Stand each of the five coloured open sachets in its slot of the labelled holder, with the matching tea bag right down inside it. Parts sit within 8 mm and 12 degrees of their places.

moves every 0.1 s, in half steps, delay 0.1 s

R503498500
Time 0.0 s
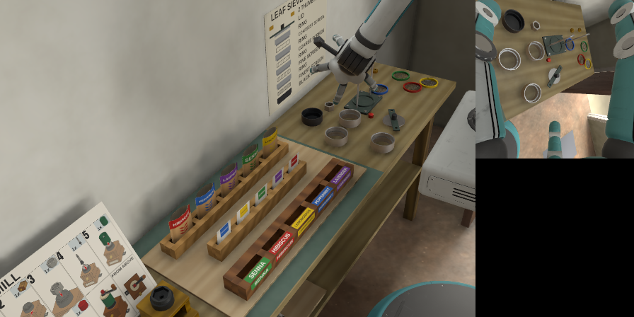C538 R563676563508558581600500490158t500410647i585472647m553573647r447573647l415472647e609555487

Ri502499499l498499499
Ri510497495l490497495
Ri519494489l481494489
Ri518494489l482494489
Ri516495489l484495489
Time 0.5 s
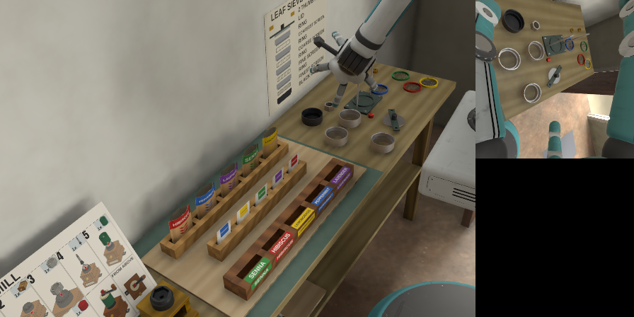C538 R563676562508558581600500490158t500410647i597468641m553573647r447573647l403468641e609555487

Ri512496490l488496490
hold
Ri505499496l495499496
hold
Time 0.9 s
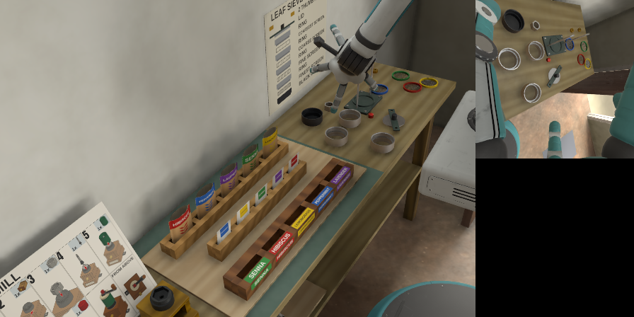C538 R563676562508558581600500490158t500410647i611464630m553573647r447573647l389464630e609555487

R506502500498506504500t500504500i501500500m498497500r502497500l499500500
R514506501496516511500t500507500m496494500r504494500
R523512499495528515500t500510500m494492500r506492500
R529516496493540522500t500511500m494491500r506491500
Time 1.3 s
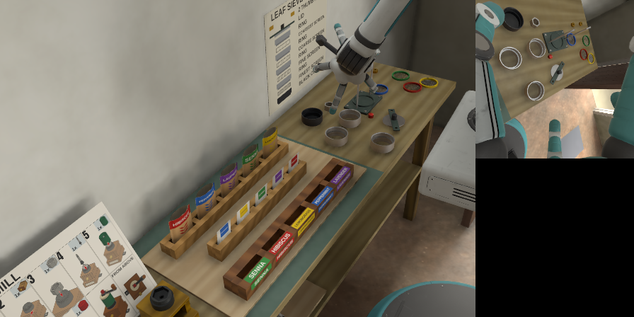C538 R565677562512560579598505482153t500415647i613464629m550568647r450568647l387464629e609555487

R530518492492546525500t500509500m494491500r506491500
R529520488492548525500t500507500m494491500r506491500
R527520485492550525500t500505500m493491500r507491500
R525520483491550523500t500505500m493491500r507491500
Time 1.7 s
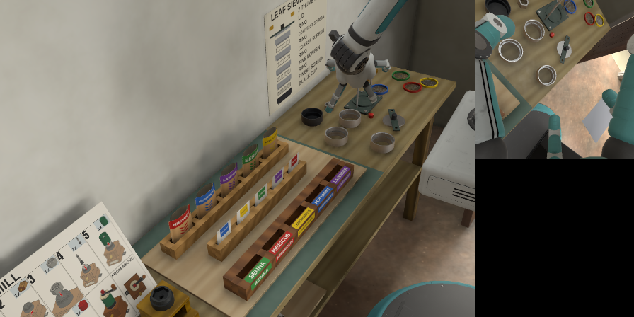C538 R571681560526567569584520449129t500427647i613464629m542558647r458558647l387464629e607556489

R521520482491550523500t500506500m493491500r507491500
R517520480494550524500t500507500m493491500r507491500
R514520477496550522500t500508500m493491500r507491500
R512520474494552521500t500508500m493491500r507491500
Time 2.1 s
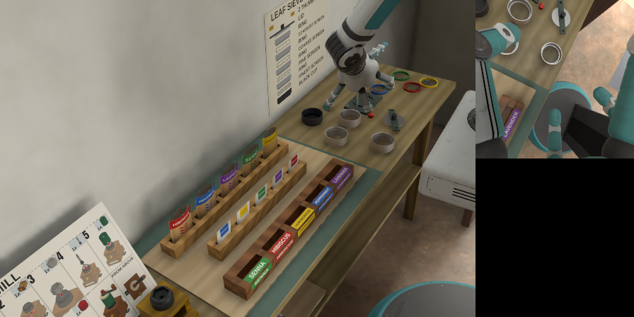C538 R575686555536576553554530421106t500434647i613464629m534547647r466547647l387464629e605557491

R508518472493552519500t500509500m493490500r507490500
R502518472493550519500t500509500m493490500r507490500
R498516470494552518500t500509500m493490500r507490500
R495516470494552518500t500509500m493490500r507490500
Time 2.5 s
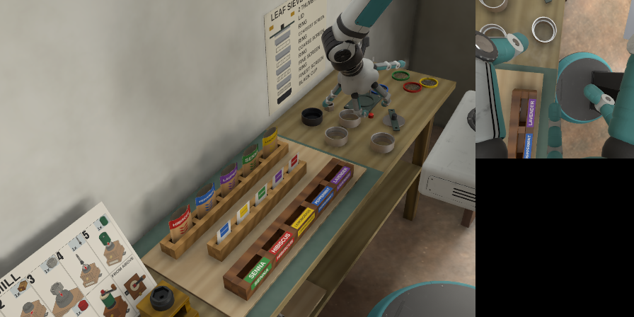C538 R576691548542584534515531406081t500445647i613464629m526536647r474536647l387464629e603558493

R492514470494552518500t500510500m494491500r506491500
R489512469495552515500t500511500m496495500r504495500
R484512469495554515500t500511499m497496499r503496499
R480512470495554515500t500511499
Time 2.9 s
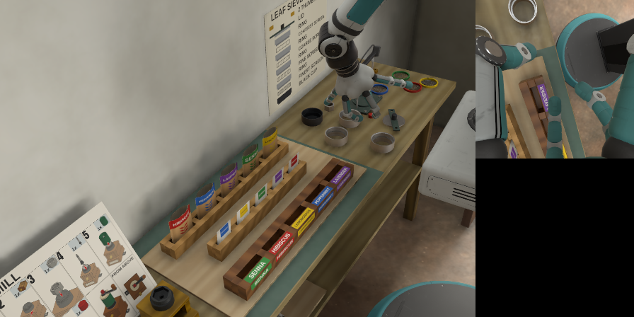C538 R574694541541590514473527408058t500457647i613464629m520527647r480527647l387464629e602559496

R475508471492552515500t500506500
R472506471490552513500t500505500
R468504472492554512500t500501500
R467504473491554511500t500507497i499500501m496495498r504495498l501500501
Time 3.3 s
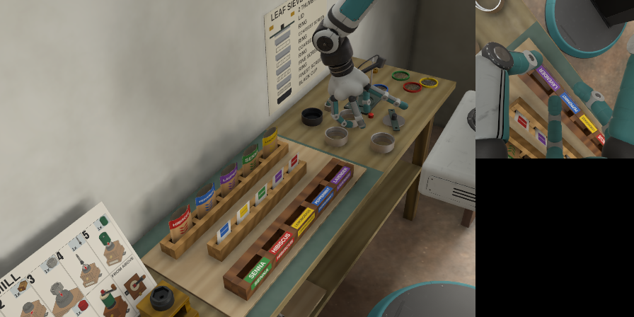C538 R567696534533594494436518425050t500465647i613464629m519526646r481526646l387464629e600560498

R462502477491554511500t500502500i500499500m500500501r500500501l500499500
R459498480491554511500t500504499i499500500m498498499r502498499l501500500
R457496481488552510500t500509497i497501502m496494497r504494497l503501502
R454494484487552509500t500499501i501500499m501502500r499502500l499500499
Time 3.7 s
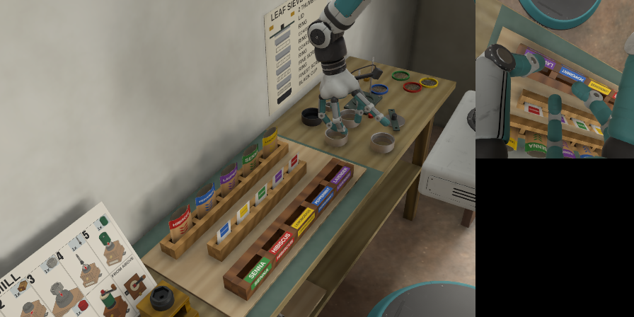C538 R557697528520595477410508457044t500469646i611464631m517524646r483524646l389464631e599561501

R450492488487554509500i504499496l496499496
R447488490487554509500i507498494l493498494
R447486493484552509500i504499496l496499496
R445484497484552509500i503499497m501501501r499501501l497499497
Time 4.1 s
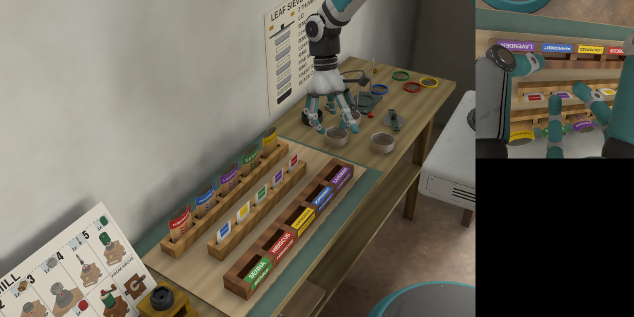C538 R545695525502593463400500495047t500468647i611464631m518525646r482525646l389464631e598562503

R443482501482552507500
R441480506481552509500
R441478511480552507500
R441474514478550508500
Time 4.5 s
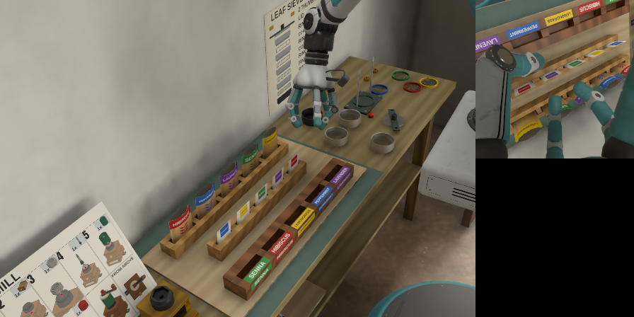C538 R531691525480587454406497535048t500468647i613463629m519526647r481526647l387463629e597564506

R449474515481542509500
R464480513484532506500
R480488507490520504500
R494494502
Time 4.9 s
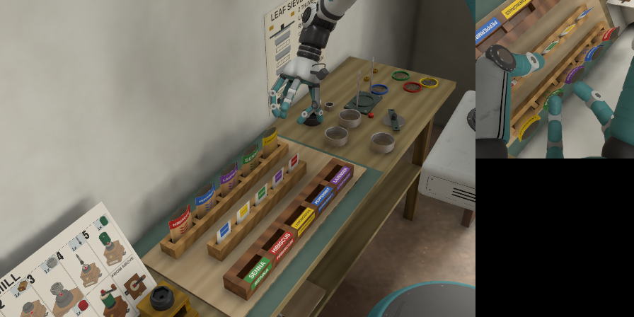C538 R520686528463579451420500560048t500468647i613463629m519526647r481526647l387463629e597565509

hold
hold
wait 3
R504498499
hold
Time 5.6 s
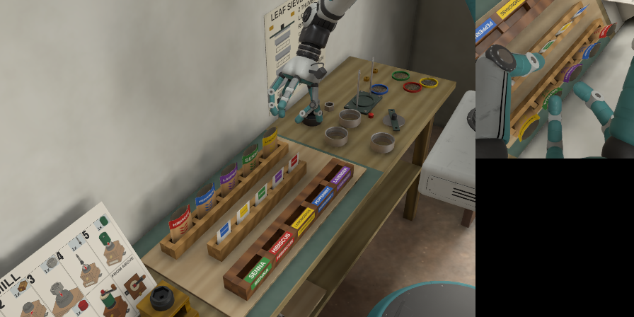C538 R520686528462579451421500562048t500468647i613463629m519526647r481526647l387463629e597565509

hold
R500500503
R485510513503500497500
R467522526505502496500
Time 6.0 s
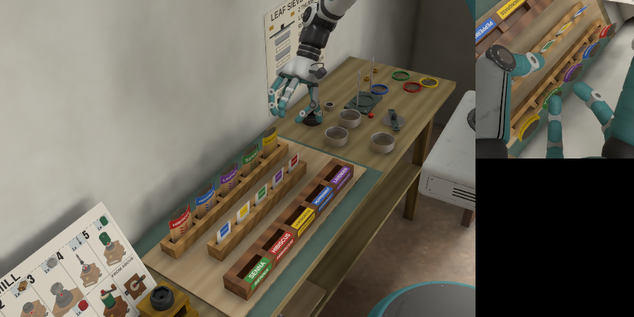C538 R520686529462579451421500562048t500468647i613463629m519526647r481526647l387463629e597565509

R445534540507502496500
R434546549510500494500
R432554550512500492500
R436560548510502494500
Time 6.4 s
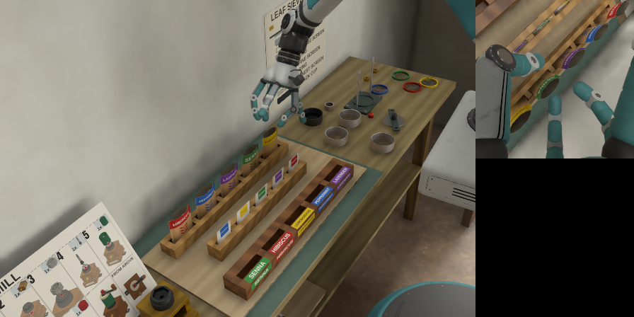C538 R507696538466583456421500562048t500468647i613463629m519526647r481526647l387463629e587573515

R445572540512502492500
R457580532512502492500
R473572518510502494500
R488558510509502495500
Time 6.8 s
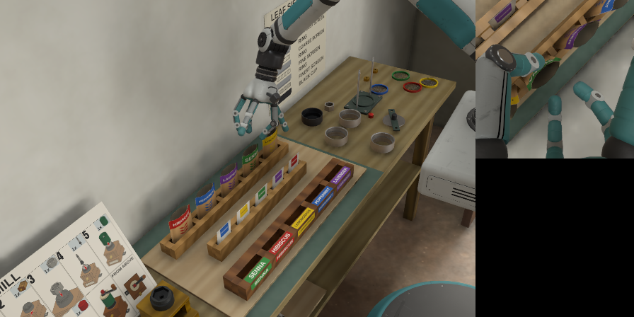C538 R496712546471588463422501562048t500468647i613463629m519526647r481526647l387463629e575588521

R498530504
R503508500503500500500
hold
hold
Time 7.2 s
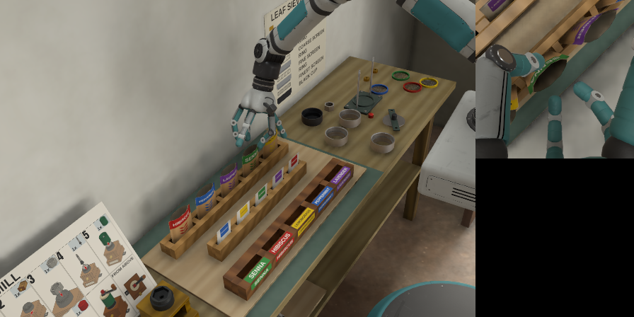C538 R495718547473590466422500563048t500468647i613463629m519526647r481526647l387463629e572593522

R497522503498500501500t500502500m499498500r501498500
R493542504497502503500t500505500m497495500r503495500
R494544502t500505500
R498530501t500505500m497495500r503495500
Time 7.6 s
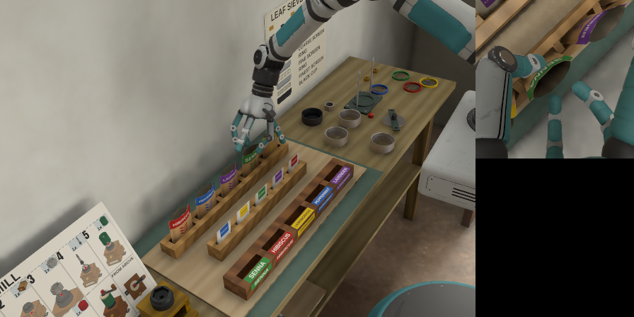C538 R493724548472589465422500563043t500471647i613463629m517524647r483524647l387463629e570597524

R503518500t500505500m497495500r503495500
R503512500t500505500m497495500r503496500
Rt500505500m496495500r504495500
Rt500505500m496495500r504495500
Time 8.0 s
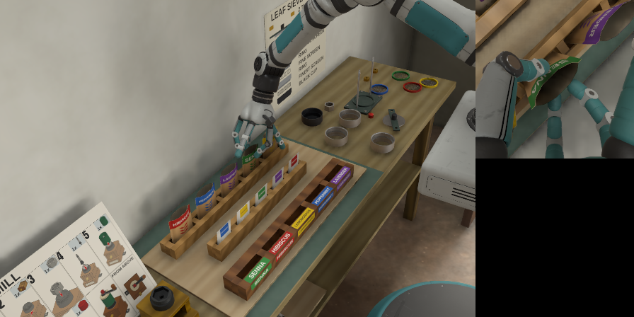C538 R493729548472589465423500563030t500477647i613463629m514518647r486519647l387463629e569600525

Rt500505500m496495500r504495500
Rt500500499m498497499r504495499
Rt500503498i499500501m498497498r502497498l501500501
R503496500t500506497i495502505m498496497r502496497l505502505
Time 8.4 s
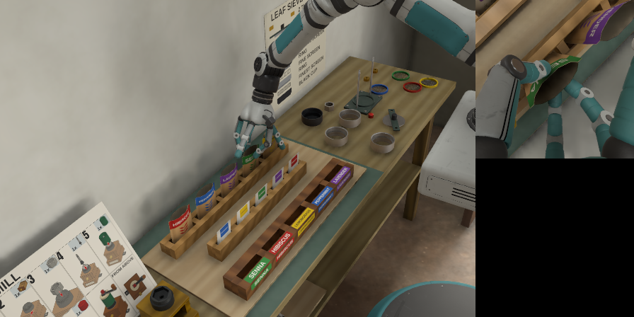C538 R493729548472589465423500563023t500478647i613463629m511515648r490515648l387463629e568601525

R503488500t500507497i494502505r501498498l506502505
R503476500i494502505r501497498l506502505
R503456500i495501504l505501504
R502438499i494502505l506502505
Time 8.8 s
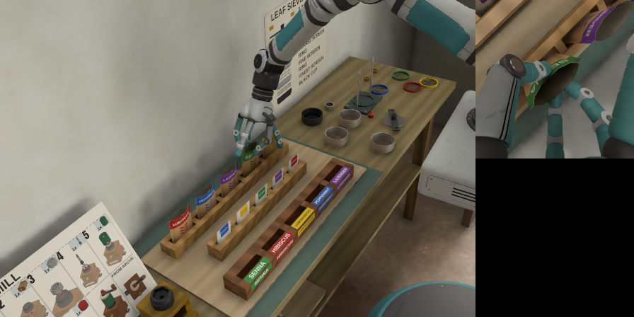C538 R493725548472589465423500563022t500480647i607465634m510515647r490515647l393465634e569599524

R502418496500500503500
R502406490497500503500
R503406479i499500501m500496499r500496499l501500501
R503414463497498503500
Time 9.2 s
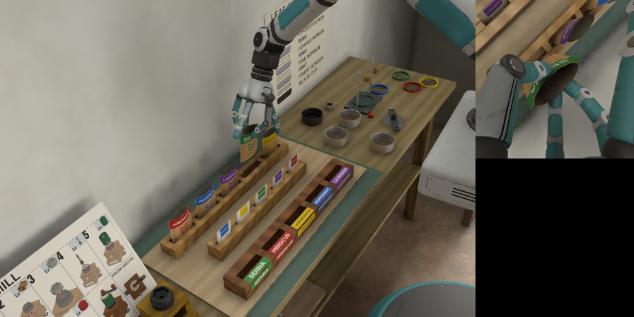C538 R493707546470589465423499564022t500480647i602467638m510515647r490515646l398467638e574589520

R500430445
R501448428497500503500i502500499m500495498l498500499
R500466411497500503500
R500480402497500503500
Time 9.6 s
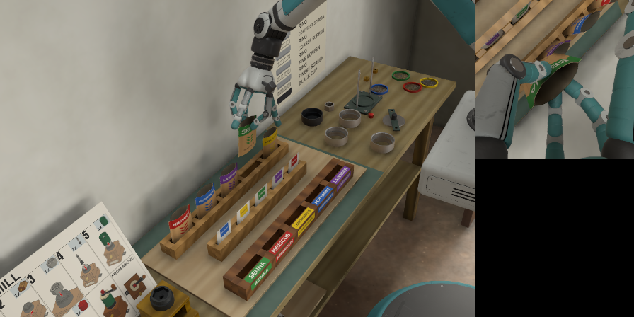C538 R493694533469588463423499563022t500480647i603467638m511515647r489515647l397467638e579578512

R501492397497500503500
R501496397497500503500
R499498395r499495499
R499502395497500503500
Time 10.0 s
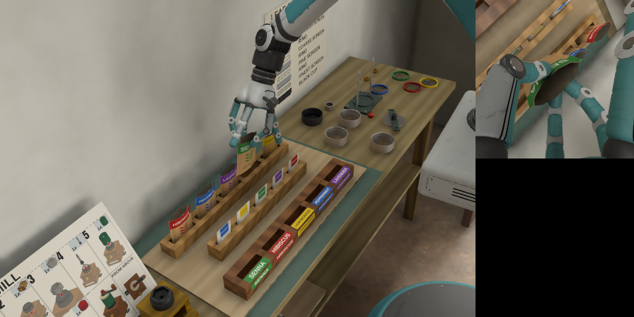C538 R492692510467587462423499563022t500480647i603467638m511515647r490515647l397467638e582571501

R499504395
R501506397497500503500
R501512397497500503500
R502518398497500503500
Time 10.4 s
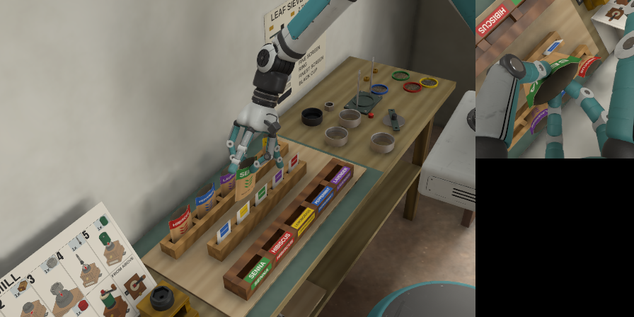C538 R492694486466586461423498564022t500479647i603467638m511515647r489515647l397467638e582568492

R501528404497498503500
R501538409495498504500
R500552421495500504500
R501558433
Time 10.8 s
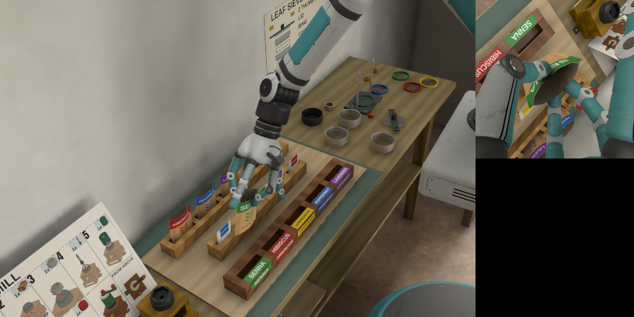C538 R491702465465584459422498563022t500479647i603467638m511515647r489515647l397467638e578569484

R502558453498500504500
R502552469
R504540483497500503500
R503526492
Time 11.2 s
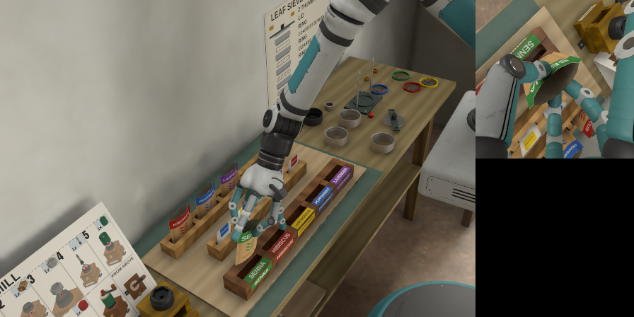C538 R491714456463583458423498563022t500479647i603467638m511515647r489515647l397467638e570576480

R503510497
hold
hold
R501498502
hold
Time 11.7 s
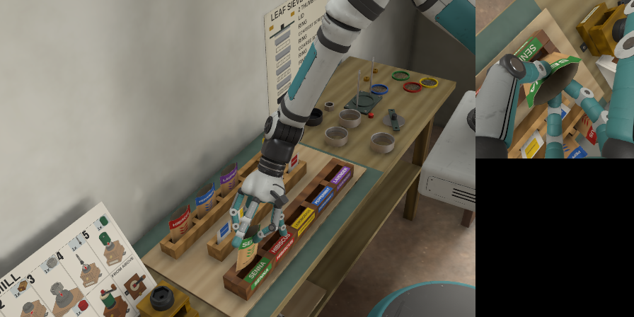C538 R491717455463582457423498563022t500479647i603467638m511515647r489515647l397467638e568578479

R503506500503498500500
R506514500503496500500
R507516502502496499500m501496499r500495498
R508512503503498497500
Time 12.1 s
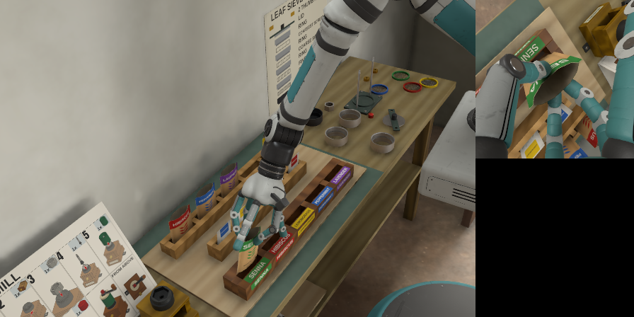C538 R491719455464583458421497562022t500479647i603467638m511515647r489515647l397467638e567579479

R506510500505500496500
R500512497506500495500
R492518494510500494500
R488522492512500492500
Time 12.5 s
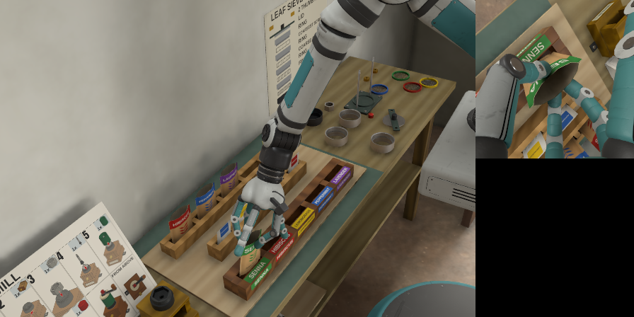C538 R491722455467586461421497561022t500479647i603467638m511515647r489514647l397467638e565581479

R489522494510502494500
R492520497509502495500
R497516497505500496500
R500508500
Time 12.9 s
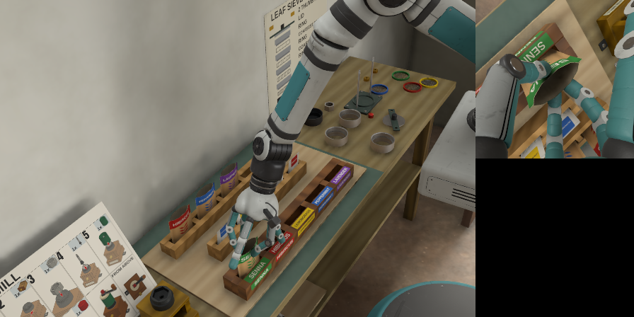C538 R489728454471590468421497561022t500479647i603467638m511515647r489514647l397467638e562584475

R503502500
hold
hold
Rt500503499i501500499m500498499r500498499l499500499
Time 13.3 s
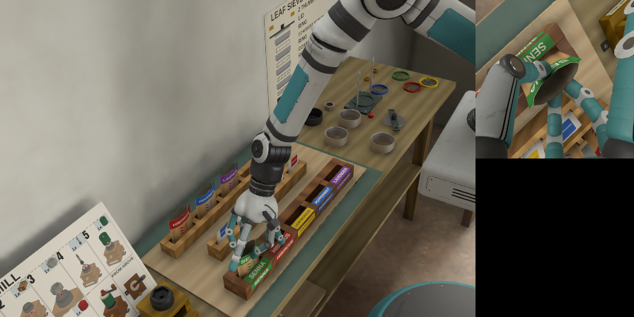C538 R489729454471590467421497561022t500479647i603467638m511515647r489514647l397467638e561585475

Rt500501500i501500500m500499500r500499500l499500500
Rt500499500m500501500r500501500
Rm501501500r499501500
Rt500499499
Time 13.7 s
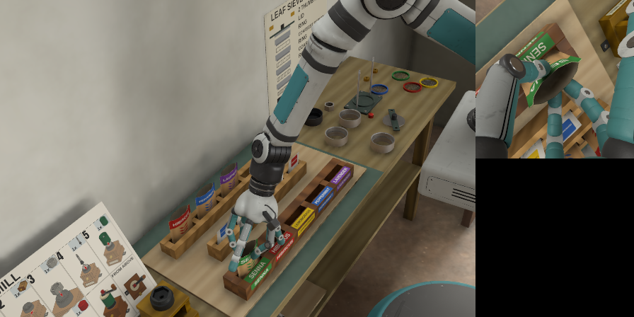C538 R489729454471590467421497561024t500478647i602467638m511516647r489515647l398467638e561585475

Rm502501500r498501500
Rt500495500m504504500r497504500
Rt500495500i505498496m504505500r496505500l495498496
Rt500496500i507497494l493497494
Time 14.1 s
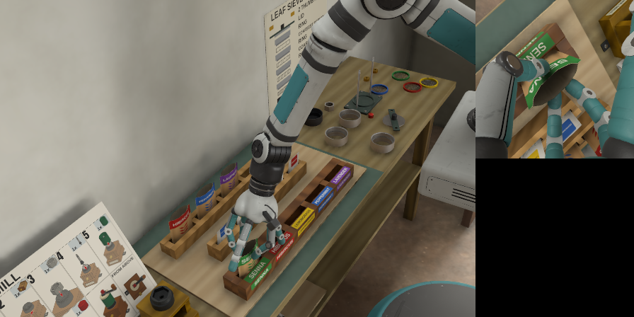C538 R489729454471590467421497561030t500475647i603467637m513518647r487517647l397467637e561585475

Rt500499500i508497493l492497493
R503486503498500501500t500501500
R504466507497500503500l496499497
R508456528495500504500i502499498l498499498
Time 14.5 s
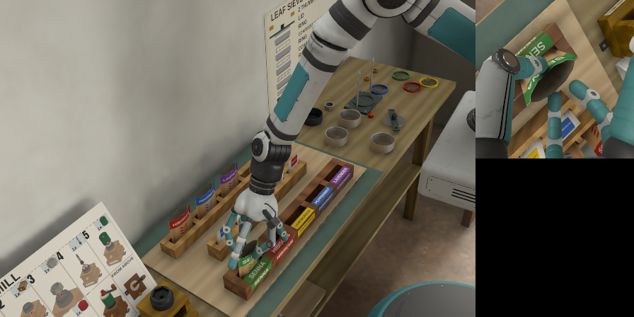C538 R489727454471590467421497561037t500473647i611464631m516521647r485521647l389464631e562585475

R515460561491502505500
R520474588491502505500
R523486597493502504500l498499498
R523494597493502504500
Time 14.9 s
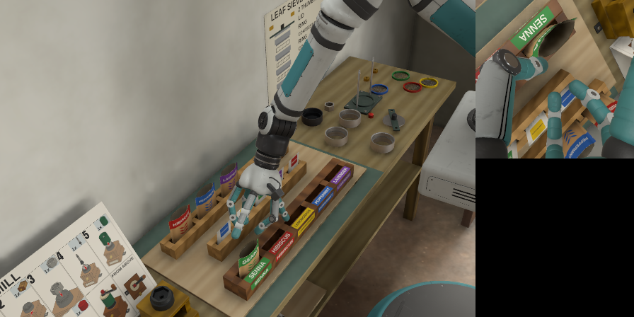C538 R492720468467587462422498562037t500474647i612464629m516521647r485521647l390464632e567580483

R523498597494502505500
R521502598495500504500
R521504598495500504500
R520506596493502504500
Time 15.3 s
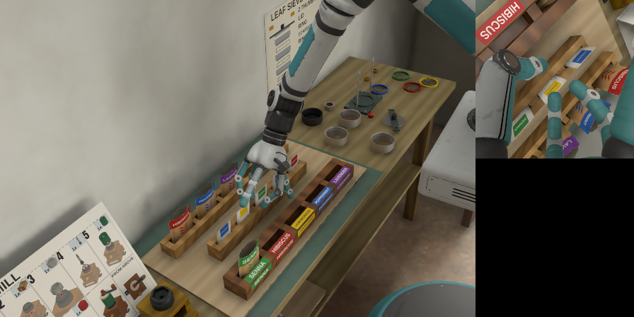C538 R496720490464584459422498563037t500474647i612463629m516521647r485521647l387463629e569580496

R521510595491502505500
R520518581492502507500
R514526556491504508500
R508524530492504507500
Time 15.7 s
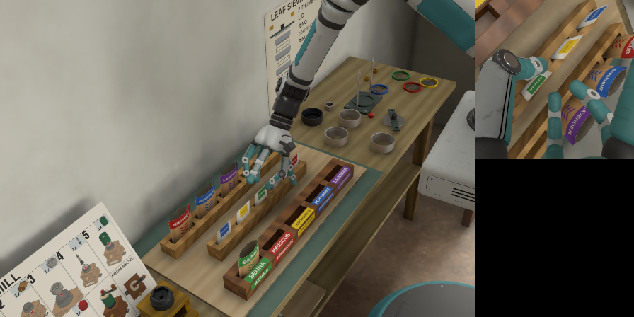C538 R500723508460579454424499564037t500474647i612463629m516521647r485521647l387463629e570585510

R505512512
R504500502500500500500
hold
hold
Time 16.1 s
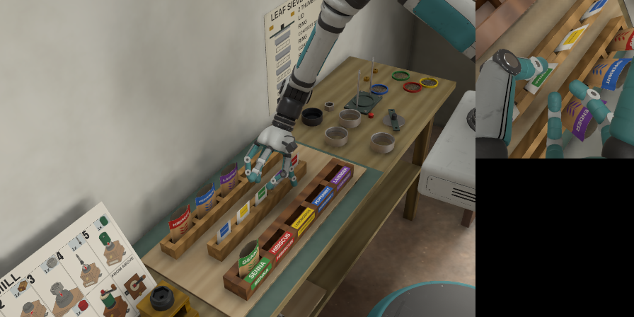C538 R500726511458577452424500565037t500474647i612463629m516521647r485521647l387463629e570589514

R500510500t500504500m497497500r503496500
R498524501t500505500m496496500r504495500
R500528500t500505500m496496500
R503526500t500505500m496495499r504495499
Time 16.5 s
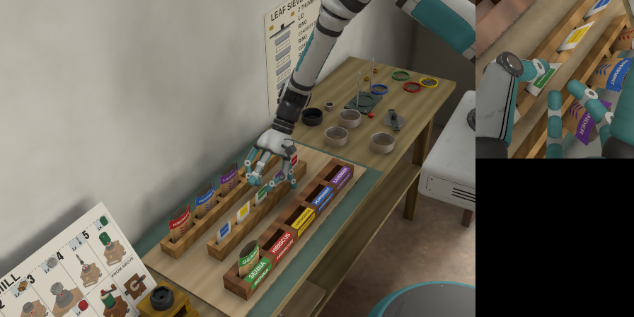C538 R500729511459578452424500565029t500478647i612463629m513519647r487518647l387463629e568591515

R503518500t500505500m497495499r504495499
R503510500t500505500m497495500r504495500
Rt500505500r503496500
Rt500505500m497496500r503496500
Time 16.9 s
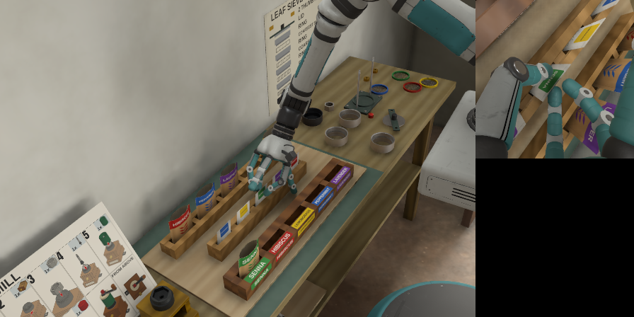C538 R500733511458577452424500565017t500483647i612463629m510514647r491513647l387463629e567594516

Rt500505500m497495500r504495500
Rt500505500m497495500r503495500
Rt500505500m497495500r504495500
Rt500505500m495495500r505494501
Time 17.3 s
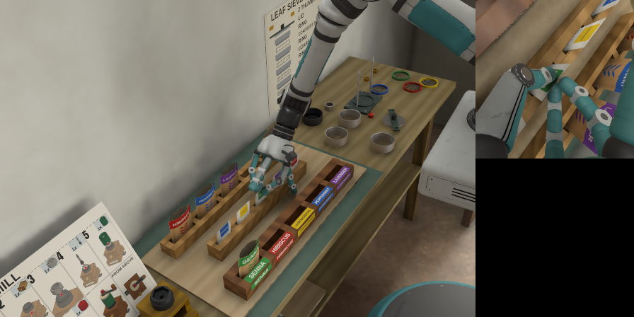C538 R500733511458578452424500565006t500489647i612463629m508509648r494508648l387463629e567594516

Rt500506500m494494501
Rt500503498m496496498r504496496l501500500
Rt500504496i495502505m495496494r505495493l503501503
R501496502t500504496i494502505l505502505
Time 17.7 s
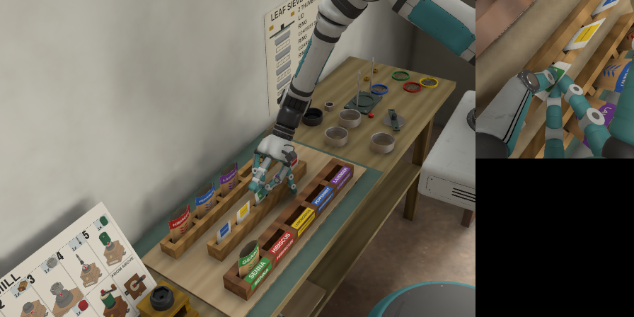C538 R500733511458578452424500565002t500491648i612463629m507506650r494506650l388463630e567594516

R503478500i494502505m496497495l504502504
R502454499i495502504l504501503
R500432494i494502505l503501503
R500420484i494502504
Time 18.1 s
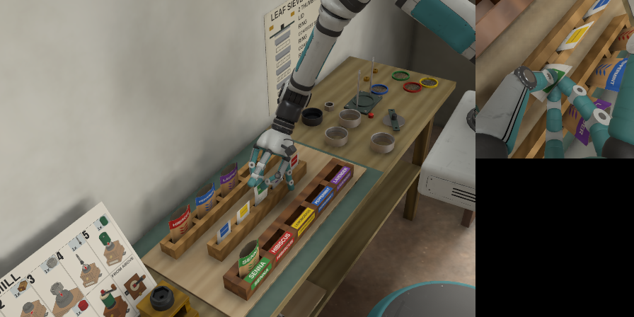C538 R499726511458578453424499565002t500491646i606466635m507507647r494506647l395466636e568590515

R496420461
R490430437i498500501
R486446420i497501502l501500501
R485460410
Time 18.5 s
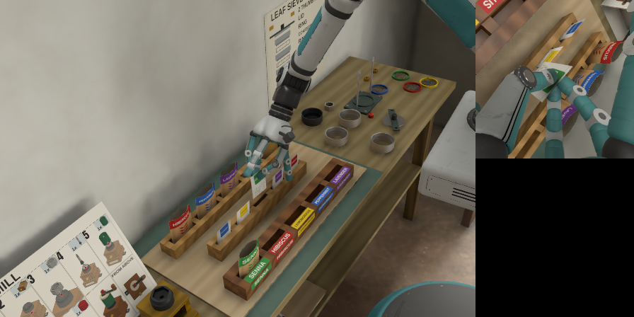C538 R498711500458578453424499565002t500491646i600467639m507507647r494506647l395466636e575579506

R486472407
R486480404497498500500
R485486402
R485492402l499500500
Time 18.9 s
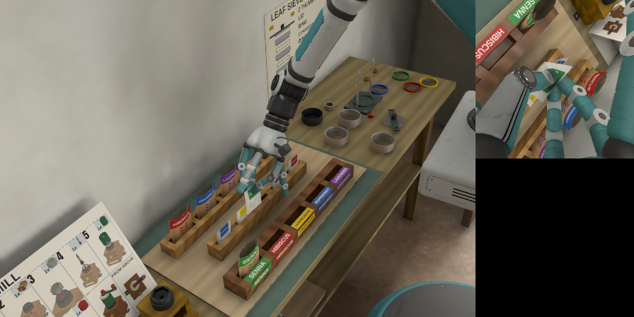C538 R494705479459578452424500565002t500491646i598468641m507507647r494506647l396466637e576573494

R485496402500500500500
R486502407
R488512425
R494518453
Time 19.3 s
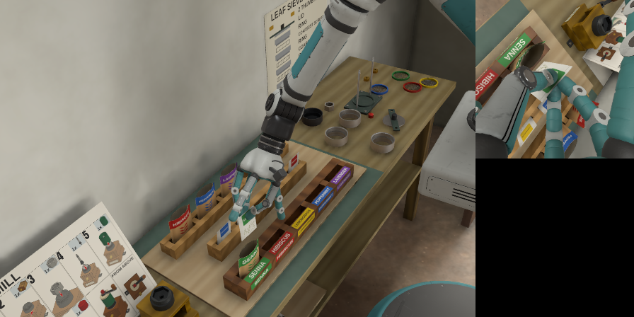C538 R490706458459578452424500565002t500491646i598468641m507507647r494506647l397466638e574573483

R499512477
hold
R503498500
hold
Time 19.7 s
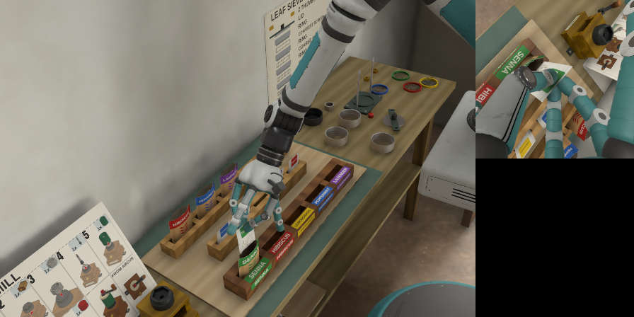C538 R489708454459578452424500565002t500491646i598468641m507507647r494506647l397466638e571575480

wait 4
R501496502
hold
hold
hold
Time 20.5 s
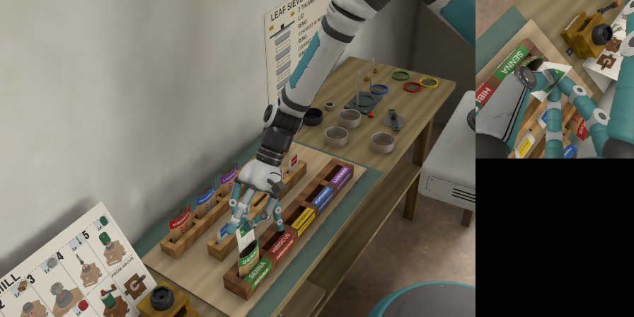C538 R489708454459578452424500565002t500491646i598468641m507507647r494506647l397466638e571575480

R510500496507492508500
R516502494513486512500
R512504495511490509500
R504508499504496505500
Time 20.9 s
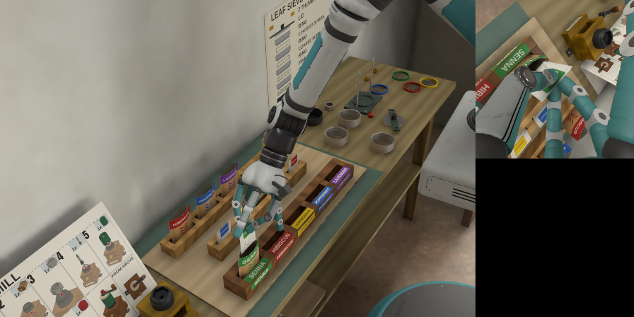C538 R491709453458578454420492560002t500491646i598468641m507507647r494506647l397466638e572574480

R501516502
R501522502
R503530500
R503536500
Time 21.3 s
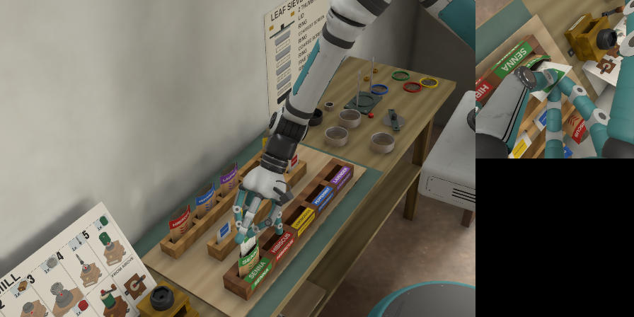C538 R490713453458578454420491559002t500491646i598468641m507507647r494506647l397466638e570576479

R501536502
R501534502
R503524503
R504514502
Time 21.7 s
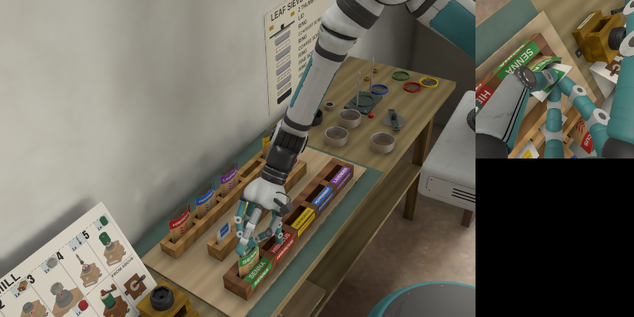C538 R490721453458578454420491559002t500491646i598468641m507507647r494506647l397466638e565581480

R503504500
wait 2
R503498500
Rt500503498m497497498r503497498
R503500500t500501499m499499499r501499499l499500500
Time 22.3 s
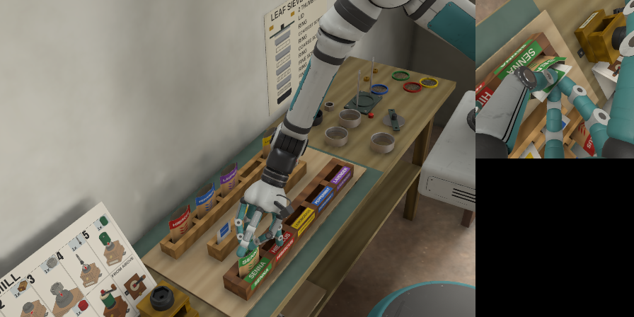C538 R490723453458578454420491559002t500491646i598468641m507507647r494506647l397466638e564583480

R503502500t500499500m500501500r500501500
hold
Rt500499500m500501500r500501500
Rt500499500m501501500r499501500l501500501
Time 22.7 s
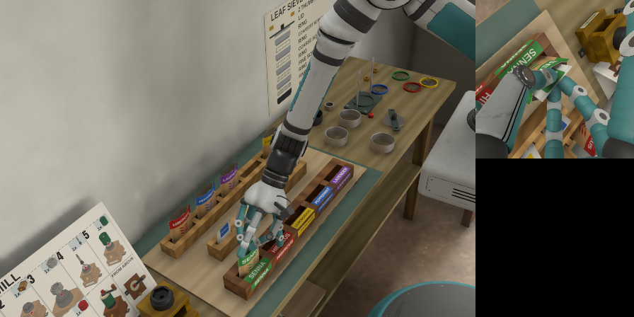C538 R490723453458578454420491559005t500490647i598468641m508508647r493507648l397467637e563583480

Rt500497500m502502500r498502500l502500502
Rt500494500i505498497m503505499r496506499l497499498
Rt500490500i510497493m504508499r495508499l494498495
Rt500489500i511496491m505509499r494510499
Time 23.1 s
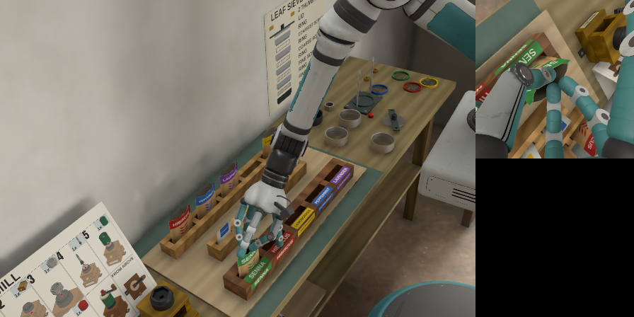C538 R490723453458578454420491559010t500487646i599468640m509510647r492509647l397466638e563583480

R500494503t500488500i509497493m506510500r494510500l495499496
R492476509502502496500t500488500i507498494m507510500r493510500l496499497
R479458518505502493500t500490500m506509500r494509500l496499497
R452458536505502490500t500494500l496499496
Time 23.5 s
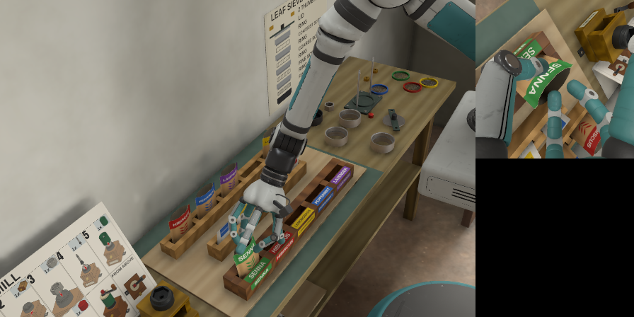C538 R490721454458579455420492560035t500473646i610464631m515520646r485520646l391465633e564582480

R428468554506502489500
R416480568506504489500
R414488569506504492500
R416492568505502493500
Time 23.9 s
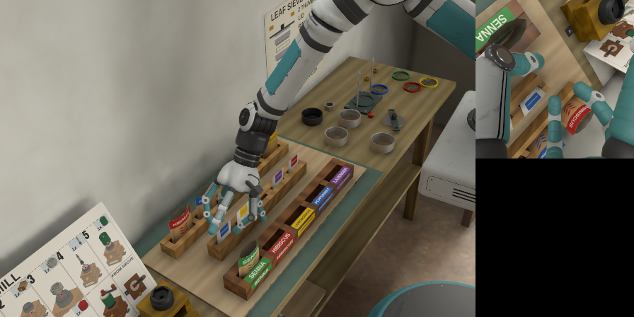C538 R475715465464584459421495561049t500468646i612464630m519526646r481526646l388464630e563584484

R417496566503502495500
R417502566503502495500
R420510564505502493500
R438522548506504492500
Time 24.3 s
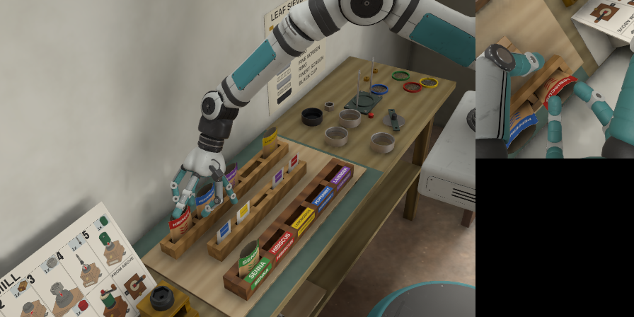C538 R456714480468587462421498562049t500468646i612464630m519526646r481526646l387464629e555596490

R462530530505504493500
R484520512503502497500
hold
hold
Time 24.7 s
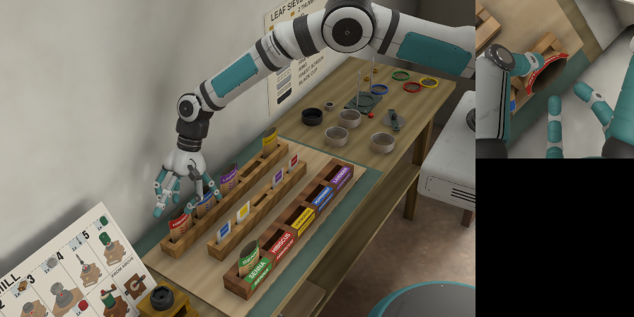C538 R447720487472590465422501563049t500468646i612464630m519526646r481526646l387464629e549610492

R503496500
R501500502t500501500r501499500
R502512499t500505500m498497500r503496500
R502524499
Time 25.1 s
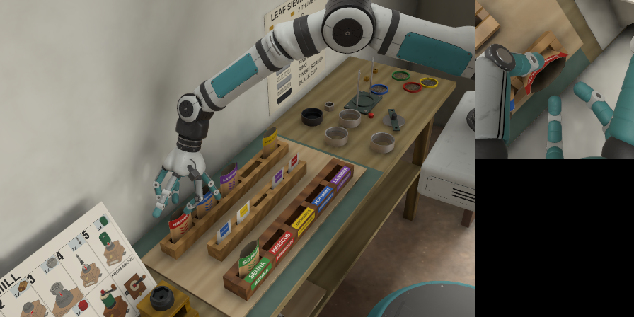C538 R446720487472589465422500563049t500468646i612464630m519526646r481526646l387464629e549610492

R502530499t500505500
R503528500t500505500m498497500r503496500
R503520500t500505500
R503510500t500505500m498497500r503496500
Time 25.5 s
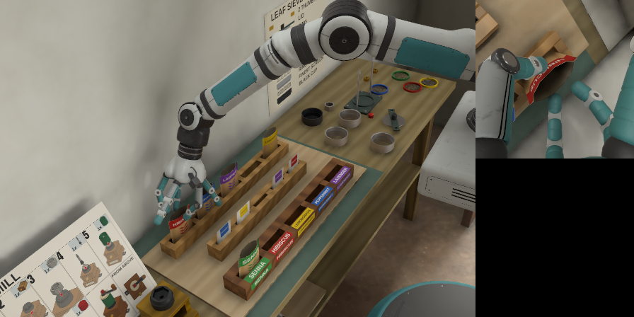C538 R446727487472589465422500563039t500474646i612464630m517523646r484522646l387464629e548614492

Rt500505500m498497500r503496500
R503500500t500505500r503496500
Rt500505500m498497500r503496500
Rt500505500m498497501r503496500
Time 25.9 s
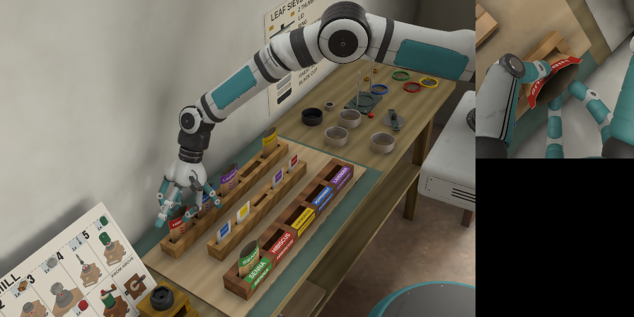C538 R446728487472589465422500563029t500480647i612464630m515520646r487518647l387464629e548615493

Rt500499500r500499500
R503496500t500502499m500499500r501498499
R503486500t500506497i497501503m498498498r502495497l504501503
R503474500i494502505m499498498r502496498l506501505
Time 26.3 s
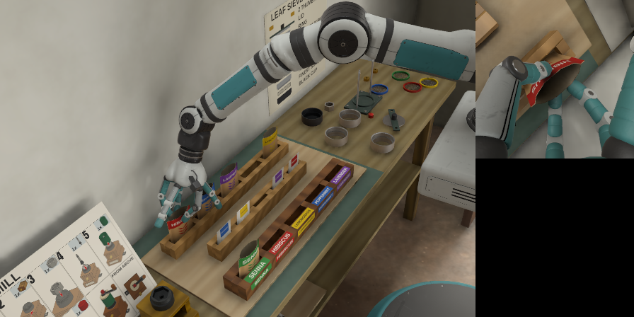C538 R446728487472589465422500563026t500480647i612464630m514519647r488517647l387464629e548615493

R506454500m498497498r502496498l506502505
R510436499i495501504m499497499r502495498l505502504
R519422497500500503500i494502504l506502504
R530418495497500503500i494502505l505502504
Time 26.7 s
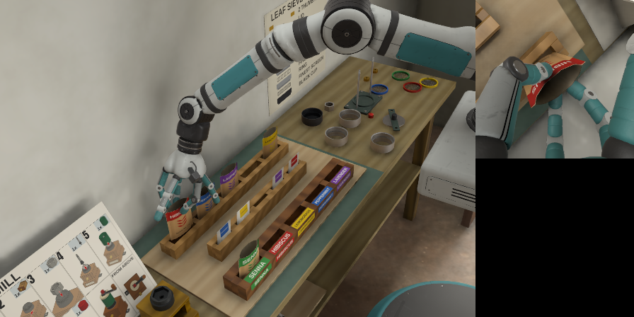C538 R447720487471589465423500563025t500482647i606466635m513519646r489517647l393466634e550608492

R549424492495500504500
R567440489495500504500i495501503l503501503
R586460486497500503500i500500499l505501503
R599478483497500503500
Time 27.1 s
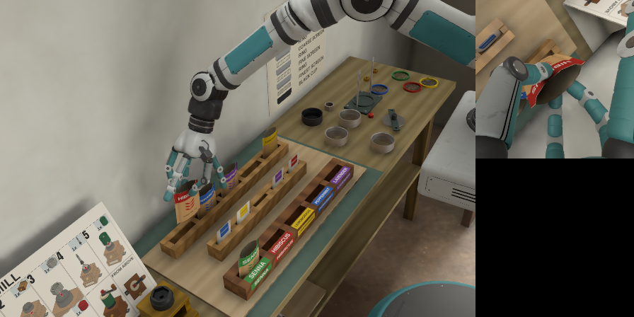C538 R457704485469588463423499563025t500482647i601467639m513519646r489516647l398467638e559591491

R605492481i499501501
R606502482497498503500
R606512482
R605520481497500503500
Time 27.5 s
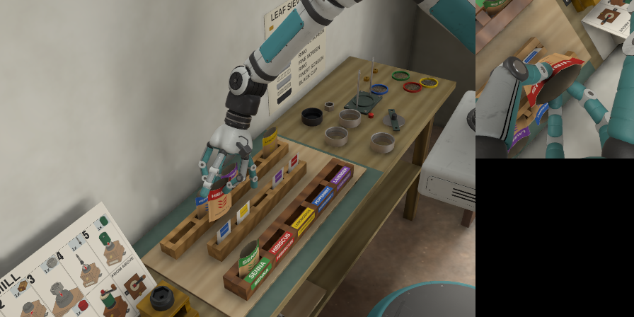C538 R478702481466586462423498563025t500482647i600468640m513519646r489516647l403468640e571576489

R598530482495500504500i500499500m500496499r501495498
R586540486495500504500
R567544489497500503500
R549540492497500503500i501500499
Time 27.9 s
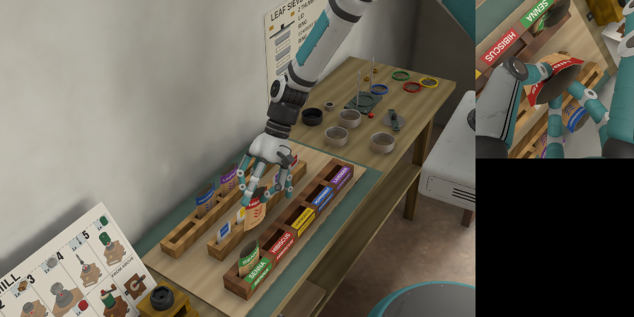C538 R499709477464584460423497564025t500482647i599468640m513518646r489516647l403468640e577571489

R533532495497498503500
R520522499
R509510498498500501500i499500500
R504502499
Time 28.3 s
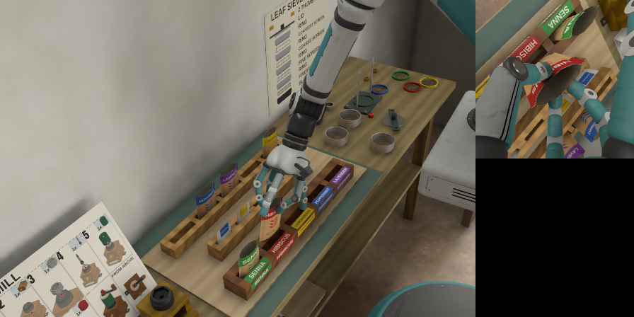C538 R506716476463583458423497563025t500482647i599468640m513518647r489516647l403468640e575573491

hold
hold
R504502502501492502500
R507506502501486502500
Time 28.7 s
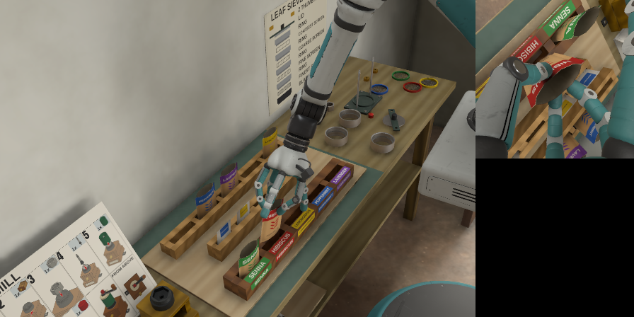C538 R507716476462582458423497563025t500482647i598468640m513518647r489516647l403468640e574574491

R506508500501490502500
R507510499r500494498
R508512501
R510512502502500499500
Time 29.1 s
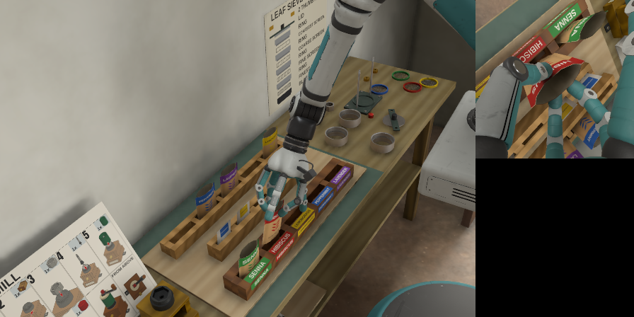C538 R508719476464582456419496558025t500482647i598468640m513518647r489516647l403468640e573575492

R503512500503500497500
R497512497507500496500
R492516494510500494500
R489520491511500491500
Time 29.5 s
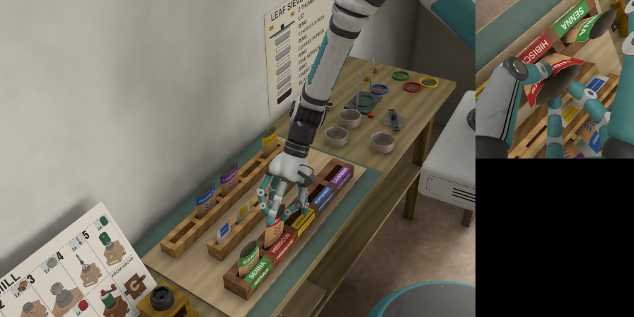C538 R508722476466584458419496558025t500482647i598468640m513518646r488516647l403468640e571577491

R491522492509500492500
R493522495509500495500
R496516498506500498500
R502508499
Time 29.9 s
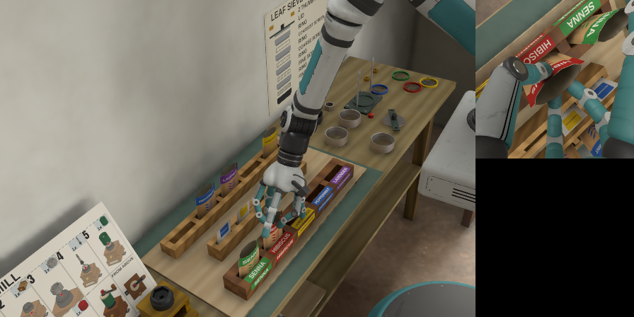C538 R505727474471589465418496558025t500482647i598468640m513518646r488516647l403468640e567580488

R503502500
hold
hold
hold
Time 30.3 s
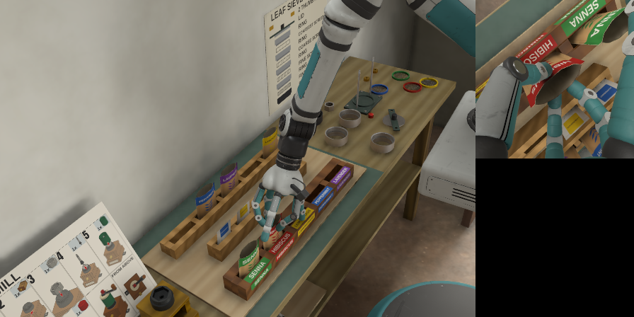C538 R505729474471589465418496557025t500482647i598468640m513518646r488516647l403468640e566580488

Rt500503499m500498499r500498499
Rt500499500m500499500r500499500
Rm500501500r500501500
Rm501501500r499501500
Rt500500499m501501500r499501500
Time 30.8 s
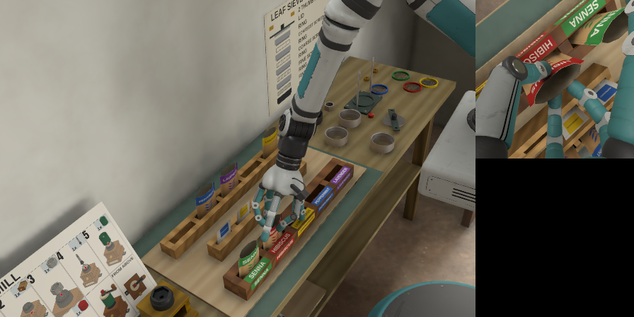C538 R505729474471589465418496557026t500480648i598468640m513518647r488516647l403468640e567580488

Rt500499500m502501500r498501500
Rt500494500i501500499m503504500r497504500l499500499
Rt500494500i508498495m503504500l492498495
Ri510497493l489496492
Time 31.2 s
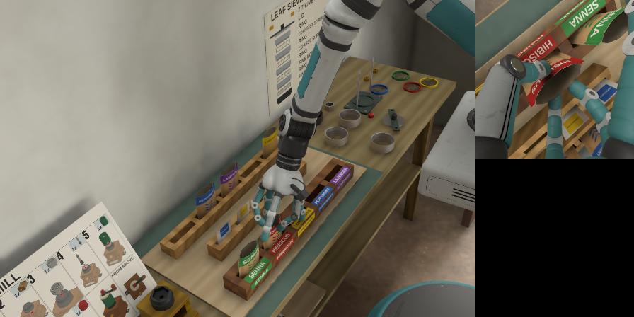C538 R505729474471589465418496557030t500478647i598468640m515520647r487518647l402468640e567580488

Ri510497493m500501500l488496492
R503486503i508497493m499499500l492497494
R505464506497500500500i506498495l495498496
R511452528496502501500m499498500
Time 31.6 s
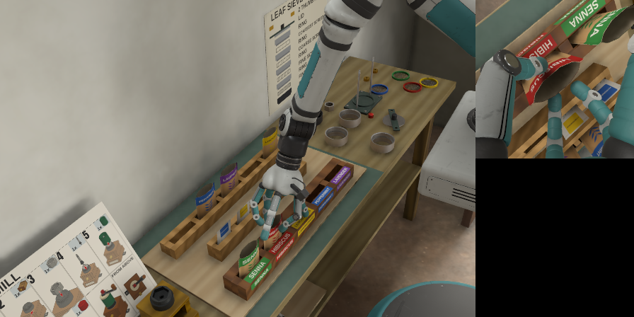C538 R505728474471589465418496557038t500474647i609465633m516523647r485521647l390464632e567580488

R521460561494504502500l499500499
R526474588493504504500l499500499
R530488599493502504500
R532496599495502504500
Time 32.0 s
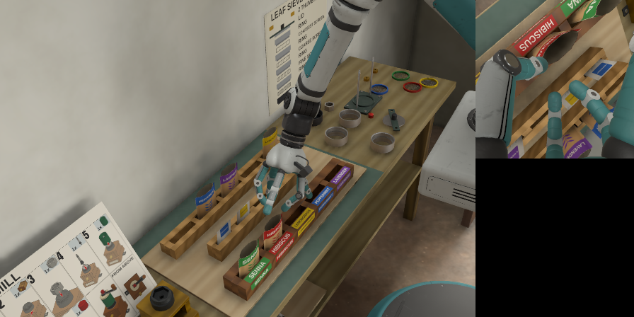C538 R509720486469587462420497559037t500474647i613463629m515521647r485521647l389464631e574575495

R531500597497504503500l498499498
R531500597496502501500
R530502599496502501500
R530502599497502503500l499500499
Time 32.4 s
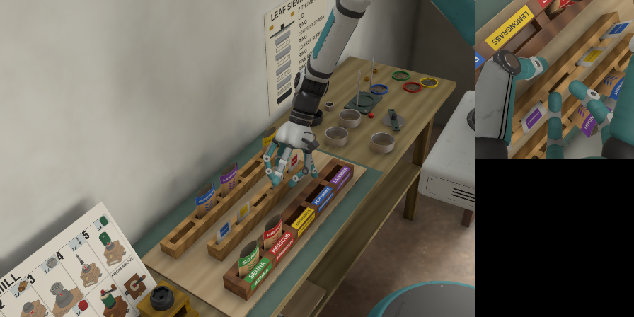C538 R515719507467585459421498561036t500474647i613463629m515521647r485521647l388463630e578577508

R530504599495504504500
R530506599495504504500
R531512597494504502500
R528518584493504504500l498499498
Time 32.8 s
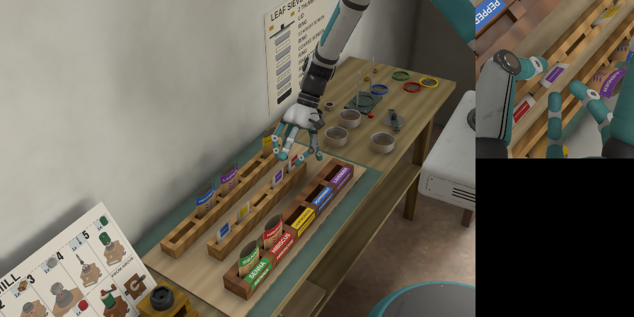C538 R521720529463583457422498563036t500474647i613463629m515521647r485521647l389464631e582581521

R520524560491504505500
R510522533494504505500
R503510513l499500499
hold
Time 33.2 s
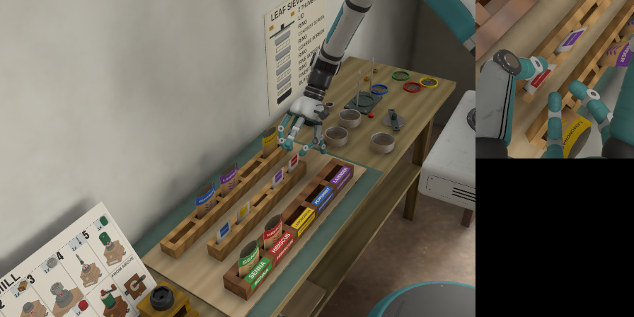C538 R525725543460579453424500565036t500474647i613463629m515521647r485521647l387463629e585589532

R502498499
hold
hold
R499510498t500503499m499499500r502498499
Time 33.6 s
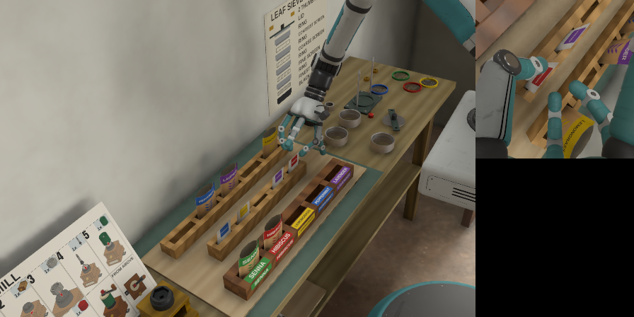C538 R525726543459579453424499565036t500474647i613463629m515521647r485521647l389464631e585589532

R499524498t500506499m497496500r503495499
R500530500t500506500r503495500
R502526499t500505500m497496500r503496500
R502518499t500504500m497496500r503496500
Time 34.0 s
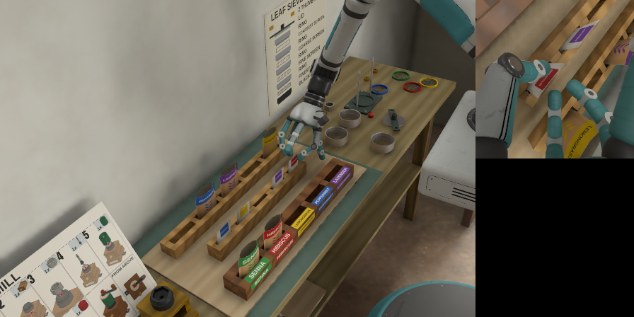C538 R524731543459579453424499565027t500479647i613463629m513518647r487517647l389464631e583592533

R502510499t500505500m497496500r503496500
R503504500t500505500m497496500r503496500
Rt500505500m497496500r503496500
Rt500505500m497496500r503495500
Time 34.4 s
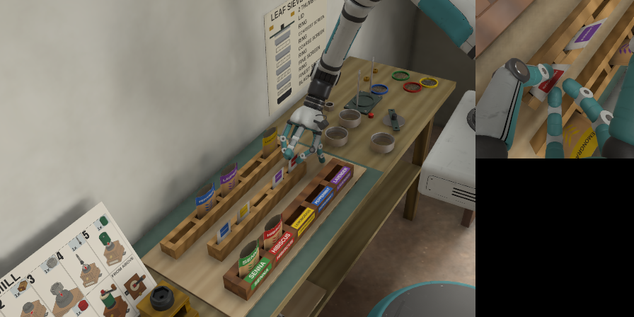C538 R525733543459579453424499565017t500485647i613463629m510514647r490513647l389464631e582595534

Rt500505500m497496500r503495500
Rt500505500m496495500r503495500
Rt500505500m496495500r504495500
Rt500505500m496495500r505494502
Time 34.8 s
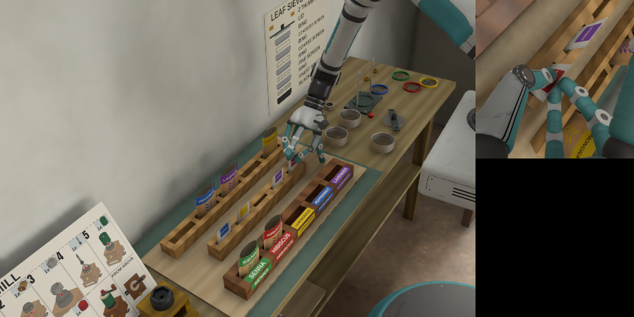C538 R525733543459579454424499565006t500490647i613463629m507509648r493508648l389464631e582595534

Rt500501499m495494501
Rt500504497i499501501m496496496r504496495l499500499
R502494499t500505496i496501504r505495492l502501502
R502476499t500507497i494502505m495495494r506495493l504501504
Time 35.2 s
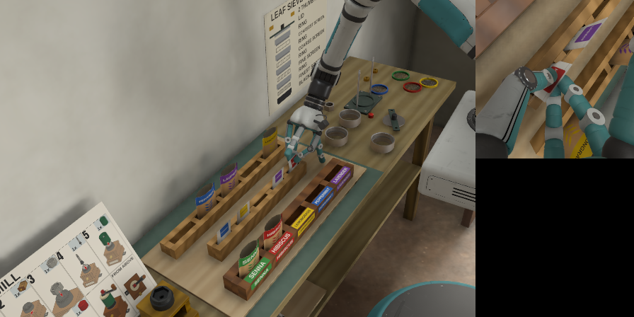C538 R525733543459579454424499565002t500491647i612464630m506506649r494506650l389464631e582595534

R502452499i494502505l504501504
R499430493i494502505l504501503
R497418481499500498500i494502505r505494496
R490420458i494502504l502501501
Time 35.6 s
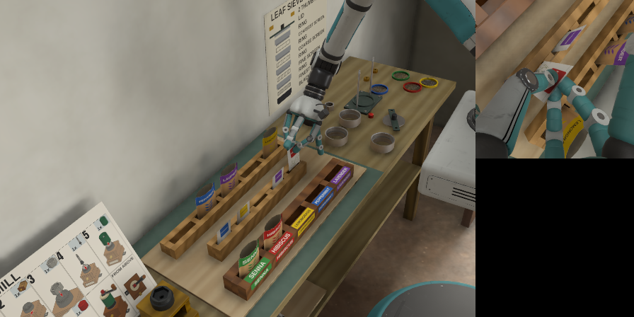C538 R524722542459579454424499565002t500493647i605466636m506507648r494507648l395466636e585588531

R482430433i497501502
R478446416
R476462407i498501501
R473474404
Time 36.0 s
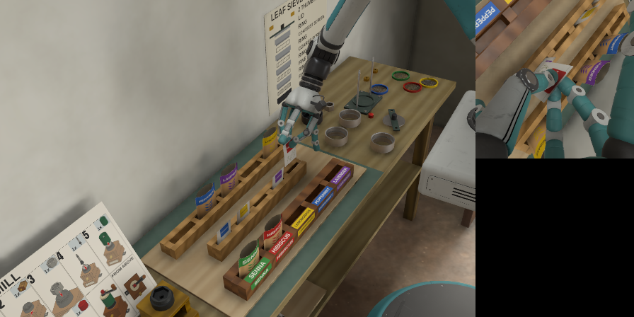C538 R520708527460579454424500565002t500493647i601467639m506507648r494507648l400468640e588576519

R475480403
R475488400i498500501m495495496
R475492400
R473496402
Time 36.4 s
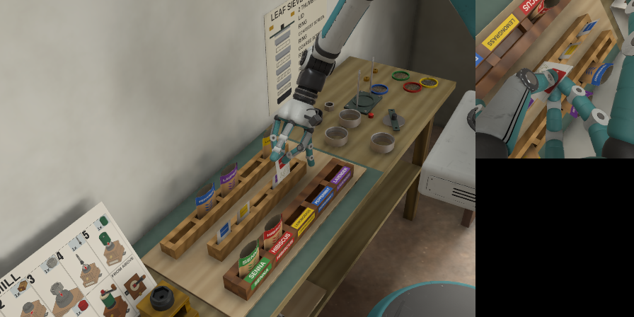C538 R514705505460579453424500565002t500493647i598468640m506507648r493507648l400468640e586570506

R475498403
R476502402
R476504405
R480512425
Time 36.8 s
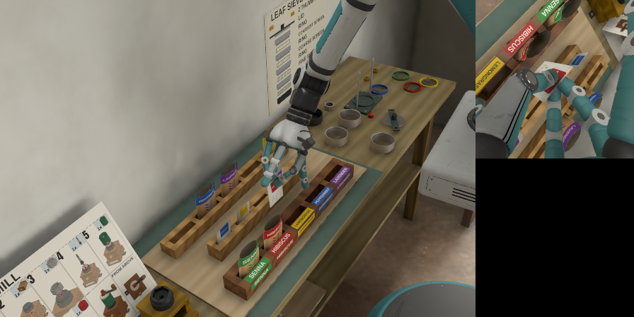C538 R508705484460579453424500565002t500493647i598468640m506508648r493507648l400468640e583568496

R488516449
R496510477
R502502493
hold
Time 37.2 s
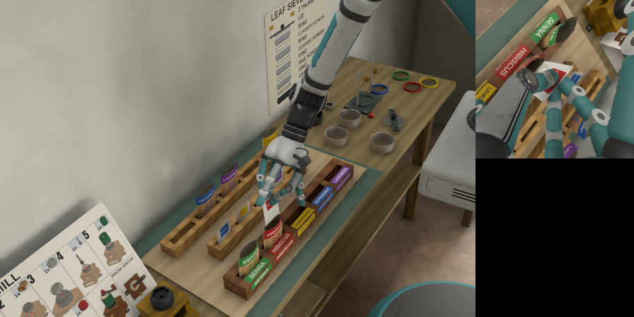C538 R505708474460579453424500565002t500493647i598468640m506508648r493507648l400468640e579570490

hold
R507502496505498509500
R512504495510494515500
R510506496509496511500
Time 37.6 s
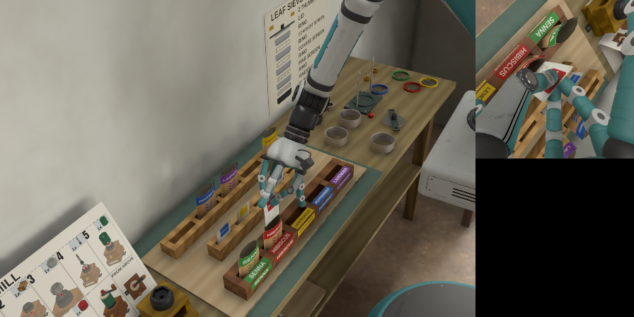C538 R506709473457578455423495564002t500493647i598468640m506508648r493507648l400468640e579570490

R504508499
R503514500
R503522500
R501530502r506494496
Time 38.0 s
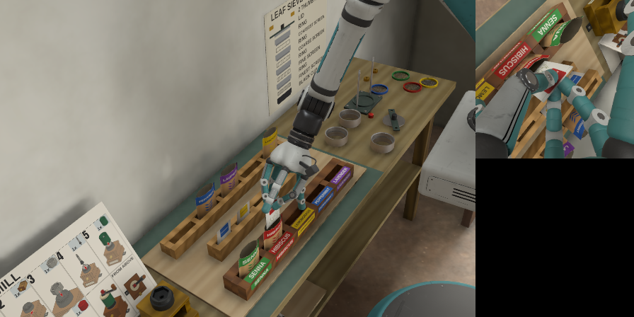C538 R506712473456578457423491563002t500493647i598468640m506508648r493507648l400468640e578570490

R501534502
R501536502
R503534500
R503524500
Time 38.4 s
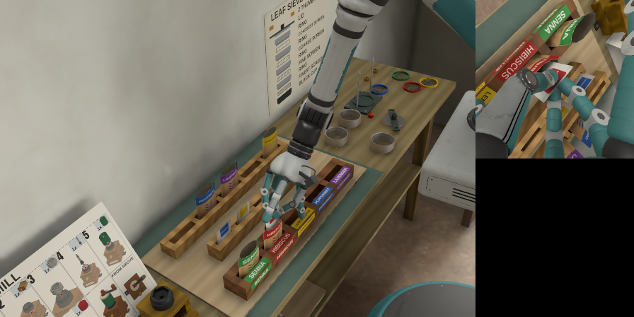C538 R506720473456578456423491563002t500493647i598468640m506508648r494507649l400468640e572576491

R501512502
R503504500
R503500500
hold
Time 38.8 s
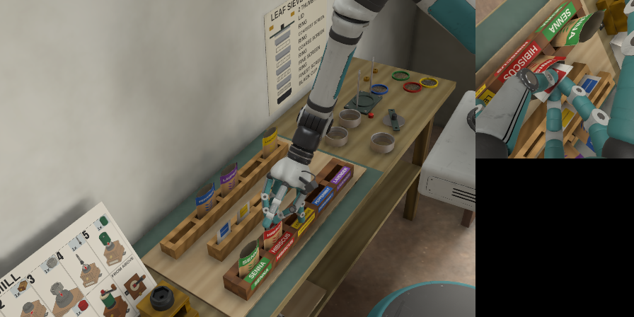C538 R506723473456578456423491563002t500493647i598468640m506508648r494507649l400468640e569578492

hold
R501500502t500504498m497496497r504495497l496499497
Rt500501499m499499499r501498499l499500499
R503500500t500499500m500501500r500500499l499500500
Rr500501500
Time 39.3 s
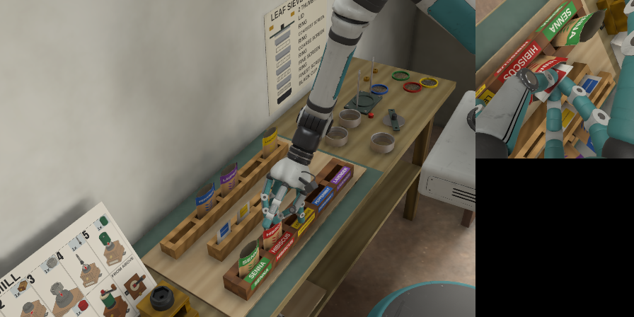C538 R506723473456578456423491563003t500492647i598468640m506508648r493508649l401468641e569579492

Rt500499500m500501500r500501500l498499499
Rm501501500r499501500
Rt500497499m502502499r498502499
Rt500494499i505499497m503504499r497505498l496499497
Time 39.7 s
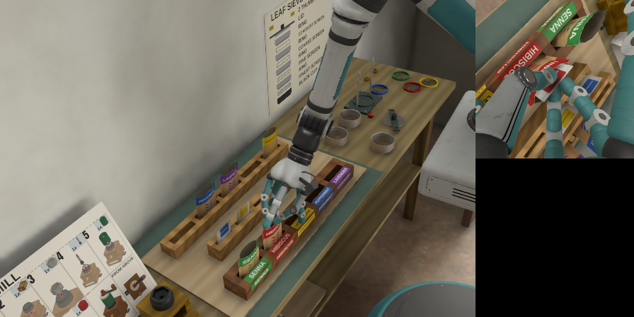C538 R506723473456578456423491563006t500491647i598468640m507509648r492509649l400468640e569579492

Rt500491499i510497493m504506499r496507498l494498496
R503496503t500489500i511497492m505508500r495508499l489496491
R503482519502500499500t500489501i510497492m506509500r494509500l492497493
R504468539503500495500t500489501i507498494m507510500r494509500l494498495
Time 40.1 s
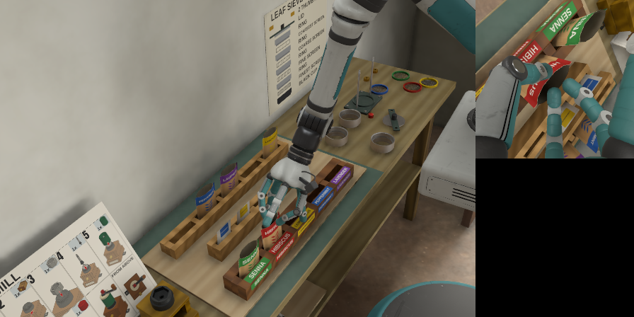C538 R506723474456578457423491563023t500480646i607465634m511515647r488515647l394466635e569579492

R505468570503500492500t500489500m507510500r494510500l495498495
R504478597503500492500
R505488610505500493500l498499498
R505492610503500495500l496499496
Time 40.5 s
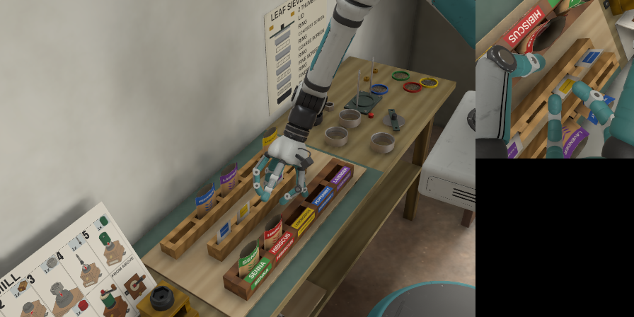C538 R507717491460582459422494563047t500469646i612464630m519525647r482525647l391464632e575575498

R505494610503500495500l496499496
R506494611i501500499
R507496610503500497500l497499497
R506498608502502496500l498499498
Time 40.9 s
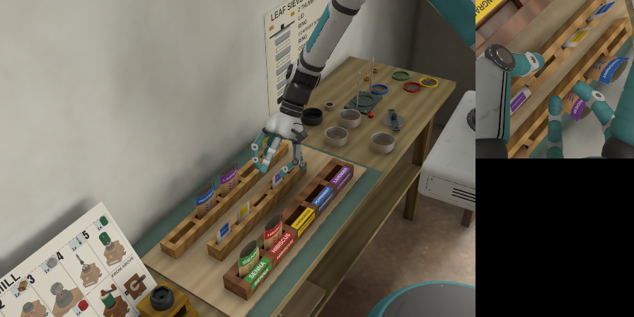C538 R507716515463584460422495563049t500468646i612464629m519526647r481526647l390464631e577578509

R505498610502502496500
R505500610503500497500l497499497
R505500610505500496500
R505500610503500495500
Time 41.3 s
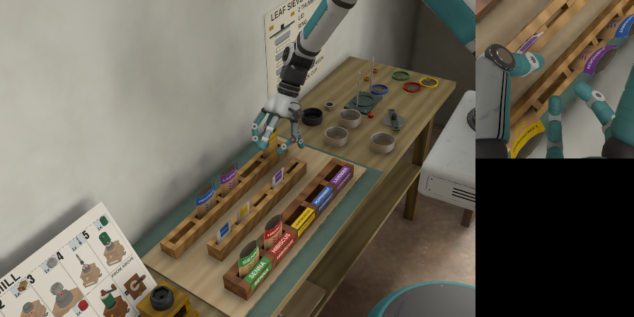C538 R508717539465585461422496563049t500468646i613464629m519526647r481526647l389464631e579583520

R505502610503500495500l498500498
R505506604505502493500
R504512584505502493500
R503516558505500493500
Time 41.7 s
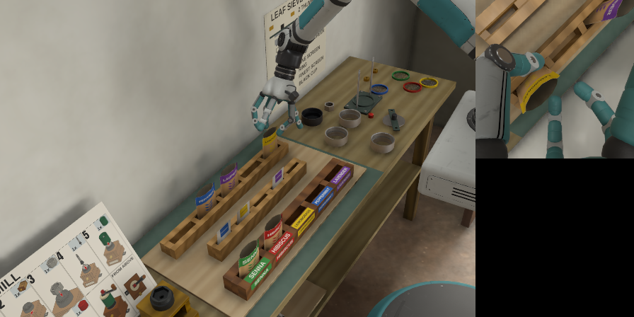C538 R509718563469588464422499563049t500468646i613464629m519526647r481526647l389464631e580592530

R504510529505500496500l497499497
hold
hold
hold
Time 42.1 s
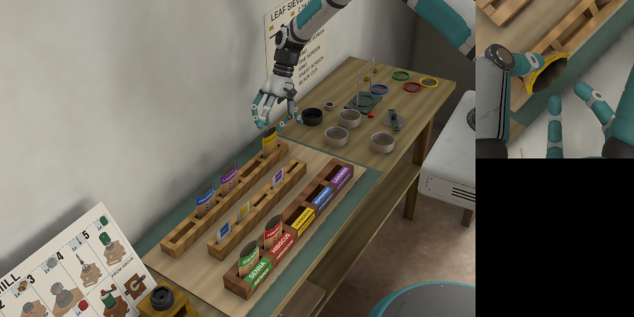C538 R509720568471589466422499563049t500468646i613464629m519526647r481526647l388464631e579596533

R500498500l498499498
hold
R499506498t500503500m498497500r502497500l499499499
R497522497t500504500m497496500r503496500
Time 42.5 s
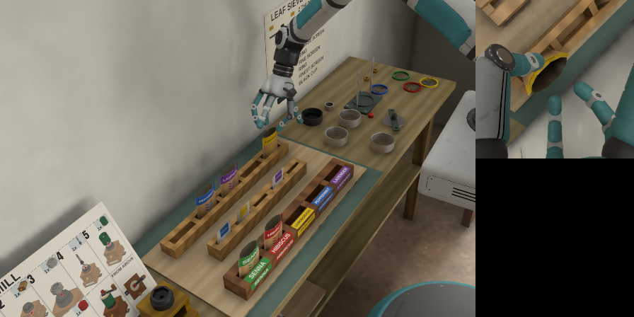C538 R509720568471589466423499563049t500468646i613464629m519526647r481526647l387463629e579596533

R497532497t500504500m497496500r503496500
R500530500t500504500m497495500r503496500
R503524500t500504500m497496500r503496500
R503516500t500504500m497496500r503496500
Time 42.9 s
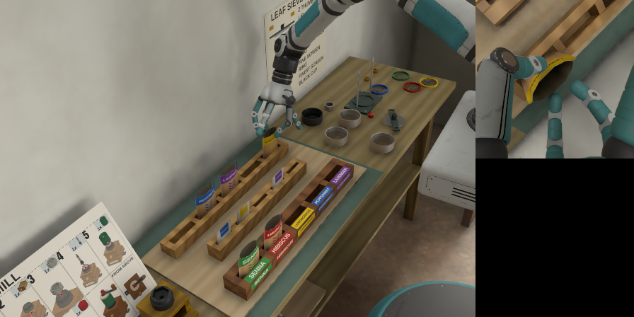C538 R508727568471589466422499563038t500473646i613464629m516522647r484522647l387463629e577600535

R502508499t500504500m496495500r503495500
Rt500504500m496495500r503495500
Rt500504501m496495500r503495500
Rt500504500m496495499r503495499
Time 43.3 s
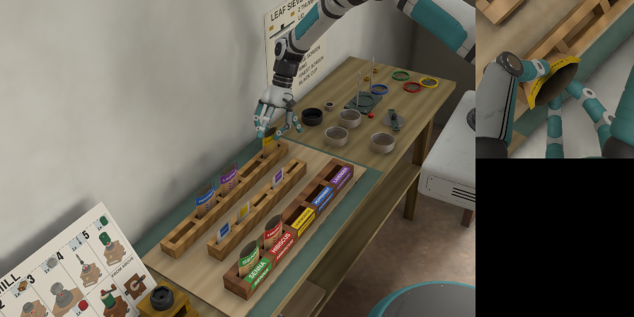C538 R508729568471589466423499563027t500478646i613464629m512517647r488517647l387463629e577602535

Rt500500499m496495500r504495500
Rt500503499m499498499r501498499
R502492499t500507497i497501503m498496498r502497498l502501502
R502482499i496501504m499497497l505502505
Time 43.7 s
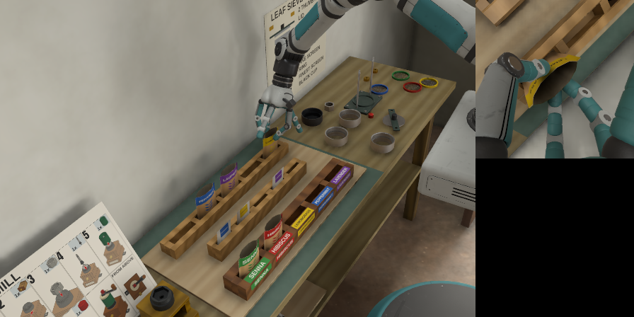C538 R508728568471589466423499563022t500477647i613464629m510514648r490514647l387463629e577602535

R502466499i494502505m499496498r501497498l506502506
R503446497i494502505r501496498l506502505
R505430490498500501500i494502505m499495498
R506418479i494502505l502501502
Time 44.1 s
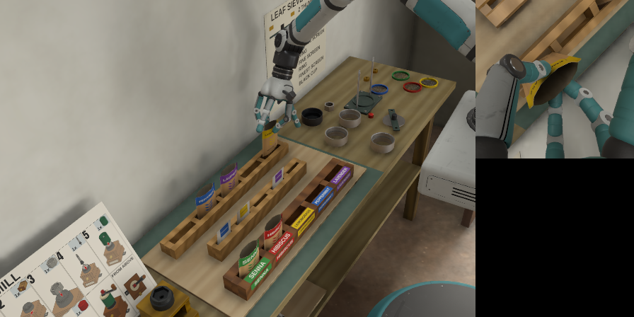C538 R509720568471589466423499563022t500479647i607466634m510515647r490515647l395466636e578597533

R509422461497500503500i494502504
R511432443495500504500
R515450426i496501502r500495499
R519468412497500503500i497501502
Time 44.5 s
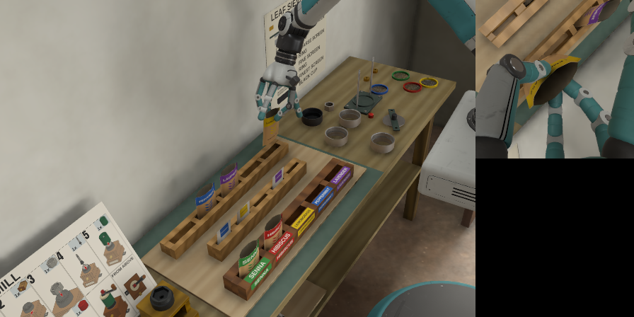C538 R510704558469588464423499564022t500479647i600468639m510514647r490515647l396466637e583584526

R522484399497498503500
R522494397497498503500
R520500395497500503500
R520504395497500503500
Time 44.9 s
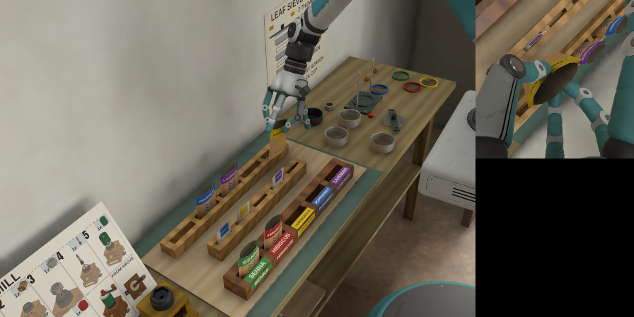C538 R514701536467587463423498563021t500479647i598469641m510514647r490514647l395466637e587573515

R522510397495500504500
R523516398m500494498r500495498
R521524402495500504500
R519534412495500504500
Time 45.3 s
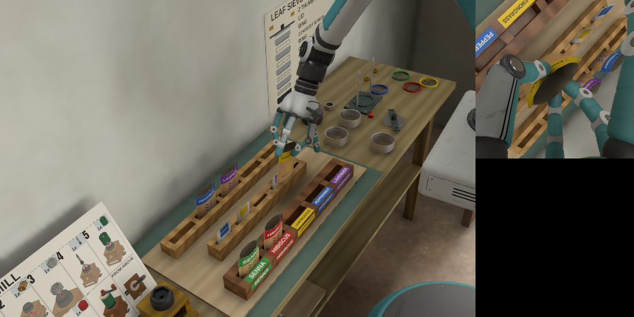C538 R519705513465585461423498564021t500479647i598469641m510514647r490514647l395466637e589568506

R517540427495500504500
R514542443495498504500
R511536461
R507526481497500503500
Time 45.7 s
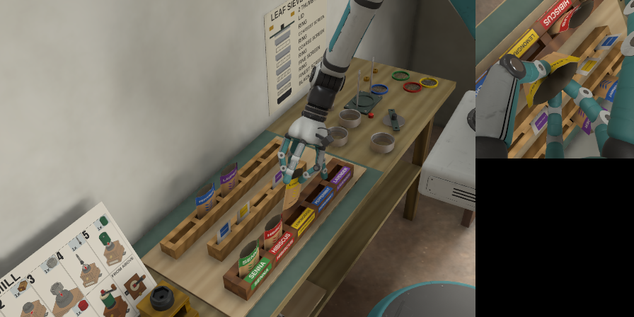C538 R521714498463583458423498563021t500479647i597469641m510514647r490514647l395466637e584569502

R505516490
hold
hold
hold
R504500502502498499500
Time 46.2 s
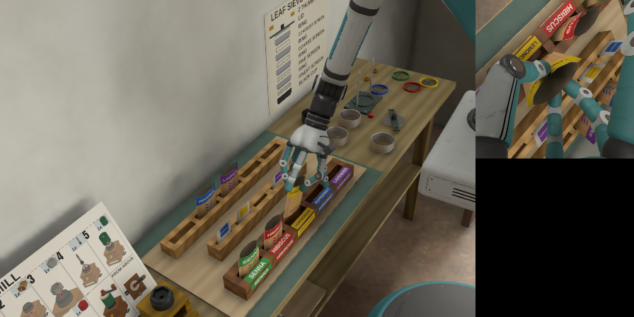C538 R522717496463582457423498563021t500479647i597469641m510514647r490514647l395466637e582572503

R506504500503496500500
R506508498m501495498r499495498
R509510498
R508512501502500499500
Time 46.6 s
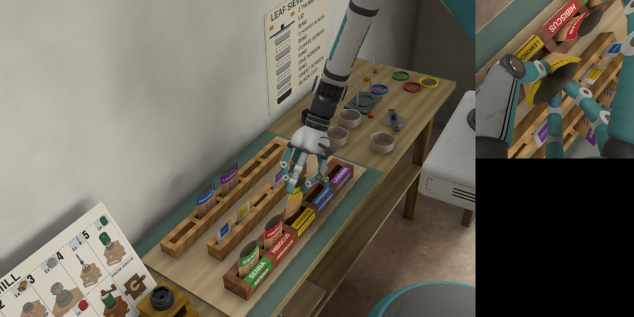C538 R522718496463583458422497562021t500479647i597469641m510514647r490514647l395466637e581572503

R508512503
R503510500503500497500
R497512497506500495500
R492518494510500494500
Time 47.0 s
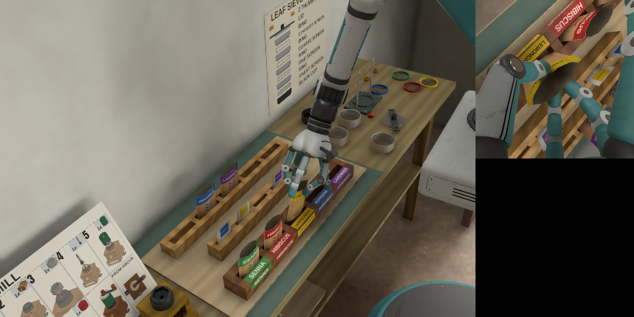C538 R523721496465584459422497562021t500479647i597469641m510514647r490514647l395466637e579574504

R489522491512500492500
R488522492511500491500
R490520495508500493500
R499516498
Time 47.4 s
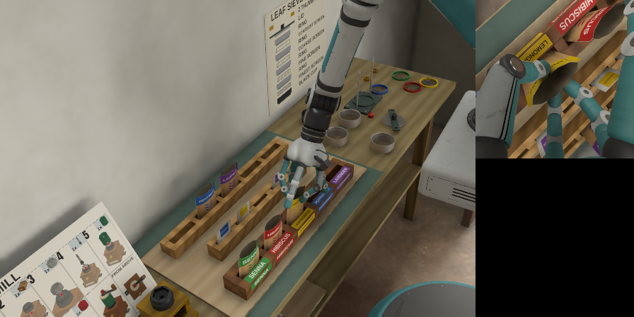C538 R521726494470589466421497562021t500479647i597469641m510514647r490514647l395466637e575576501

R501510502
hold
hold
hold
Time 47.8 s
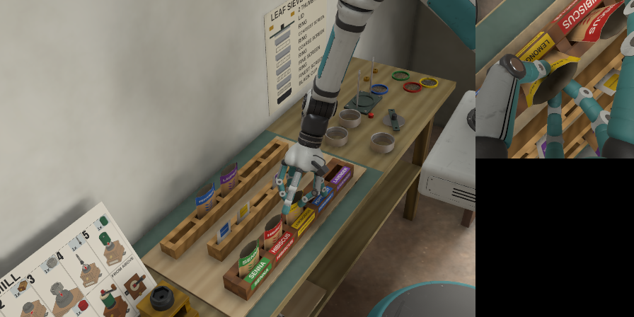C538 R520729494471590467421497562021t500479647i597469641m510514647r490514647l395466637e573577501

Rt500503498m500498499r500498499
Rt500501500m500499500r500499500
Rt500499500m500501500r500501500
Rm501501500r499501500
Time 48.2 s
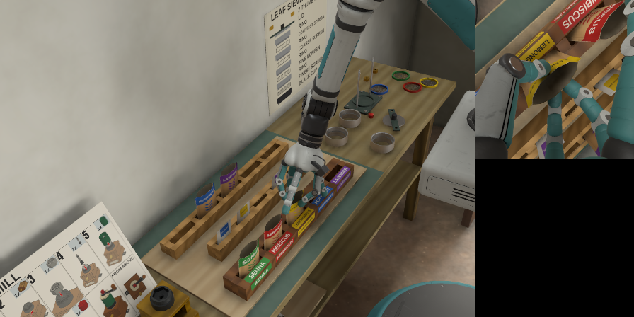C538 R520728494471590467421497562022t500478647i597469641m510514647r490514647l395466637e573577501

Rt500499500r499501500
Rm502501500r498501500
Rt500495500i501500499m504504500r496504500
Rt500495499i508497495m505506500r496506500l496499496
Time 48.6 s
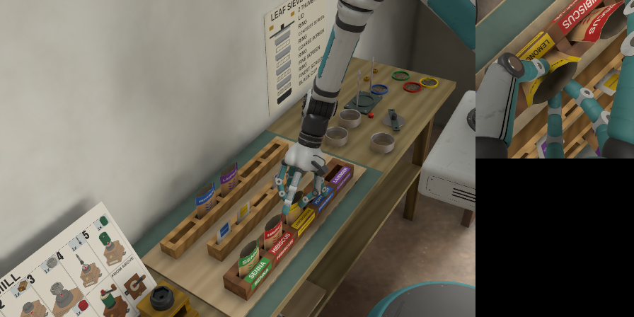C538 R520728494471590467421497562025t500476648i597469641m511515647r489515647l395466637e573577501

Rt500497499i511496492l494498495
Rt500500499i511496492m502503500l494498494
Rt500502500i508497493l495498495
hold
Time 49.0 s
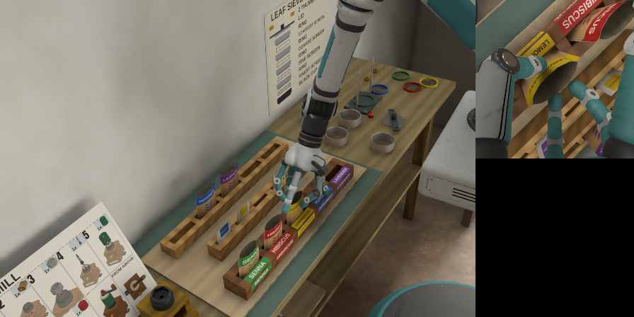C538 R520728494471590467421497562037t500472647i607465634m515521647r485521647l390464632e573577501

R503488500t500501500i503499497l496499496
R500468500498502501500l496499496
R480456501494502505500
R446458502488502508500i501500499
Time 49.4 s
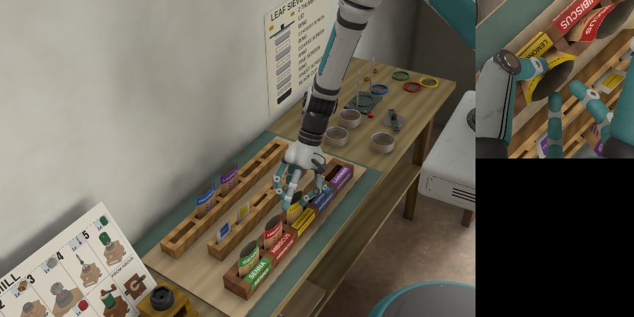C538 R520726494470590467422497562036t500474647i612464630m515521647r485521647l391465633e575575500

R420472503487502509500
R412486502488502508500
R411498501490502506500l496499496
R412508502490502506500
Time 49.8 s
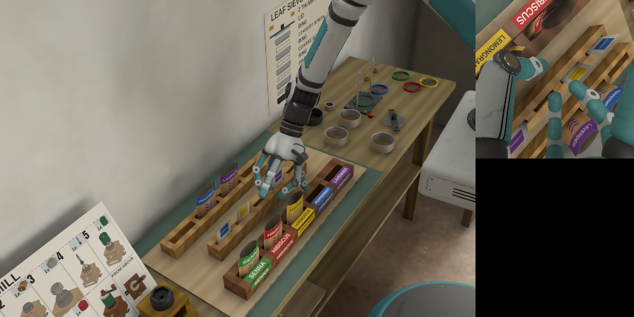C538 R504719494465585460423498564036t500474647i613463629m515521647r485521647l392465634e573578500

R428520502489502509500
R454530502489504509500
R479526503491502508500l496498496
hold
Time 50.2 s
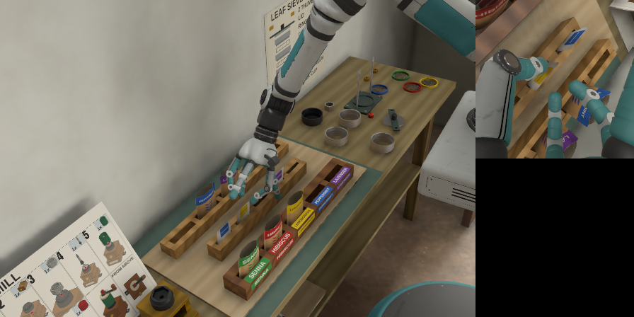C538 R488724495461580454424500565036t500474647i613463629m515521647r485521647l392465634e565588503

R503500500
hold
hold
R503512500t500503500m498497500r502496500l496499496
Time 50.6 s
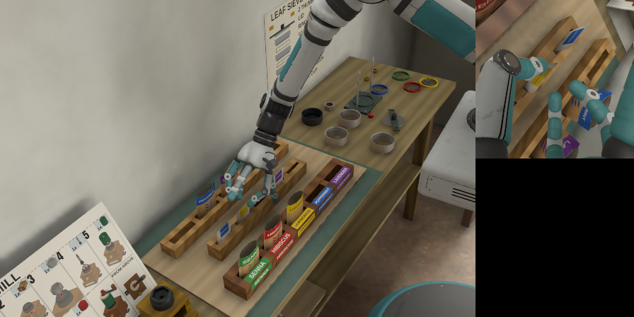C538 R487725495459578452424500565036t500474647i613463629m515521647r485521647l391465633e563590504

R503526500t500505500m497496500r503495500
R500530500t500505500m497496500
R500524500t500505500m496496500r504495500
R503518500t500505500m497496500r504495500
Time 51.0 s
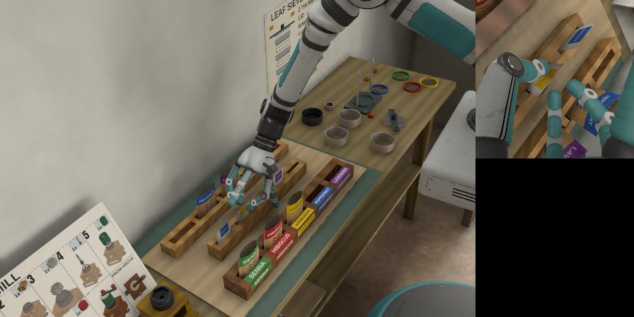C538 R487730495459578452424500565028t500478647i613463629m513518647r487518647l391465633e561593505

R503510500t500505500m497495500r504495500
R503504500t500505500m497495499r504495499
Rt500505500m496495499r504495499
Rt500505500m496495500r504495500
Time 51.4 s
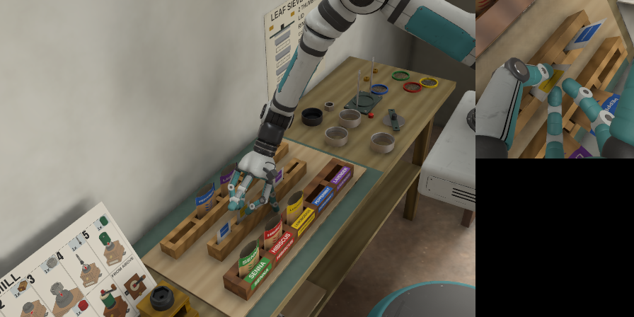C538 R487733494459578452424500565016t500484647i613463629m510513647r491512647l391465633e560596505

Rt500505500r503496500
Rt500505500m497496500r503495500
Rt500505500m495495501r505494502
Rt500505500m495494502
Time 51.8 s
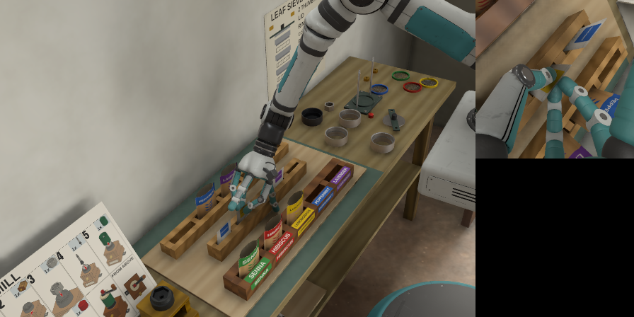C538 R487733494459578453424500565005t500490647i613463629m507509648r493508648l391465633e560596505

Rt500503498i499500501m496496499r504496497
Rt500504497i496501504m496496494r505495493l499500499
R503494500t500504496i494502505l501500501
R503476500i494502505l502501502
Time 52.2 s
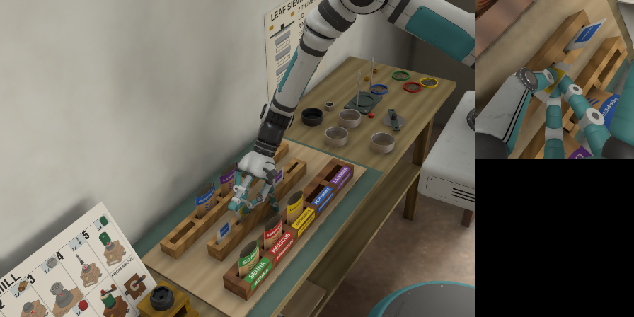C538 R487733494459578453424500565002t500491647i612464630m506506650r494506650l391465633e560596505

R503454500i494502505l502501502
R508432501i494502505
R516416500i494502505l502500502
R534414500l502500501
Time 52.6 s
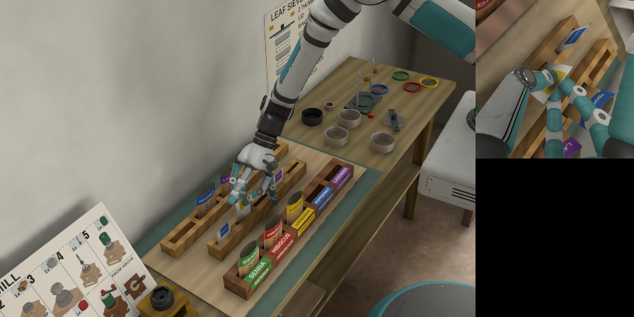C538 R487724494459578453424500565002t500492646i605466636m507507647r494507648l394466635e564589504

R554420501
R575438501499500498500i500500499l501501501
R592458500l504501502
R599478499i500500499
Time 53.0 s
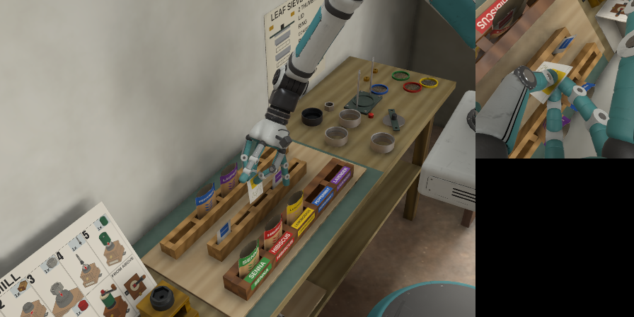C538 R498708495459578453424500565002t500492646i600467639m507507647r494507648l396466637e577575501

R597492499i497501502l502501501
R578510499l503501502
R552522500
R525516502499500498500
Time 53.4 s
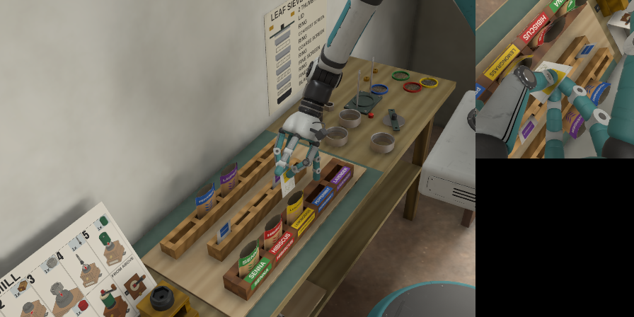C538 R518706494459578453424500565002t500492646i599468640m507507647r494507648l400467639e586568501

R508504501
hold
hold
R505502496507498508500
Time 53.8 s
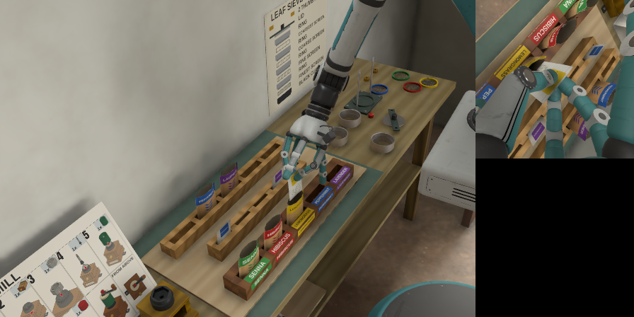C538 R521708494459578452424501565002t500492646i597468641m507507647r494507648l402468641e586568502

R506506495513496515500
R507506496
R504508499
R501516502501500502500
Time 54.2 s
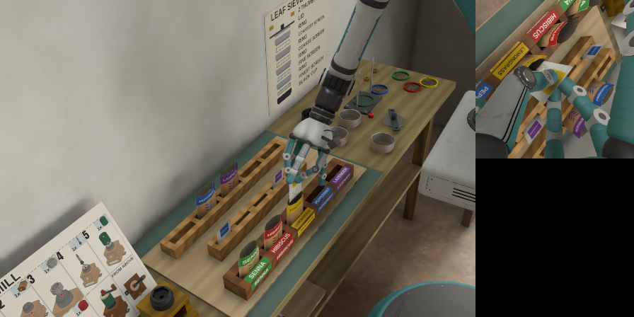C538 R521710493455578456423492564002t500492646i597468641m507507647r494507648l402468641e586568501

R501522502
R503528500
R503534500
R503534500
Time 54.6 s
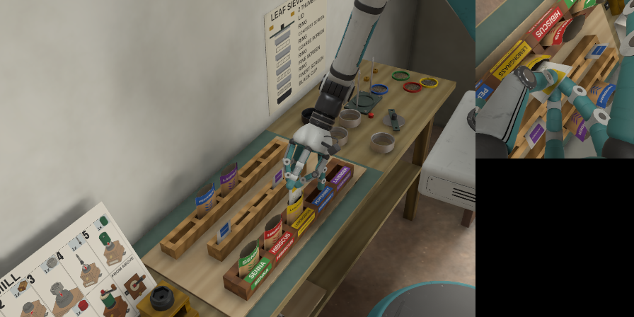C538 R521715494455578456423491564002t500492646i597468641m507507647r494507648l402468641e582571503

R503532500t500503499r505495496
R503524500
R501514502
R503504500
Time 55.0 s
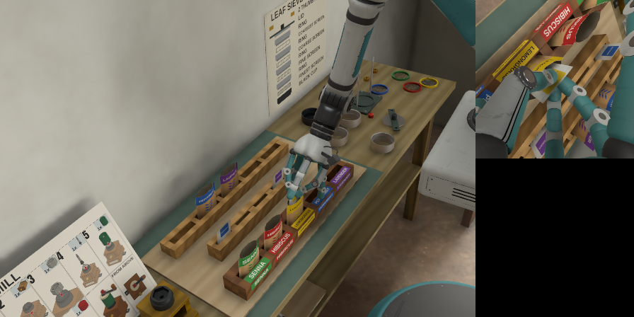C538 R521722494455578456423491564002t500491646i597468641m507507647r494507648l402468641e577576506

Rr504496497
R503498500
hold
Rt500503498m497497498r503497497
R503500500t500501499m499499499r501499499
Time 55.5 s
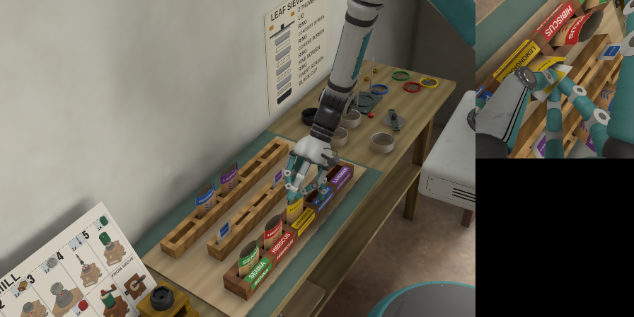C538 R521723494455578456423491564002t500491647i597468641m507507647r494507648l402468641e577577506

R503502500t500499500m500501500r500501500
Rm501501500
Rt500499500r500501500
Rt500499500m501501500r499501500
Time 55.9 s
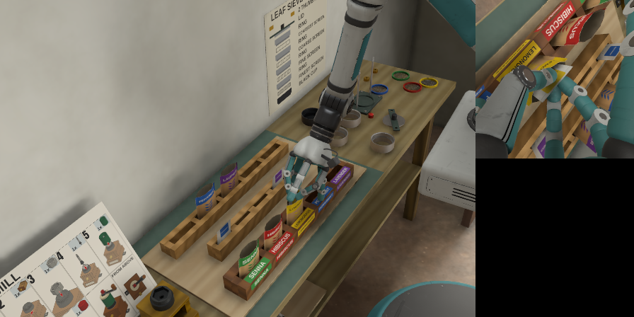C538 R521723494455578456423491564005t500490647i597468641m507508647r493508648l402468641e576577506

Rt500497500m501502500r498502500
Rt500494500i505498497m503505500r496506500l495498497
Rt500491500i510497493m504508500r495508499l490497493
Rt500489500i512496491m506510500r494509499l489496491
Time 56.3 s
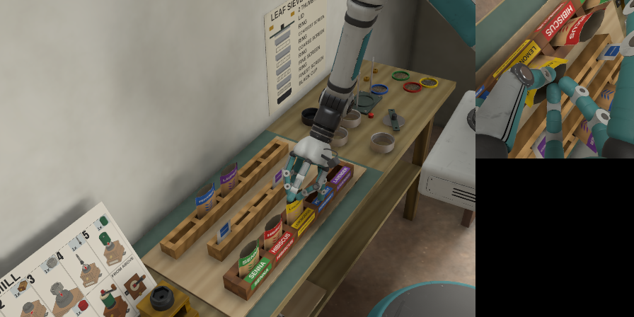C538 R521723494455578456423491564010t500487647i598468640m509510647r492510648l401468640e576577506

R500496500t500488500i510497492m506510500r494510499l491497492
R490482504502500496500t500488500i507498494m507510500r493510500l493498494
R475470508503500492500t500490500m506509500r494509500
R448470513505500490500m504506500
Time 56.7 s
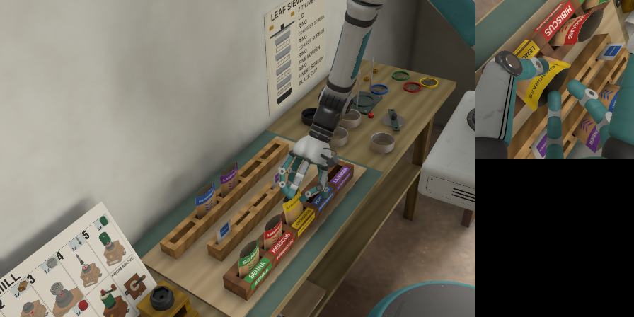C538 R520722494456579457423492564035t500474647i610464631m515521647r485520646l390464631e577576505

R421478518505500490500
R406486523506500492500i501500499
R406490523505500493500
R406492523503500495500
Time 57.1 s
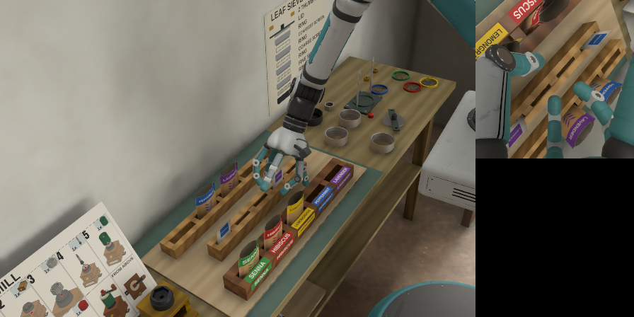C538 R504717498462583460423495563049t500467647i612464630m519526647r481526646l388463629e575577502

R408494522503500495500
R408496522503502495500
R406496523503502497500
R406500523503500497500
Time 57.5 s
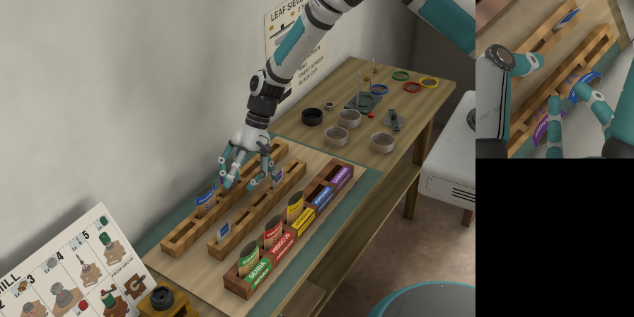C538 R484717502466586462422497563049t500467647i613464629m519526647r481526646l388464629e567585502

R410504522503500495500
R432512516505502493500
R457516511505502493500
R481510506503500497500
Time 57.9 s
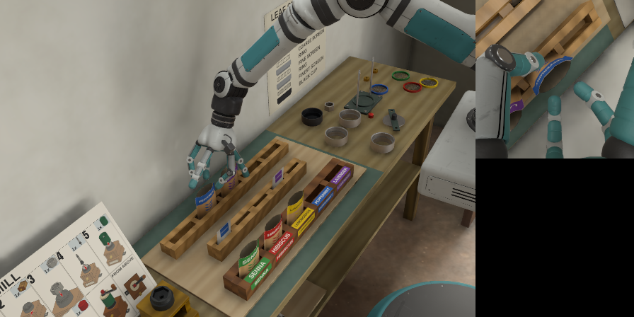C538 R465718507470589464422499563049t500467647i613464629m519526647r481526646l388464629e558598503

R497502503
hold
hold
R502512499t500504500m498497500r502498500
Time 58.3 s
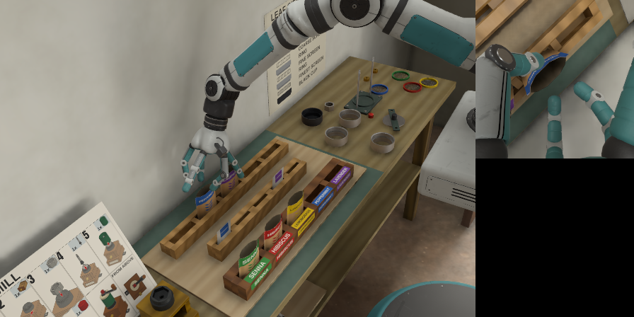C538 R462720508472590466422500563049t500467647i613464629m519526647r481526646l388464629e556601503

R503526497t500505500m497496500r503496500
R503532497t500505500m497496500
R503528500t500505500m497495500r503496500
R501518502t500505500m497495500r503496500
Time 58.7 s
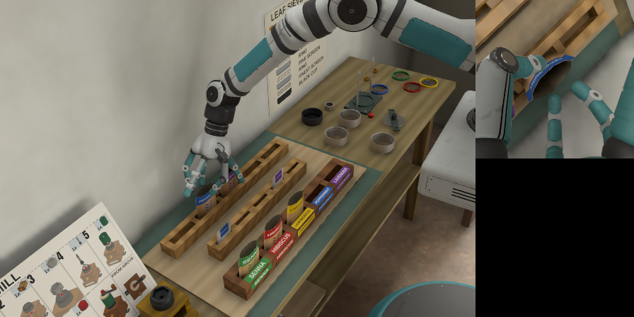C538 R462725507472589465422500563041t500472647i613464629m517523647r483523647l388464629e555604503

R501510502t500505500m497495500r503496500
R503504500t500505500m496495500r503496500
Rt500505500m496495500r503496500
Rt500505500m496495500r503496500
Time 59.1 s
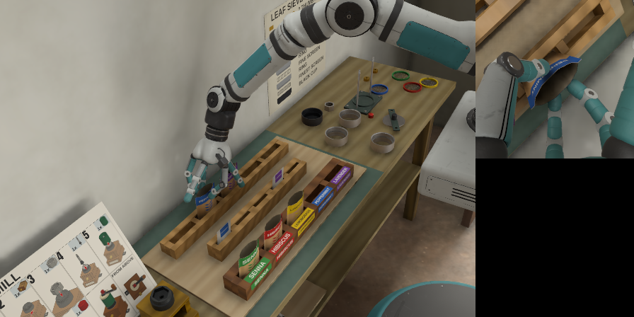C538 R462728507471589466422500563030t500478647i613464629m514518647r486519647l388464629e554606503

Rm496495500r503496500
Rt500502499m498498499r501499499
R503496500t500506497i497501503m497495497r502497498l503501503
R503488500i494502505l506502505
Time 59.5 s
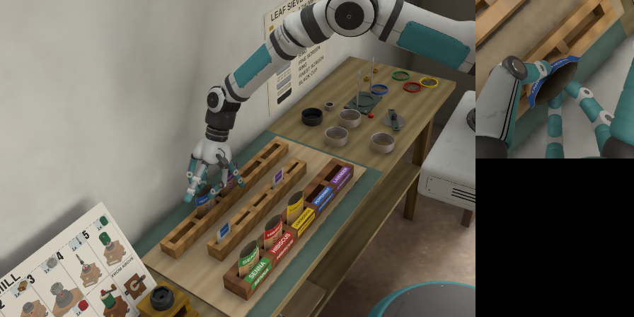C538 R462728507471589466422500563024t500480648i613464629m511516648r488517647l388464629e554606503

R503474500t500507497m498494497r502496498
R503456500i494502505l506502505
R503438500i494502505l506502505
R506418500498500501500i494502505l506502505
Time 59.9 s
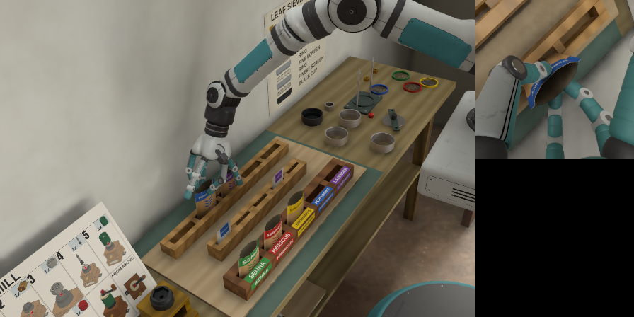C538 R462723507471589466423500563023t500480647i607466634m510515647r489516646l393465634e555603503

R511408501i494502504l505502504
R522406504497500503500
R536414506m499494497r501496498l501500500
R556428507497500503500i498500501r501496499
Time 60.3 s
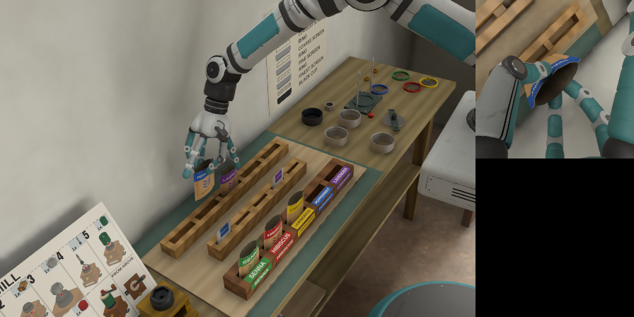C538 R464705507470589465423499563023t500480647i600468639m510515647r489516646l399467639e562591501

R573446508497500503500
R589466511497500503500i498500501r500496499l503501501
R600480512497498503500
R605492512
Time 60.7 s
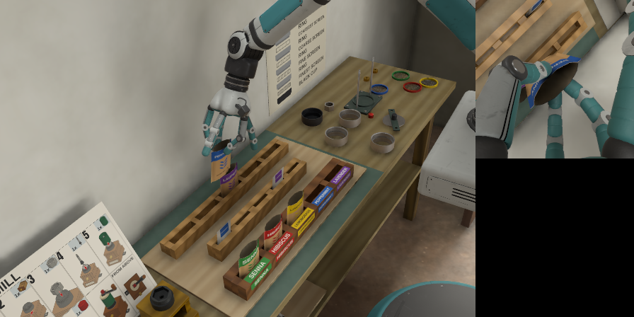C538 R479693509468587463423499564023t500480647i598468640m511515647r489516647l400467639e574577500

R607496514498500501500
R607500514496500501500
R607502514496500501500
R604508513498500501500
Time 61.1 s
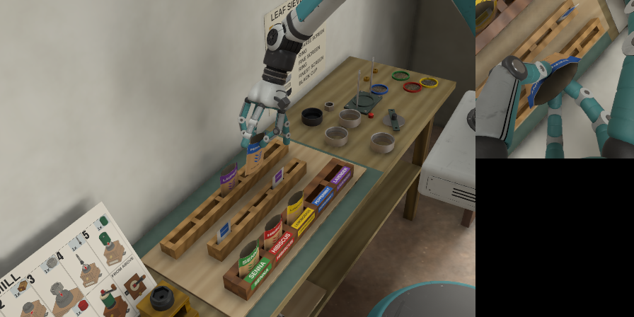C538 R502692512466586461423498563023t500480647i598468640m510515647r489516647l403468640e587567501

R603514512498500501500t500507497m500494498
R597528511497498503500
R589542511497498503500
R573556508497500503500
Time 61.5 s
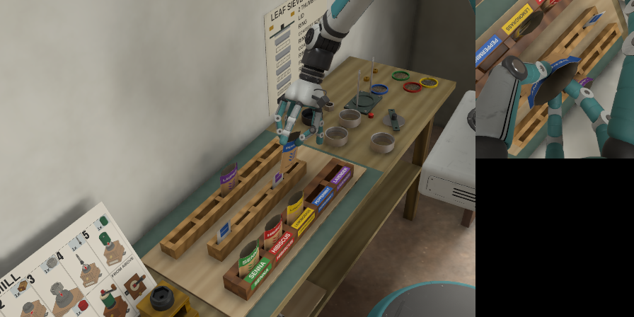C538 R523696514464584460423498563023t500480647i598468640m511515647r489516647l403468640e596563502

R559566507
R542566506498500501500
R527558503498500501500
R514544501
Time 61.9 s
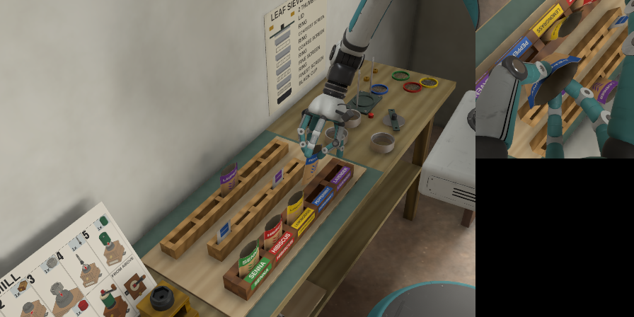C538 R536709516463583458423497563023t500480647i598468640m511515647r489516647l403468640e594567510

R507528499500500500500
R504512499
hold
Rr499496499
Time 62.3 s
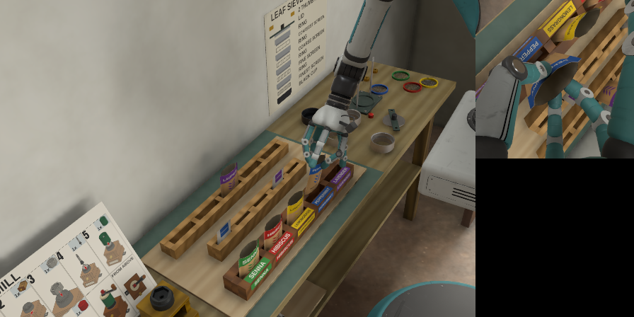C538 R538717516463582458423498563023t500480647i598468640m511515647r489516647l403468640e591571515

hold
hold
R503502500500500497500
R504504499
R506508498
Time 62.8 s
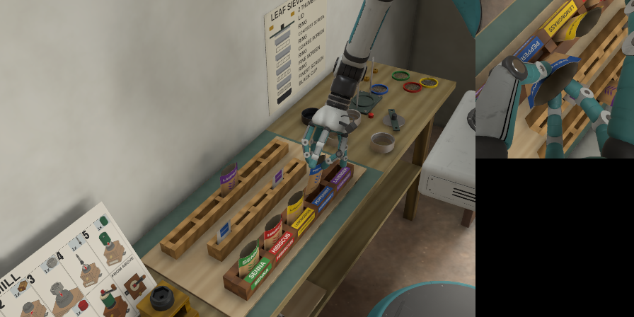C538 R538717516464583458423498563023t500480647i598468640m511515647r488516647l403468640e591571515

R506510498502500499500
R507512499
R508512501502500499500
R504512499503502497500
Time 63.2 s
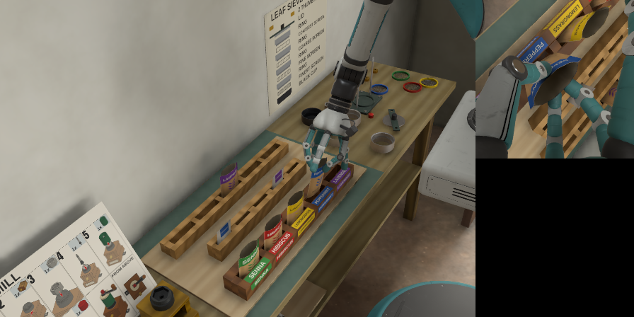C538 R539720516464584458423499563023t500480647i598468640m511515647r488516647l403468640e589572516

R497512497506502495500
R492518494510500494500
R486524493512500492500
R486524493511500491500
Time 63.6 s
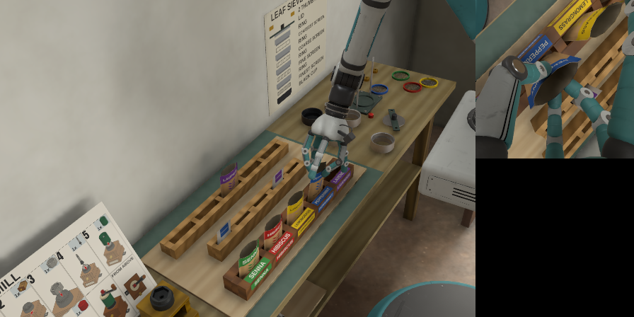C538 R538724515468587463423498564023t500480647i598468640m511515647r488516647l403468640e587574515

R490520495508500493500
R496514498
R500510500502500499500
R503504500
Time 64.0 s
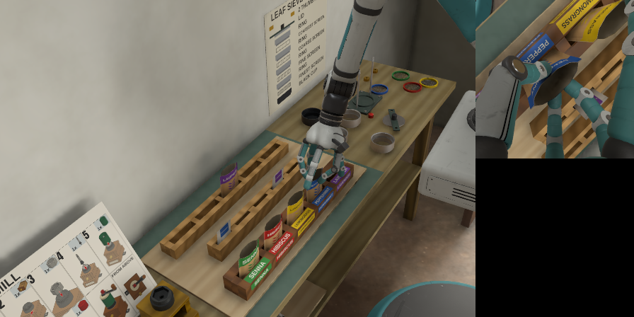C538 R536728514471590467423499564023t500480647i598468640m511515647r488516647l403468640e582576513

hold
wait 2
Rt500504498m500497499r500498499
Rt500499500m500499500r500499500
Rm500501500r500501500
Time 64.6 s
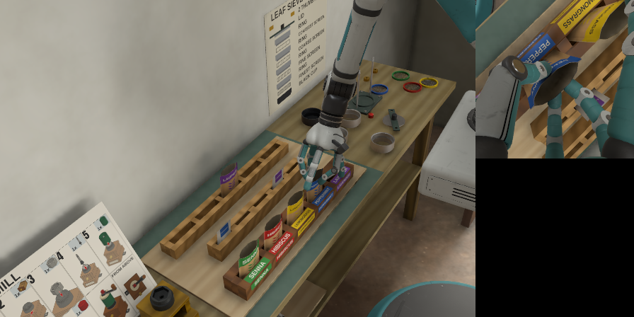C538 R536729514472590468423499564023t500480647i598468640m511515647r488516647l403468640e582576513

Rm501501500r499501500
Rt500500499m501501500
Rt500499500m502501500r498501500
Rt500495500i501500499m503504500r497504500l499500499
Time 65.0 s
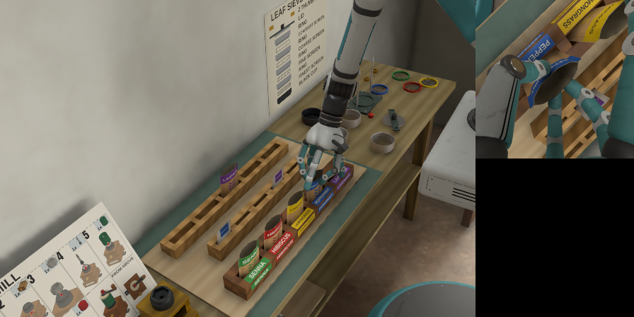C538 R536729514472590468423499564026t500478648i598468640m511516647r488517647l403468640e582576513

Rt500494500i508498495m504505500r496505500l492498495
Rt500496499i511496492m503504499r498504500l488496492
Rt500499499i512496492r499502500
Ri508497493l493498495
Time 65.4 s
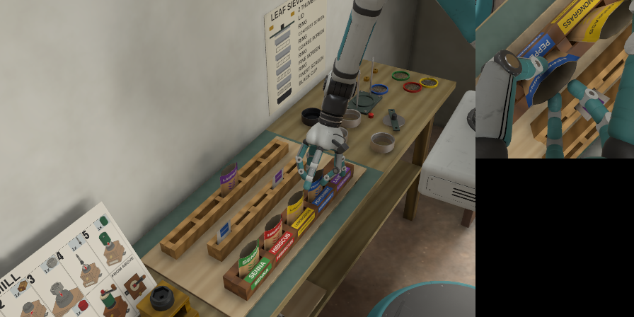C538 R536729514472590468423499564036t500473647i603466637m515520647r485521647l397467637e582576513

Ri505499496l495498496
R503486500i503499497l496499496
R502464499498500501500
R491442492497500503500
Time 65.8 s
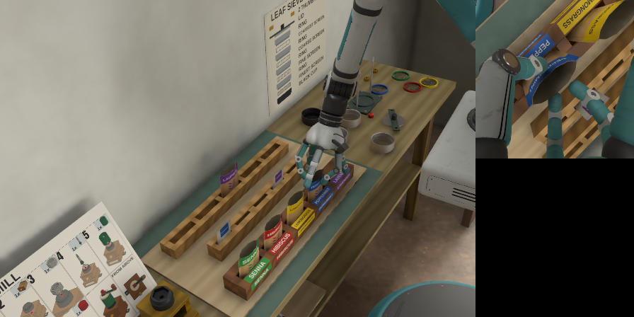C538 R536728515472590468423499564037t500473647i611464630m515521646r485521647l389464631e583576513

R473426484494500505500
R451432471492500507500l499500500
R432450461494500505500l500500501
R421470454494500505500l500499500
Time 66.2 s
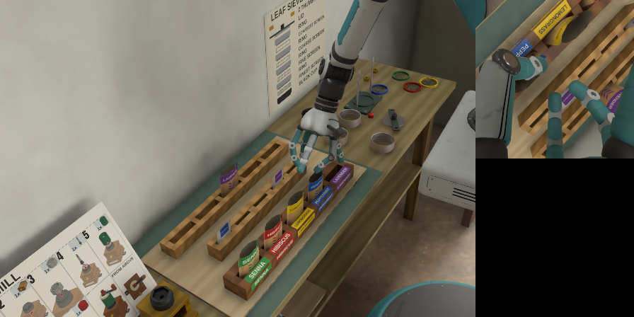C538 R530714511469588465423498564037t500473647i612463629m515521646r485521647l387464629e588568506

R417484450494500505500l501500500
R416494448495502504500
R414498450495502504500l497499497
R416502451494500505500l496499496
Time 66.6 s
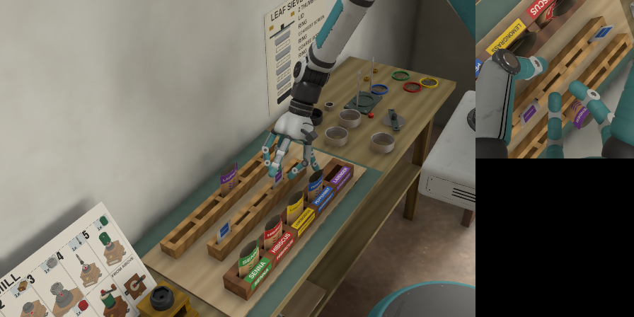C538 R511710500466586462423499564037t500473647i612463629m515521646r485521647l390464632e582570500

R417506453494500505500l496499496
R418512451495500504500l497499497
R418516451494500505500
R421528454492502507500
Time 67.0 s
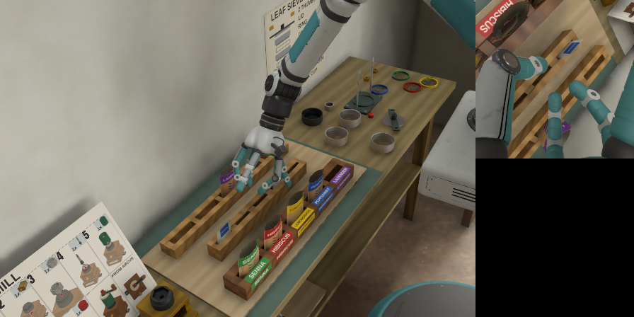C538 R492712489465584458423500564037t500473647i612463629m515521646r485521647l390464631e572577496

R427542458491502508500
R444550469494502508500
R470552484494502508500
R490538495
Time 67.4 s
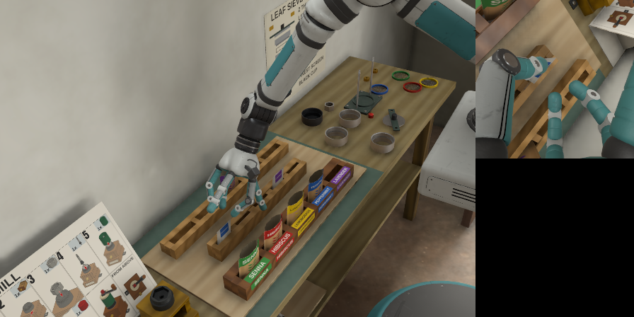C538 R476720479461580454424500565037t500473647i612463629m515521646r485521647l389464631e561589493

R501516502497500503500
hold
hold
R503498500
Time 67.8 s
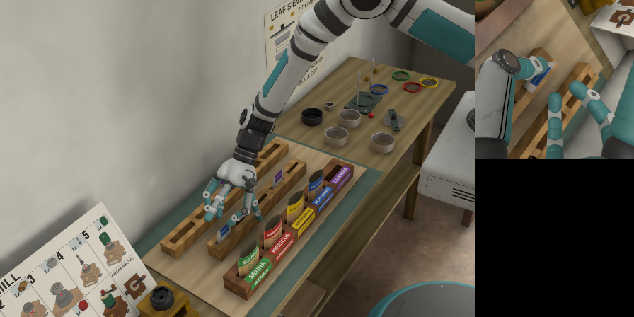C538 R474725479459578452424500565037t500473647i612463629m515521646r485521647l389464631e558593494

R503506500t500503500m498498500r502497500l498500498
R502520499t500505500m497496500r503495500
R502528499t500505500
R503528500t500505500m497496500r503495500l498499498
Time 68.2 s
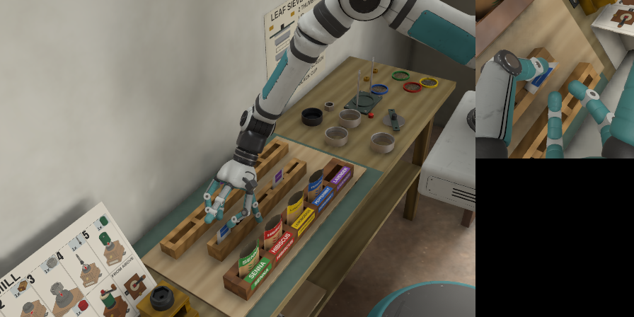C538 R474727478459578452424500565033t500476647i612463629m514520647r486520647l389464631e557595494

R504520502t500505500m497496500r504495500
R504514502t500505500m497496500r504495500
R503506500t500505500m497496500r504495499
Rt500505500m497496500r504495499
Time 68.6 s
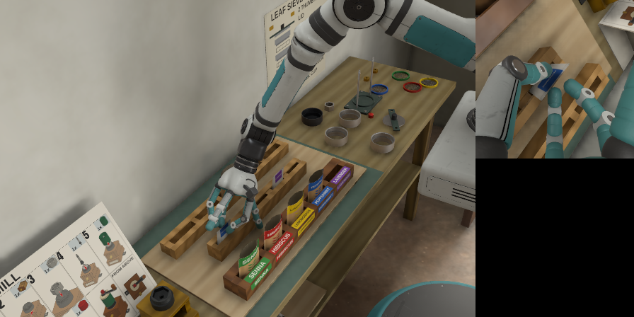C538 R475733478459578452424500565020t500482647i612463629m511515647r490514647l389464631e555599495

Rt500505500m497496500r504495500
R503498500t500505500m497496500r503496500
Rt500505500m497495500r503496500
Rt500505500m497495500r504494502
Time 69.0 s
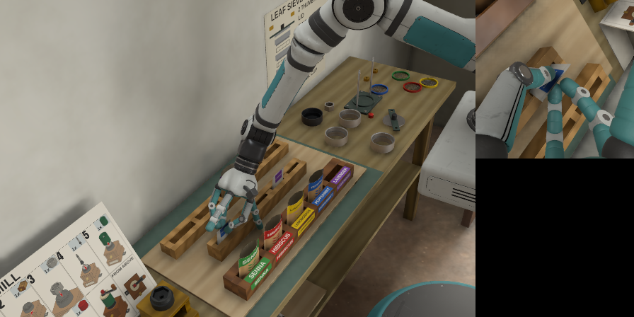C538 R475733478459578452424500565009t500488647i612463629m508511647r493509647l389464631e555599495

Rt500505500m496495500r505494502
Rt500503500m494494501r504496500
Rt500503498i500500501m496496498r505495495
Rt500505496i497501503m496496495r506493494l502501502
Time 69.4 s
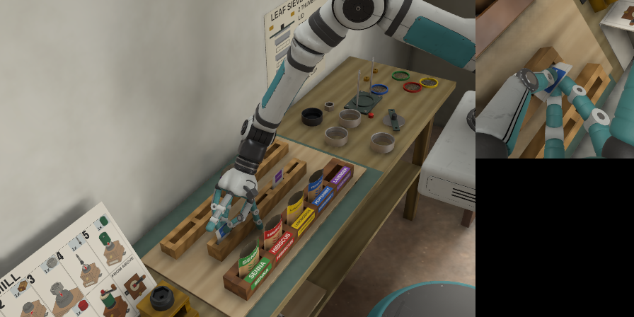C538 R475733478459578452424500565003t500491648i612463629m507508650r494507651l389464631e555599495

R501486502i494502505l504501503
R503464500i494502505l505502504
R507440502i494502505r505495496l504501504
R514422507i494502505l506502505
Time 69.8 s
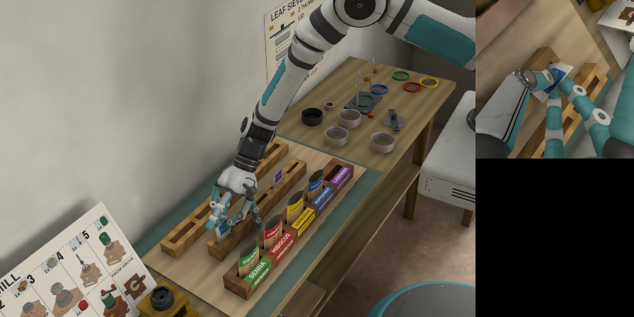C538 R474730479459578452424500565002t500492647i608465633m507507648r495506650l392465634e556596495

R530418516t500504498i494502505l506502505
R553426528i494502504r505494496l505501503
R571440539l501500500
R580454547
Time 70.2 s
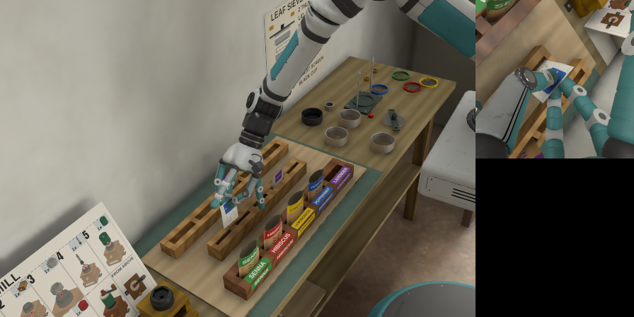C538 R481714482459578453424500565002t500492647i601467638m507508647r494506650l398467639e566583495

R587468549i498501501l503501501
R588478550
R590486552
R591490551499500498500
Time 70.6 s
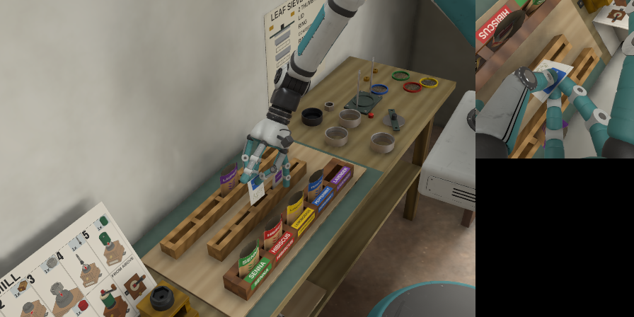C538 R499706493458578453424500565002t500492647i598468640m507508647r494506650l401468639e578573499

R591494551
R593496552
R593500552
R590502552
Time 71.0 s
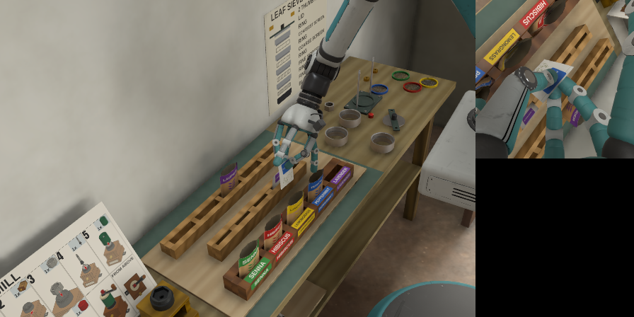C538 R518705504459577452425500566002t500492647i598468640m507508647r494506650l402468640e588568505

R579510546
R558518534
R535518520
R517510507
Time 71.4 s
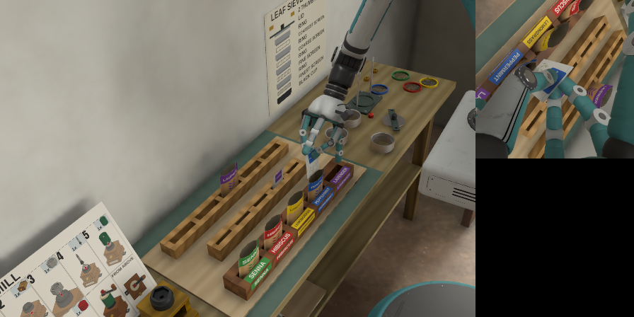C538 R535707513459577452425500566002t500492647i598468640m507508647r494506650l402468640e594568512

hold
hold
hold
R503500497508498506500
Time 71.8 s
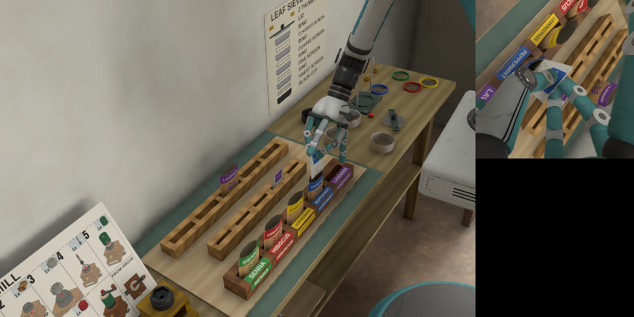C538 R537708514459578452424500565002t500492647i598468640m507508647r494506650l402468640e594568513

R506500495515496511500
R509500495517494514500
R507502496517494514500
R506506498
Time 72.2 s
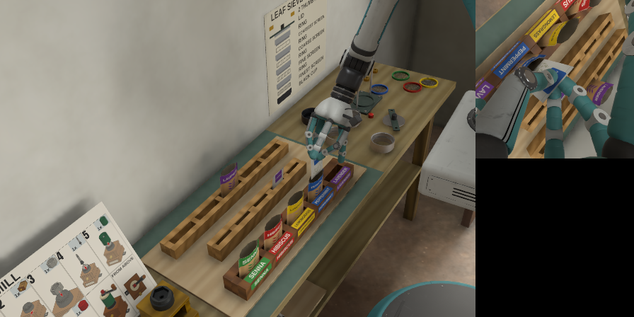C538 R537709514455579458423490563002t500492647i598468640m507508647r494506650l402468640e596567511

R502508499503498503500
R502514499
R501522502500500500500
R501530502
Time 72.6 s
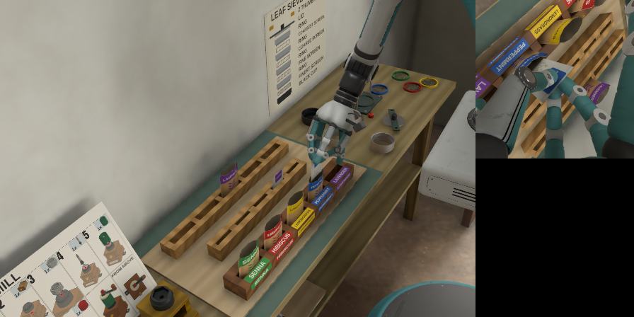C538 R538711513453579460422484561002t500492647i598468640m507508647r494506650l402468640e595567512

R501536502
R501536502
R501534502
R503524500
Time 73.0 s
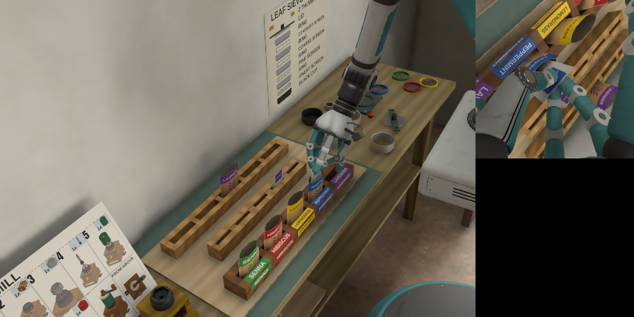C538 R537719514453579460422484561002t500492647i598468640m507508647r494506650l402468640e590573516

R503514500
R501506502
hold
hold
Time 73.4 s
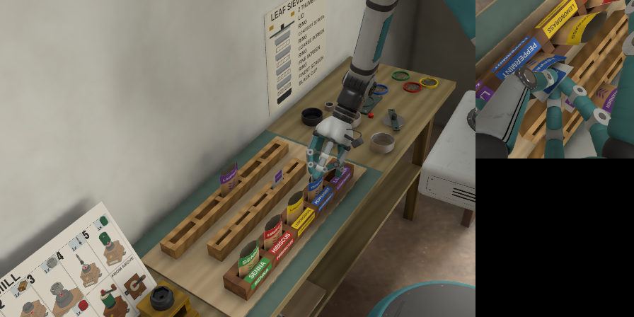C538 R537723514453579460422484561002t500492647i598468640m507508647r494506650l402468640e588576519

hold
R502500499t500502499m498498499r502497499
R502502499t500501500m500499500r500499500
Rt500499500m500501500r499501499
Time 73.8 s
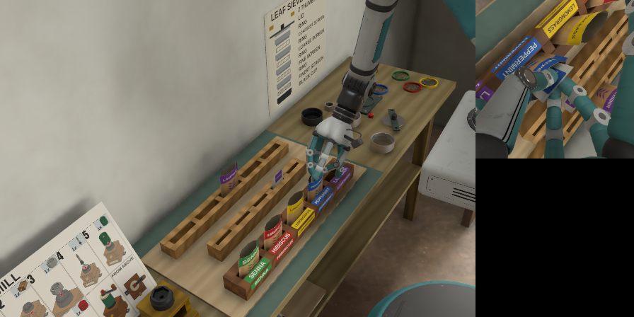C538 R537723514453579460422484561003t500491647i598468640m507508648r494507650l402468640e587576519

Rm500501500
R503498500t500499499m501501499r499501498
Rt500498500r499502499
Rt500494500i501500499m503504500r497504499l499500499
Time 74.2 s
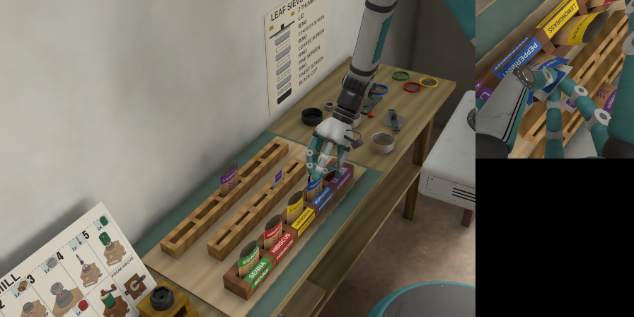C538 R537723514453579460422484561006t500490647i598468640m508509648r493508649l402468640e587576519

Rt500492500i508497495m504506500r496508499l492498495
Rt500490500i511496492m505508500r495509499l489496493
R500496500t500489500i511496492m505509499r494510499l489497493
R491482502500500497500t500489500i508498494m506510500r493510500l493498494
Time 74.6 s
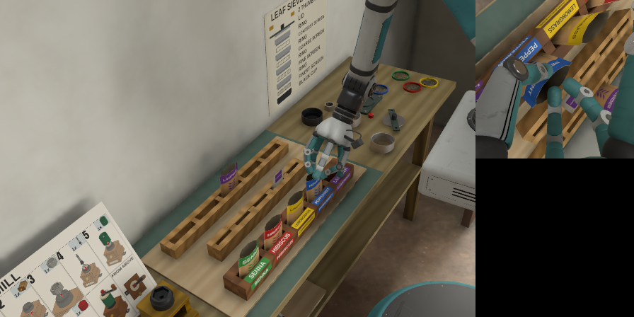C538 R537723514453579460422484561022t500481647i605466635m512515647r489515647l394465635e587576519

R476470505499502493500t500489500i505498496m507510500r493510500l496499496
R445470513499502490500t500492500i503499497m505508500l497499497
R418476518498500491500
R406486520499500493500
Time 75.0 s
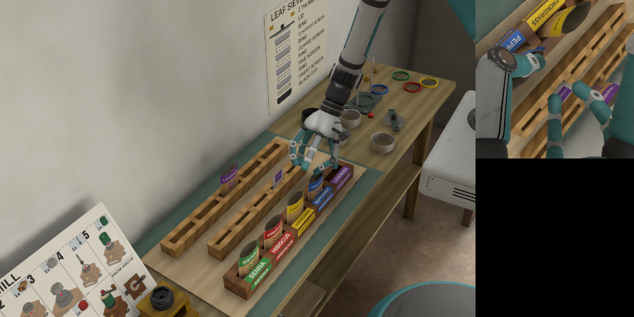C538 R528718516457581461422488561046t500469647i612464630m518525647r482525647l389464630e587574515

R406490523499502493500r499501500
R406492523499502496500i502499498
R408494522500502497500
R408496522500502497500
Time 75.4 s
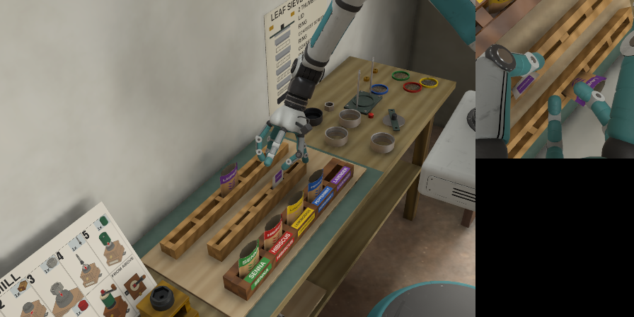C538 R507717521461583460422493562049t500468647i609464633m519526646r481526647l388464629e579579513

R406498523499500496500i504499496
R406502523499500496500
R412504520499502496500
R432512516500502494500
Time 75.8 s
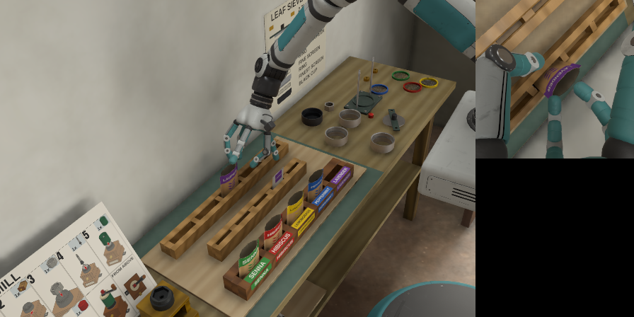C538 R486717525464584460422497562049t500468647i610464632m519526646r481526647l388464629e570588514

R457518511500502494500
R481512506
hold
hold
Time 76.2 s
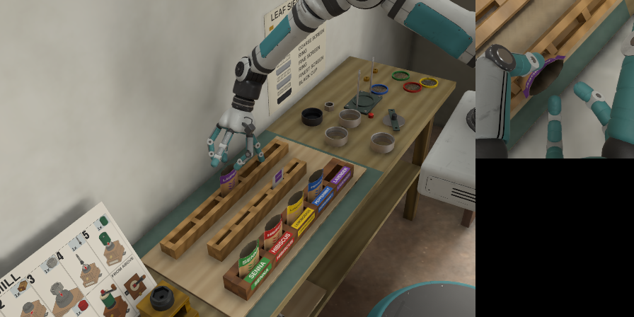C538 R478720527467585460422500563049t500468647i610464632m519526646r481526647l388464629e564597515

hold
R501514502t500502500i503499497m499499500r502498500
R501528502t500505500m497496500r503496500
R501532502t500505500r503496500
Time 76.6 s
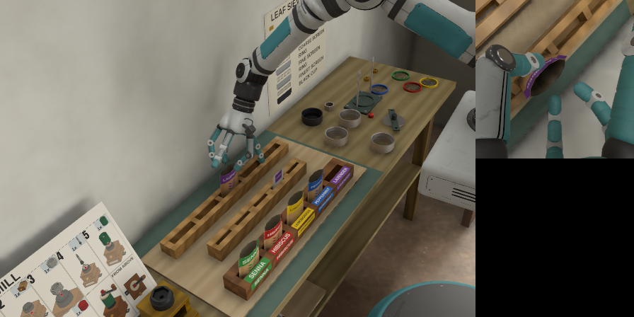C538 R478722527467585460422499563047t500469647i610464632m519526646r482525647l388464629e564598515

R501526502t500505500m497496500r503495500
R503520500t500505500m497496500r503495500
R503512500t500505500m497496500r503495500
Rt500505500m497496500r504495500
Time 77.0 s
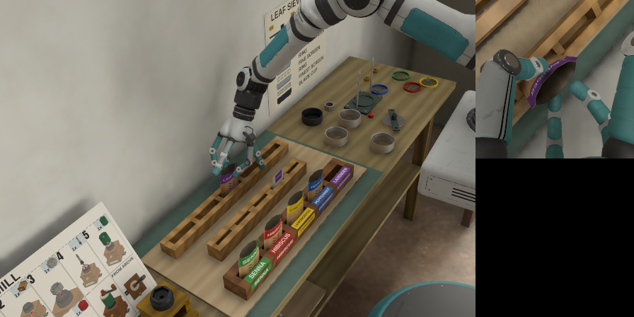C538 R478728528467585460422499563035t500475647i610464632m515521647r485520647l388464629e562602516

Rt500505500m497496500r504495500
Rt500505500m497496500r504495500
Rt500505500m497496500r504495499
Rt500500499m497495500r501499499
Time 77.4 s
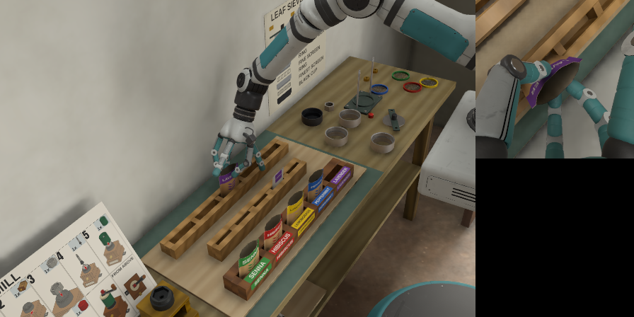C538 R478729528467585460422499563025t500480647i610464632m512518647r489516648l388464629e561603516

R503496500t500504497i502499498m499497498r503496497l501500501
R503488500t500506497i499500501m499497498r503495497l504501504
R503474500t500507497i497501502r502495498l506502505
R503454500i496502503l506502505
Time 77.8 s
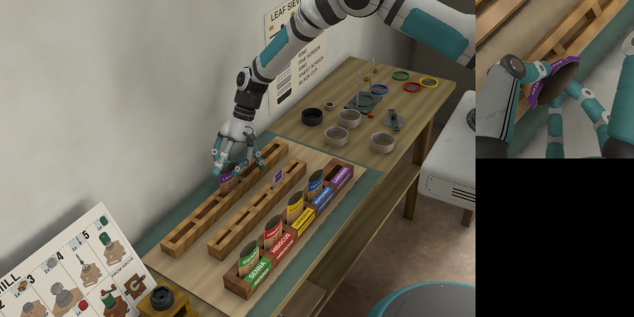C538 R478727528467585460422499563023t500480647i609464632m511516647r490515647l389464631e562602516

R506434500498500501500i497501503l506502505
R514418501i494502504r501494498l506502505
R524410503497500503500i494502505l506502504
R541414504
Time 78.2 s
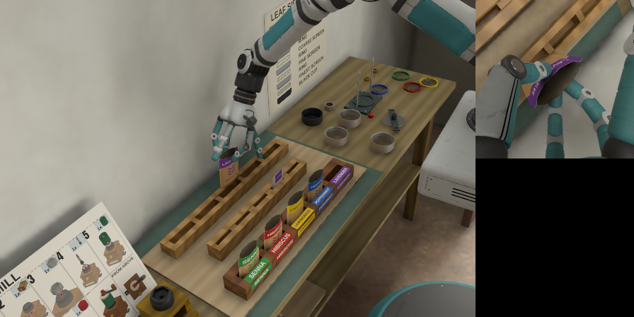C538 R479712528466585460423499563023t500480647i604466637m511516647r490515647l396466637e566593514

R559428507497500503500i496501502
R577448510495500504500i500500499l503501502
R593466513
R604482513496498501500i499501501
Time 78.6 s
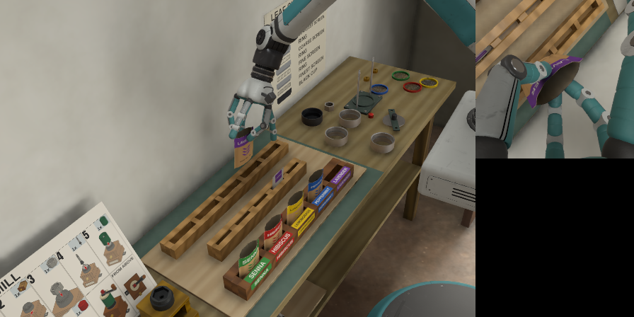C538 R493699529463583458423498564023t500480647i600468639m511516647r490515647l401468640e577580513

R610492514497498503500
R612498514497500503500
R612498514497500503500
R611500512
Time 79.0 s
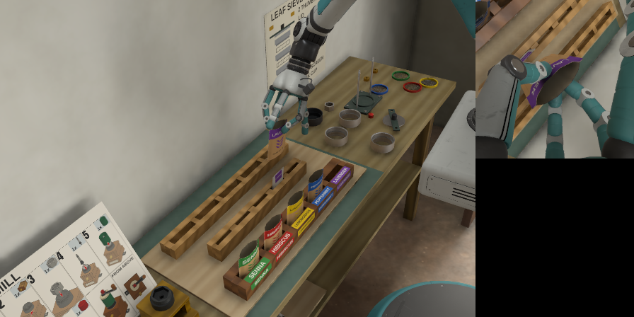C538 R517697532461581456423498564023t500480647i598468641m511516647r490515647l403468641e590571513

R611504512496500501500
R605514512496500501500m500496499r500494498
R598526513497498503500
R583542510
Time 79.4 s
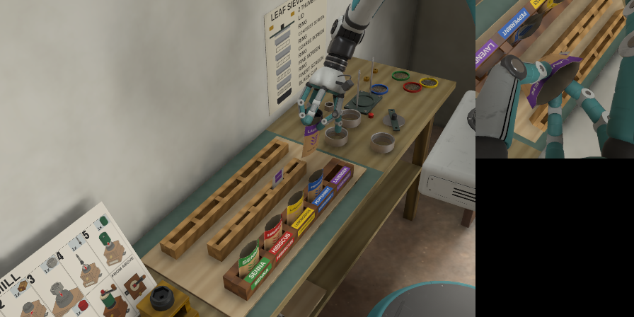C538 R540699535460579454423498564023t500480647i598469641m511516647r489515647l403468641e600567516

R567554508498500501500
R546560505498500501500
R528558502498500501500
R514544501498500501500
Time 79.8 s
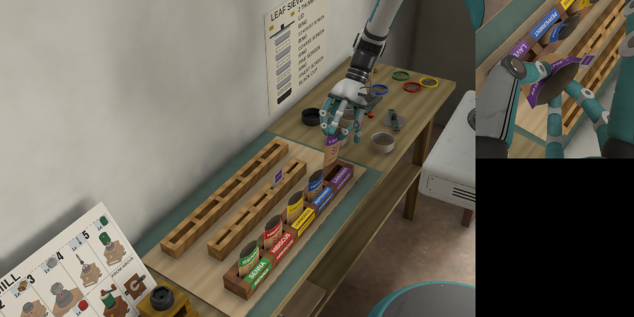C538 R553711537458578453423497564023t500480647i598469641m511516647r489515647l403468641e603571524

R506528500
R503512500
hold
Rm501496499
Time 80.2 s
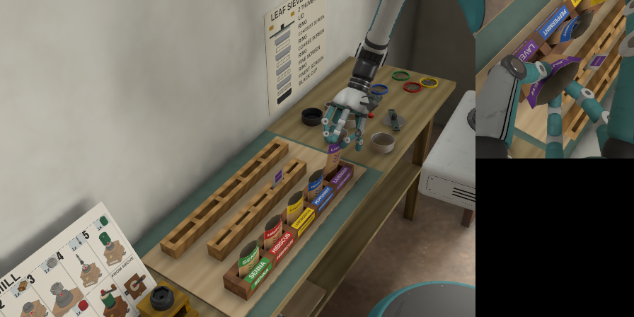C538 R554717537458577452423497564023t500480647i598469641m511516647r489515647l403468641e601576529

hold
R502500499500498500500
R502508499503494500500
R503516500504492499500
R507516502504494499500
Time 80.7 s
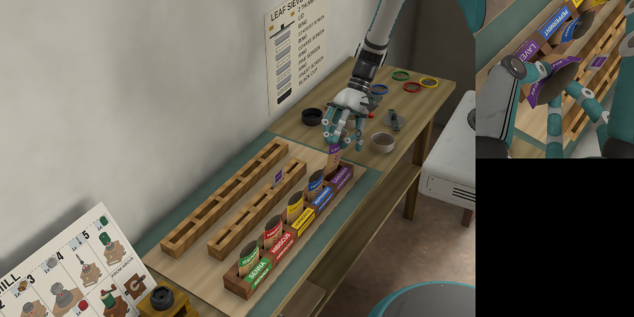C538 R554717537459578452421497562023t500480647i598469641m511516647r489515647l403468641e601576530

R507512502
R504512499503500497500
R498512494506500495500
R492518491511500491500
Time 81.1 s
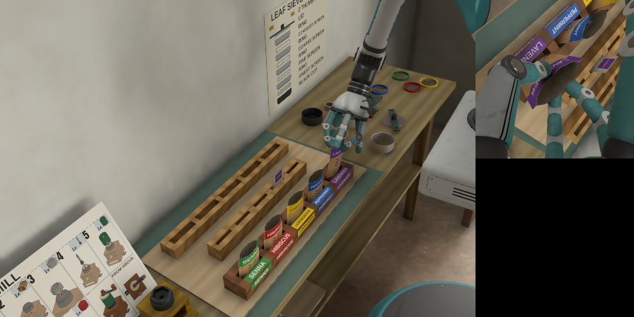C538 R555721537461579453420497560023t500480647i598469641m511516647r489515647l403468641e600578531

R488522489513500491500
R489524491510500494500
R492520494508500493500
R496514498505500496500
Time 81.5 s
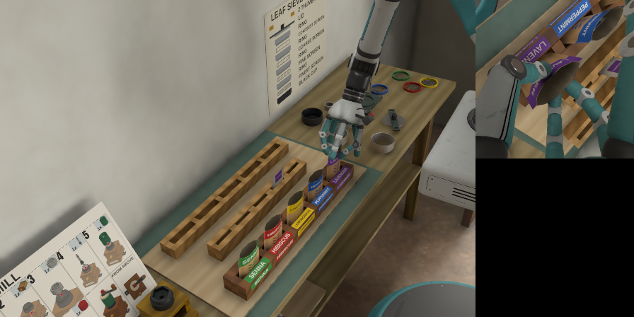C538 R552726535466585459420497559023t500480647i598469641m511516647r489515647l403468641e595579529

R500510500
hold
hold
hold
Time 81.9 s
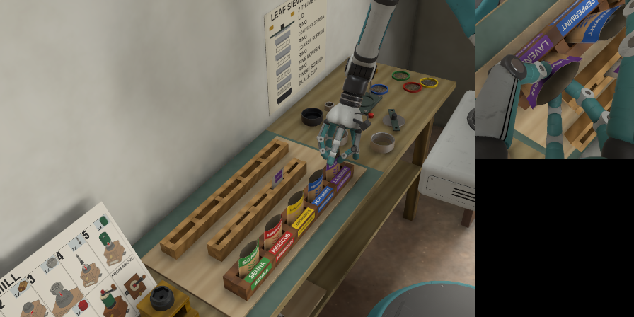C538 R552729535468586461420497559023t500480647i598469641m511516647r489515647l403468641e594580529

Rt500503499m501498499r500497499
Rt500501500m500499500r500499500
Rt500499500m500501500r500501500
Rm501501500r499501500
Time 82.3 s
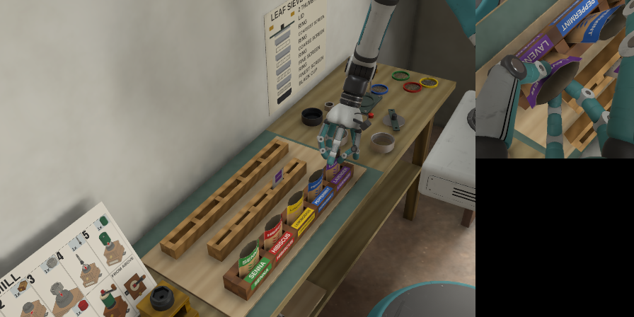C538 R552729535468586461420497559023t500479647i598469641m511516647r489515648l403468641e594580529

Rt500499499m501501500
Rm502501500r498501500
Rt500495500i501500499m503504500r497504500l499500499
Rt500495500i508497495m503504500r496506499l492497495
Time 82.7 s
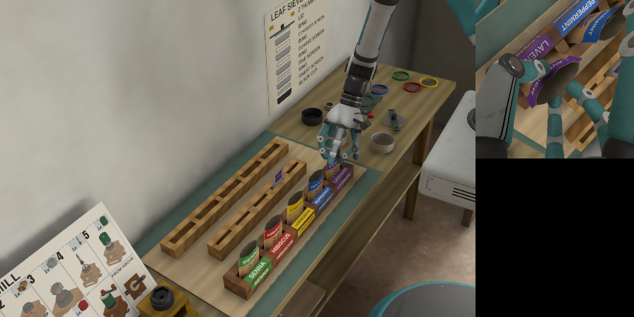C538 R552729535468586461420497559026t500478647i598469641m512517647r488516648l403468641e594580529

Rt500496500i511496492r497505499l489496492
Rt500499500i511496491l488496491
Ri508497493r499501500l494498495
Rl493498494
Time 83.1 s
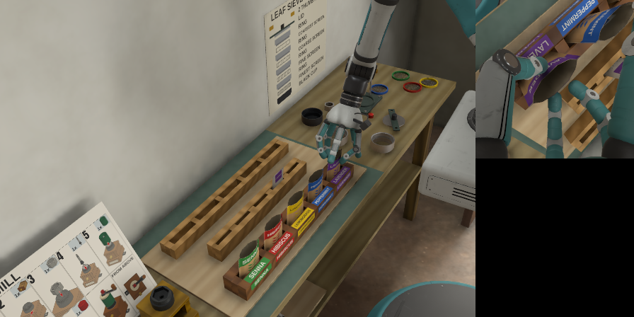C538 R552729535468586461420497559037t500473647i607465634m515521647r485521647l394465635e594580529

R502486499l496499496
R502464499i502499498l497499497
R495438497498502501500
R480418496497502503500l496499497
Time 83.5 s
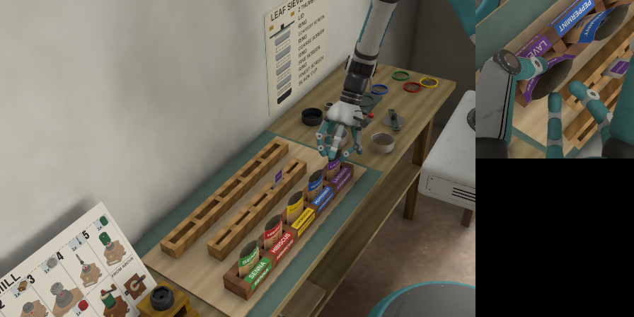C538 R552725535468586461420497559037t500474647i612464630m515521647r484521647l390464632e595577527

R460416490494502502500
R436432487494504502500l498499498
R418456484494504502500
R406478480494502502500
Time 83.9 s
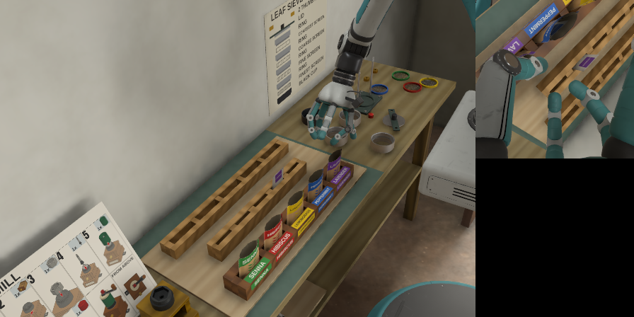C538 R543709533466584459421498561037t500474647i613463629m515521647r484521647l387463629e598569518

R405500479494502502500
R409520481494504505500
R420542484494504505500
R439566487495504504500
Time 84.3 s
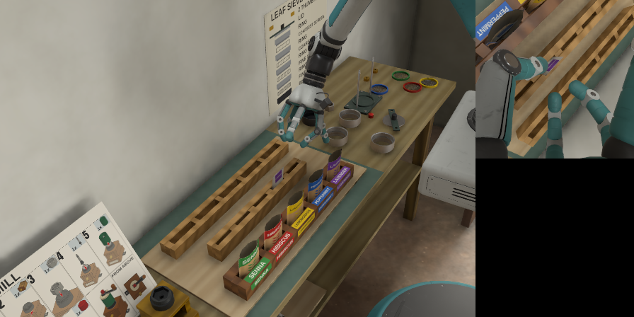C538 R522708529464582456422499563037t500474647i613463629m515521647r484521647l387463629e588574516

R462576493495504504500
R485568497495504504500
R497546500
hold
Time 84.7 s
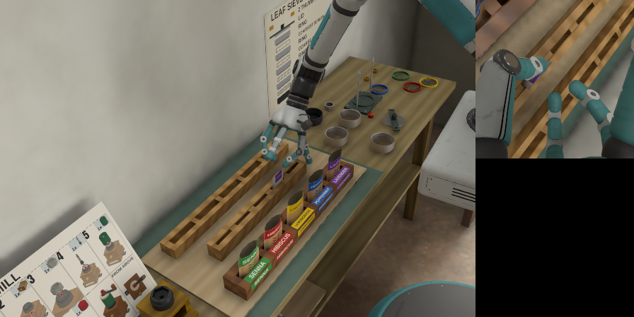C538 R512723527461580454424500565037t500474647i613463629m515521647r484521647l387463629e578586521

R504502502
hold
hold
R503512500t500504500m498496500r502497500
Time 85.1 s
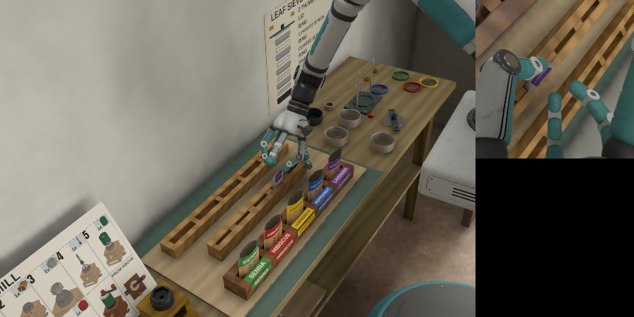C538 R512725527460579454424500565037t500474647i613463629m515521647r484521647l387463629e577588522

R503526500t500506500m497495500r503496500
R503530500r503496500
R503524500t500506500m496495500r503496500
R503518500t500506500m496495500r503496500
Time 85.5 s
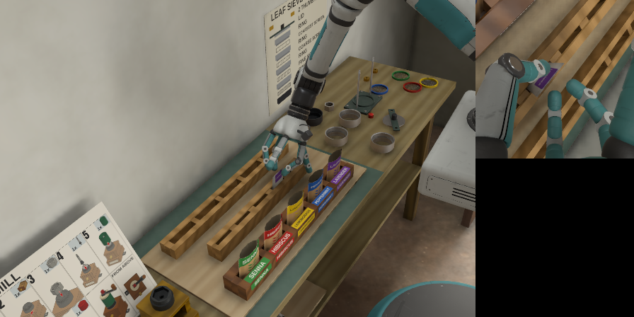C538 R512730527460579454424500565028t500479647i613463629m513518647r487518647l387463629e575591524

R503510500t500506500m496495500r503496500
R503504500t500506499m496495499r503495499
Rt500506499m496495499r504495499
Rt500505500m496495500r503496500
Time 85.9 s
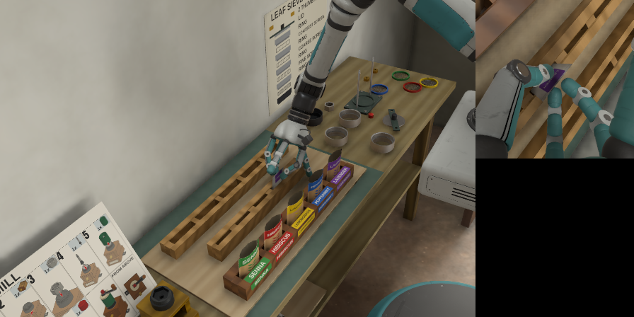C538 R512733527460579454424500565016t500485647i613463629m509512647r490514647l387463629e574593525

Rt500504500m497495500r503496500
Rt500504500m497495499r503496500
Rt500505500m495494501r504496500
Rt500501500r504496500
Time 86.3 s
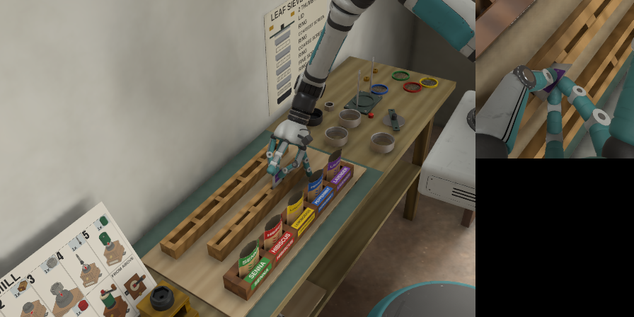C538 R512733527460579454424500565005t500491647i613463629m506507648r492510647l387463629e574593525

Rt500502499m497498498r502498499
Rt500505496i497501503m495494493r504496496l502501502
R502494499i494502505m496496494l505502504
R502474499t500506497m495494496r505496497l506502506
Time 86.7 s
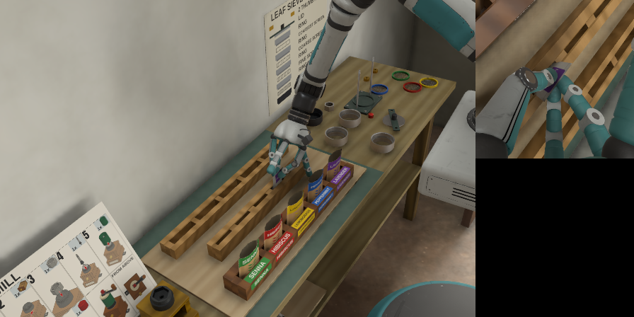C538 R512733527460579454424500565003t500491647i613463629m505506649r493508648l387463629e574593525

R503448500i494502505l506502505
R510424502i494502505m495494497l506502505
R522410504i494502505l506502504
R548412509i494502504l505502503
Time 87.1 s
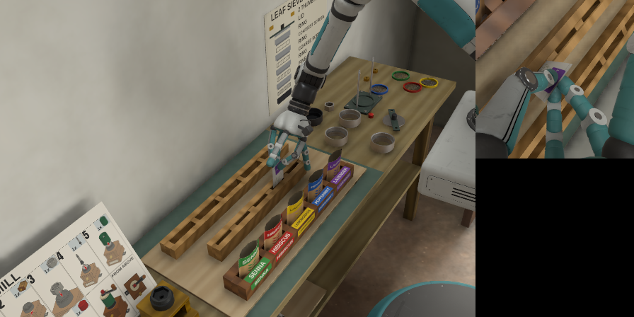C538 R513723527460580454424500565002t500492647i606465635m506506649r493508648l394466635e578586522

R573424514i497501502l504501503
R592446518i498501501l504501503
R604466519i497501501
R608484521
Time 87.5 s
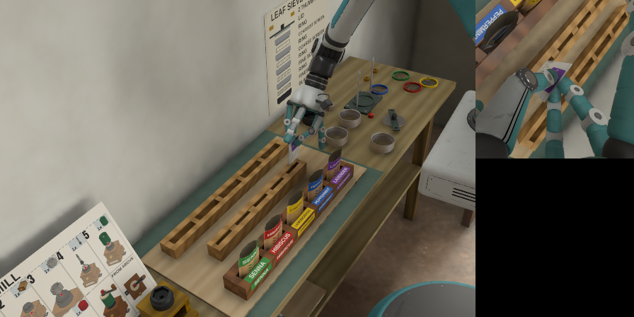C538 R527707530460580454424499565002t500492647i600467639m506506649r493508648l399467639e591573518

R606496519499498498500i498501501l501500500
R585512516
R560522512
R531518505
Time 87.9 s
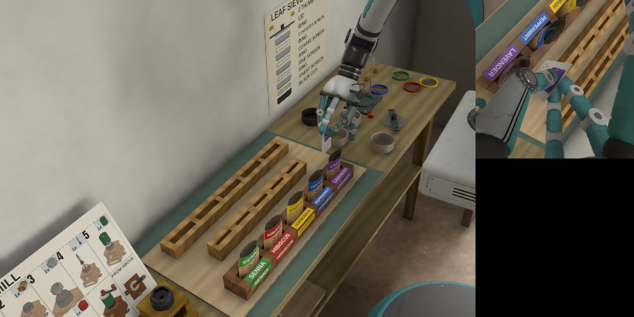C538 R548706534460579454424500565002t500492647i597468640m506506649r493508648l402468641e602569520

hold
R502500499
hold
hold
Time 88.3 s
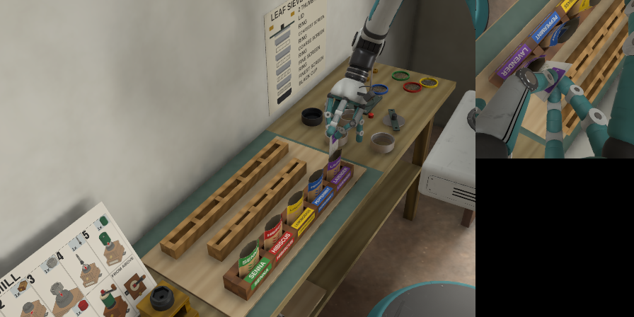C538 R552708535461579454424500565002t500492647i597468641m506506649r493508648l402468640e603570522

hold
R506504498503506503500
R512510495505510503500
R512518495504508502500
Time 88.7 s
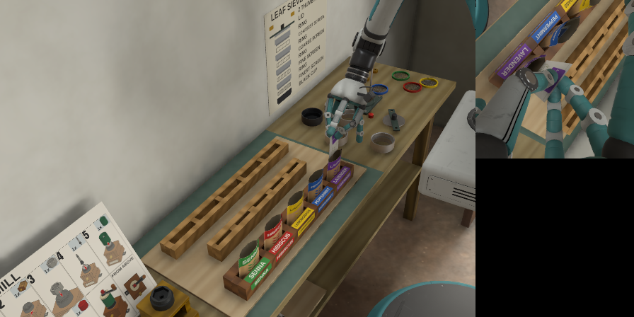C538 R552709535460580455425499566002t500492647i597469641m506506649r493508648l402468640e603569522

R504524499
R501532502
R501536502m494495496l501501501
R500534500
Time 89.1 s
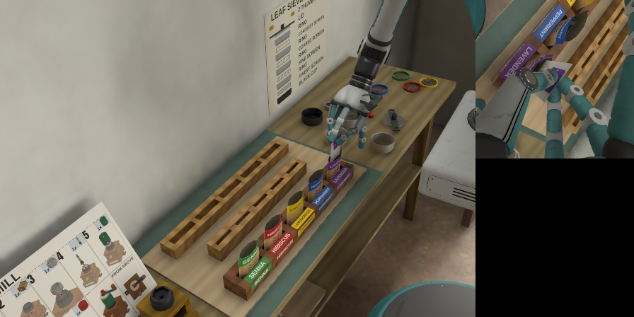C538 R553714535457580458427498569002t500492647i597469641m506506649r493508648l402468640e602572525

R500532500501500502500
R502524499
R502516499
hold
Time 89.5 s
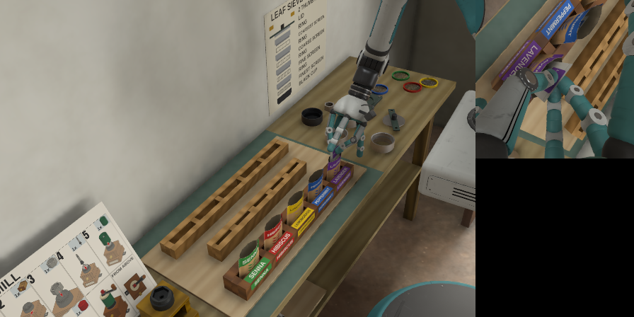C538 R553722535457580458427497569002t500492647i597469641m505506649r493508648l403469641e599577529

hold
hold
R502500499t500503498m497497498r502498498
R503502500t500499500m500499500r500499500
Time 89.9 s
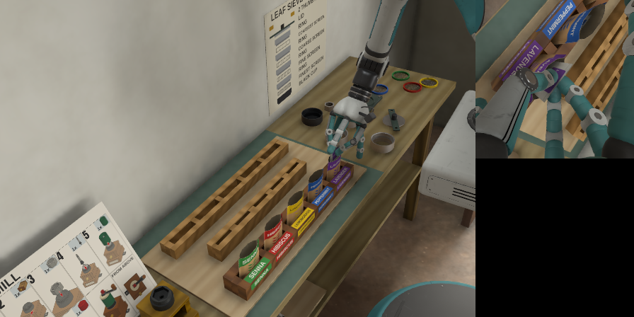C538 R553722535457580458427497569002t500492647i597469641m506506649r493508648l403469641e599577530

R503502500m501501499r500501500
Rr500501500
Rt500499500m501502499r500501500
Rr499501500
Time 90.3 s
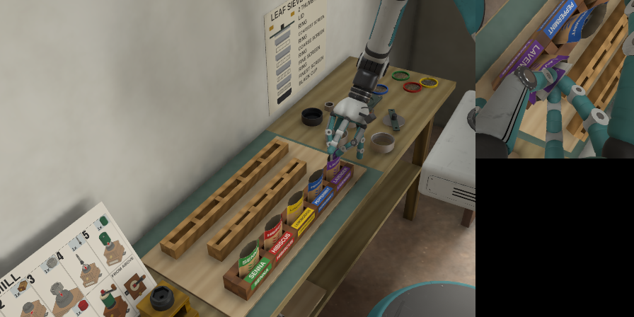C538 R553723535457580458427497569005t500490647i597469641m507508648r492509648l403469641e599578530

Rt500495500i501500499m502504500r497504500l499500499
Rt500492499i508497495m504507499r496506499l492497495
Rt500490500i512496492m505508499r495508499l488496492
R502494499t500489500i512496491m506509499r495509499l488496491
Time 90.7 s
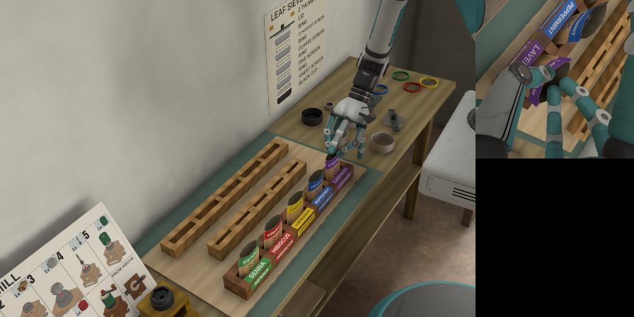C538 R553723535457580458427497569015t500485647i601467638m509512647r490513647l398467639e599578530

R502476499t500489500i508497493m507510500r494509500
R504452502t500489500i505498496m507510500r493510500
R511426509t500489500m507510500r493510500l496499496
R516412518t500489500m507510500r493510500
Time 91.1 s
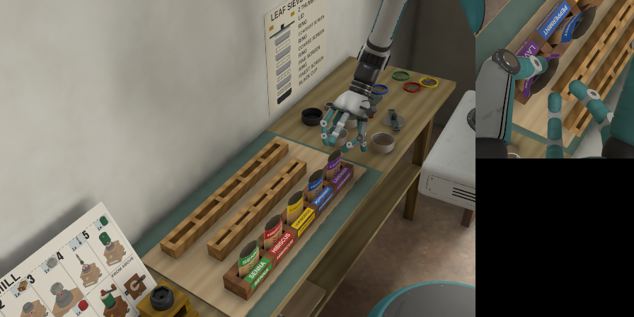C538 R554716535457580458427497569041t500471647i612463630m517522647r483523647l392465633e601574527

R522408526r495506500
R527412532
R525428529r499501500
R520448523i500500499
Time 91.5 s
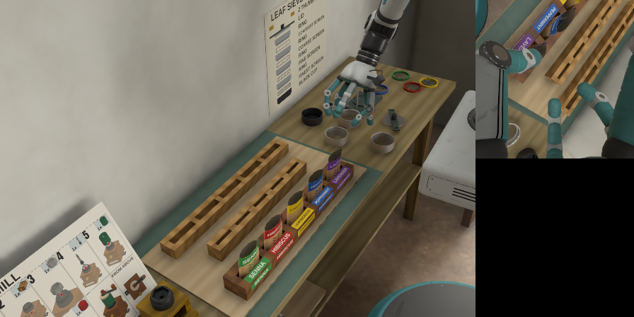C538 R558697541457580458427497569059t500462647i612463630m522530647r478530647l392465633e611564516

R510472512
Ri501500499
hold
R502500499
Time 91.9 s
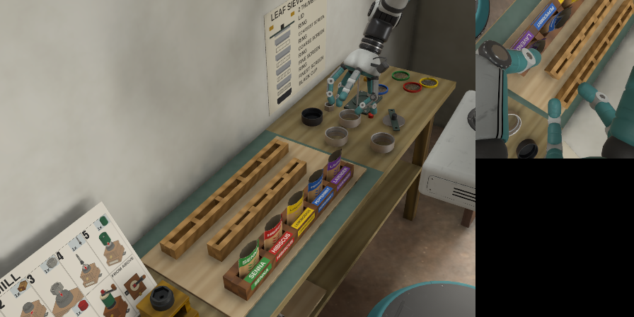C538 R560692543457580458427497569060t500462647i613463629m523531647r477530647l392465633e614561513

hold
hold
hold
hold
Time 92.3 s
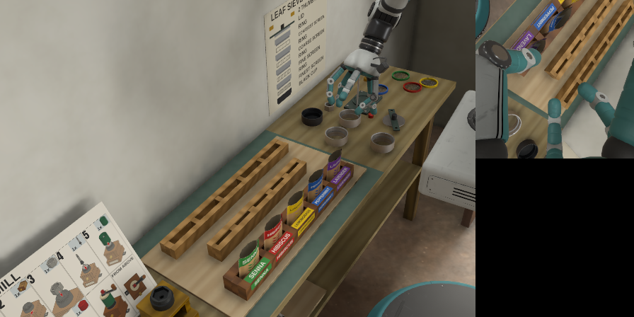C538 R560692543457580458427497569060t500462647i613463629m523531647r477530647l392465633e614561513

hold
hold
hold
hold
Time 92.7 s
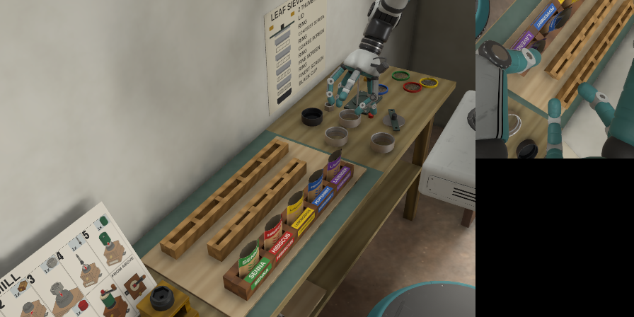C538 R560692543457580458427497569060t500462647i613463629m523531647r477530647l392465633e614561513

done
